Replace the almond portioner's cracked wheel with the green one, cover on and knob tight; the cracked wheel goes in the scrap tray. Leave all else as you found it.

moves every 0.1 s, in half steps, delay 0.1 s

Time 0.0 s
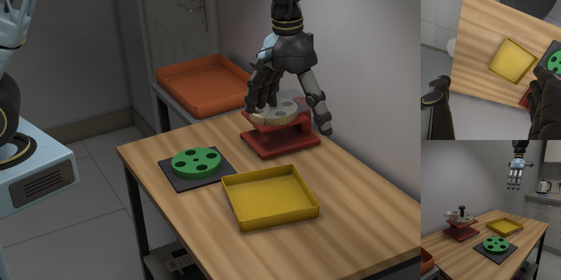C529 R529654555500600501436499577152t500408676i530590678m500590678r470590678e430524559

hold
R499502514500520500500t500503500i500497500m500497500r500497500
R500506535500552500500t500507500i500493500m500493500r500493500
R499510552500574500500t500510500i500490500m500490500r500490500
R500510557500580500500t500511500i500490500m500490500r500490500
R498510555500580500500t500509499i500490499m500490499r500490499
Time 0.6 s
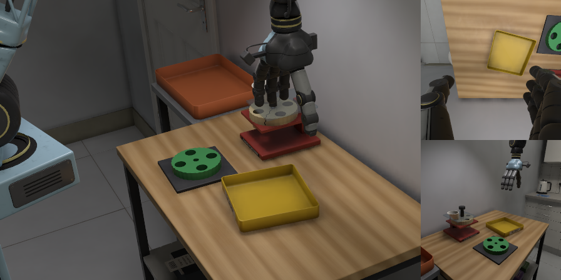C529 R529656564500600501477499597139t500418677i530580679m500580679r470580679e430525565

R500510554500582500500t500508499i500489499m500489499r500489499
R498510555500582500500t500506500i500489500m500489500r500489500
R498510555500582500500t500506500i500490500m500490500r500490500
R497510556500582500500t500507500i500489500m500489500r500489500e500512554
R498510558500584500500t500508500i500489500m500489500r500489500
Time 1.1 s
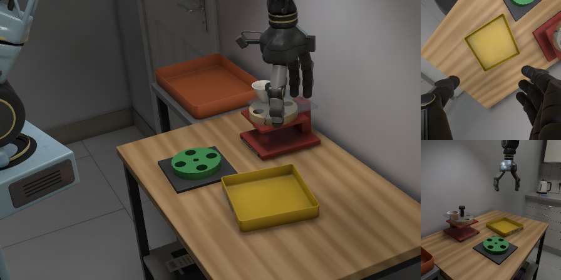C529 R528659578500600500549500587113t500428676i530564678m500564678r470564678e430527577

R500510559500584500500t500509499i500488500m500488500r500488500
R500510557500584500500t500509499i500495500m500495500r500495500
R498512555500584500500t500509500i500495500m500495500r500495500
R500512557500584500500t500510500i500496500m500496500r500496500
R498512558500584500500t500510500
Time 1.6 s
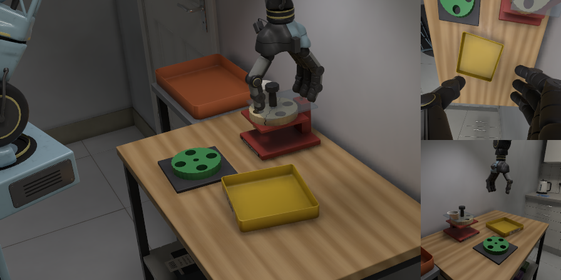C529 R528661593500600500596500530090t500439676i530553678m500553678r470553678e430531591

R500510557500586500500t500505500i500496500m500496500r500496500e491522562
R498510558500586500500t500499500i500499500m500499500r500499500e488526565
R500510559500588500500t500501500e488528565
R500512559500588500500t500503500i500499500m500499500r500499500
R500512559500588500500t500501500i500501500m500501500r500501500
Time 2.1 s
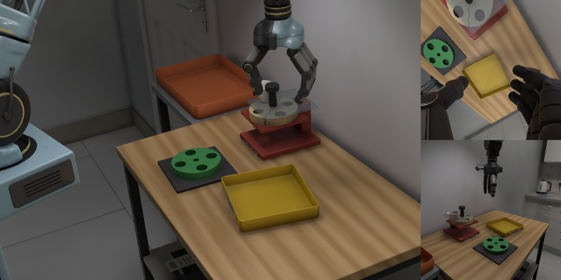C529 R528664609499600500588501453082t500445676i530550678m500550678r470550678e427538607

R500512559499588499500t500503500
R500510559499588499500
R498510558501588499500
R500512557501586499500e482540564
R500510557500586500500
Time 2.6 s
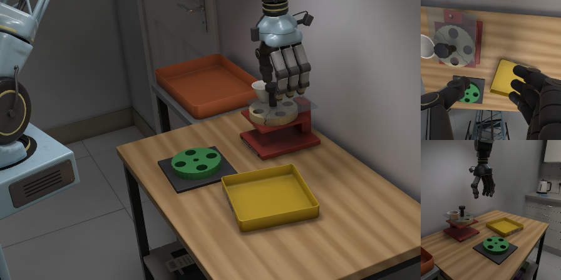C529 R527667624500600500529500404081t500447676i530551678m500551678r470551678e423547623

R500512559500584500500
R498512558500584500500
R498510555500584500500
R498510555500584500500
R500510557499584499500e482550551
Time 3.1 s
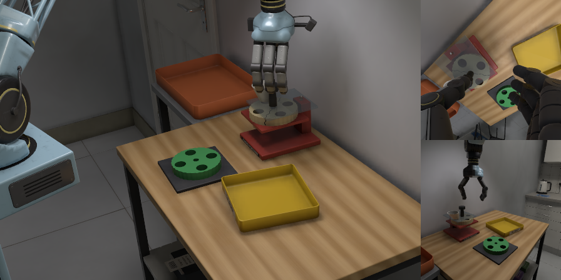C529 R527670639499600500455500411080t500447676i530551678m500551678r470551678e419559637

R500510554499582499500e483552550
R498510555501582499500e485552546
R500510554501580499500
R501508543500566500500
R500506524500536500500
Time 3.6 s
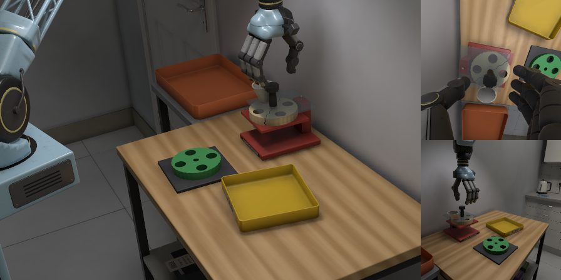C529 R526672653500600500408500461080t500447676i530551678m500551678r470551678e415572649

hold
hold
hold
hold
R497516503t500501500i500499500m500499500r500499500
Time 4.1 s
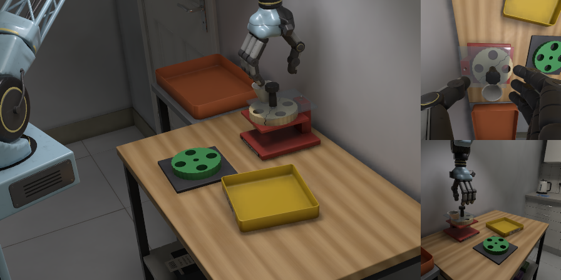C529 R527673654500600500406500466080t500447676i530551678m500551678r470551678e415572649

R493534504t500505500i500495500m500495500r500495500
R494544505t500508500i500492500m500492500r500492500
R497538503t500511500i500489500m500489500r500489500
R500524500t500512500i500488500m500488500r500488500
Rt500512500i500488500m500488500r500488500
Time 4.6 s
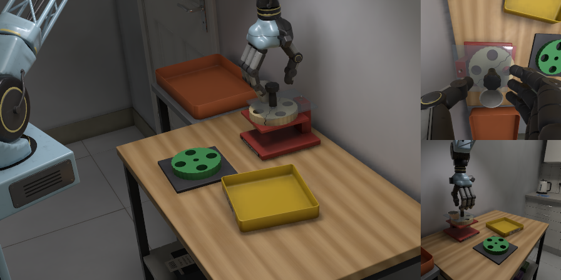C529 R526681655500600500406500466061t500457676i530540678m500540678r470540678e416575651

Rt500512500i500488500m500488500r500488500
Rt500512500i500488500m500488500r500488500
Rt500512500i500488500m500488500r500488500
Rt500502500i500500499m500499500r500500499
Rt500506497i500500499m500496498r500500499
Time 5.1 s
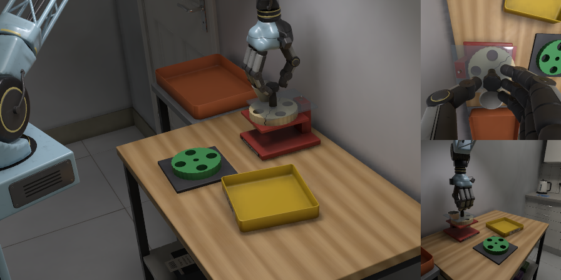C529 R525681654500600500406500466034t500472676i530524678m500529679r470524678e416575651

R501500499500498500500t500513495i500497498m500492497r500497498
R500500500500484500500t500520492i500491497m500488496r500491497
R500500500500466500500t500517493m500488496e503492495
R500498500500442500500t500519493i500491498m500483496r500491498
R497498500500420500500m500482495
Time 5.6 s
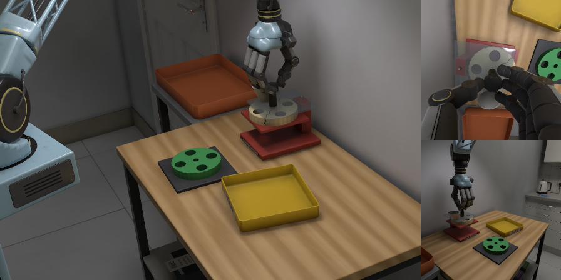C529 R526681655500600500416500445031t500476674i530518675m500530678r470518675e417574649

R497498500500408500500m500481496e510468475
R496498498500406500500i500497500m500480495r500497500
R497498497500406500500t500518493
R497498497501406501500t500519493i500498500m500479495e514468471
R497498497501406501500r500499500
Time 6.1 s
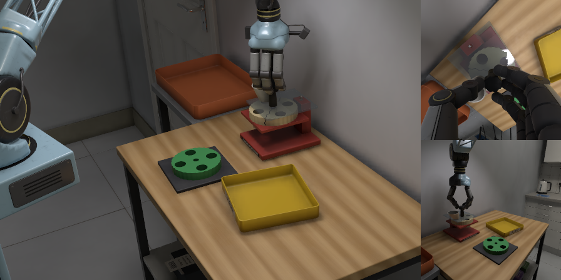C529 R525681655500600500483500401031t500476674i530513674m500530679r470513674e420566643

R497500497500404500500r500499500
R499500496501402499500
R500500497503402500500t500517494e517472466
R502500496501402501500t500516494i500501500r500501500
R502500496500402500500t500516495i500501501m500480495
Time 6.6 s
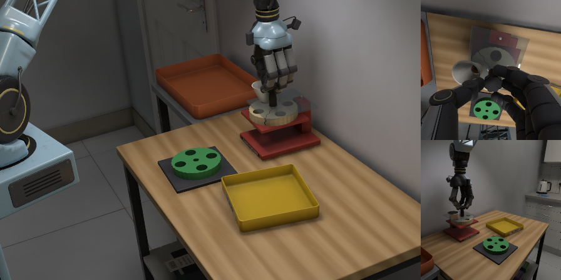C529 R524681655500600500564500423031t500476675i530512674m500530679r470512674e424559635

R503500497500400500500t500515495r500501501
R503500497500400500500i500501501m500481495r500501501
R504500499501402501500t500514495i500501500r500501501
R504500499501402501500i500501500m500483495r500501500e522482464
R504500499501402501500t500513495i500502500r500501500
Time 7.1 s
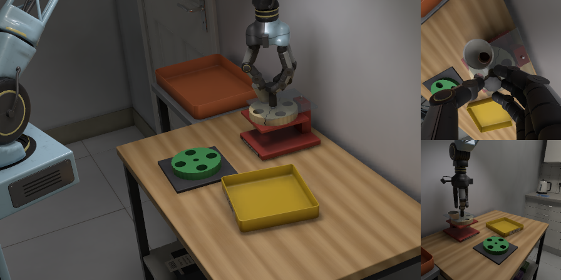C529 R524681654500600500600500500031t500475675i530514675m500529679r470514675e430552625

R503500500500402500500
R504500502500402500500
R504500502500402500500t500515495
R504500502500400500500e523490466
R503500503501400501500t500516494i500499500
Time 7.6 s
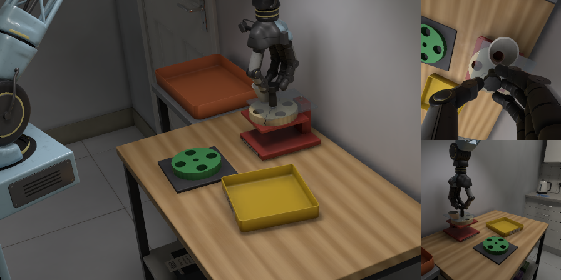C529 R525681653500600499565500576031t500475675i530515675m500529679r470514675e435549616

R504500504501402501500
R504500504500402500500
R503500506500402500500
R503500506500402500500e521496470
R503500506501402501500
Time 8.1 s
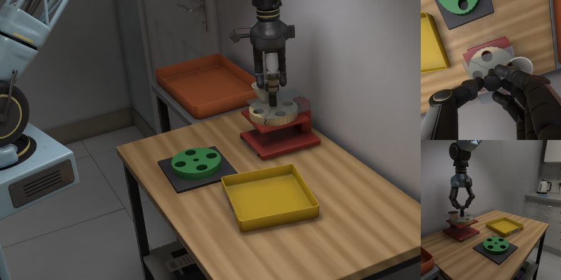C529 R525681653500600499483501599031t500475675i530514675m500529679r470514675e441547606

R503500506500400500500
R501500507500400500500
R501500507500402500500
R501500507501402501500e520500471
R498500507501402501500
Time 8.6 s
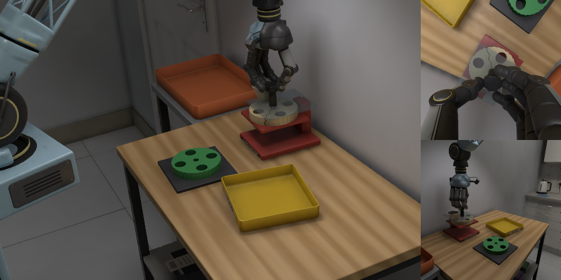C529 R526681653500600500414500550031t500475675i530514675m500530679r470514675e447546598

R498500507500402500500
R498500507500402500500
R498500507500400500500
R497500505500402500500
R497500505500420500500
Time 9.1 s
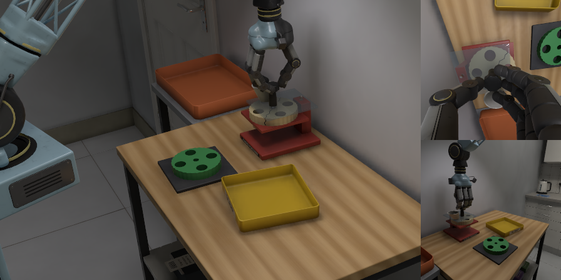C529 R526681654500600500406500466031t500476675i530514675m500530679r470514675e453547590

R497500505500444500500t500515495m500481495r500499500
R496500504500460500500
R496500504501466501500e523508466
R496502504501466501500t500513495e543520440
R497500503501468499500e555528426
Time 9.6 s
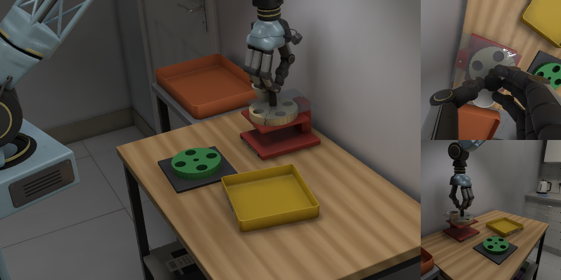C529 R526681654500600500426499432031t500476675i530514675m500530679r470514675e460550582

R497500503501478499500
Rt500512496m500481495r500501500e518510475
hold
hold
Rt500509497m500485496
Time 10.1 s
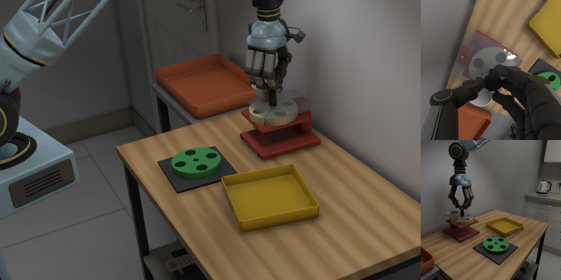C529 R526681654500600500433500426031t500476675i530514675m500531679r470514675e465553575

R496500501500502500500t500504499m500494499e506504489
R497500500500504500500t500499500m500501500e509506484
R497500500501506501500i500501500e508506485
R496500501500514500500i500502500m500501500r500501500e502500496
R497500500500528500500t500500499m500501500r500502500
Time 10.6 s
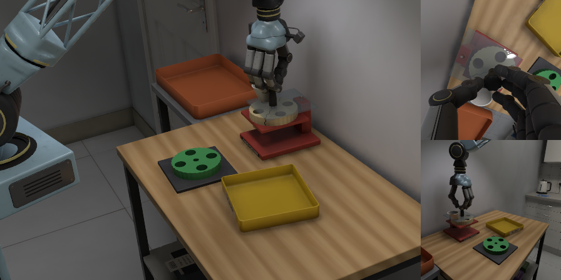C529 R525681654500600500429500429035t500474676i530515675m500532679r470514675e466554573

R499500499500554500500t500498500i500504500m500503500r500504500
R499500499500578500500t500493500i500510501m500505500r500510501
R500500500501590499500t500489500i500515502m500507499r500515502
R500500500501592499500t500488500i500514502m500504499r500514502
R501498499500592500500t500494500i500510502m500501499r500510502
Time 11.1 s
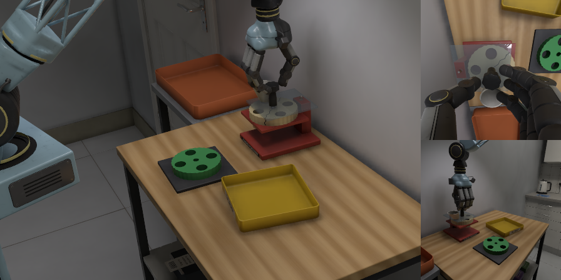C529 R525681654500600500401500488050t500465676i530528677m500538679r470528677e461550578

R500498500500592500500t500499500m500498499
R500500500500592500500m500497500r500503501
R499500499500592500500m500497500
R501500499500592500500i500501500r500501500
R500500500500590500500
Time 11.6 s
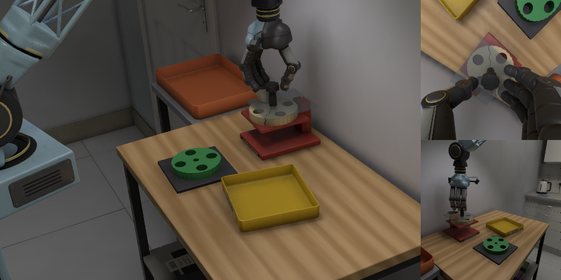C529 R525681654500600500424500565049t500463676i530533678m500535678r470533678e455548587

R500500500500590500500m500499500
R499500499500592500500
R499500499500592500500
R500500500500592500500
R500498500500592500500
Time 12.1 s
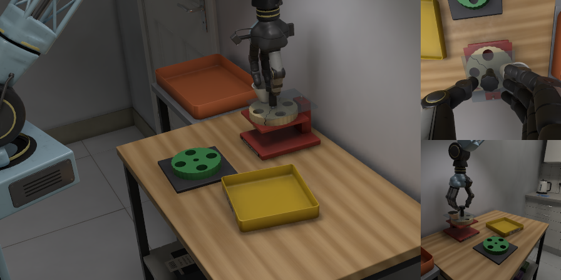C529 R525681654500600500497500600048t500463676i530534678m500534678r470534678e450546595

R500498500500592500500
R500500500500592500500
R500500500500592500500
R500500500500590500500
R499500499500590500500
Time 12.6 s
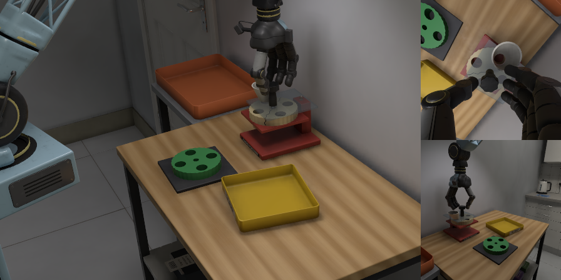C529 R525681654500600500571500570048t500463676i530534678m500534678r470534678e444546602

R499500499499592499500
R500500500499592499500
R500500500500592500500
R501500499500592500500
R501500499500592500500
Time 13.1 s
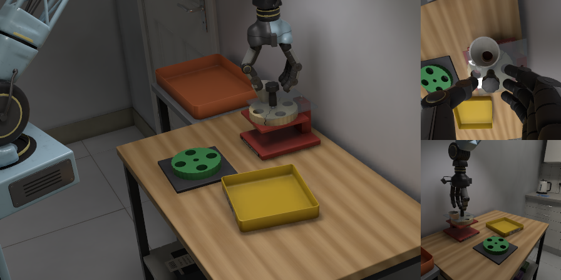C529 R525681654500600500600500494048t500463676i530534678m500534678r470534678e439548611

R499500501500592500500e474510537
R497500500500592500500
R499500499500592500500
R501500499499592499500
R501502499499592499500
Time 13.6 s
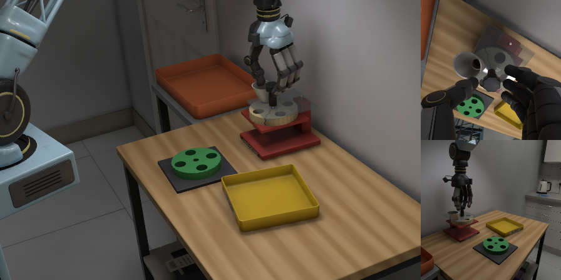C529 R525681654500600500563500422048t500463676i530534678m500534678r470534678e433550620

R500502500500590500500
R500500500500590500500
R500498500500592500500
R499500501499592499500
R499500499499592499500
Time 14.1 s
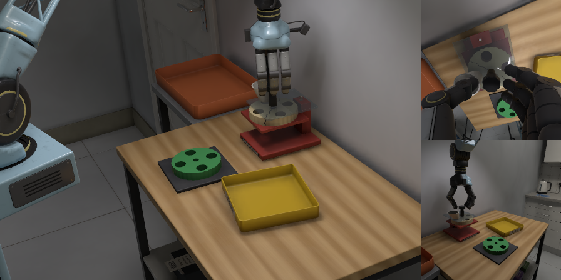C529 R525681654500600500485500401048t500463676i530534678m500534678r470534678e428554628

R500500497500592500500
R501502499500590500500e480526537
R500500500500588500500e475534547
R499500501500588500500
R500500500500586500500
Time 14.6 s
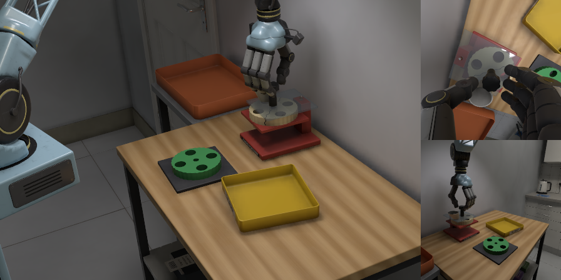C529 R525681655500600500418500443048t500463676i530534678m500534678r470534678e422561638

R501500499499558499500
R500500500499524499500
R500500500500504500500
hold
Rt500501500i500499500m500498500r500498500
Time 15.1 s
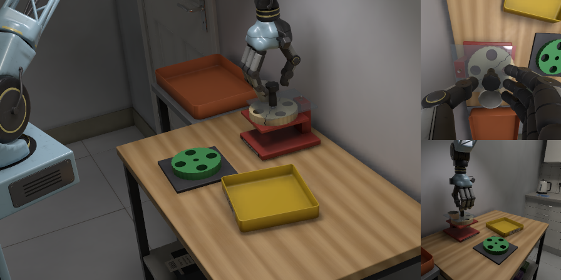C529 R525681654500600500406500466048t500463676i530534678m500534678r470534678e421564641

R500500500500498500500t500504500i500495500m500495500r500495500
R503500500t500508500i500492500m500492500r500492500
R504500499500496500500t500511500i500489500m500490500r500489500
R503500500500494500500t500511500i500494500m500495500r500495500
R500498500500486500500t500504500i500495500m500500499r500495500
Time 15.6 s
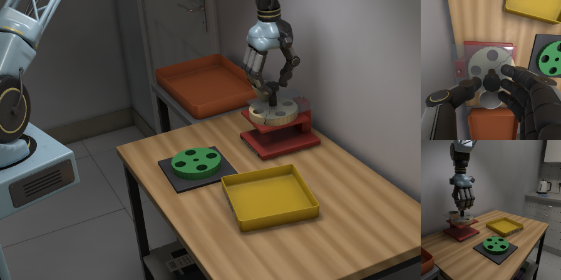C529 R525681654500600500407500463033t500473676i530524678m500529679r470524678e421564640

R501500501500476500500i500499500m500496499
R500500500500450500500t500510496i500495498m500490497r500494498
R499500501500424500500t500519493i500491497m500485497r500490497
R500500500500410500500t500522491i500489496m500483495r500489496
R500498500500408500500e514478471
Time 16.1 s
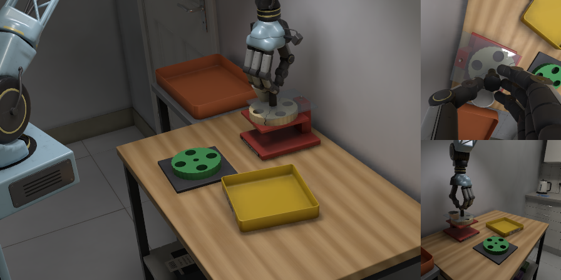C529 R525681655500600500436500423031t500476675i530516675m500530679r470515676e424559635

R499498499500408500500t500520492i500495499m500481495r500495498
R499498499500408500500t500518493r500498500
R499498499500408500500t500516494i500500501r500500501
R500498497503408500500t500515495i500501501m500482496r500501501
R500498497503408500500t500513496i500502501m500484497r500502501
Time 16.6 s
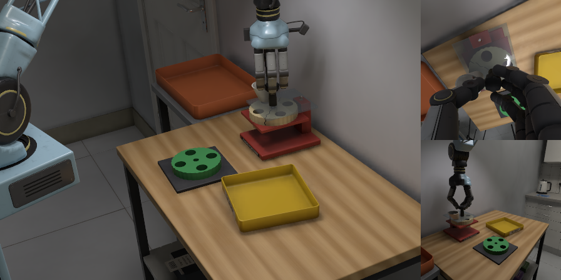C529 R525681655500600499514499401031t500477675i530512675m500531679r470511675e428554627

R500498497501408501500t500512496i500502501m500485497r500502501
R501500499500408500500t500511496i500503501m500486497r500503501
R501500499500408500500t500510497m500487497r500503501
R503498497503408500500t500509497i500503501
R504500499501408501500t500508497m500486496r500502500e522488467
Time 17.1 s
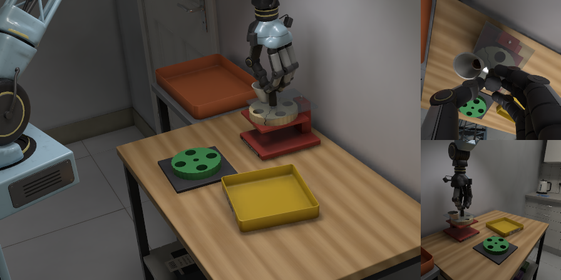C529 R524681654500600499582500443031t500476676i530515676m500530679r470514676e433549618

R503500500501408501500
R503500500500406500500m500488497r500501500
R501500501501406501500t500511496m500488497
R501500501501408501500t500513495i500499499m500487497r500499500
R503500503501408501500t500514495
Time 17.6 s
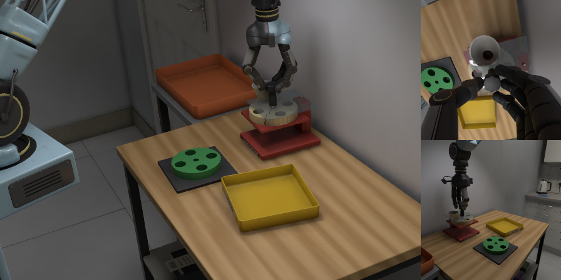C529 R524681654500600499597500523031t500474676i530516676m500529679r470515676e439547610

R503500503500408500500i500498499
R503498503500408500500t500514495m500486497r500498500
R503498503500408500500
R501500504501408501500
R501500504501408501500
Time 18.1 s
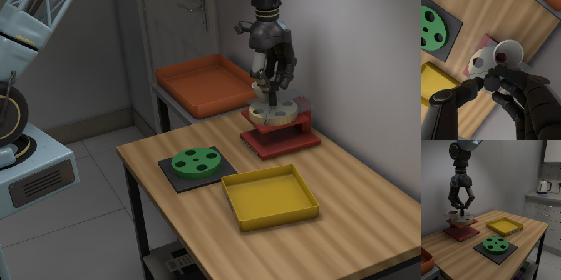C529 R525681653500600500549500587031t500474676i530514675m500529679r470513676e445546601

R503500506500408500500
R503500506500406500500t500513496i500501501m500487497r500501500
R501500507500406500500e518504475
R501500504499408501500
R500500506499408501500t500513496m500488497r500501500
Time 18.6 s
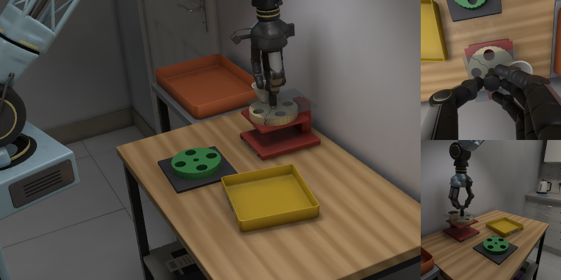C529 R525681653500600500469500595031t500474676i530515676m500528679r470514676e450546593

R501500504500408500500m500489497
R500500506500408500500t500512496r500501500
R500500506500408500500
R500500506499408501500
R500500506500408500500i500501500
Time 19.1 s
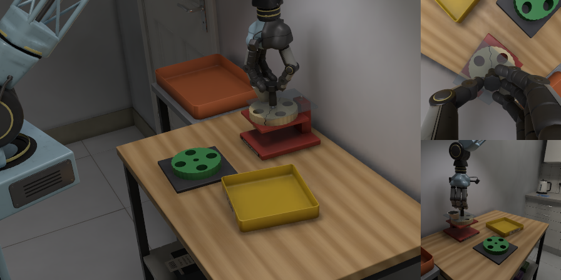C529 R526681653500600500409500541031t500474676i530515676m500529679r470515676e456548585

R498500507500408500500
R498500507500408500500
R500500506500408500500
R500500506500408500500
R497500505500408500500
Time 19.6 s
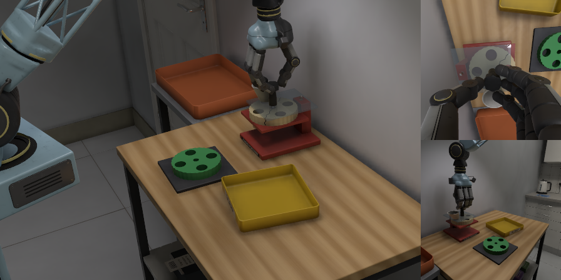C529 R526681654500600500408500461031t500476676i530516676m500530679r470515676e462551577

R497500505500412500500
R498500504500440500500t500509497m500486496
hold
hold
hold
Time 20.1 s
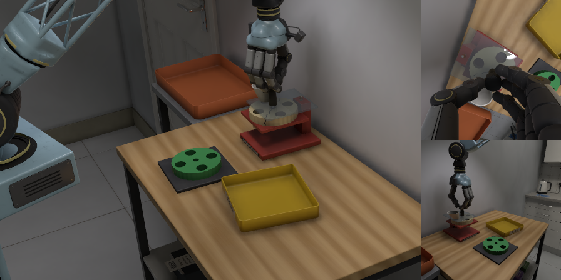C529 R526681654500600500433500426031t500476676i530516676m500531679r470515676e466553573

R497500500t500505498m500491498
Rt500501500m500499500e503500492
R496500498500504500500t500499500m500501500
R497500500501506501500i500501500r500501500e508506488
R497500500500514500500t500499500i500502500m500501500r500502500e503504492
R499500499500528500500i500503500m500501500r500503500
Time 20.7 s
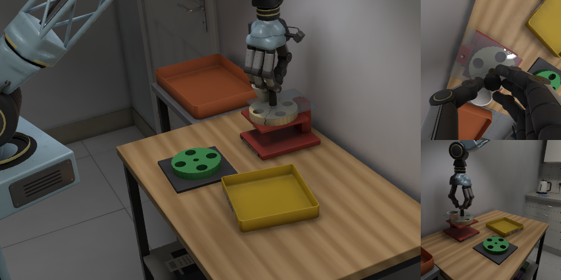C529 R525680654500600500431500428035t500474676i530517676m500532679r470515676e467554571

R499500499500554500500t500496499i500505500m500505500r500505500
R500500500500578500500t500491499i500512501m500506499r500513501
R501500499500590500500t500488499i500514501m500507499r500515502
R500500500501592499500t500491500m500503499r500513502
R500500500501592499500t500496501i500507501m500500499
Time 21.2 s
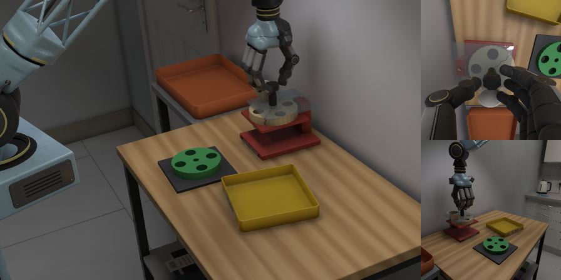C529 R525681654500600500402500479050t500465675i530529677m500538679r470528677e462551577

R499498499500592500500t500500501m500498500
R500500500500592500500m500497500
R500500500500592500500t500501500m500497500r500501500
R500498500500592500500m500497500
R499498499500592500500
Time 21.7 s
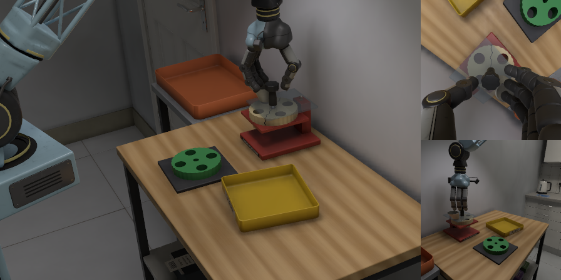C529 R525681654500600500419500558049t500463676i530534678m500536678r470533678e456548585

R500500500500592500500
R500502500500592500500
R500500500500592500500
R499500499500592500500
R500498500500592500500
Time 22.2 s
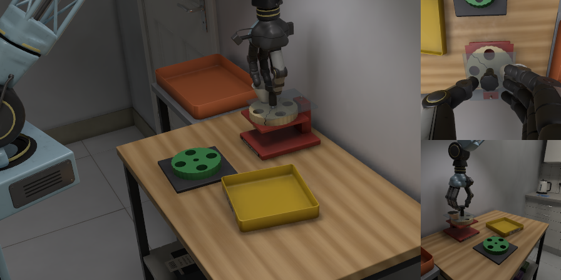C529 R525681654500600500489500599048t500464676i530534678m500534678r470534678e450547594

R500500500500590500500
R500500500500590500500
R499500499500592500500
R499498499500592500500
R500500500499592499500
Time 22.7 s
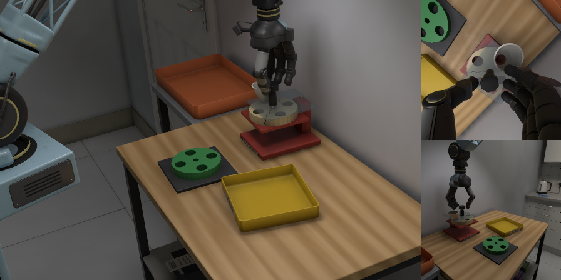C529 R525681654500600500566500576048t500464676i530534678m500534678r470534678e445546601

R500500500499592499500
R500500500500592500500
R500500500500592500500
R501500499500592500500
R500500500500590500500
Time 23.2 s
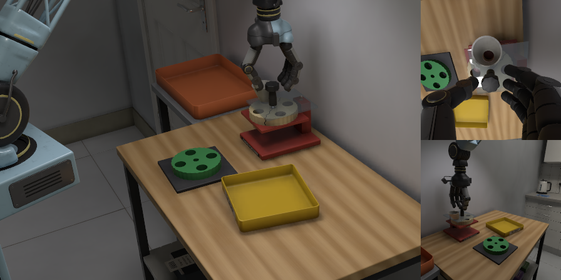C529 R525680654499600500600501502048t500464676i530534678m500534678r470534678e439548610

R499500499500590500500
R499500499499592499500
R500500500499592499500
R500500500499592499500
R501500499500592500500
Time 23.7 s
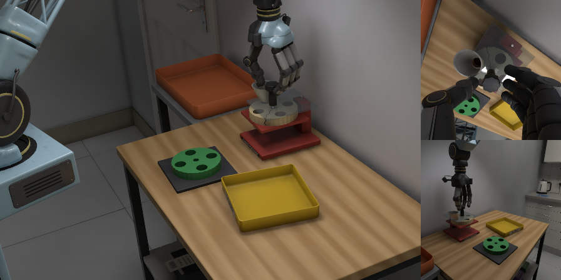C529 R525680654500600500569500428048t500464676i530534678m500534678r470534678e434550618

R500500500500592500500
R500500500500592500500
R500500500499592499500e474516540
R499500499499592499500
R499502499500590500500
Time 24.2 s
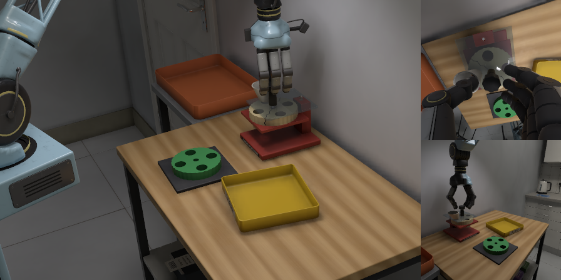C529 R525680654500600500493500400048t500464676i530534678m500534678r470534678e428554627

R500500500500590500500
R501500499500590500500e475528541
R500502500499590499500
R500502500499590499500
R500500500500586500500
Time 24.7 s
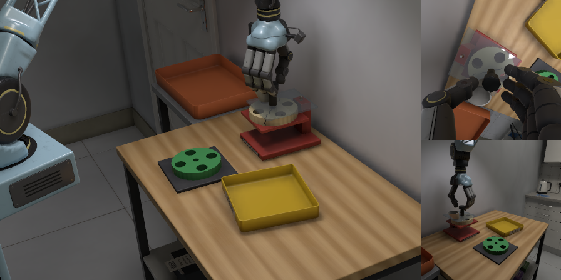C529 R525681654500600500423500436048t500464676i530534678m500534678r470534678e423560637

R500500497500558500500e487520525
R500500500
hold
hold
hold
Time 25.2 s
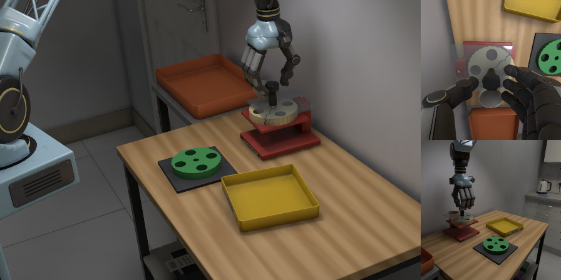C529 R525680654500600500406500466048t500464676i530534678m500534678r470534678e421563640

R499500499500500500500
R501500499t500503500i500497500m500497500r500497500
R503500500500498500500t500507500i500493500m500493500r500493500
R504500502t500510500i500490500m500490500r500490500
R501500501500496500500t500511500i500489500m500489500r500489500
R500498500500492500500t500504499i500499499m500498499r500499499
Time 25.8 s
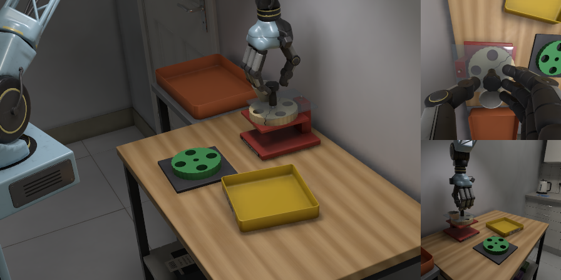C529 R525681655500600500406500465036t500470676i530527678m500530679r470527678e422563640

R500500500500482500500t500509496i500498498m500494497r500498498
R501500501500462500500t500517492i500495497m500490496r500496497
R500500500500436500500t500518492i500493497m500487496r500493497
R500498500500416500500t500520493i500491498m500483496r500491498
R497496500500408500500
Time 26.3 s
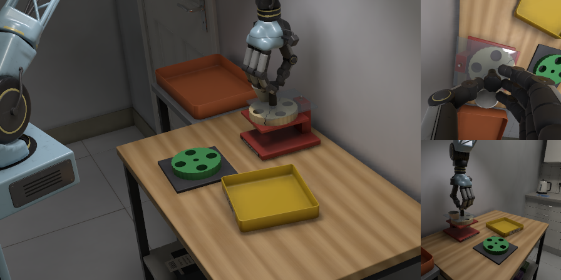C529 R526681655500600500424500435031t500476674i530519675m500530678r470519675e424560635

R497496500501406501500m500482495
R499498499503408500500t500519493i500497500m500480495r500497500
R497498497501408499500i500497500m500479495r500497500
R497498497501408499500
R500498497500406500500e517482468
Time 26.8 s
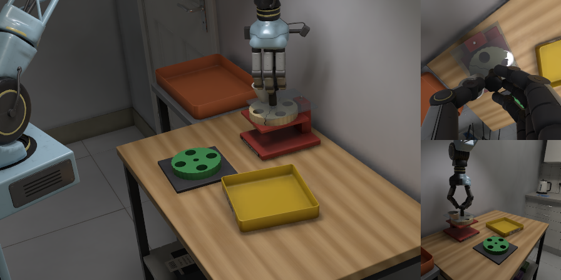C529 R525681655500600500497500400031t500477675i530513675m500531679r470513674e429553627

R500498497501406501500t500517494
R500498497501408501500t500516495i500501501r500501501
R503498497501408501500t500514495m500481495
R503498497501408499500t500513495i500502501m500483496r500502501
R503498497501408499500t500512496i500502501r500502501
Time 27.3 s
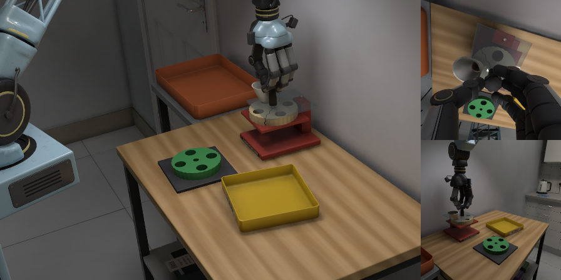C529 R524680655499600499572500430031t500477675i530513675m500530679r470513675e434549618

R504498499501406501500t500511497i500503501m500485497r500503501
R504498499501406501500t500510497m500484496
R504500502501408501500t500510496i500502500r500502500
R504500502500408500500t500510496i500502500m500486496r500502500
R504500502500406500500
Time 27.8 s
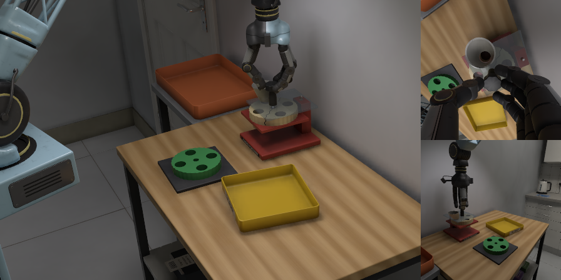C529 R524680654500600500600500506031t500475676i530516676m500529679r470516676e439547609

R503500503500406500500t500512496
R503500503501408501500t500514495i500499500m500486496r500499500
R503500503501408501500t500516494i500498499m500485496r500498499
R503500503503408500500
R501500504501406499500e517498474
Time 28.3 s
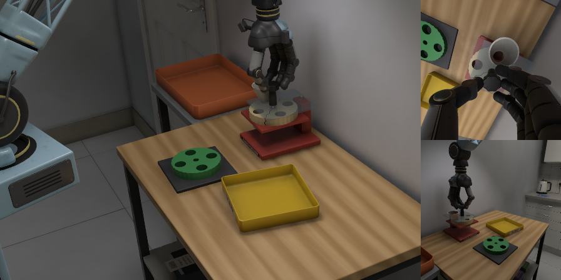C529 R525680653500600499563501578031t500474676i530516676m500529679r470516676e445546600

R501500504500406500500i500499500r500499500
R503500506500406500500
R503498506500408500500
R503498506500408500500
R501500507500408500500
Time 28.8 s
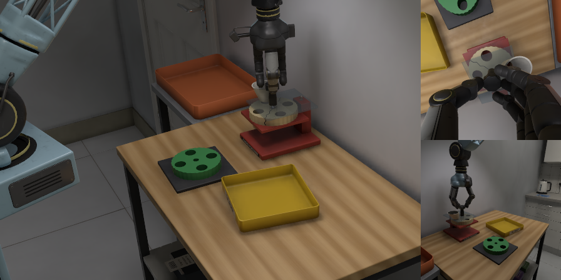C529 R525680653500600500485500599031t500475676i530515675m500529679r470515675e450546593

R501500507500406500500
R501498507500406500500
R501498507500408500500
R500500506500408500500t500515495
R500500506500408500500
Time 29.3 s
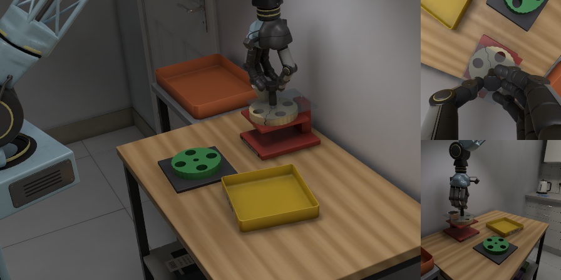C529 R526680653500600500417500556031t500475676i530514675m500529679r470515675e456548585

R498500507500406500500
R498498507500406500500
R498498507500408500500t500513496i500501501r500501501
R498500507500408500500
R498500507500408500500t500512496i500501500
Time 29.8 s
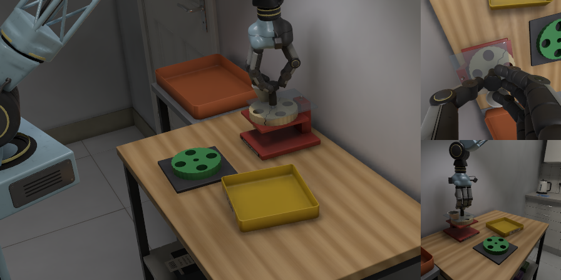C529 R526680654500600500403500476031t500476676i530515676m500530679r470515676e463551577

R497498505500406500500t500511496m500486496
R497498505500424500500t500510497i500501500r500501500
R498500504500458500500m500485496
Rt500509497m500484496
hold
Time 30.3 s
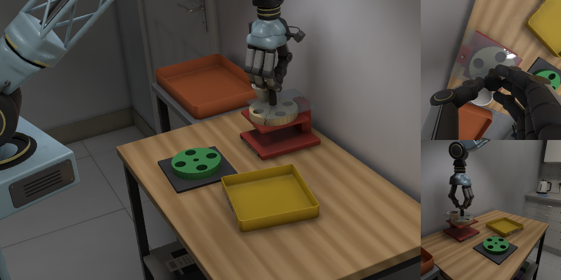C529 R526680654500600499433499425031t500476676i530516676m500531679r470516676e467554572

hold
R497500500t500505498m500491498
R496500501501504499500t500501500m500499500e502500490
Rt500499500m500501500e505504488
R497500500500506500500i500501500r500501500
R497500500500514500500t500499500i500502500m500501500r500502500
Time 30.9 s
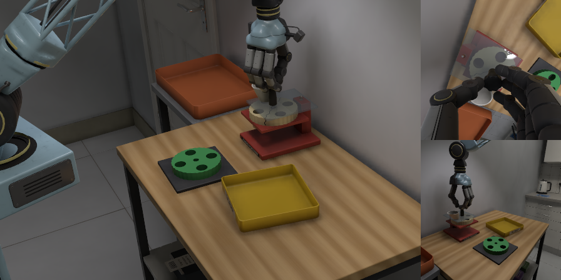C529 R525680654500600500432500427034t500475676i530516676m500532680r470517676e467555571

R497500500500528500500i500503500m500501500
R499500499500554500500t500496499i500505500m500505499r500505500
R500500500501580501500t500491499i500512501m500506499r500512501
R501500499500592500500t500488499i500514501m500506499r500514501
R500500500500594500500t500492500i500512501m500503499
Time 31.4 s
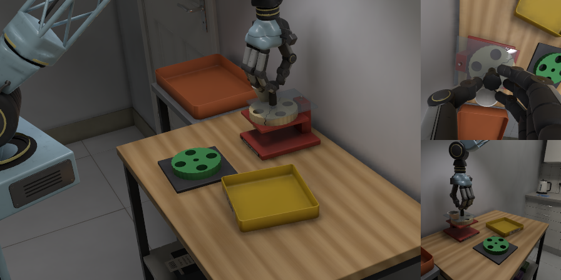C529 R525680654500600500407500464044t500469675i530524677m500537679r470525677e463552575

R500500500500592500500i500507501m500500499r500507501
R499498499500592500500t500500501m500498500
R499498499500592500500m500497500
R500500500500594500500m500496500
R500500500500594500500m500497500
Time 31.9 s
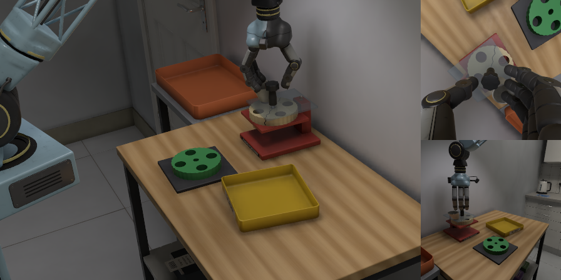C529 R525680654500600500411500545050t500463676i530534678m500536678r470534678e457548583

R501500499499592499500
R499500499499592499500
R500500500500594500500
R500500500500594500500
R500498500501592499500
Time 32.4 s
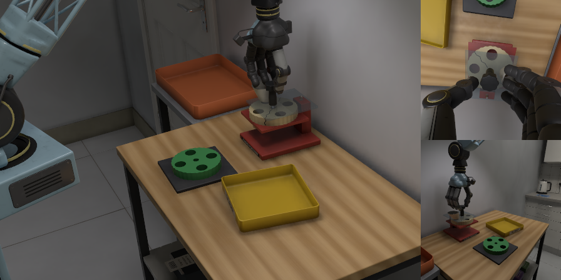C529 R525680654500600500475500597047t500464676i530534678m500534678r470534678e451547592

R499498501501592499500
R499498499500592500500
R500500497500594500500
R500502500500594500500
R500500500500592500500
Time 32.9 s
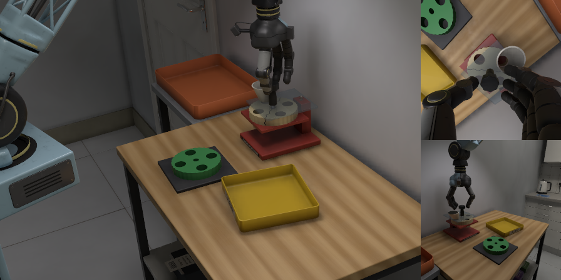C529 R525680654500600500555500583047t500464676i530534678m500534678r470534678e446546600

R500500500500592500500
R500500500500592500500
R500500500500592500500
R500500500500592500500
R500500500500594500500
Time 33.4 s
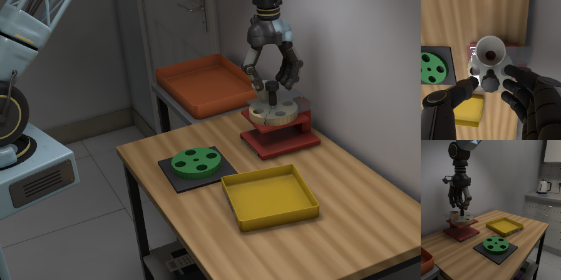C529 R525680654500600500599500515047t500464676i530534678m500534678r470534678e440547608

R499500499500594500500
R499500499499592499500
R499500499499592499500
R500500500500592500500
R500500500500594500500
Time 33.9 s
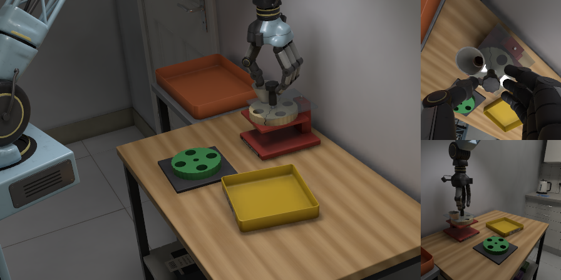C529 R525680654500600500577500436047t500464676i530534678m500534678r470534678e435549616

R501500499500594500500
R500500500500592500500
R500500500500592500500
R500500500499594499500
R500500500499588499500
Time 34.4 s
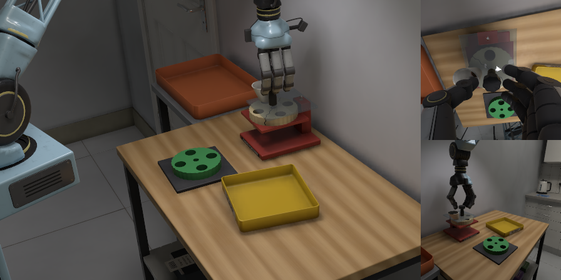C529 R525680654500600501504501400047t500464676i530534678m500534678r470534678e430552625

R500502500500556500500
hold
hold
R499498499
Rt500503500i500499500m500498500r500498500
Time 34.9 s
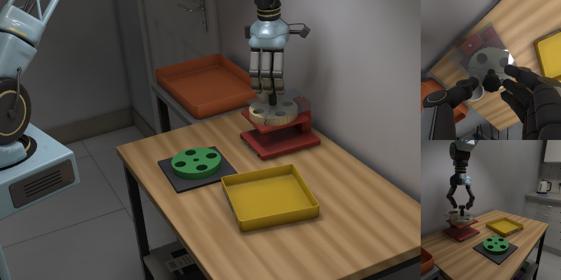C529 R525680654500600500471500404047t500464676i530534678m500534678r470534678e428554627

R501500501t500506500i500495500m500495500r500495500
R501500504500498500500t500509499i500492500m500492500r500491500
R500500503500496500500t500511500i500489500m500489500r500489500
R500500500500494500500t500506500i500495500m500500499r500495500
R500500500500486500500t500505500i500495500m500501499r500495500
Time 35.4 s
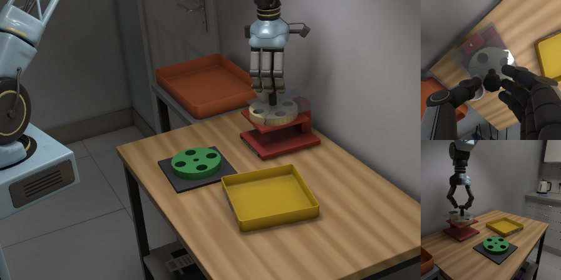C529 R525680655500600500473500404034t500473676i530525678m500529679r470525678e428554627

R500500503500472500500t500504499i500499500m500495499r500498500
R499500501500446500500t500513495i500495498m500489498r500494498
R499498499500422500500t500520492i500491497m500483497r500490497
R500500500500408500500t500521491i500490497m500482495r500490496
R500498497500406500500
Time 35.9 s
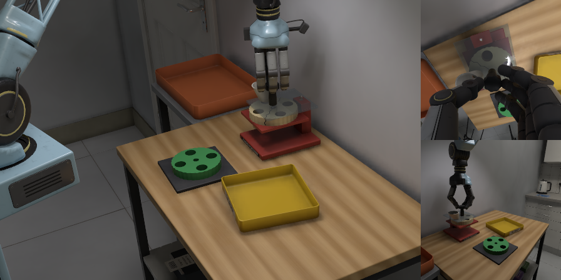C529 R525680655500600500517500401031t500477675i530518676m500531679r470516676e431551622

R500498497500406500500t500518493m500481495r500497499
R503498497501408501500t500517494i500499500
R503498497501408501500t500515495i500501501m500482496r500501501
R504498499503406500500t500514495
R504498499503406500500t500514495i500502501m500484496r500502501
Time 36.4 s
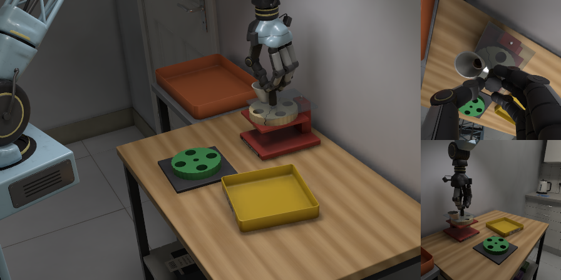C529 R524680654500600499585500447031t500477675i530514675m500531679r470512675e436548613

R504498499500406500500t500513495m500485496r500502501
R504500502500406500500t500512496i500502501m500486497r500503501
R504498502501406501500t500511496i500502500
R504498502501408501500m500487497
R505500503500406500500t500511496i500502500
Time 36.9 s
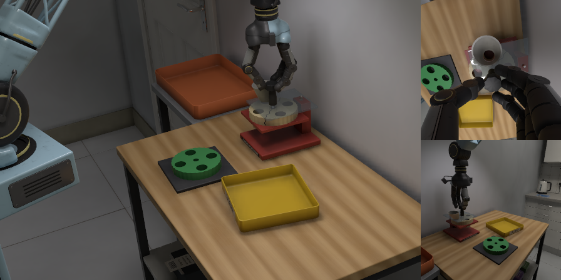C529 R524680654500600500596500528031t500475676i530516676m500530679r470515676e442546604

R503500503500406500500
R503500503501406501500t500513495i500500501
R504500504501406501500t500515495i500499500
R504500504500406500500m500487497r500499500
R503500506500408500500
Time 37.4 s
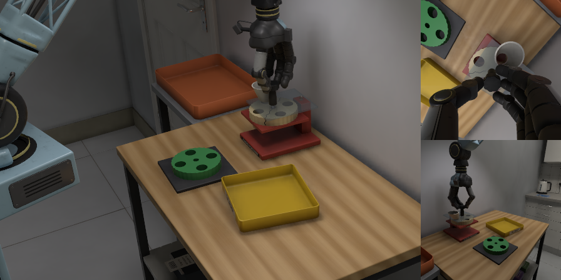C529 R525680653500600500543500590031t500475676i530517676m500529679r470515676e448546596

R503500506500408500500m500488497
R503500506501406501500t500514495
R503500506500406500500r500501500
R501500507500406500500
R501500507500406500500
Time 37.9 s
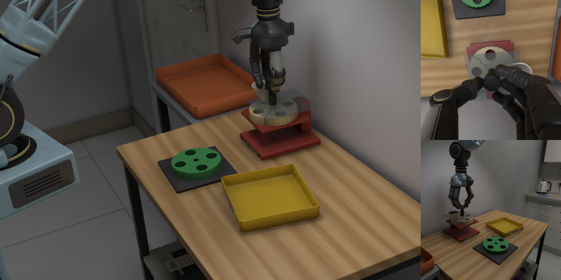C529 R525680653500600500462501592031t500475676i530516676m500529679r470515676e454547587

R501500507500406500500
R501500507500406500500
R501500507500408500500
R500498508500408500500
R498498507500406500500
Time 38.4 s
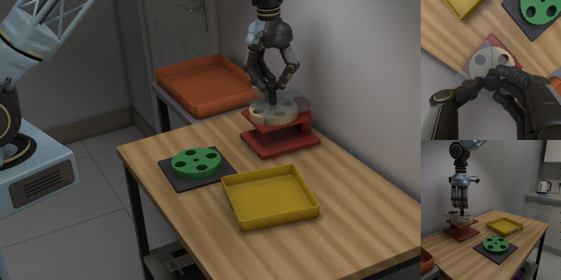C529 R526680653500600500406500533031t500475676i530516676m500529679r470516676e460550579

R498500507500406500500
R498498507500406500500
R498496507500406500500
R498494504500406500500t500511496m500485496
R499494501500414500500
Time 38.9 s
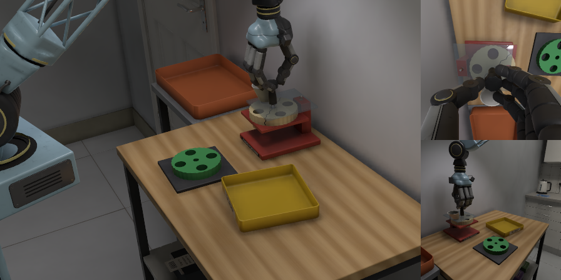C529 R525679655500600500413500451031t500477675i530516676m500532679r470516676e466554571

R500494500500446500500t500509497
R499498501500478500500i500501500
hold
hold
R503472497500504500500e501496483
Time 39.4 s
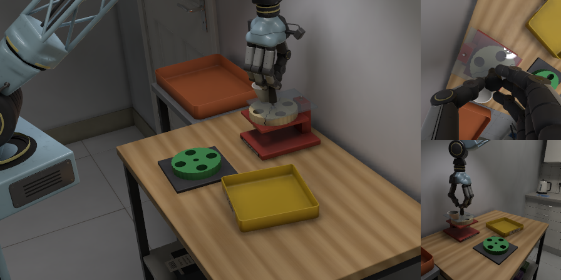C529 R525679655500600500434500425031t500477675i530517676m500531679r470516676e468555569

R506448489500506500500e497488470
R525448459501514499500e491482460
R538472428500520500500
R550510412500524500500
R553544409500524500500
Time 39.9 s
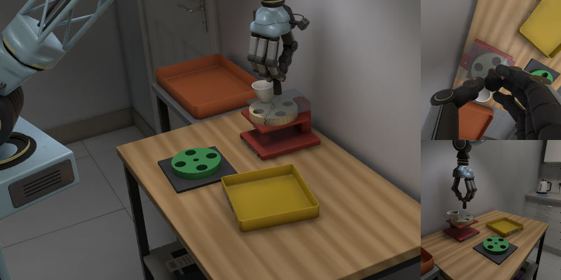C529 R531670645500600500426500433031t500477675i530517676m500531679r470516676e467552560

R548572413500526500500
R544582420500526500500
R538590428500524500500
R536594435500524500500
R528596451500522500500
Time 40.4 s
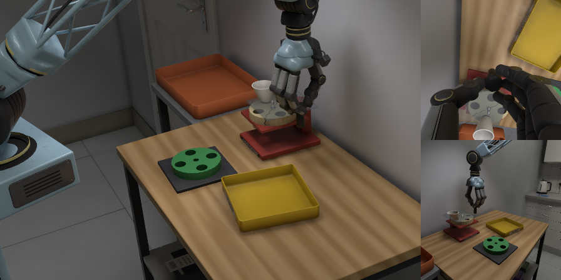C529 R543690624500600500413500451031t500477675i530517676m500531679r470516676e475561553

R520588466500520500500
R510570481499514499500
R505548490500508497500
R500532497
R499526496
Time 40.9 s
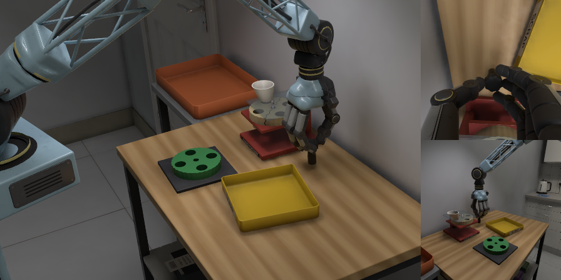C529 R547708617500600500407500463031t500477675i530517676m500531679r470516676e480569553

R500516500
hold
hold
Ri500499500m500483495
Rt500507498m500487497
R500500500500498500500t500502499i500499500m500496499
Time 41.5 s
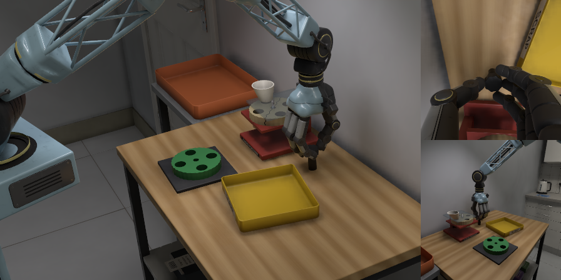C529 R547711617500600500407500463031t500477675i530517676m500531679r470516676e481570554

Rt500499500i500501500m500501500
Ri500502500r500501500
R500500500500502500500t500499500m500501500r500502500
Rt500499500i500502500
R500500500500498500500t500497500i500504500m500503500r500504500
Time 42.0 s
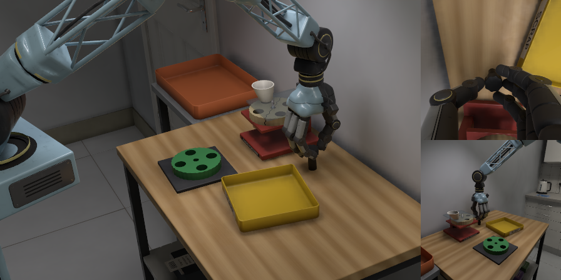C529 R547711617500600500407500463035t500475675i530518676m500533679r470517676e481570554

R500500500500498500500t500492500i500510501m500506499r500510501
R500496500500502500500t500488500i500514501m500507499r500515501
R499478501t500487501i500515502m500508499r500517502
R497454503t500487500i500515501m500509499r500516501
R494426511t500488500i500514501m500510500r500514501
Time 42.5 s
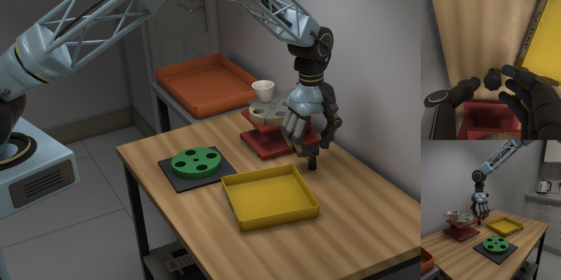C529 R547708617500600500407500464055t500464676i530533678m500541679r470533678e479567553

R486410523t500488500i500513500m500511500r500513500
R473406548t500488500i500512500m500511500r500512500
R459416571t500489500i500510500m500509500r500510500
R453436591m500504500
R446452602
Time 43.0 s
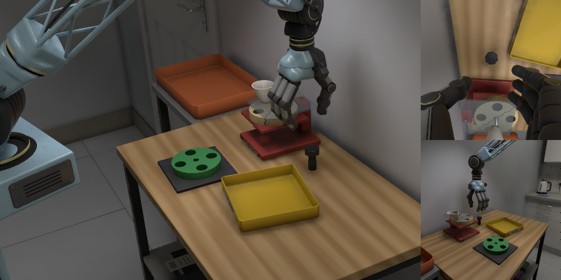C529 R540687629501600500407501464085t500448676i530551678m500556678r470551678e470556559

R445462603t500498500m500498500
R443466605
R445474603m500497500
R450482596
R462500572
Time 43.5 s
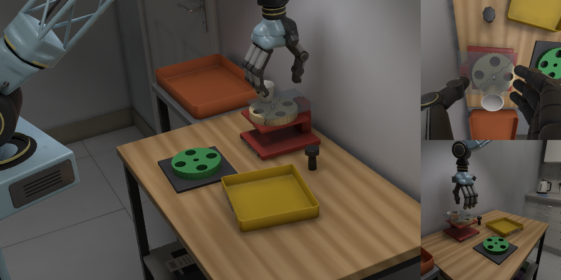C529 R526678655500600500407500463086t500445676i530553678m500555678r470552678e466554574

R475516544
R489518518
hold
R500500500
hold
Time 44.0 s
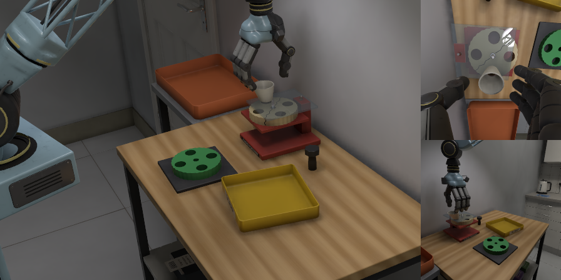C529 R521680664500600500407500463086t500445676i530553678m500554679r470552678e466555578

R500502500t500502500i500498500m500499500r500498500
R499518496t500505500i500495500m500495500r500495500
R499534490500502500500t500509500i500491500m500492500r500491500
R499544493t500511500i500489500m500489500r500489500
R500538497t500512500i500488500m500489500r500488500
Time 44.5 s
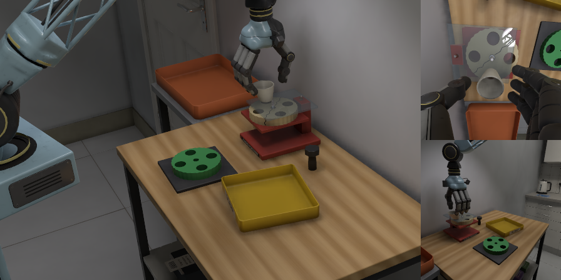C529 R521686662500600500407500464072t500452676i530545678m500547679r470545678e467557578

R500522500t500512500i500488500m500488500r500488500
R500508500t500512500i500488500m500488500r500488500
Rt500512500i500488500m500488500r500488500
Rt500512500i500488500m500488500r500489500
Rt500499500i500495500m500494500r500501500
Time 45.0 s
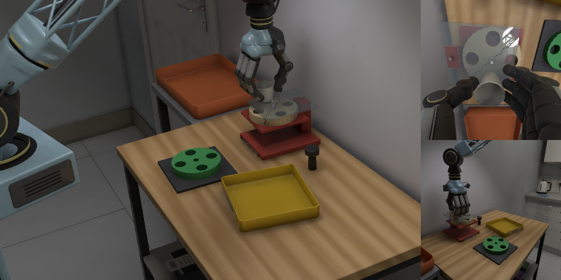C529 R521689663500600500407500464044t500465677i530528678m500532679r470532679e468558579

Rt500503499i500499500m500497499r500497499
Rt500512496i500498498m500494497r500493497
Rt500522493i500493497m500490497r500488497
Rt500528490i500489496m500486496r500485496
Rt500526491m500485496
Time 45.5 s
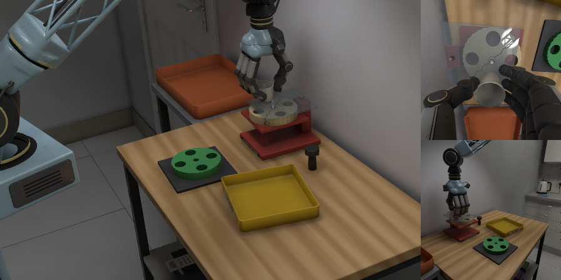C529 R521689663500600500407500464041t500467676i530520676m500531678r470532678e468558579

R500496500m500484496r500484496
R500486500497500500500
R500472503494502500500t500524492
R500462506493502501500
R501456501
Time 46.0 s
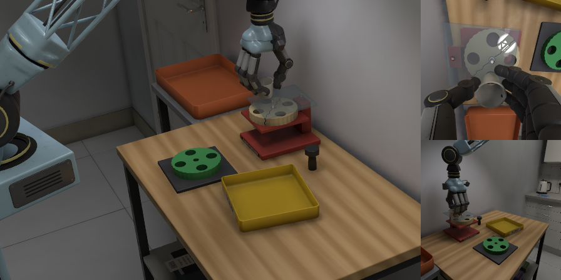C529 R522684663500600497406498465041t500468675i530515674m500532679r470532678e467557580

R509442484497500500500
R521434457
R537458424500500500500
R551498398
R558528388501500501500
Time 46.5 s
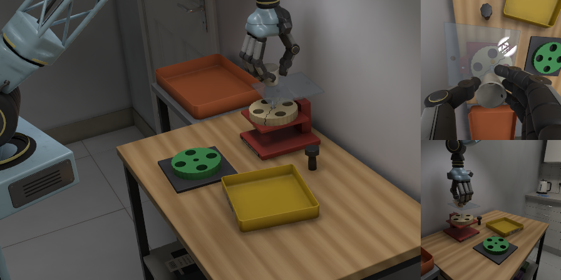C529 R529674649500600496407498464041t500468675i530515674m500532679r470532678e465552570

R555538388e524512430
R554542390501498499500
R557544390
R554544390
R553546391501500499500
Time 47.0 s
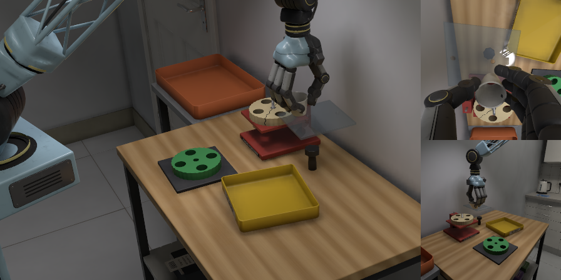C529 R543686620500600498407499464041t500468675i530515674m500532679r470532678e471556554

R554546390
R555546391
R554548395501500499500t500522493m500483495r500483496
R554552398
R544566409501500499500
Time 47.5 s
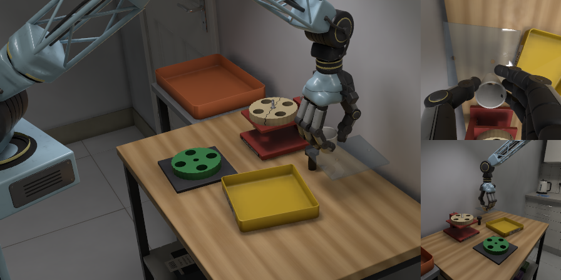C529 R558698593500600499407500464041t500468675i530515674m500532679r470532678e477565539

R536578427
R522572456
R511556479e521542478
R502540493e515534478
R500530497e511526482
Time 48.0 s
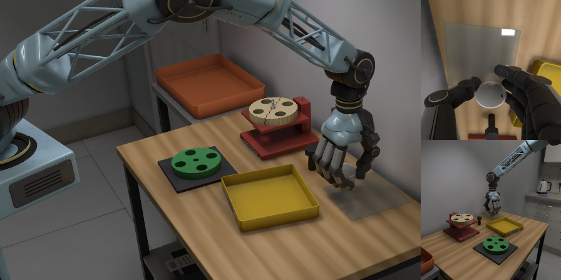C529 R563715581500600500407500464041t500468675i530515674m500532679r470532678e484578531

R500514500e505512493
R499504501e501504499
R500498500501500499500e500498500
hold
hold
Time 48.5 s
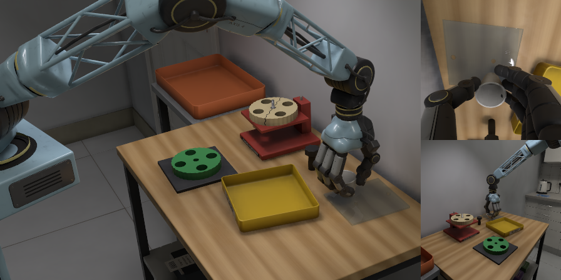C529 R563717581500600500407500464040t500468675i530515674m500532678r470533679e484579530

R499500501500498500500t500517495m500487496r500487496
Rt500506499m500495499r500495499
R500500500t500499500m500500501r500501500
Ri500501500m500501500
Ri500502500r500501500
R500496500t500500499m500501500
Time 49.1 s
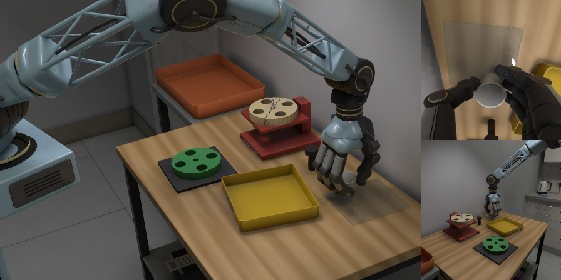C529 R563717581500600500407500463045t500466676i530515674m500534679r470535679e484579530

R499476501t500498500i500504501m500503500r500503500
R497452503500502500500t500493500i500511502m500506500r500506500
R494428508500514500500t500488500i500520503m500510499r500510499
R489416521500530500500t500484500i500523503m500510500r500513499
R476414548500546500500t500486500i500522502m500510500r500511499
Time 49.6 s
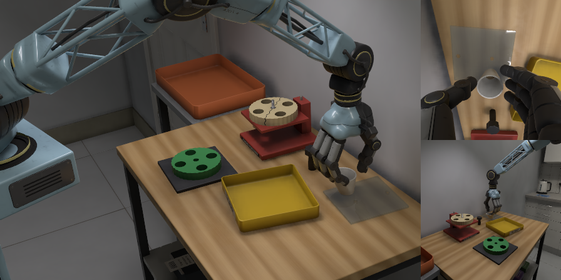C529 R562704583500600500404500472063t500456676i530533677m500543678r470544678e480571532

R461420573500558500500t500488500i500518501m500510500r500510500
R450440594500562500500t500490500i500515500m500511499r500509500
R446456602501562501500t500489500i500513500m500512499r500510500
R443468607501562501500t500489500i500513500m500512500r500510500
R443470607500562500500t500488500i500512500m500512500r500511500
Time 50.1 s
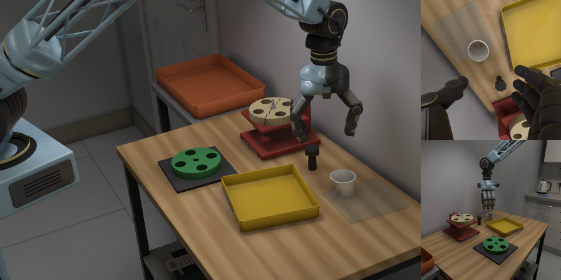C529 R550689607501600500404500526096t500440676i530557678m500559678r470559678e471556549

R442472609500562500500t500487500i500512500m500512500r500511500
R445476609501562501500t500486500i500512500m500511500r500512500
R443484607501562501500t500489500i500512500m500511500r500512500
R442494609500560500500t500489500i500512500m500511500r500512500
R442508609500560500500t500488500i500511500m500511500r500511500
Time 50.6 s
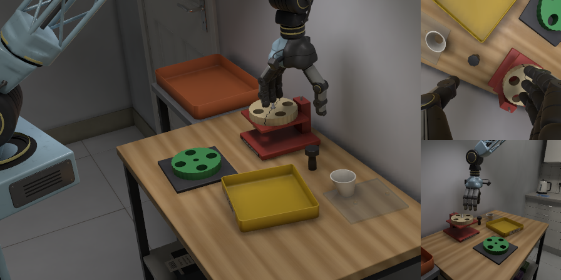C529 R535684635501600500432500574130t500423676i530575679m500576678r470577679e463549571

R446522602501558501500t500488500i500510500m500512500r500509500
R457526581501548501500t500488500i500507501m500507501r500507501
R467522559500536500500i500507500m500506500r500506500
R483512532500518500500t500496500
hold
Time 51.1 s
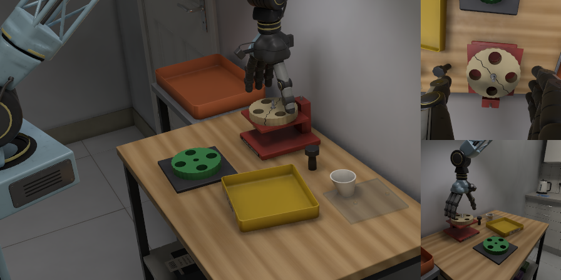C529 R524689654500600499464501593152t500408676i530589678m500589678r470589679e459551587

hold
hold
R499518501t500501500i500499500m500499500r500499500
R500536500t500505500i500495500m500495500r500496500
R500546497t500508500i500492500m500492500r500492500
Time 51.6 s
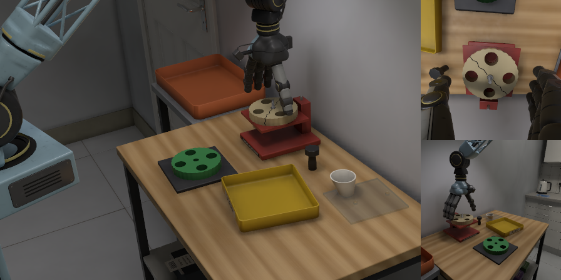C529 R525693654500600500464500593152t500410676i530588679m500588678r470588679e461553587

R500540500t500510500i500490500m500490500r500490500
R497524500t500510499i500490499m500490499r500490499
R500508500t500509499i500490499m500489499r500490499
Rt500507499i500490499m500489499r500490499
Rt500500501i500501500m500500501r500501500
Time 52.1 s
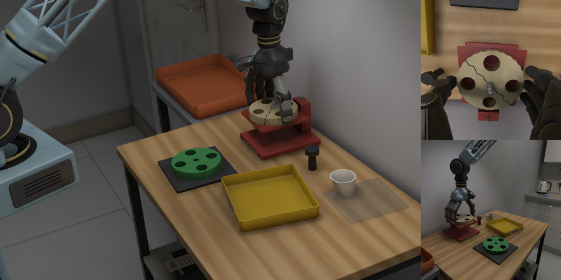C529 R525699653500600500464500593129t500422676i530571678m500574677r470572678e462556588

Rt500504503i500498501m500496502r500499501
Rt500515504i500494502m500491502r500495502
Rt500524504i500487502m500486502r500488502
hold
R499496501t500525501i500488500m500480501r500487500
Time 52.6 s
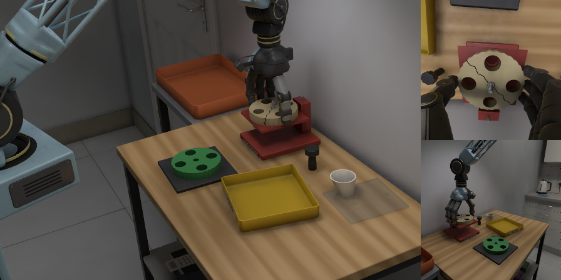C529 R525698653500600500464500593126t500425678i530567679m500574678r470569679e462556588

R500478500
R500454500m500479501r500487500
R500436497m500481501
R499430493
R497424470500492500500
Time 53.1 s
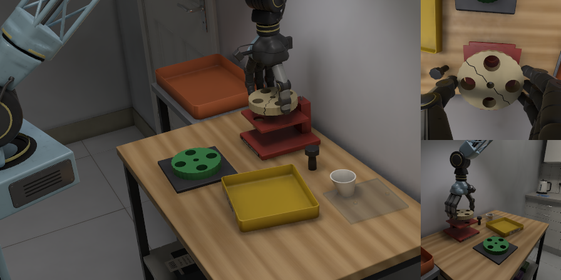C529 R525687653500600500464500593126t500424677i530566679m500573678r470568679e458550585

R495424443500482500500
R489456407500476500500
R488500385499474501500
R487532375499474501500
R487540375499472501500
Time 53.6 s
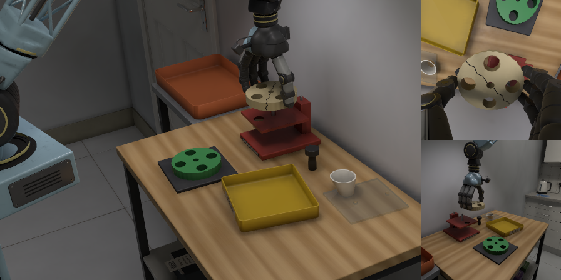C529 R522680630500600500446500584126t500424677i530566679m500573678r470568679e452540569

R487544378500472500500
R487550380500472500500
R488560385499474501500
R486566389499474501500
R488572397499474501500e529522439
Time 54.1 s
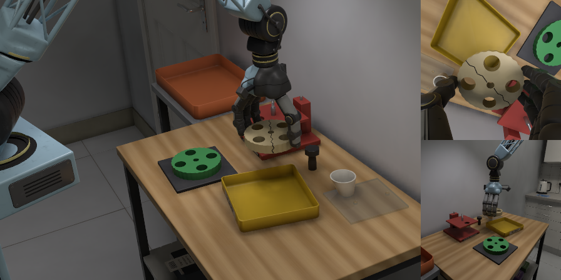C529 R519695599500600500427500568126t500424677i530566679m500573678r470568679e455540553

R489572407500474500500e530528444
R493560426500480500500e525524459
R493544447500486500500
R496520474500492500500
R496508490
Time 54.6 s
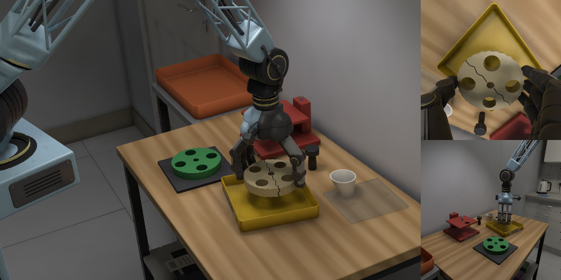C529 R517708582500600500416500555126t500424677i530566679m500573678r470568679e461545543

hold
hold
R512510495
R522522488500502500500
R518534490
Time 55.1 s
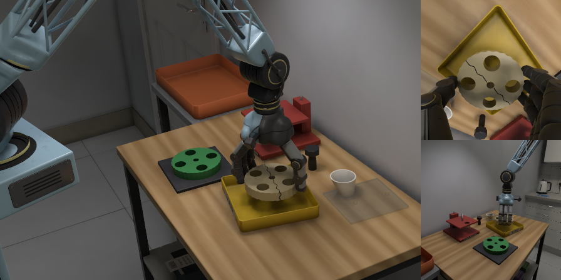C529 R519711581500600500417500555126t500424677i530566679m500573678r470568679e463547542

R507540496
R500540500
R500536500
R500520500
hold
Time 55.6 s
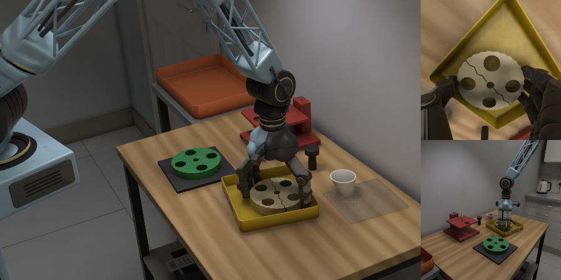C529 R521720580500600500417500555126t500424677i530566679m500573678r470568679e468553544

hold
R500500500
Rt500519502i500493501m500486502r500491501
R500500500t500506501i500498500m500495501r500497500
R500500500500498500500t500499500i500501500m500501500r500501500
R500500500500500500500
Ri500501500m500501500r500501500
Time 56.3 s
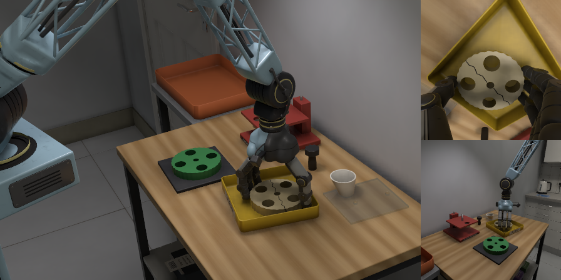C529 R521720580500600500416500555129t500422676i530567679m500574678r470569678e468553544

Rt500500501i500501500m500501500r500501500
R499496499500498500500t500498500i500503500m500503500r500503500
R499478499t500495500i500510500m500506500r500508500
R499454501500500500500t500492499i500513500m500508500r500511500
R497434503500504500500t500492499i500514499m500510500r500513499
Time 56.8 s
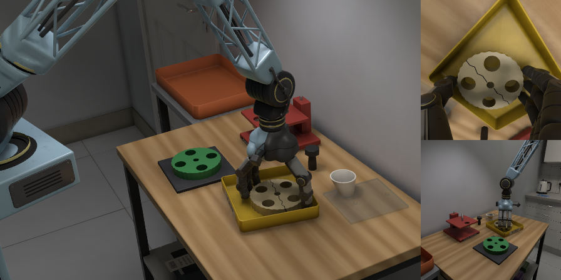C529 R520717580500600500416500555137t500418677i530573679m500579678r470574679e466550543

R490426509500508500500t500494501i500513500m500508501r500512500
R469426531500516500500t500494500i500508500
R445436555500524500500t500497500i500505500m500503500r500505500
R424468574499530501500t500498500m500501500
R415500579499530501500
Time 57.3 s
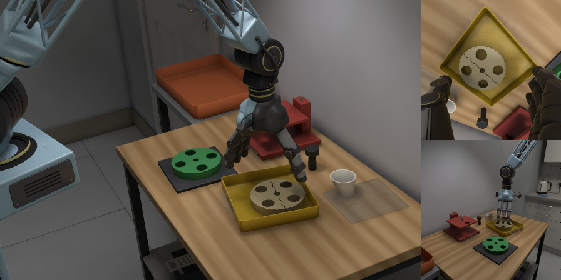C529 R512700588501600500425501566152t500409676i530589678m500589678r470589678e452538549

R413520583501530501500t500499500
R413522583501530501500
R413522583501528501500
R415522582500528500500
R417522578500528500500
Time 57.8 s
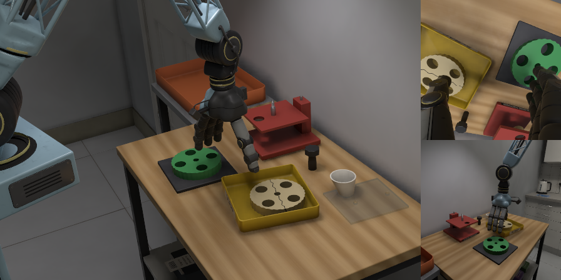C529 R490705609500600500445500584152t500408676i530589678m500590678r470590678e446535570

R418520576501526501500e482504567
R430518569501522501500e489506553
R443516554501520501500e488506546
R466510534500512500500
hold
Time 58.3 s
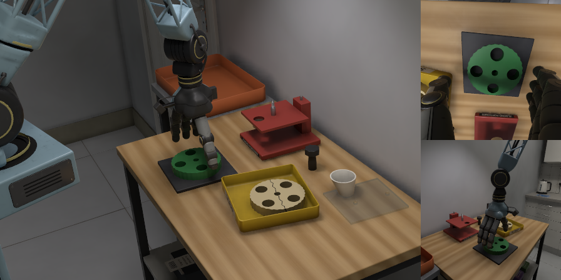C529 R472709626500600500464500593152t500408676i530589678m500590678r470590678e441536585

hold
R503500497501500501500
hold
hold
R499516496t500501500m500499500r500499500
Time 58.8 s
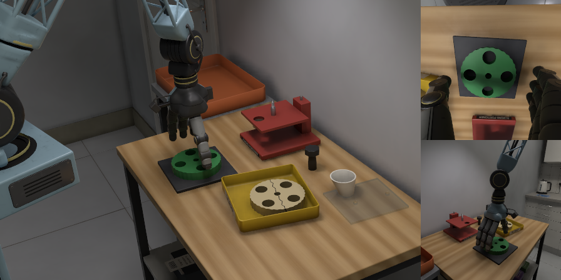C529 R471710627500600500465500594152t500408676i530589678m500590678r470590678e442536585

R499534490t500504500i500496500m500495500r500496500
R499544493t500507500i500493500m500492500r500492500
R499540496t500510500i500490500m500490500r500490500
R499524499t500510500i500490500m500490500r500490500
Rt500509499i500490499m500490499r500490499
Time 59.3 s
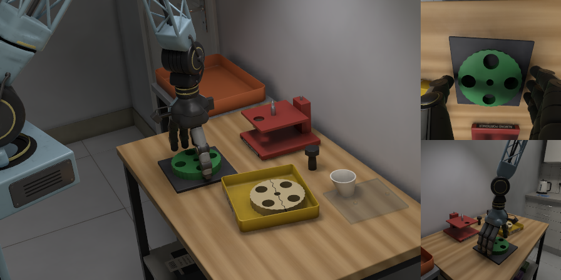C529 R471718626500600500465500594140t500417677i530580679m500580678r470580678e446541590

Rt500507499i500490499m500490499r500489499
Rt500501500i500490500m500496500r500491500
Rt500503502i500500501r500499501
Rt500514504i500497502m500492502r500497502
Rt500525504i500493502m500488502r500492502
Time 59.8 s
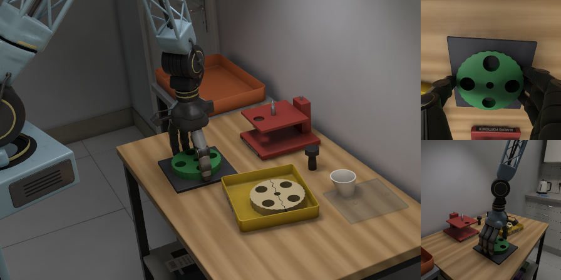C529 R471718626500600500465500594129t500421676i530569679m500573678r470569678e446541590

Rm500487502
R500496503t500526501i500488500m500480502r500485501
R501474501m500479502
R504444502
R515410505r500485500
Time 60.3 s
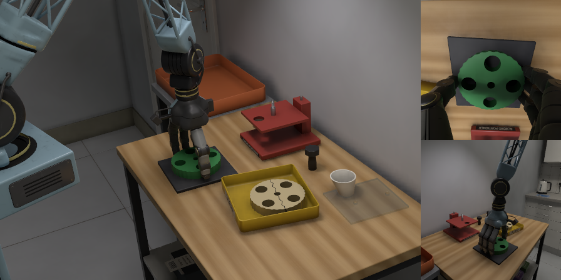C529 R471715626500600500465500594126t500425677i530566679m500574678r470569679e443538586

R533394516
R563402532
R588422544
R605440554
R609450555
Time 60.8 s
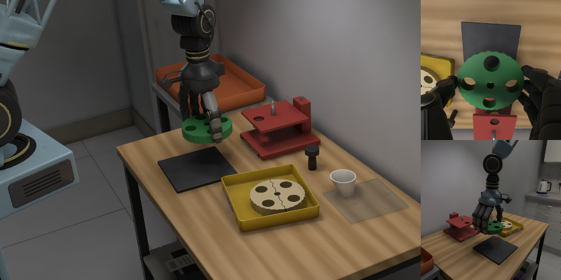C529 R485692633500600500465500594126t500424677i530566679m500573678r470568678e440533576

R612460555
R613468557
R613482557
R606494555
R585502544500500497500
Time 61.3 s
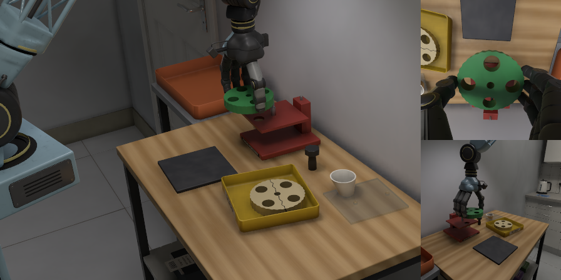C529 R514683648499600500465500594126t500424677i530566679m500573678r470568678e454544581

R559504530
R529500514
hold
hold
R499500501
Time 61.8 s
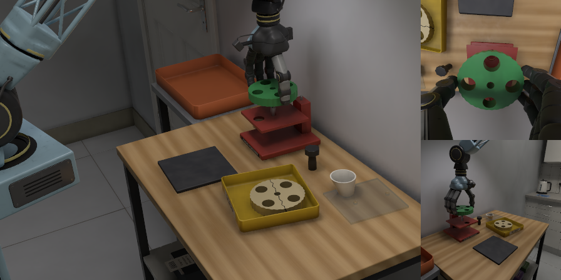C529 R525684653500600500465500594126t500424677i530566679m500573678r470568678e458549584

hold
R499504499
R497510497
R499520499
R499528501
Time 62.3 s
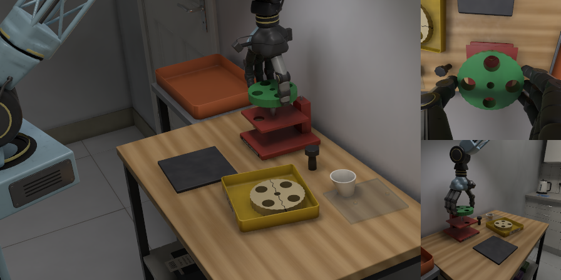C529 R524686653500600500465500594126t500424677i530566679m500573678r470568678e459550585

R499532501
R500530500
R501530499
R500530500
R499530499
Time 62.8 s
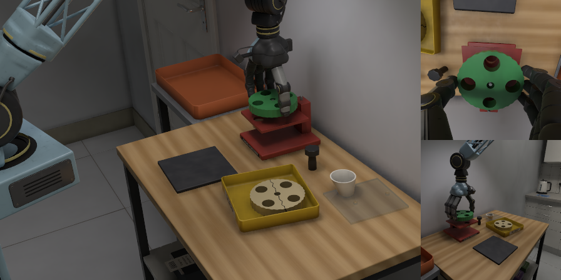C529 R525694653500600500465500594126t500424677i530566679m500573678r470568678e461554587

R499528499
hold
R500506500
hold
hold
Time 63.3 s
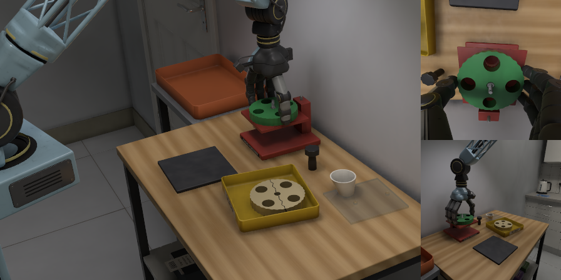C529 R524699653500600500465500594126t500424677i530566679m500573678r470568678e463556588

R500500500500498500500t500520502i500493501m500485502r500490501
Rt500507501i500498500m500495501r500497500
Rt500499500i500501500m500501500r500501500
hold
Rt500499500i500501500m500501500r500501500
R500496500i500501500m500501500r500501500
R500476500t500498500i500503500m500503500r500503500
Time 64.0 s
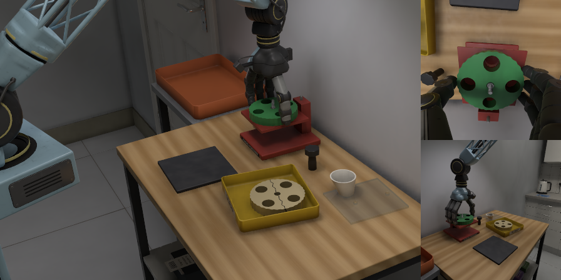C529 R524699653500600500464500593130t500422676i530567679m500575678r470570678e463556587

R500454500t500494500i500510500m500506500r500509500
R500444500t500492499i500513499m500509500r500512500
R499452499500502500500t500494500i500512499r500511500
R500472500t500497500i500508499m500503500
R500488500r500502500
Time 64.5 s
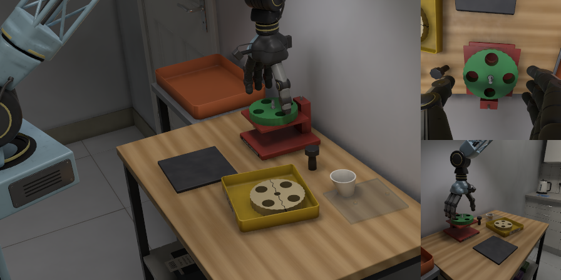C529 R524688653501600500465500594147t500414676i530581679m500584678r470583678e459550585

hold
hold
R511494477500486500500t500504500i500499500m500497501r500499500
R525488450500472500500t500507500i500495500m500494501r500495500
R542484422500456500500t500510500i500492500m500491500r500492500
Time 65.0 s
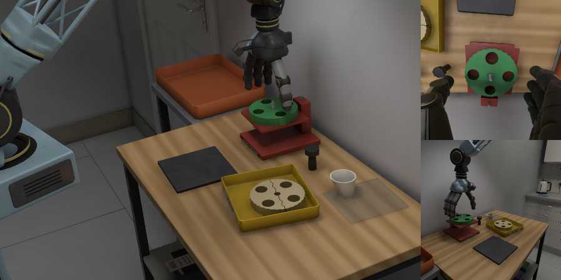C529 R526687651501600500459500591144t500416676i530583678m500583678r470583678e460550581

R550484406500448500500t500510500i500490500m500489500r500490500
R555490400500442500500t500508500i500489500m500489500r500490500
R555500397499440501500t500506500i500489500m500489500r500489500
R555520397499440501500t500505500i500489500m500489500r500489500
R552536399500440500500t500505500i500489500m500489500r500489500
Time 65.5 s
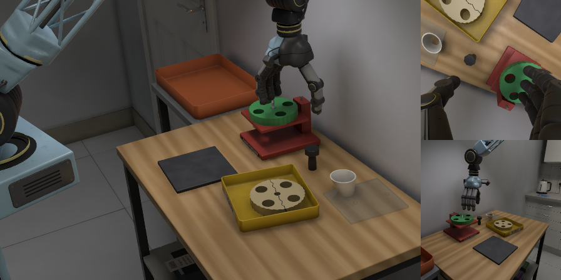C529 R539685626500600500420500561116t500428676i530567678m500567678r470568678e466552562

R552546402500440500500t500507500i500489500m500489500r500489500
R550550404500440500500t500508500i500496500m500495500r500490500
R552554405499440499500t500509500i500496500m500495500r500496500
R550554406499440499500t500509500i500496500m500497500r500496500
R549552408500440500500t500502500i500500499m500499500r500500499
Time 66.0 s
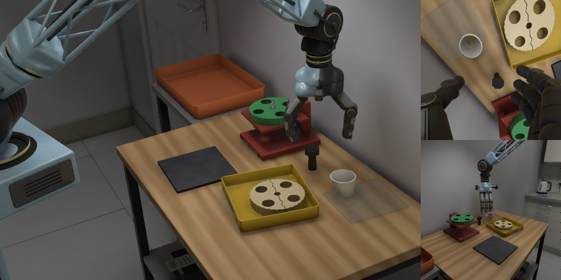C529 R553697601500600500401500510095t500437677i530556678m500556678r470555678e476563543

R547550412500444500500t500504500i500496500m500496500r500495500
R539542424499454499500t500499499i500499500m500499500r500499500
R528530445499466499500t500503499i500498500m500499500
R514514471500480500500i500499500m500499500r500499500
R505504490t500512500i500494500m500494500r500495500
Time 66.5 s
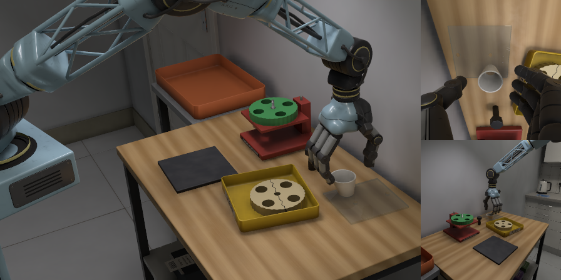C529 R563708582499600500405499469089t500441676i530553678m500553678r470552678e481574530

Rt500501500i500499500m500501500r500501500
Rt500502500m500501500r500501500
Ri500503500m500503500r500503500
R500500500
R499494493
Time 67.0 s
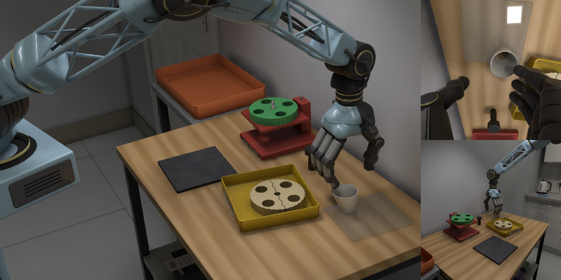C529 R563708581500600500405500468084t500445676i530552678m500552678r470552678e481574530

R495482480
R492478459501502499500
R489486437e480484456
R488506433500504500500e485494457
R493520450e495504470
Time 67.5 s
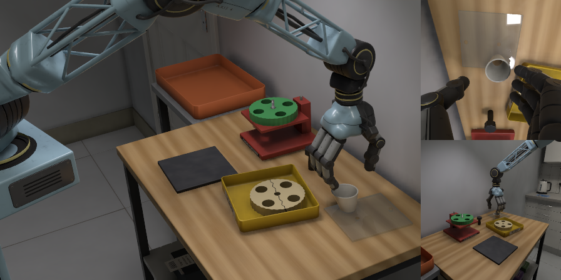C529 R561705572500600500405500469084t500445676i530553678m500553678r470553678e478570522

R497522476
R498512491
hold
hold
hold
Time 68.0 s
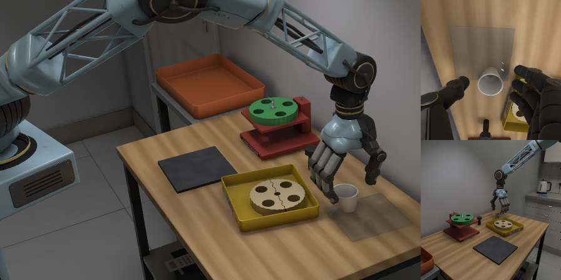C529 R561708567500600500405500470084t500445676i530553678m500553678r470553678e478571521

R500518500t500504500i500496500m500497500r500497500
R501536499t500507500i500493500m500493500r500493500
R501544501t500510500i500490500m500490500r500490500
R501536501t500512500i500489500m500488500r500488500
R499522501t500512500i500488500m500488500r500488500
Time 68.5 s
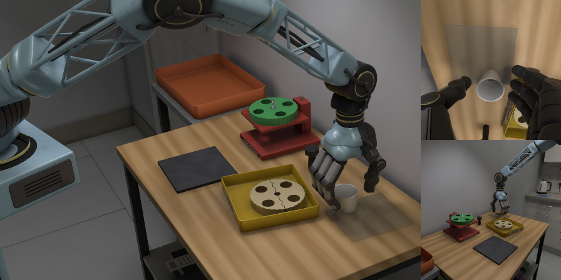C529 R561715567500600500405500470070t500452676i530546678m500545678r470545678e481576521

Rt500512500i500488500m500488500r500488500
R500500500t500512500i500488500m500488500r500488500
Rt500512500i500488500m500488500r500488500
Rt500505500i500498500m500498500r500499500
Rt500509497i500498499m500496498r500496498
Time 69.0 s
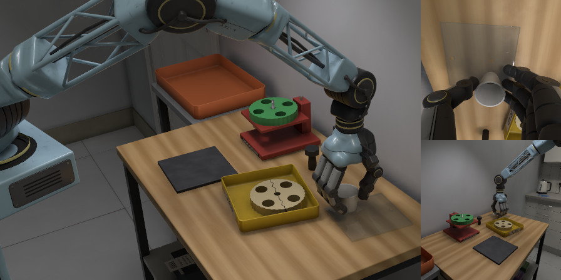C529 R561717567500600500405500470044t500465677i530528678m500531679r470532679e481576521

Rt500518494i500496498m500492497r500491497
Rt500524491i500491497m500487496r500486496
Rt500522492
Rt500523492i500493498m500484496r500483496
Rt500522493m500483496
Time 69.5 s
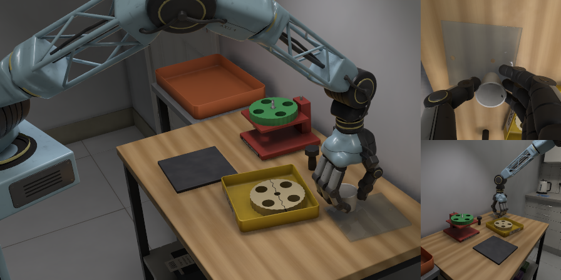C529 R561717567500600500405500470041t500468675i530521675m500533678r470533678e481576521

R500492500
R500468500i500499500
R499438501
R495406507
R492392521499498499500
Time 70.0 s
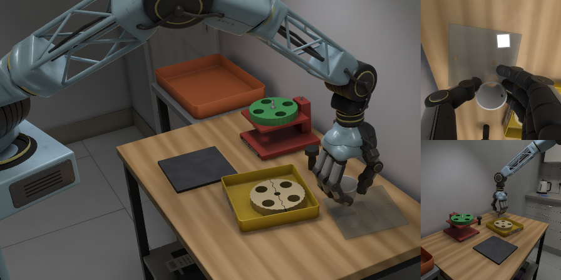C529 R561709567500600500405500470039t500470675i530518675m500532678r470533678e477570521

R482396549497498500500
R469416576
R461444600499498501500
R456468610499498501500
R454478614499498501500
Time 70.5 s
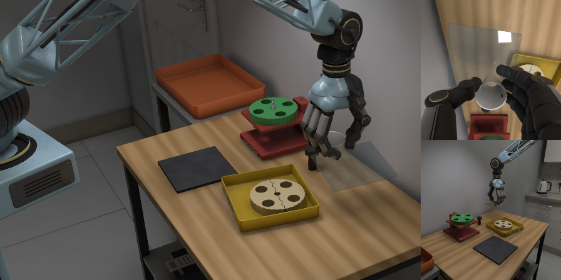C529 R554688584500600499405500469039t500470675i530518675m500532678r470533678e470557532

R453482618499498501500
R451480616499498501500e498490561
R454480617499498501500e500492559
R454482614e497494562
R454482614499498499500e497494565
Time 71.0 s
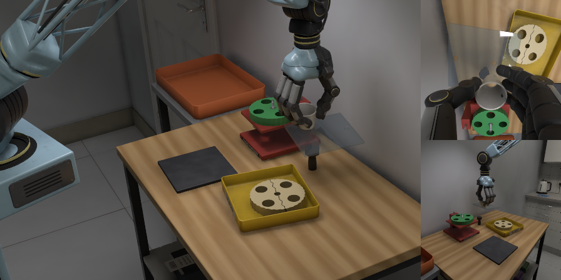C529 R542683614499600498406499467039t500470675i530518675m500532678r470533678e469554548

R453482615499498499500
R454480617499498501500
R454482617499498501500
R453484615
R454486611499498499500
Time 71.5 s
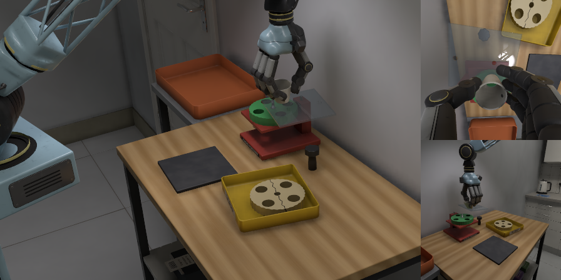C529 R529678644499600496406498466039t500470675i530518675m500532678r470533678e468555566

R459494598
R472510571500498500500
R484518542
R493514517t500519494r500482495
hold
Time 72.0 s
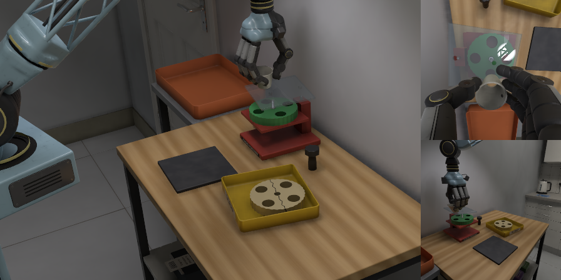C529 R522680663499600495407498465039t500470675i530518675m500532678r470533678e469558577

hold
hold
hold
R501498499497496500500
R503500497496494498500
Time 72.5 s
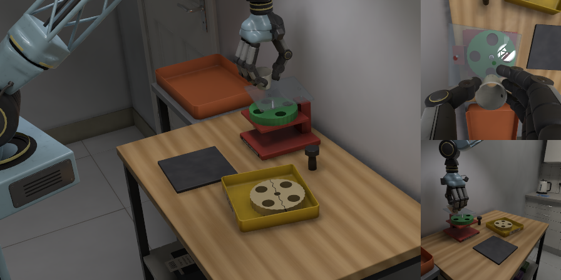C529 R521680663499600495407498464039t500470675i530518675m500532678r470533678e469558577

R503502497495492497500
R503500497493492498500
R503498497493492498500
R501500499495494497500
R501500499
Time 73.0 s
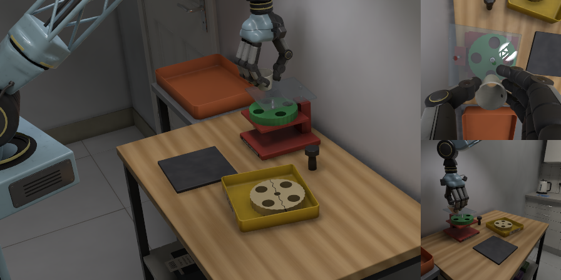C529 R522681662501600490409497458039t500470675i530518675m500531678r470533678e469559580

R500498500499498499500
hold
hold
R500504500
R499508501
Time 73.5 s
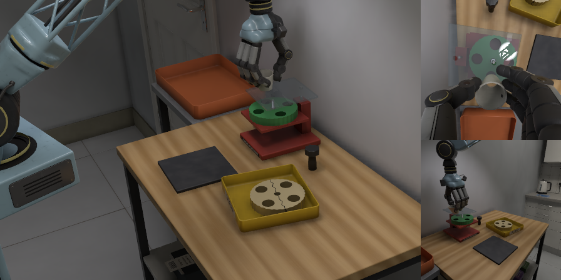C529 R522681662502599490410497457039t500470675i530518675m500531678r470533678e469559580

R499512501
R499510501
R500512500497500500500
R500514500
R499518501497500500500
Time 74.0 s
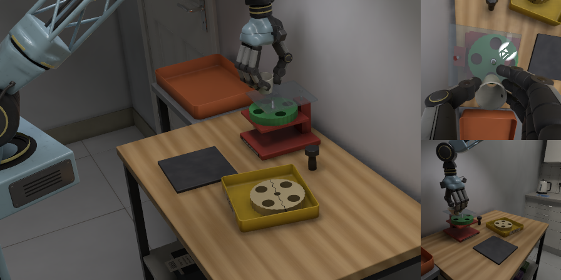C529 R522684662502599489410497457039t500470675i530518675m500531678r470533678e470561581

R499518501497500497500
R500518500497500497500
R500518500
hold
R500502500
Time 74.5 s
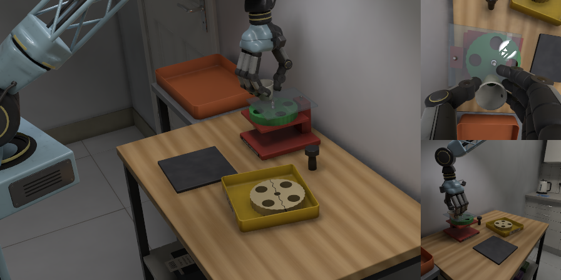C529 R522689663503599487410497457039t500470675i530518675m500531678r470533678e470563583

R499498501
hold
R500500500t500514496m500487497r500487497
Rt500505499m500496499r500495499
R500500500499498501500t500499500m500501500r500501500
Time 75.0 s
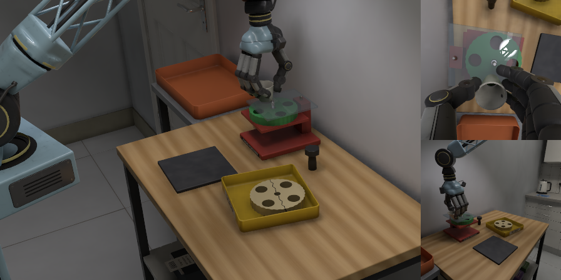C529 R522689663503599487410497457039t500469675i530518675m500532678r470533678e470563583

Ri500501500
R500500500500500500500i500502500m500501500r500501500
Rt500499500m500501500
R499496499t500497500i500504500m500503500r500503500
R500476500t500492500i500511502m500507500r500507500
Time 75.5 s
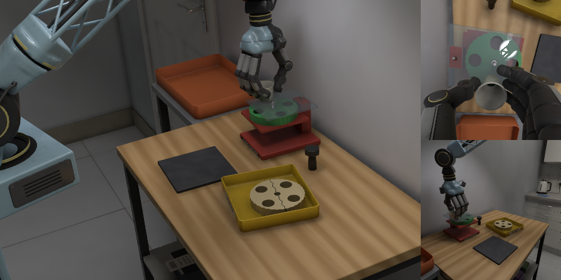C529 R522689663503599487410497457043t500467675i530520675m500534678r470535678e470563584

R501450499t500488500i500518502m500509499r500511499
R506426489500498500500t500487500i500520502m500510499r500512499
R514422471503496500500i500517502m500508500r500510500
R533452438505494503500t500494500i500511501r500504500e498476435
R549492408507494505500r500499500e514492420
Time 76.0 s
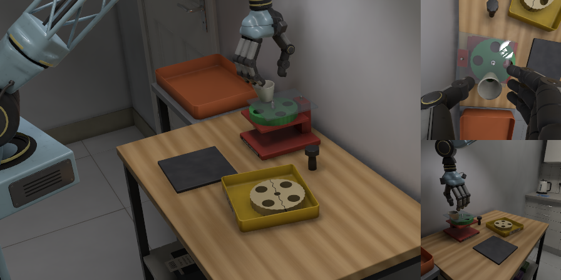C529 R524674659503599488411498455068t500454675i530542678m500545678r470549678e467555576

R559532393507494505500e524508419
R557554395507492502500e527516425
R551566401507492502500
R550572404507492502500
R549578411507494502500
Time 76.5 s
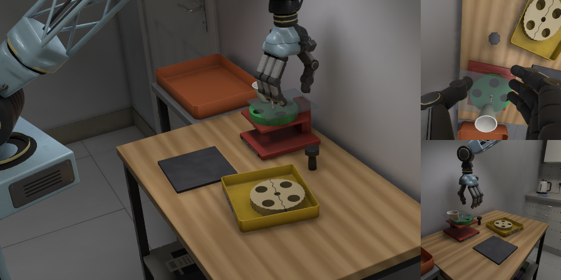C529 R538685633501600495414498449071t500452675i530546678m500547678r470547678e474560556

R544578420508494500500
R532566439507494502500
R521548460
R511524482501498499500
R502508496
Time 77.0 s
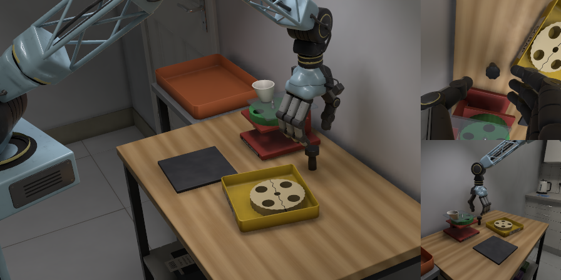C529 R547702617499600500417499445071t500452675i530546678m500547678r470547678e480569546

hold
hold
R500518500t500502500i500498500m500498499r500498500
R499536499t500505500i500495500m500495499r500495500
R499546499t500509500i500492500m500491500r500492500
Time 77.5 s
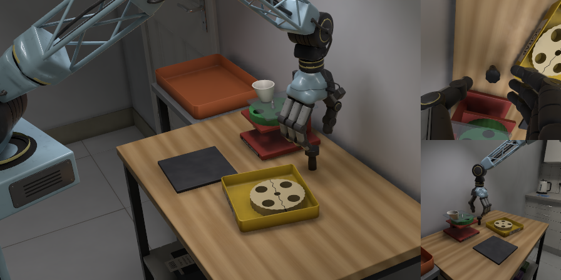C529 R547704617500600500417500445070t500453675i530545678m500546678r470546678e481570547

R499538501t500511500i500489500m500489500r500489500
R499522501t500512500i500488500m500488500r500488500
R500508500t500511500i500488500m500489500r500488500
Rt500511500i500489500m500489500r500489500
Rt500511500i500489500m500489500r500489500
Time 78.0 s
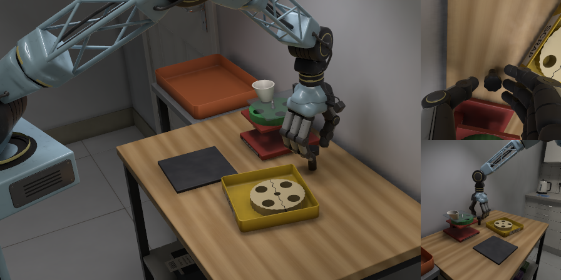C529 R547711617500600500417500445041t500467675i530530678m500531678r470531678e483573548

Rt500502500i500499500m500499500r500499500
Rt500509497i500497499m500495498r500497499
Rt500517493i500494497m500490496r500494497
Rt500521492i500491497m500487496r500491497
Rt500518493m500485495
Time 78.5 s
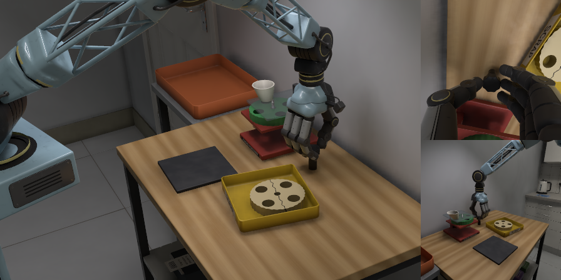C529 R547711617500600500417500445031t500475674i530521676m500530678r470522676e483573548

R499492501t500516494i500494498m500479494r500494498
R495468507500498500500t500514495i500495499m500476493r500495499
R491438516500492500500m500475493
R483410532500486500500
R474396545500482500500t500514495i500498500r500498500
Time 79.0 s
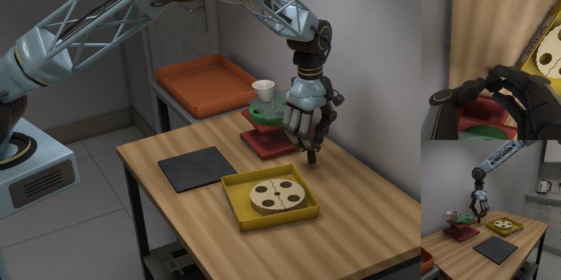C529 R546702619501600500419500442030t500479673i530513674m500532679r470514674e479567548

R467392556499480501500
R463396566499480501500
R456412580501478501500e478470523
R449432589501478501500e495492518
R444456596499480501500t500513496e506508524
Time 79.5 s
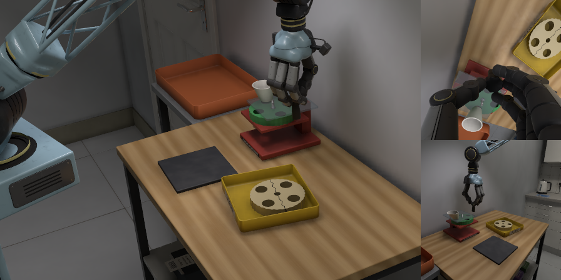C529 R536677636500600501431501428030t500479673i530511674m500532679r470512674e472558552

R448480592499482501500i500501501m500475493r500501501
R459502574500486500500t500512497
R472512547500492500500
R488510519501496501500
R498504504t500512496m500480495
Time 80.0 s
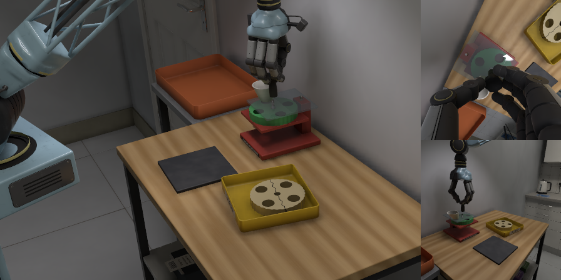C529 R525674654500600499440499420031t500477675i530512675m500531679r470513675e474560560

Rt500510496i500501500m500481495r500501500
Rt500509498i500502501m500482496r500502501
R500502500t500507498m500481495
R501506499i500502501m500479494r500502501
R503512500497500500500t500507498m500483496
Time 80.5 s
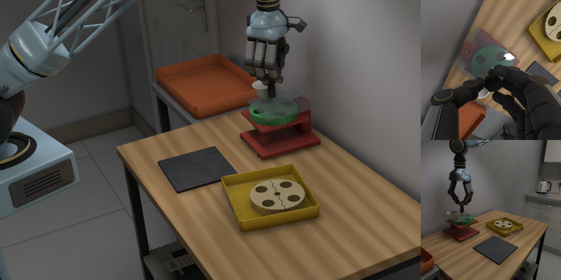C529 R525675654500600500441500420031t500476675i530514676m500531680r470515676e474560560

R501518501t500507498i500502501m500484496r500502501
R500520503t500507498
R499522499t500506498i500502500
R499518499m500485496r500501500
R500512500t500506498r500501500
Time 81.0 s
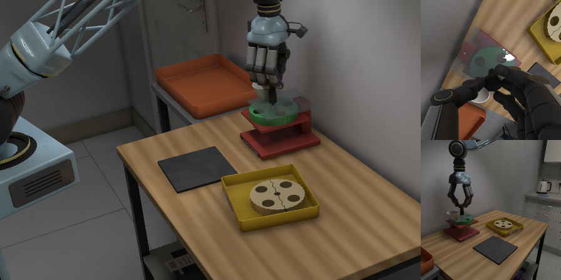C529 R526680654500600499441499419031t500475676i530516676m500530680r470517677e475563562

Rm500484495
Rt500507498m500482495
Rt500509498i500499500r500499500
R499504501500504500500t500509497m500481494r500499499
R500504500503518500500
R499502499504538499500m500483495
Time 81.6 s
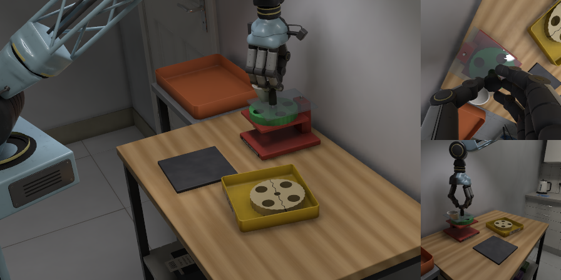C529 R526680654500600499439499421031t500476676i530516676m500530679r470516676e475562562

R500502497501566499500
R500502497500586500500t500510497i500499500m500481494
R500502497500594500500t500511497r500499500
R500502497501596499500e477480526
R499502499500596500500
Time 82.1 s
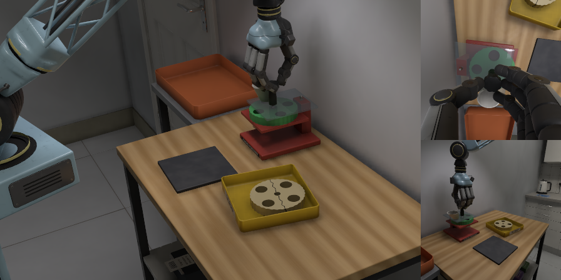C529 R526680653500600500403500475031t500475676i530515676m500529679r470516676e469556567

R499502499500596500500t500510497m500483495
R499502499500594500500m500481494
R499502499501594499500t500509497m500483495r500501500
R499502499500594500500m500482494
R499502499500596500500m500483495
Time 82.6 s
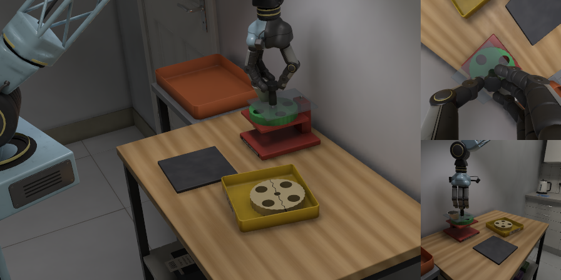C529 R526680653500600500418500557031t500475676i530515676m500530679r470516676e463551575

R499502499500596500500m500482495
R499502499500594500500
R499502499500594500500
R499502499500594500500
R499502499501596499500
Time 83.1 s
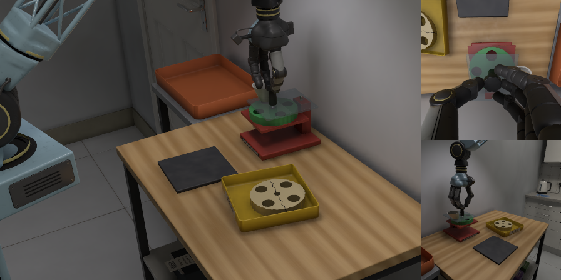C529 R525680653500600500489500599031t500475676i530515676m500530679r470516676e456547583

R499502499500596500500
R499502499500594500500t500510497m500481494
R500502500500594500500
R500502500500594500500
R500502500500596500500e483498529
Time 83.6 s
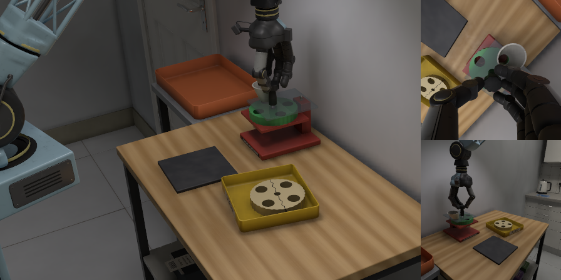C529 R524680653500600500567500574031t500475676i530515676m500530679r470516676e450546592

R500502500500596500500
R501502499500594500500
R501502499499594499500
R501504499499596499500
R501504499500596500500
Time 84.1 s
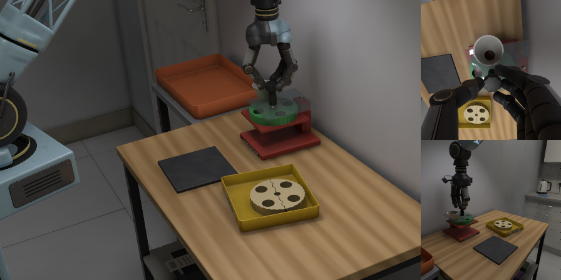C529 R524680654500600500600500498031t500475676i530515676m500529679r470516676e444545600

R501502499500594500500
R501502499500594500500
R500504497500594500500
R502504496500596500500
R502504496499596501500
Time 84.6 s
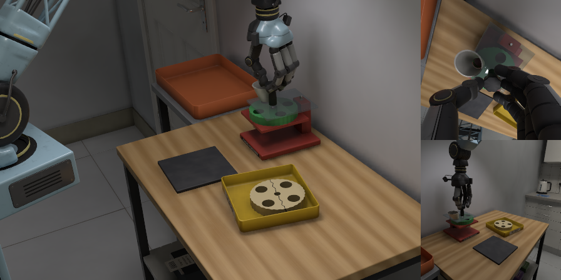C529 R525680654500600501564501423031t500475676i530515676m500529679r470516676e439547609

R502504496499594501500
R502504496497594500500t500512497r500499500
R502504496499594499500
R502504496499596499500
R502504496500596500500t500511497
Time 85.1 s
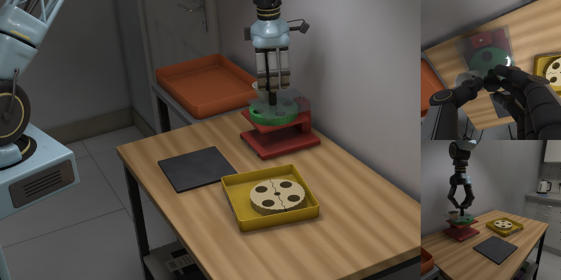C529 R525680654500600501484501401031t500475676i530515676m500529679r470516676e434549618

R502504496499594501500e486516532
R502504496499594501500
R500504494499588501500t500510497r500501500
R500504494500566500500
R502504496500546500500i500501500m500483495
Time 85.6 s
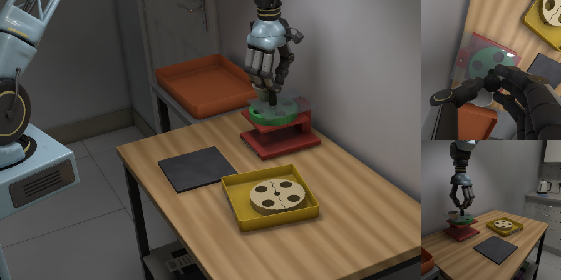C529 R526680654500600501417501444031t500474676i530515676m500529679r470516676e429553625

R502504496499536501500
R502504496499534501500
R500504494499532501500e479526540
R500504494499524501500e475532547
Rt500511497i500499500m500482494r500499500
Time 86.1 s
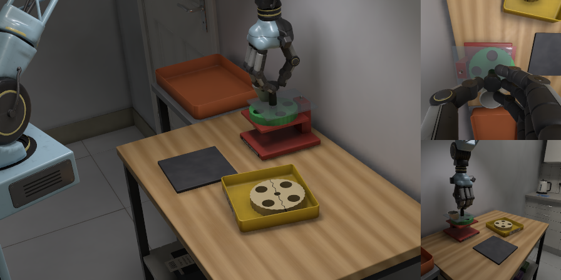C529 R526680654500600501404500473031t500475676i530516676m500529679r470516676e425557632

hold
hold
R497504497t500509497m500483495e495504507
R495504497500496500500t500504499m500492498e489506512
Rt500499500i500501500m500501500r500501500e489508515
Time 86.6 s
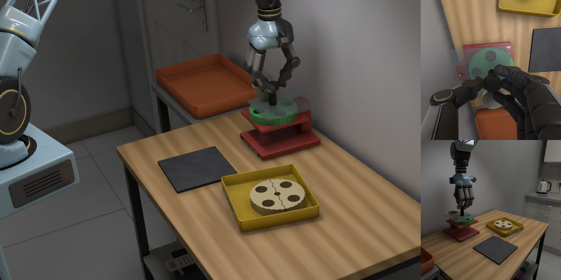C529 R526680654500600500403500475031t500475676i530515676m500529679r470515676e424558634

R495504497499492501500
R497504497499484501500i500502500r500502500e498504504
R497504497499470501500t500500499i500502500m500502500r500502500
R497502500500444500500t500499500i500503500m500503500r500503500
R497502500500420500500t500495500i500508501m500506500r500508501
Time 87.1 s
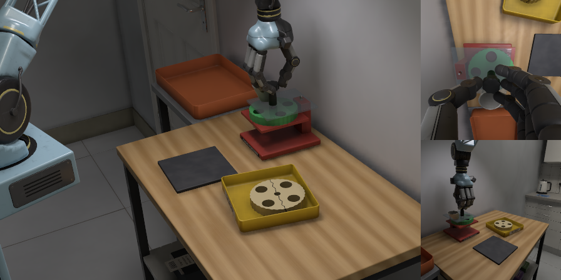C529 R525680653500600500408500460036t500471676i530517676m500530679r470517676e424558634

R497500500500410500500t500492499i500514501m500507499r500513501
R497500500499410501500t500490499i500514501r500513501e526474457
R499498501500410500500t500492499i500510501m500502499r500510501
R500498500501408501500t500498500i500506501m500499500
R500500500501406501500t500501500m500498500r500503501
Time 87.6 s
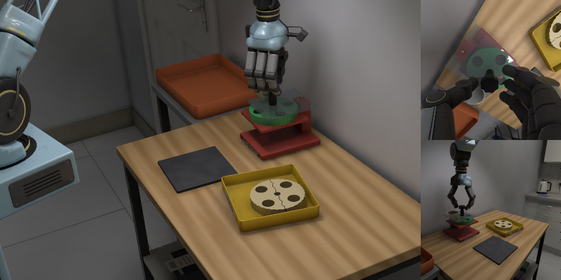C529 R525680653500600500464500407053t500461675i530532678m500537678r470532677e430552624

R501500501500404500500m500497500
R501500501500406500500t500502500
R500498500500406500500
R500500500500406500500
R500500500500406500500
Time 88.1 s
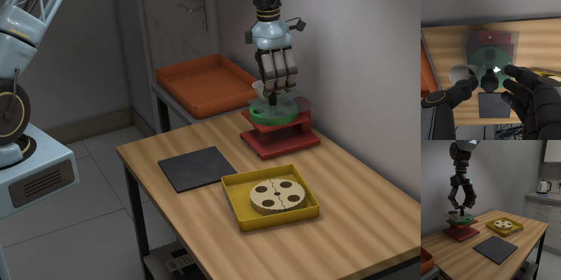C529 R525681653500600500547500412048t500463676i530534678m500534678r470534678e435548615

R499498499500406500500
R499500499501404501500
R500500500500406503500
R501500501499406501500
R500498503500406500500
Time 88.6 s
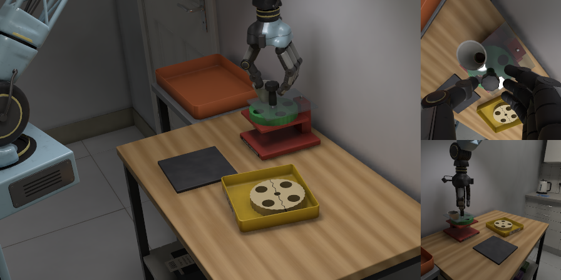C529 R525681653500600500597500477048t500464676i530534678m500534678r470534678e441547607

R499498499500406500500
R500500497500406500500
R500500500501406501500
R499500501501406501500
R500500500500406500500
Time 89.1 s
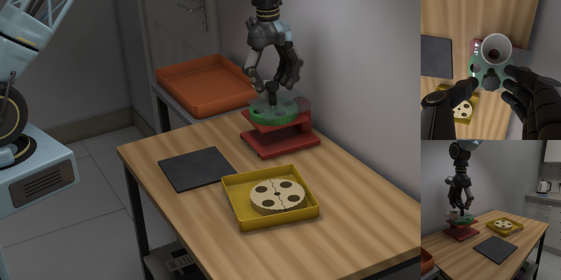C529 R525680653500600500581500559048t500464676i530534678m500534678r470534678e447546598

R500500500500404500500
R500500500500404500500
R501500499500406500500
R500500500499406501500
R499500501499406501500
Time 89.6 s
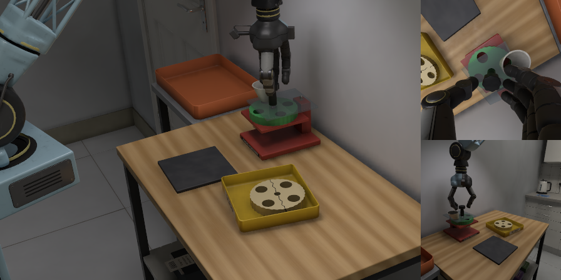C529 R525681653500600500509500600048t500464676i530534678m500534678r470534678e453546590

R500500500500406500500
R500500500500406500500
R500500500500406500500
R499500501500406500500
R500500500500406500500
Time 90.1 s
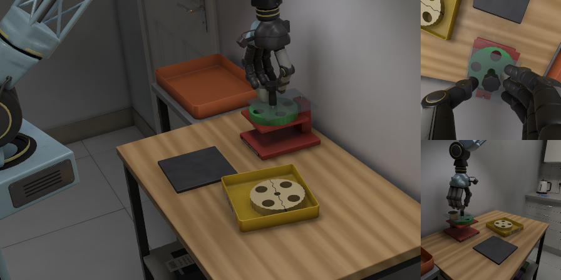C529 R525681653500600500431500572048t500464676i530534678m500534678r470534678e458548581

R500498500500406500500
R500500500500406500500
R500500500500406500500
R500500500499406501500
R500500500499406501500
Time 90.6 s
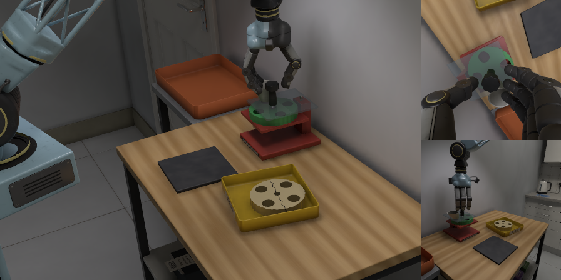C529 R525680653500600500400500495048t500464676i530534678m500534678r470534678e465552573

R500502500500404500500
R500500500500404500500
R500498500500408500500
R501500501500438500500
R500500500500474500500
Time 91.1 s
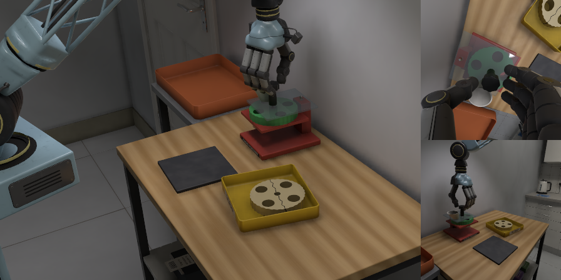C529 R525680653500600500436500423048t500464676i530534678m500534678r470534678e470557566

hold
R500500500500500500500
hold
Ri500499500m500499500r500499500
R499500501t500504500i500495500m500496500r500496500
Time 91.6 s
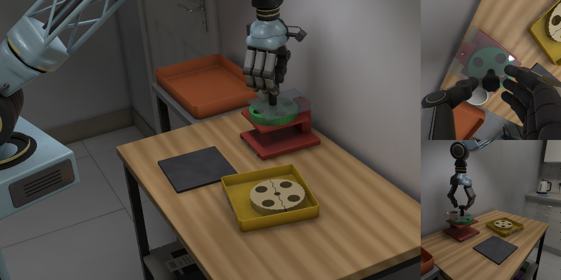C529 R525680653500600500441500419048t500464676i530534678m500534678r470534678e471557565

R500500503500502500500t500507500i500492500m500492500r500492500e507510493
R501500501500504500500t500510500i500489500m500490500r500490500e513514488
R503500500500506500500t500511500i500495500m500490500r500490500e512512486
R501500501500512500500t500504500i500495500m500501500r500495500
R500500503500522500500i500499500m500497499r500499500
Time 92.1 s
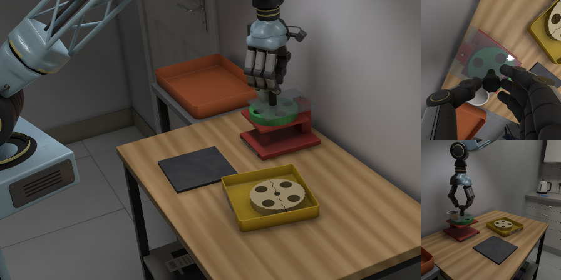C529 R525680653500600500438500422033t500472676i530524678m500528679r470523678e473559564

R500502500500548500500t500509496i500494498m500491497r500497498
R500500497501576499500t500517493i500491497m500485496r500492497
R500500497501588499500t500521491i500489496m500483495r500490496
R499500499500588500500t500520492e470474535
R499498499501590501500t500520493i500495499m500482495r500495499
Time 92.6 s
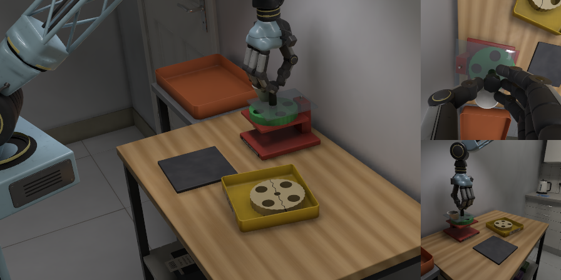C529 R526681653500600500406500466031t500475674i530514675m500529678r470515675e468555570

R499498499500592500500m500481495
R497498497500594500500t500520493i500498500
R496498498500594500500t500519493i500498500m500480495r500499500
R496498498500596497500t500517494i500499500
R497500500500596497500t500515495i500501501m500481495r500501501
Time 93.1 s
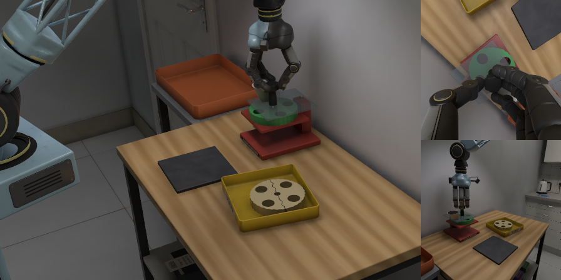C529 R526681653499600500412499547030t500476675i530510674m500530679r470511674e461550578

R496500501500594500500t500513495i500502501m500483496r500502501
R497500500500594500500t500512496i500503501m500484496r500503501
R499500501500594500500t500511496i500503501m500485496
R499500501499596499500t500510497m500486497r500503501
R499500501499596499500t500509497i500502501m500484496
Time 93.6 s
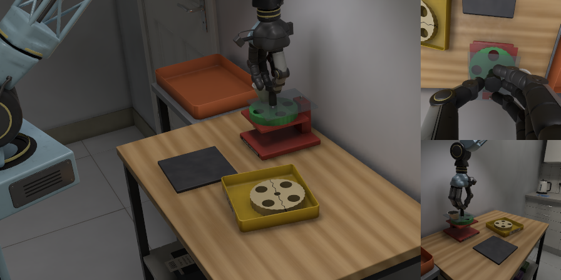C529 R525681653500600500478500598031t500476675i530513676m500530679r470514675e454547586

R499500501499594499500
R500500500500594500500
R500500500500594500500m500485496
R500500500500596500500
R500500500500596500500
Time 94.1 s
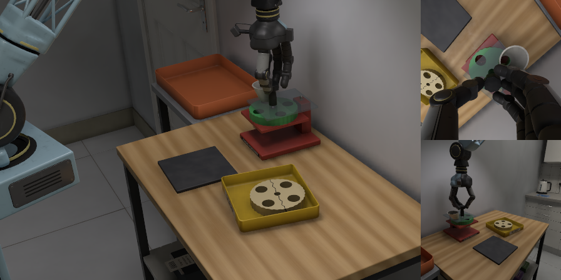C529 R524681653500600500559500581031t500475675i530514676m500530679r470515676e448546595

R503500500500594500500
R503500500499594499500
R501500499499596499500
R501502499500596500500
R503502497500594500500
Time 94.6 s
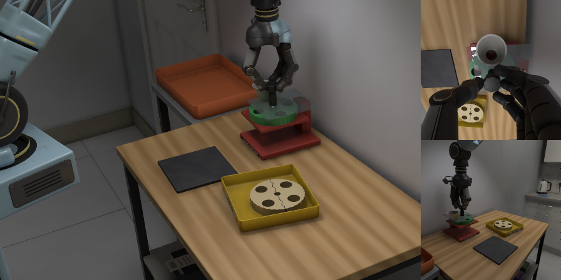C529 R524681654500600500600500508031t500475676i530514676m500529679r470515676e442546604

R503500497500594500500
R502500496500596500500
R502502496500596500500
R502502496497594500500
R502502496497594500500
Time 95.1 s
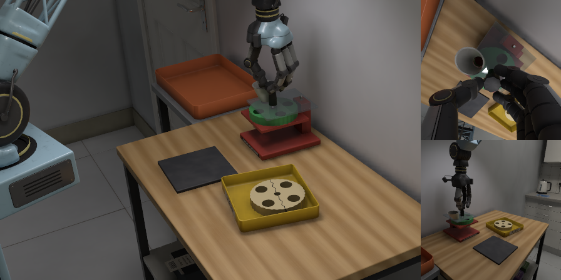C529 R525681654500600501572501430031t500474676i530514676m500529679r470515676e437548613

R502502496500596500500t500512496
R500502494500596500500
R500502494499594501500
R502502493499594501500
R502502493500596500500
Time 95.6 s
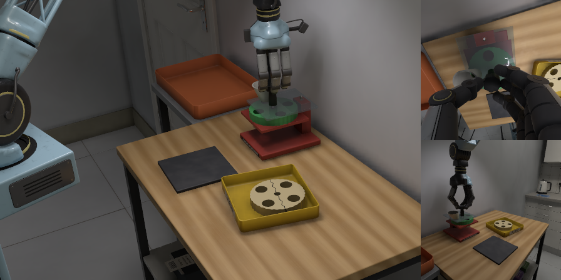C529 R525681654500600501495501400031t500474676i530514676m500528679r470515676e432551621

R500502494499596499500
R500502494497596500500
R500502494499594501500
R502502493500594500500
R500502492500594500500
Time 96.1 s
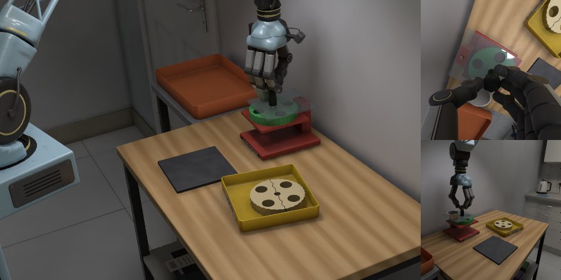C529 R526681654500600500421500438031t500474676i530514676m500528679r470515676e427556631

R499502493500572500500
R500502494499536501500
hold
hold
Rt500511496
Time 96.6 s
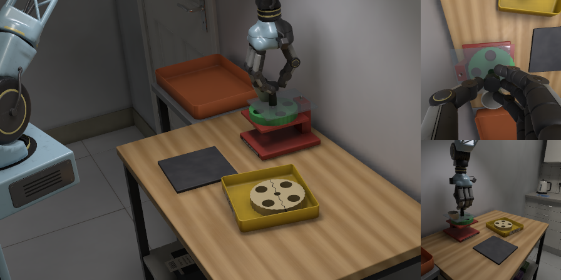C529 R526681654500600500403500476031t500475676i530514676m500529679r470515676e425558634

R497502494500496500500t500505499m500493499
R495502494t500499500m500500501e493502507
R495502494500496500500i500501500m500501500r500501500e491508514
R496502496499494501500e492510512
R499502496499484501500t500500499i500502500m500502499r500502500e498504504
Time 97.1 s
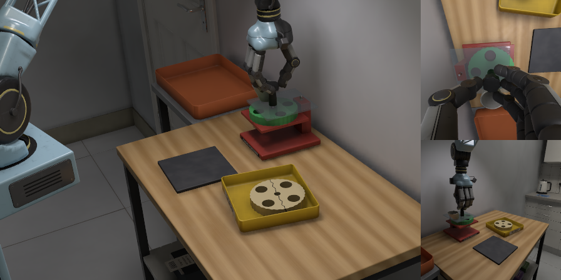C529 R525680654500600501403500474035t500472676i530514676m500529680r470516676e423559636

R497502497500470500500i500503500r500503500
R499502499500444500500t500496500i500507501m500505500r500507501
R497502500500420500500t500491500i500515501m500507500r500514501
R499500501500408500500t500490499i500515501r500514501
R500500500500408500500t500493500i500512501m500503499r500511501e525474456
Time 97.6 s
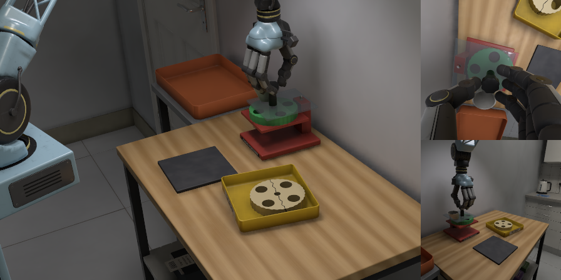C529 R525681653500600500425500434046t500466676i530525677m500535679r470525677e426556631

R501498499500408500500t500498500m500499499
R501500499500406500500t500501501r500503501
R499498501500406500500t500502500m500498500
R499500501500406500500i500501500
R500498500500406500500
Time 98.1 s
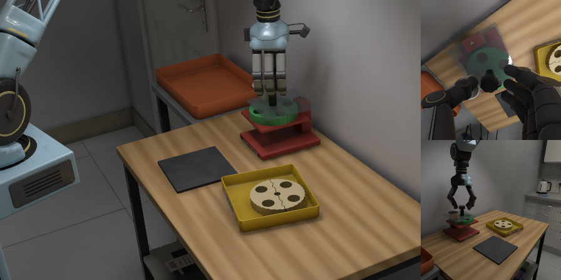C529 R525681653500600500499500400049t500463676i530533678m500535678r470534678e432550621

R501498499500406500500
R500500500500406503500
R499500501500406503500
R500500500500406500500
R500498500500404500500
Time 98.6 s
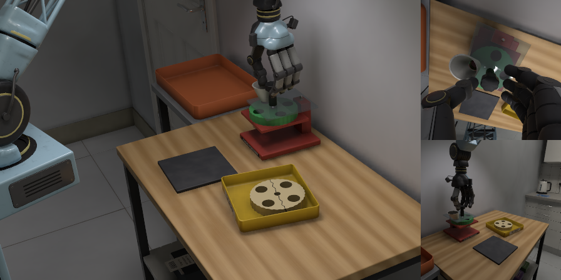C529 R525681653500600500575500434048t500463676i530534678m500534678r470534678e438548612

R500500500500404500500
R500500500500406500500
R499500499501406501500
R500498500501406501500
R501500499500406500500
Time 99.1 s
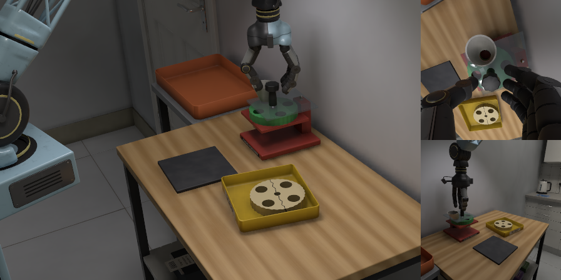C529 R525681653500600500599500514048t500463676i530534678m500534678r470534678e443546603

R500500500500406500500
R499498501500406500500
R500500500500406500500
R500500500499406501500
R500500500499406501500
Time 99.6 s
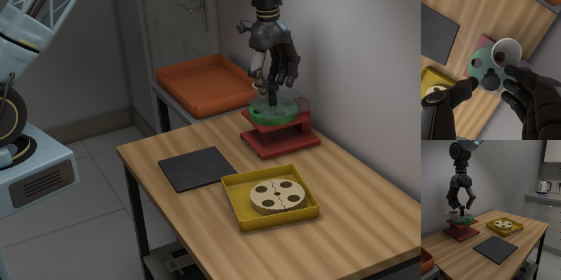C529 R525681653500600500555500583048t500463676i530534678m500534678r470534678e449546595

R500500500500406500500
R500500500500406500500
R500500500500406500500
R500500500500406500500
R500500500500406500500
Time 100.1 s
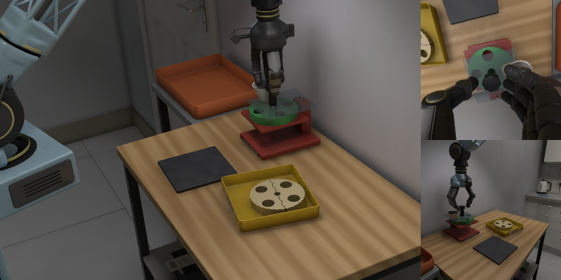C529 R525681653500600500473500596048t500463676i530534678m500534678r470534678e455547586

R500500500500406500500
R499500501499406501500
R500500500499404501500
R500500500500404500500
R500500500500406500500
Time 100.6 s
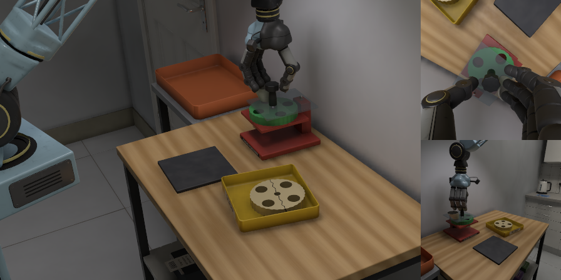C529 R525681653500600500410500543048t500463676i530534678m500534678r470534678e461550578

R500500500500406500500
R501500501500406500500
R500500500500406500500
R500500500500406500500
R500500500499406501500
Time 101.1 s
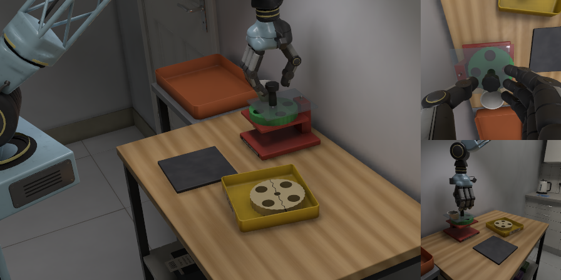C529 R525681653500600500408501460048t500463676i530534678m500534678r470534678e467554570

R500500500499410501500
R500500500500440500500
R500500500500476500500
hold
hold
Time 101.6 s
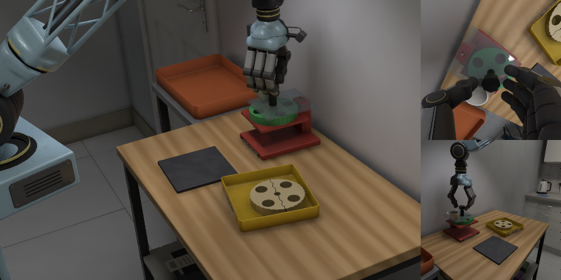C529 R525681653500600500441500419048t500463676i530534678m500534678r470534678e471558566

Rt500501500i500499500m500498500r500498500e506504492
R501500501500502500500t500504500i500495500m500495500r500495500
R501500501500504500500t500508500i500492500m500492500r500492500e511512488
R501500501500506500500t500511500i500489500m500490500r500490500e509512486
R501498499500514500500t500511500i500495500m500498500r500495500
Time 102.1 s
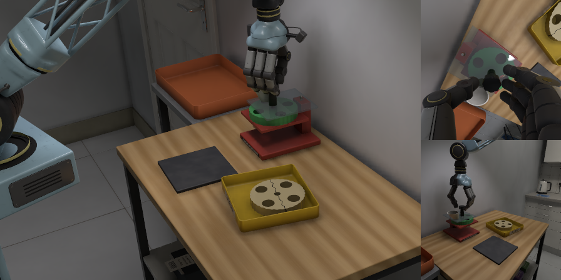C529 R525681654500600500439500421039t500468676i530528678m500530678r470528678e473560564

R500498500501528499500t500505500i500495500m500501500r500495500
R500500500501554499500t500503499i500499499m500495498r500498499
R499500499500578500500t500510496i500494498m500488497r500494498
R500500497500590500500t500519493i500491497m500484496r500490497
R501500499500588500500t500522491i500490497m500484496r500490497e471474537
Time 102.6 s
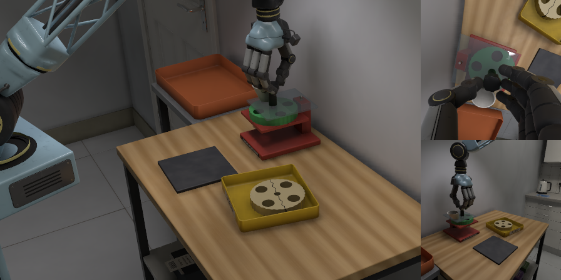C529 R525681654500600500411500455032t500474675i530521677m500529678r470521677e469556568

R500500497500590500500t500522491i500492497m500482495r500492497
R499500496500592500500t500521492i500495499m500481495r500495499
R497500497500594500500t500519493r500498500
R496500498501594499500t500517494i500500501
R496500498501596499500t500515494i500501501m500483496r500501501
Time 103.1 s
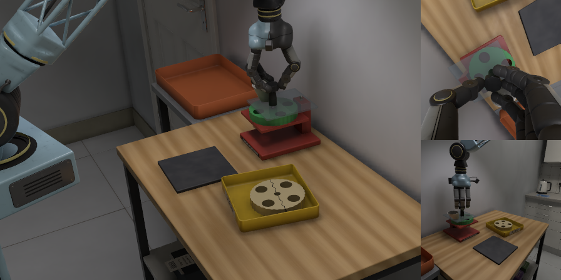C529 R526681653500600500406500535030t500476675i530511674m500530679r470511674e462551577

R496500498500596500500t500514495i500502501m500484496r500502501
R496500498500594500500t500513496i500502501m500485497r500503501
R497500500499594499500t500512496i500502501
R497500500499594499500t500511496m500484496
R497500500500594500500t500510497i500502501r500502501
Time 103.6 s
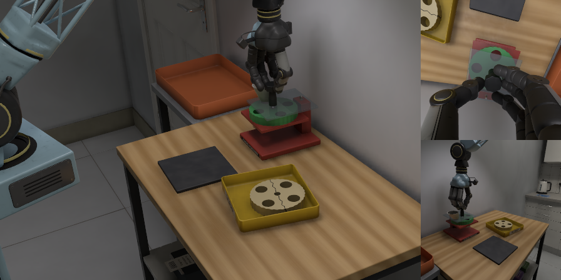C529 R525681653500600500465500594031t500476675i530514676m500530679r470514676e455547585

R497500500500594500500m500485496
R499500501500596500500t500509496i500502500
R499500501499596499500t500509497r500501500
R499500501500594500500
R500500500500594500500t500511497
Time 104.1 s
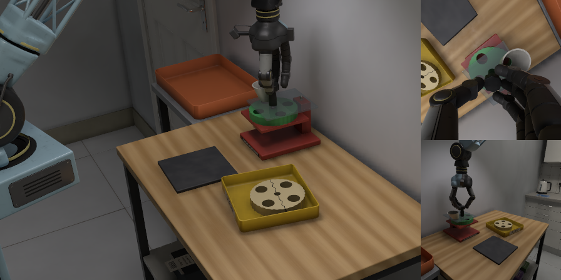C529 R525681653500600500548500588031t500475675i530516676m500530679r470515676e449546594

R500500500500596500500t500512496i500499500m500485496r500499500
R501500501500596500500t500513496i500498500m500484496
R501502501500594500500
R503502500500594500500
R503502500499594501500
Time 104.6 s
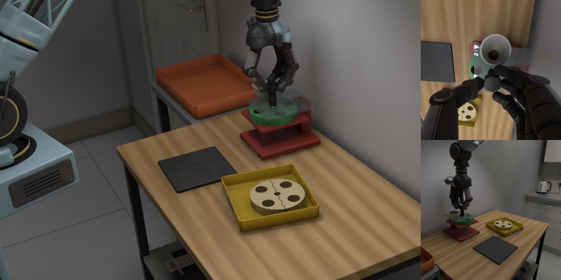C529 R524681653500600501598500522031t500475676i530514676m500529679r470515676e443546602

R501502499499596501500t500511496i500501500m500485496
R503502497499596499500
R503502497499594499500m500486496r500501500
R503502497500594500500
R503502497500596500500
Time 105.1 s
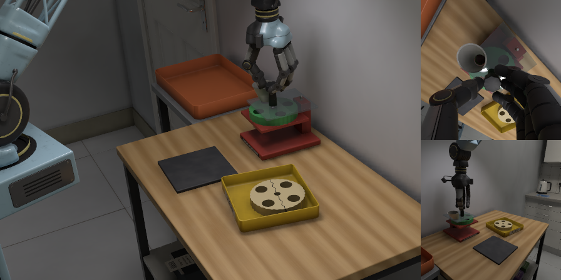C529 R524681654500600500581500441031t500475676i530515676m500529679r470515676e438547611

R502502496500596500500
R502502496500594500500t500513496i500499500m500486497r500499500
R503502495499594501500t500514496
R503502495499596501500m500485496
R503502495499596499500m500486496
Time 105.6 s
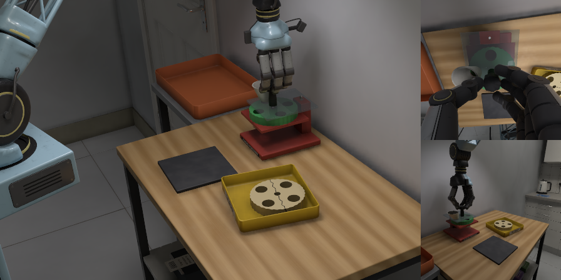C529 R525681654500600501508501400031t500474676i530514676m500528679r470515676e433551620

R502502493499594499500t500512496i500501500
R502502493500594500500m500488497r500501500
R502502493499596501500t500511496
R502502493499596501500i500501500
R502502493500594500500
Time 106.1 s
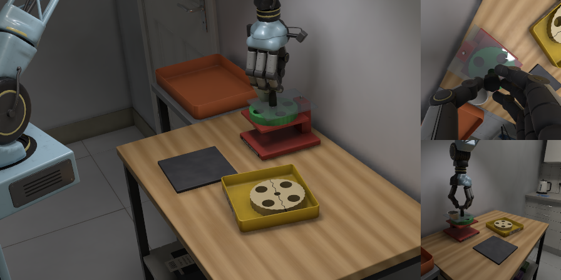C529 R525681654500600500430500429031t500474676i530515676m500529679r470515676e427555629

R500502492500592500500m500487496
R500502492500564500500
R500502494499528501500
Rt500512496i500499500m500486496
Rr500499500
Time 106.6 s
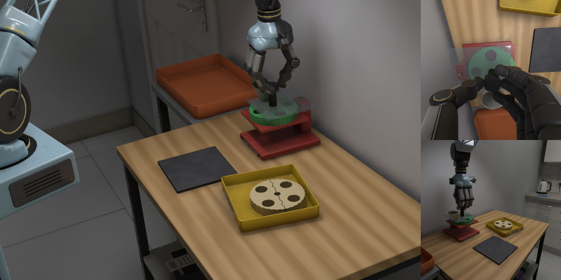C529 R526681654500600501403500475031t500475676i530516676m500529679r470515676e425559634

R499502493t500510497m500488497
Rt500504499m500495499r500499500
R496502493t500499500i500501500m500501500r500501500e493502507
R496502493499496499500i500502500e489508512
R495502494500494500500m500501500r500502500e489510512
R496502496499486501500t500500499i500502500m500501500r500502500e497504505
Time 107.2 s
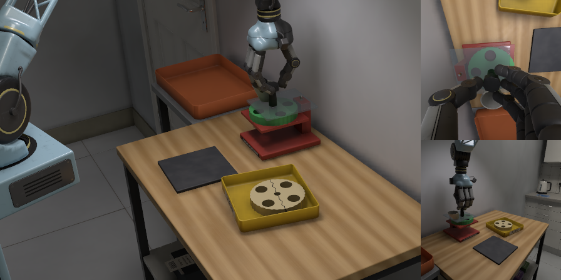C529 R525681654501600500403501474035t500472676i530516676m500530679r470515676e423560636

R497502497499474501500t500499499i500503500m500503500r500504500
R499504499500450500500t500495500i500509501m500505500r500509501
R499502499500426500500t500491499i500514501m500507499r500515501
R500500500500412500500t500490500i500514502m500505499r500514502
R500500500500410500500t500494500m500502499e525474459
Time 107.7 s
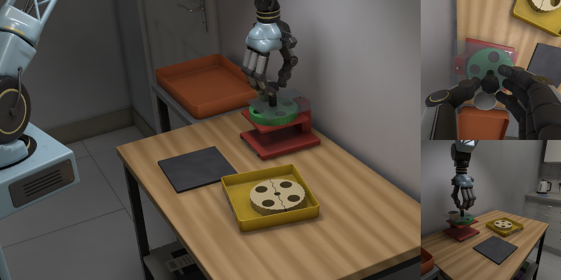C529 R525681653500600500422500437047t500466676i530526677m500535679r470527677e426556631

R500500500500410500500t500499500m500499499
R500498500500408500500i500502500m500497500r500502500
R500498500500408500500t500502500m500498500
R500498500500408500500i500501500
R499500499499408501500
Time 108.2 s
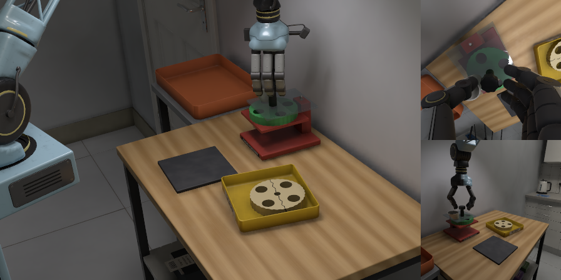C529 R525681653500600500494500400048t500463676i530533678m500534678r470534678e432551621

R500500500500408500500
R501500501501408501500
R500500500501408501500
R500498500500408500500
R499498499500408500500
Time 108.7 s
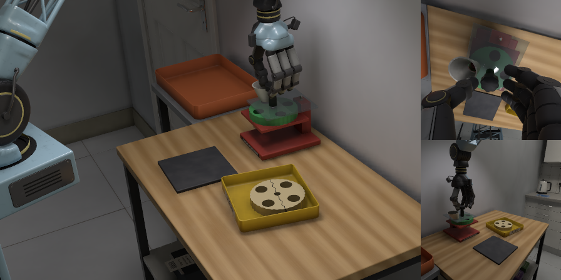C529 R525681653500600500570500428048t500464676i530534678m500534678r470534678e437548613

R500498500500408500500
R500502500500408500500
R500500500499408501500
R500500500499408501500
R500498500501408501500
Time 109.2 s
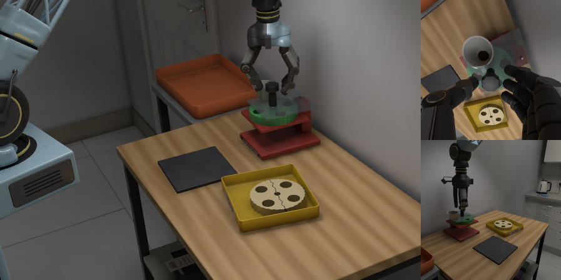C529 R525681653500600499600500503048t500464676i530534678m500534678r470534678e443546605

R500500500501408501500
R499498499500408500500
R500500500500408500500
R500500500500408500500
R500500500500408500500
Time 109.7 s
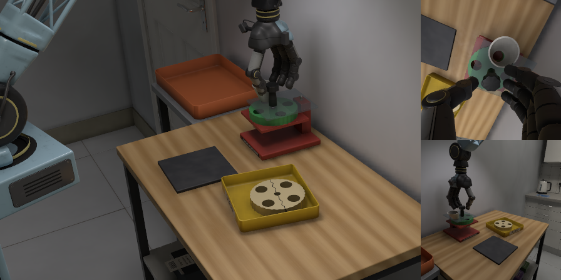C529 R525681653500600500565500576048t500464676i530534678m500534678r470534678e448546596

R500500500500408500500
R500500500499406501500
R500500500499406501500
R500500500500408500500
R500500500500408500500
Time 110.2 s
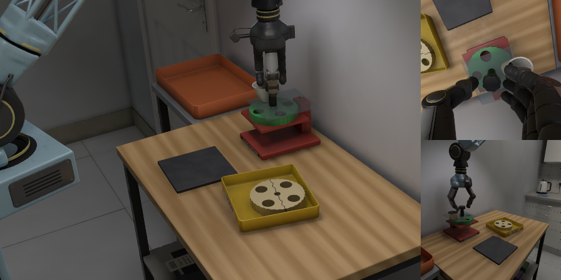C529 R525681653500600499486501599048t500464676i530534678m500534678r470534678e454547588

R500500500500408500500
R500500500500408500500
R500500500500408500500
R500500500500408500500
R500500500499408501500
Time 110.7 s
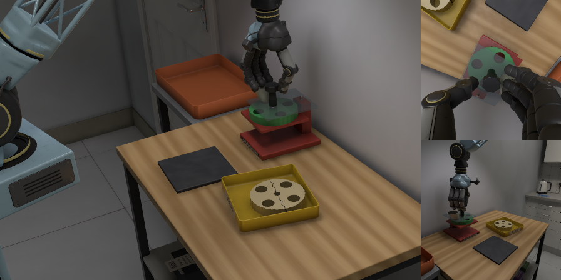C529 R525681653501600500417501556048t500464676i530534678m500534678r470534678e460549580

R500500500499408501500
R500500500500408500500
R500500500500408500500
R500500500500408500500
R501500501500408500500
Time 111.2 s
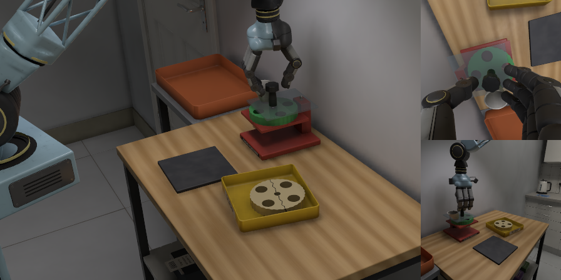C529 R525681653500600500403500477048t500464676i530534678m500534678r470534678e466553572

R500500500500410500500
R500500500500434500500
R500500500500470500500
hold
hold
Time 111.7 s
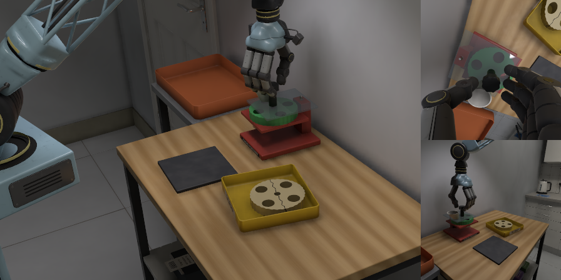C529 R525681653500600500429500429048t500464676i530534678m500534678r470534678e470556567

R500500500i500499500m500499500r500499500
R501500501500502500500t500504500i500496500m500496500r500496500
R503500503500504500500t500507500i500492500m500492500r500492500
R501500501500506500500t500510500i500490500m500490500r500490500
R500500500500514500500i500494500m500493500r500494500
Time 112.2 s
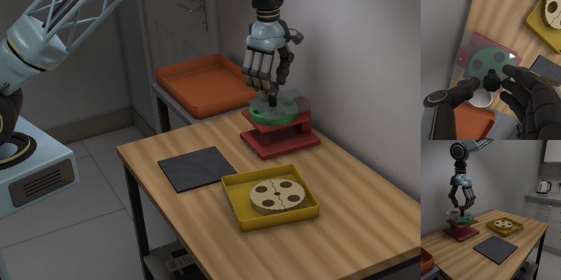C529 R525681654500600500427500431038t500469676i530527678m500530679r470527678e470556568

R500500500500528500500t500503499i500500499m500498499r500500499
R500500500500556500500t500509496i500498498m500494497r500498498
R500500500501580501500t500517493i500494497m500490496r500493497
R499500499500594500500t500518492i500492497m500488496
R499498499500596500500t500519493i500491498m500484496r500491498
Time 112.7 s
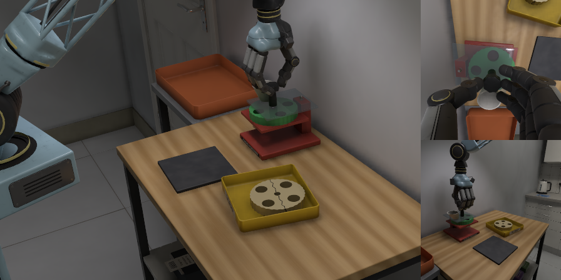C529 R526681653500600500402500479031t500475674i530520675m500529678r470520676e466553573

R499498499500596500500i500493499m500483496
R497498497501596499500r500495499
R496498498500596500500t500518494i500497500m500481496
R496498498500596500500i500498500m500480495r500497500
R497498500499596499500t500519493i500498500
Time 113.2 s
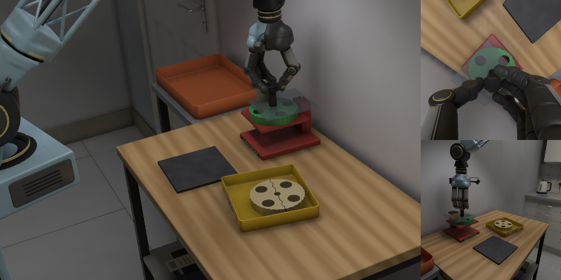C529 R526681653499600500420499561030t500477674i530513674m500530679r470513674e460549581

R496500501499596499500i500498500m500478494r500498500
R496500501499596499500
R497500503500596500500t500517494m500479495
R499500501500596500500t500516495i500501501
R499500501499596499500t500515495m500480495r500501501
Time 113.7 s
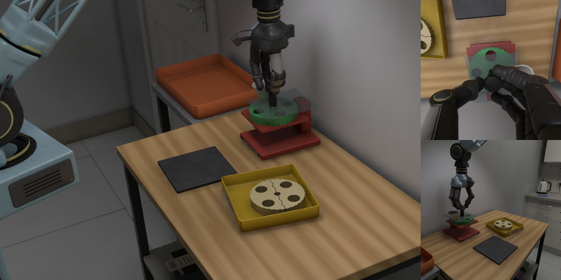C529 R525681652499600500494500600030t500477675i530512675m500530679r470512674e453547589

R500500503499596499500t500514495i500502501m500481495r500502501
R500500503499596499500t500512496m500483496
R501500501500598500500t500511496i500503500m500484496r500502500
R501502501500598500500t500510497i500503501r500502501
R503502500500596500500r500502501
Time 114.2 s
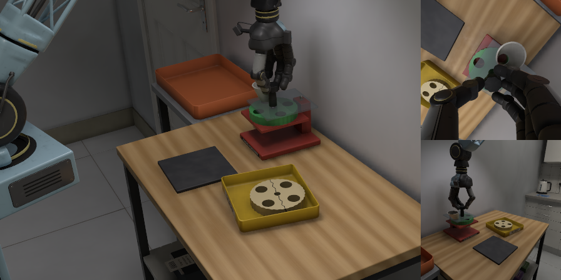C529 R524681653500600500573500568031t500476675i530515675m500530679r470514675e447545598

R503502500499596499500
R503502500499596499500m500484496
R504502499500596500500
R503502497500596500500t500510497r500501500
R503502497500598500500m500485496
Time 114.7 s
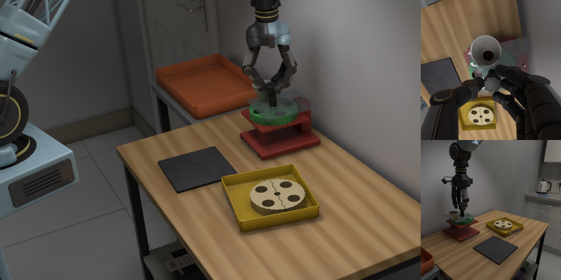C529 R524681654500600501599500489031t500475676i530516676m500529679r470515676e441546607

R503502497497598500500i500501500
R503502495499596501500t500510497
R503502495500596500500
R503502495499596499500
R503502495499596499500
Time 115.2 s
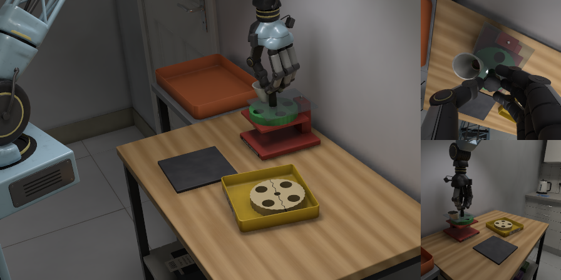C529 R525681654500600501556501417031t500474676i530516676m500529679r470516676e435549616

R500502494499596501500
R502502493499598501500
R502504493497598500500
R500502494499596499500
R500502494500590500500
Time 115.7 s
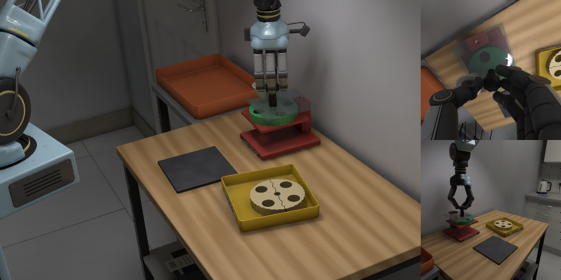C529 R525681654500600501473501404031t500474676i530516676m500528679r470516676e430552625

R500502494499558501500
R502502493499524501500
hold
hold
R500504494499506499500t500515495i500498500m500485496r500499500
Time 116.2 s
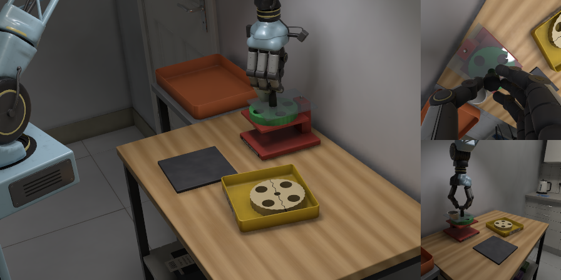C529 R525681654500600501449501414031t500474676i530516676m500528679r470516676e428554628

R500504494499514499500t500522491i500495498m500481494r500495498
R500502494499524501500t500523491i500494498
R500504494499534501500t500524490i500494498m500479494r500494498
R500502492500538500500
R500502492500540500500t500522491
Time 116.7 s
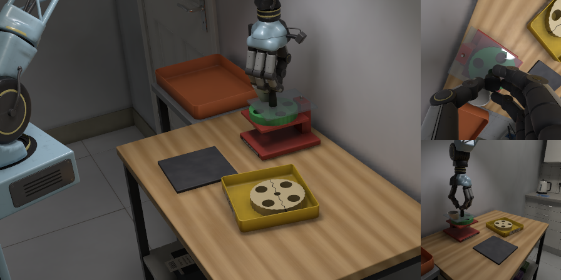C529 R525681655500600500432501427030t500476676i530510674m500529679r470510674e427556630

R500502492500542500500
R500502492499542501500m500478493
R498504491500528500500
hold
R496502493
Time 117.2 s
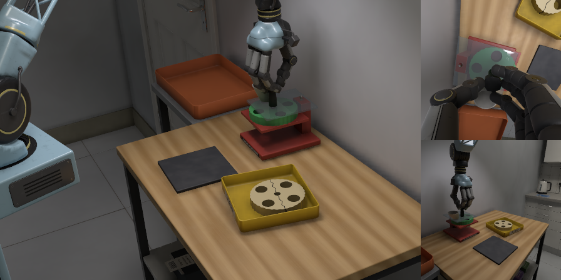C529 R526681654501600501415501447030t500476675i530509674m500530679r470509674e425557633

R497504494499502501500
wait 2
Rt500516494m500482495
R496502493500500500500t500505498m500494499
Rt500499500m500501500
Ri500501500r500501500
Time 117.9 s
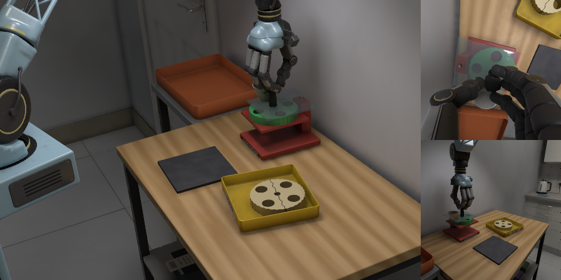C529 R526681654501600500415501447032t500475676i530509674m500530680r470509674e425557633

Ri500502500m500501500r500502500
R497504497t500500499m500501500
Rt500498499i500504500m500503499r500504500
R497500497t500494500i500511502m500506500r500511502
R499480499t500490500i500519503m500507499r500519503
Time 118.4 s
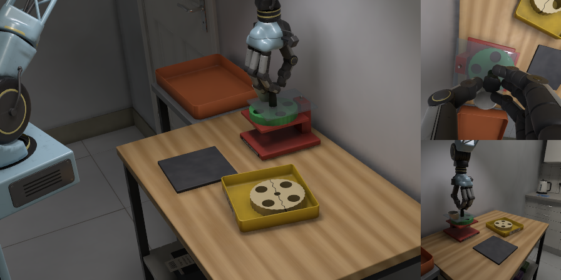C529 R526681654501600500415501448037t500472675i530512674m500532679r470512674e425557633

R500458500t500486500i500521503m500509499r500521503
R500434500t500487500i500520502m500509499r500520502
R500424500t500488500i500516501m500511499r500517501
R500418500t500489500i500514501m500511500r500515501
R501422499t500489501i500513501m500511500r500513501
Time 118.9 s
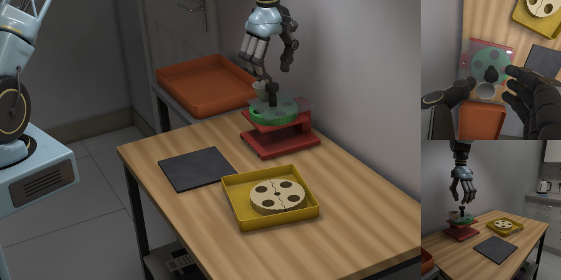C529 R525667654501600500415501447066t500456676i530539678m500545678r470539677e421551629

R501434499t500493500i500509500m500507500
R501448499m500503500r500505500
R500470500m500499500
Ri500501500m500498500
Rm500497500
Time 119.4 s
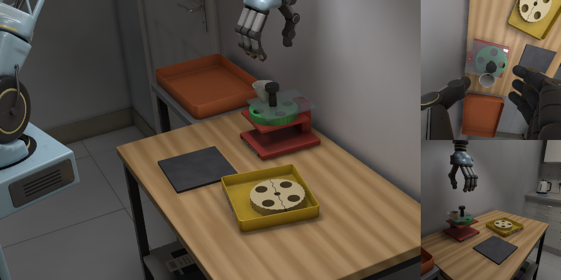C529 R526654653501600500415501447082t500448676i530550678m500553678r470550678e419547626

Rm500498500
R500500500500502500500
hold
hold
hold
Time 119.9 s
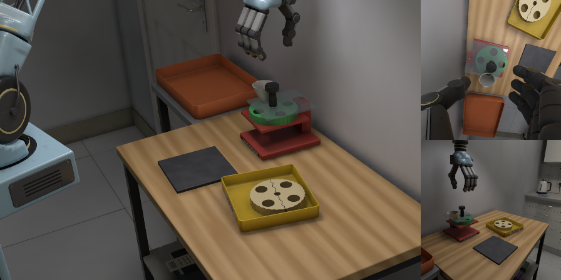C529 R526654654500600500415500448080t500447676i530550678m500551678r470550678e419547626

hold
hold
hold
hold
hold
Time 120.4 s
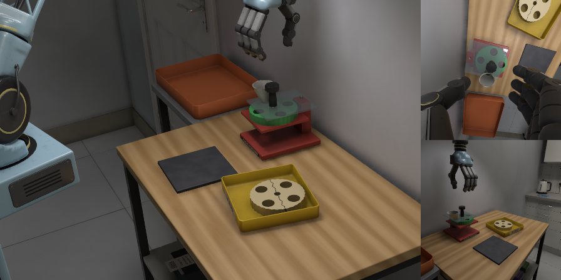C529 R526654654500600500415500448080t500447676i530550678m500551678r470550678e419547626

hold
hold
hold
hold
hold
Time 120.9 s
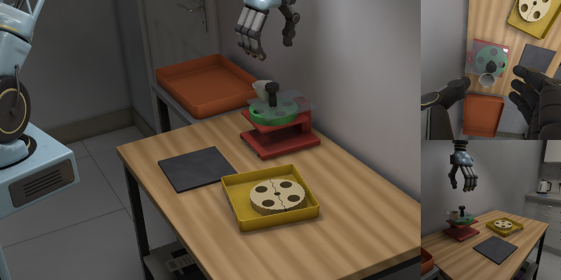C529 R526654654500600500415500448080t500447676i530550678m500551678r470550678e419547626

done
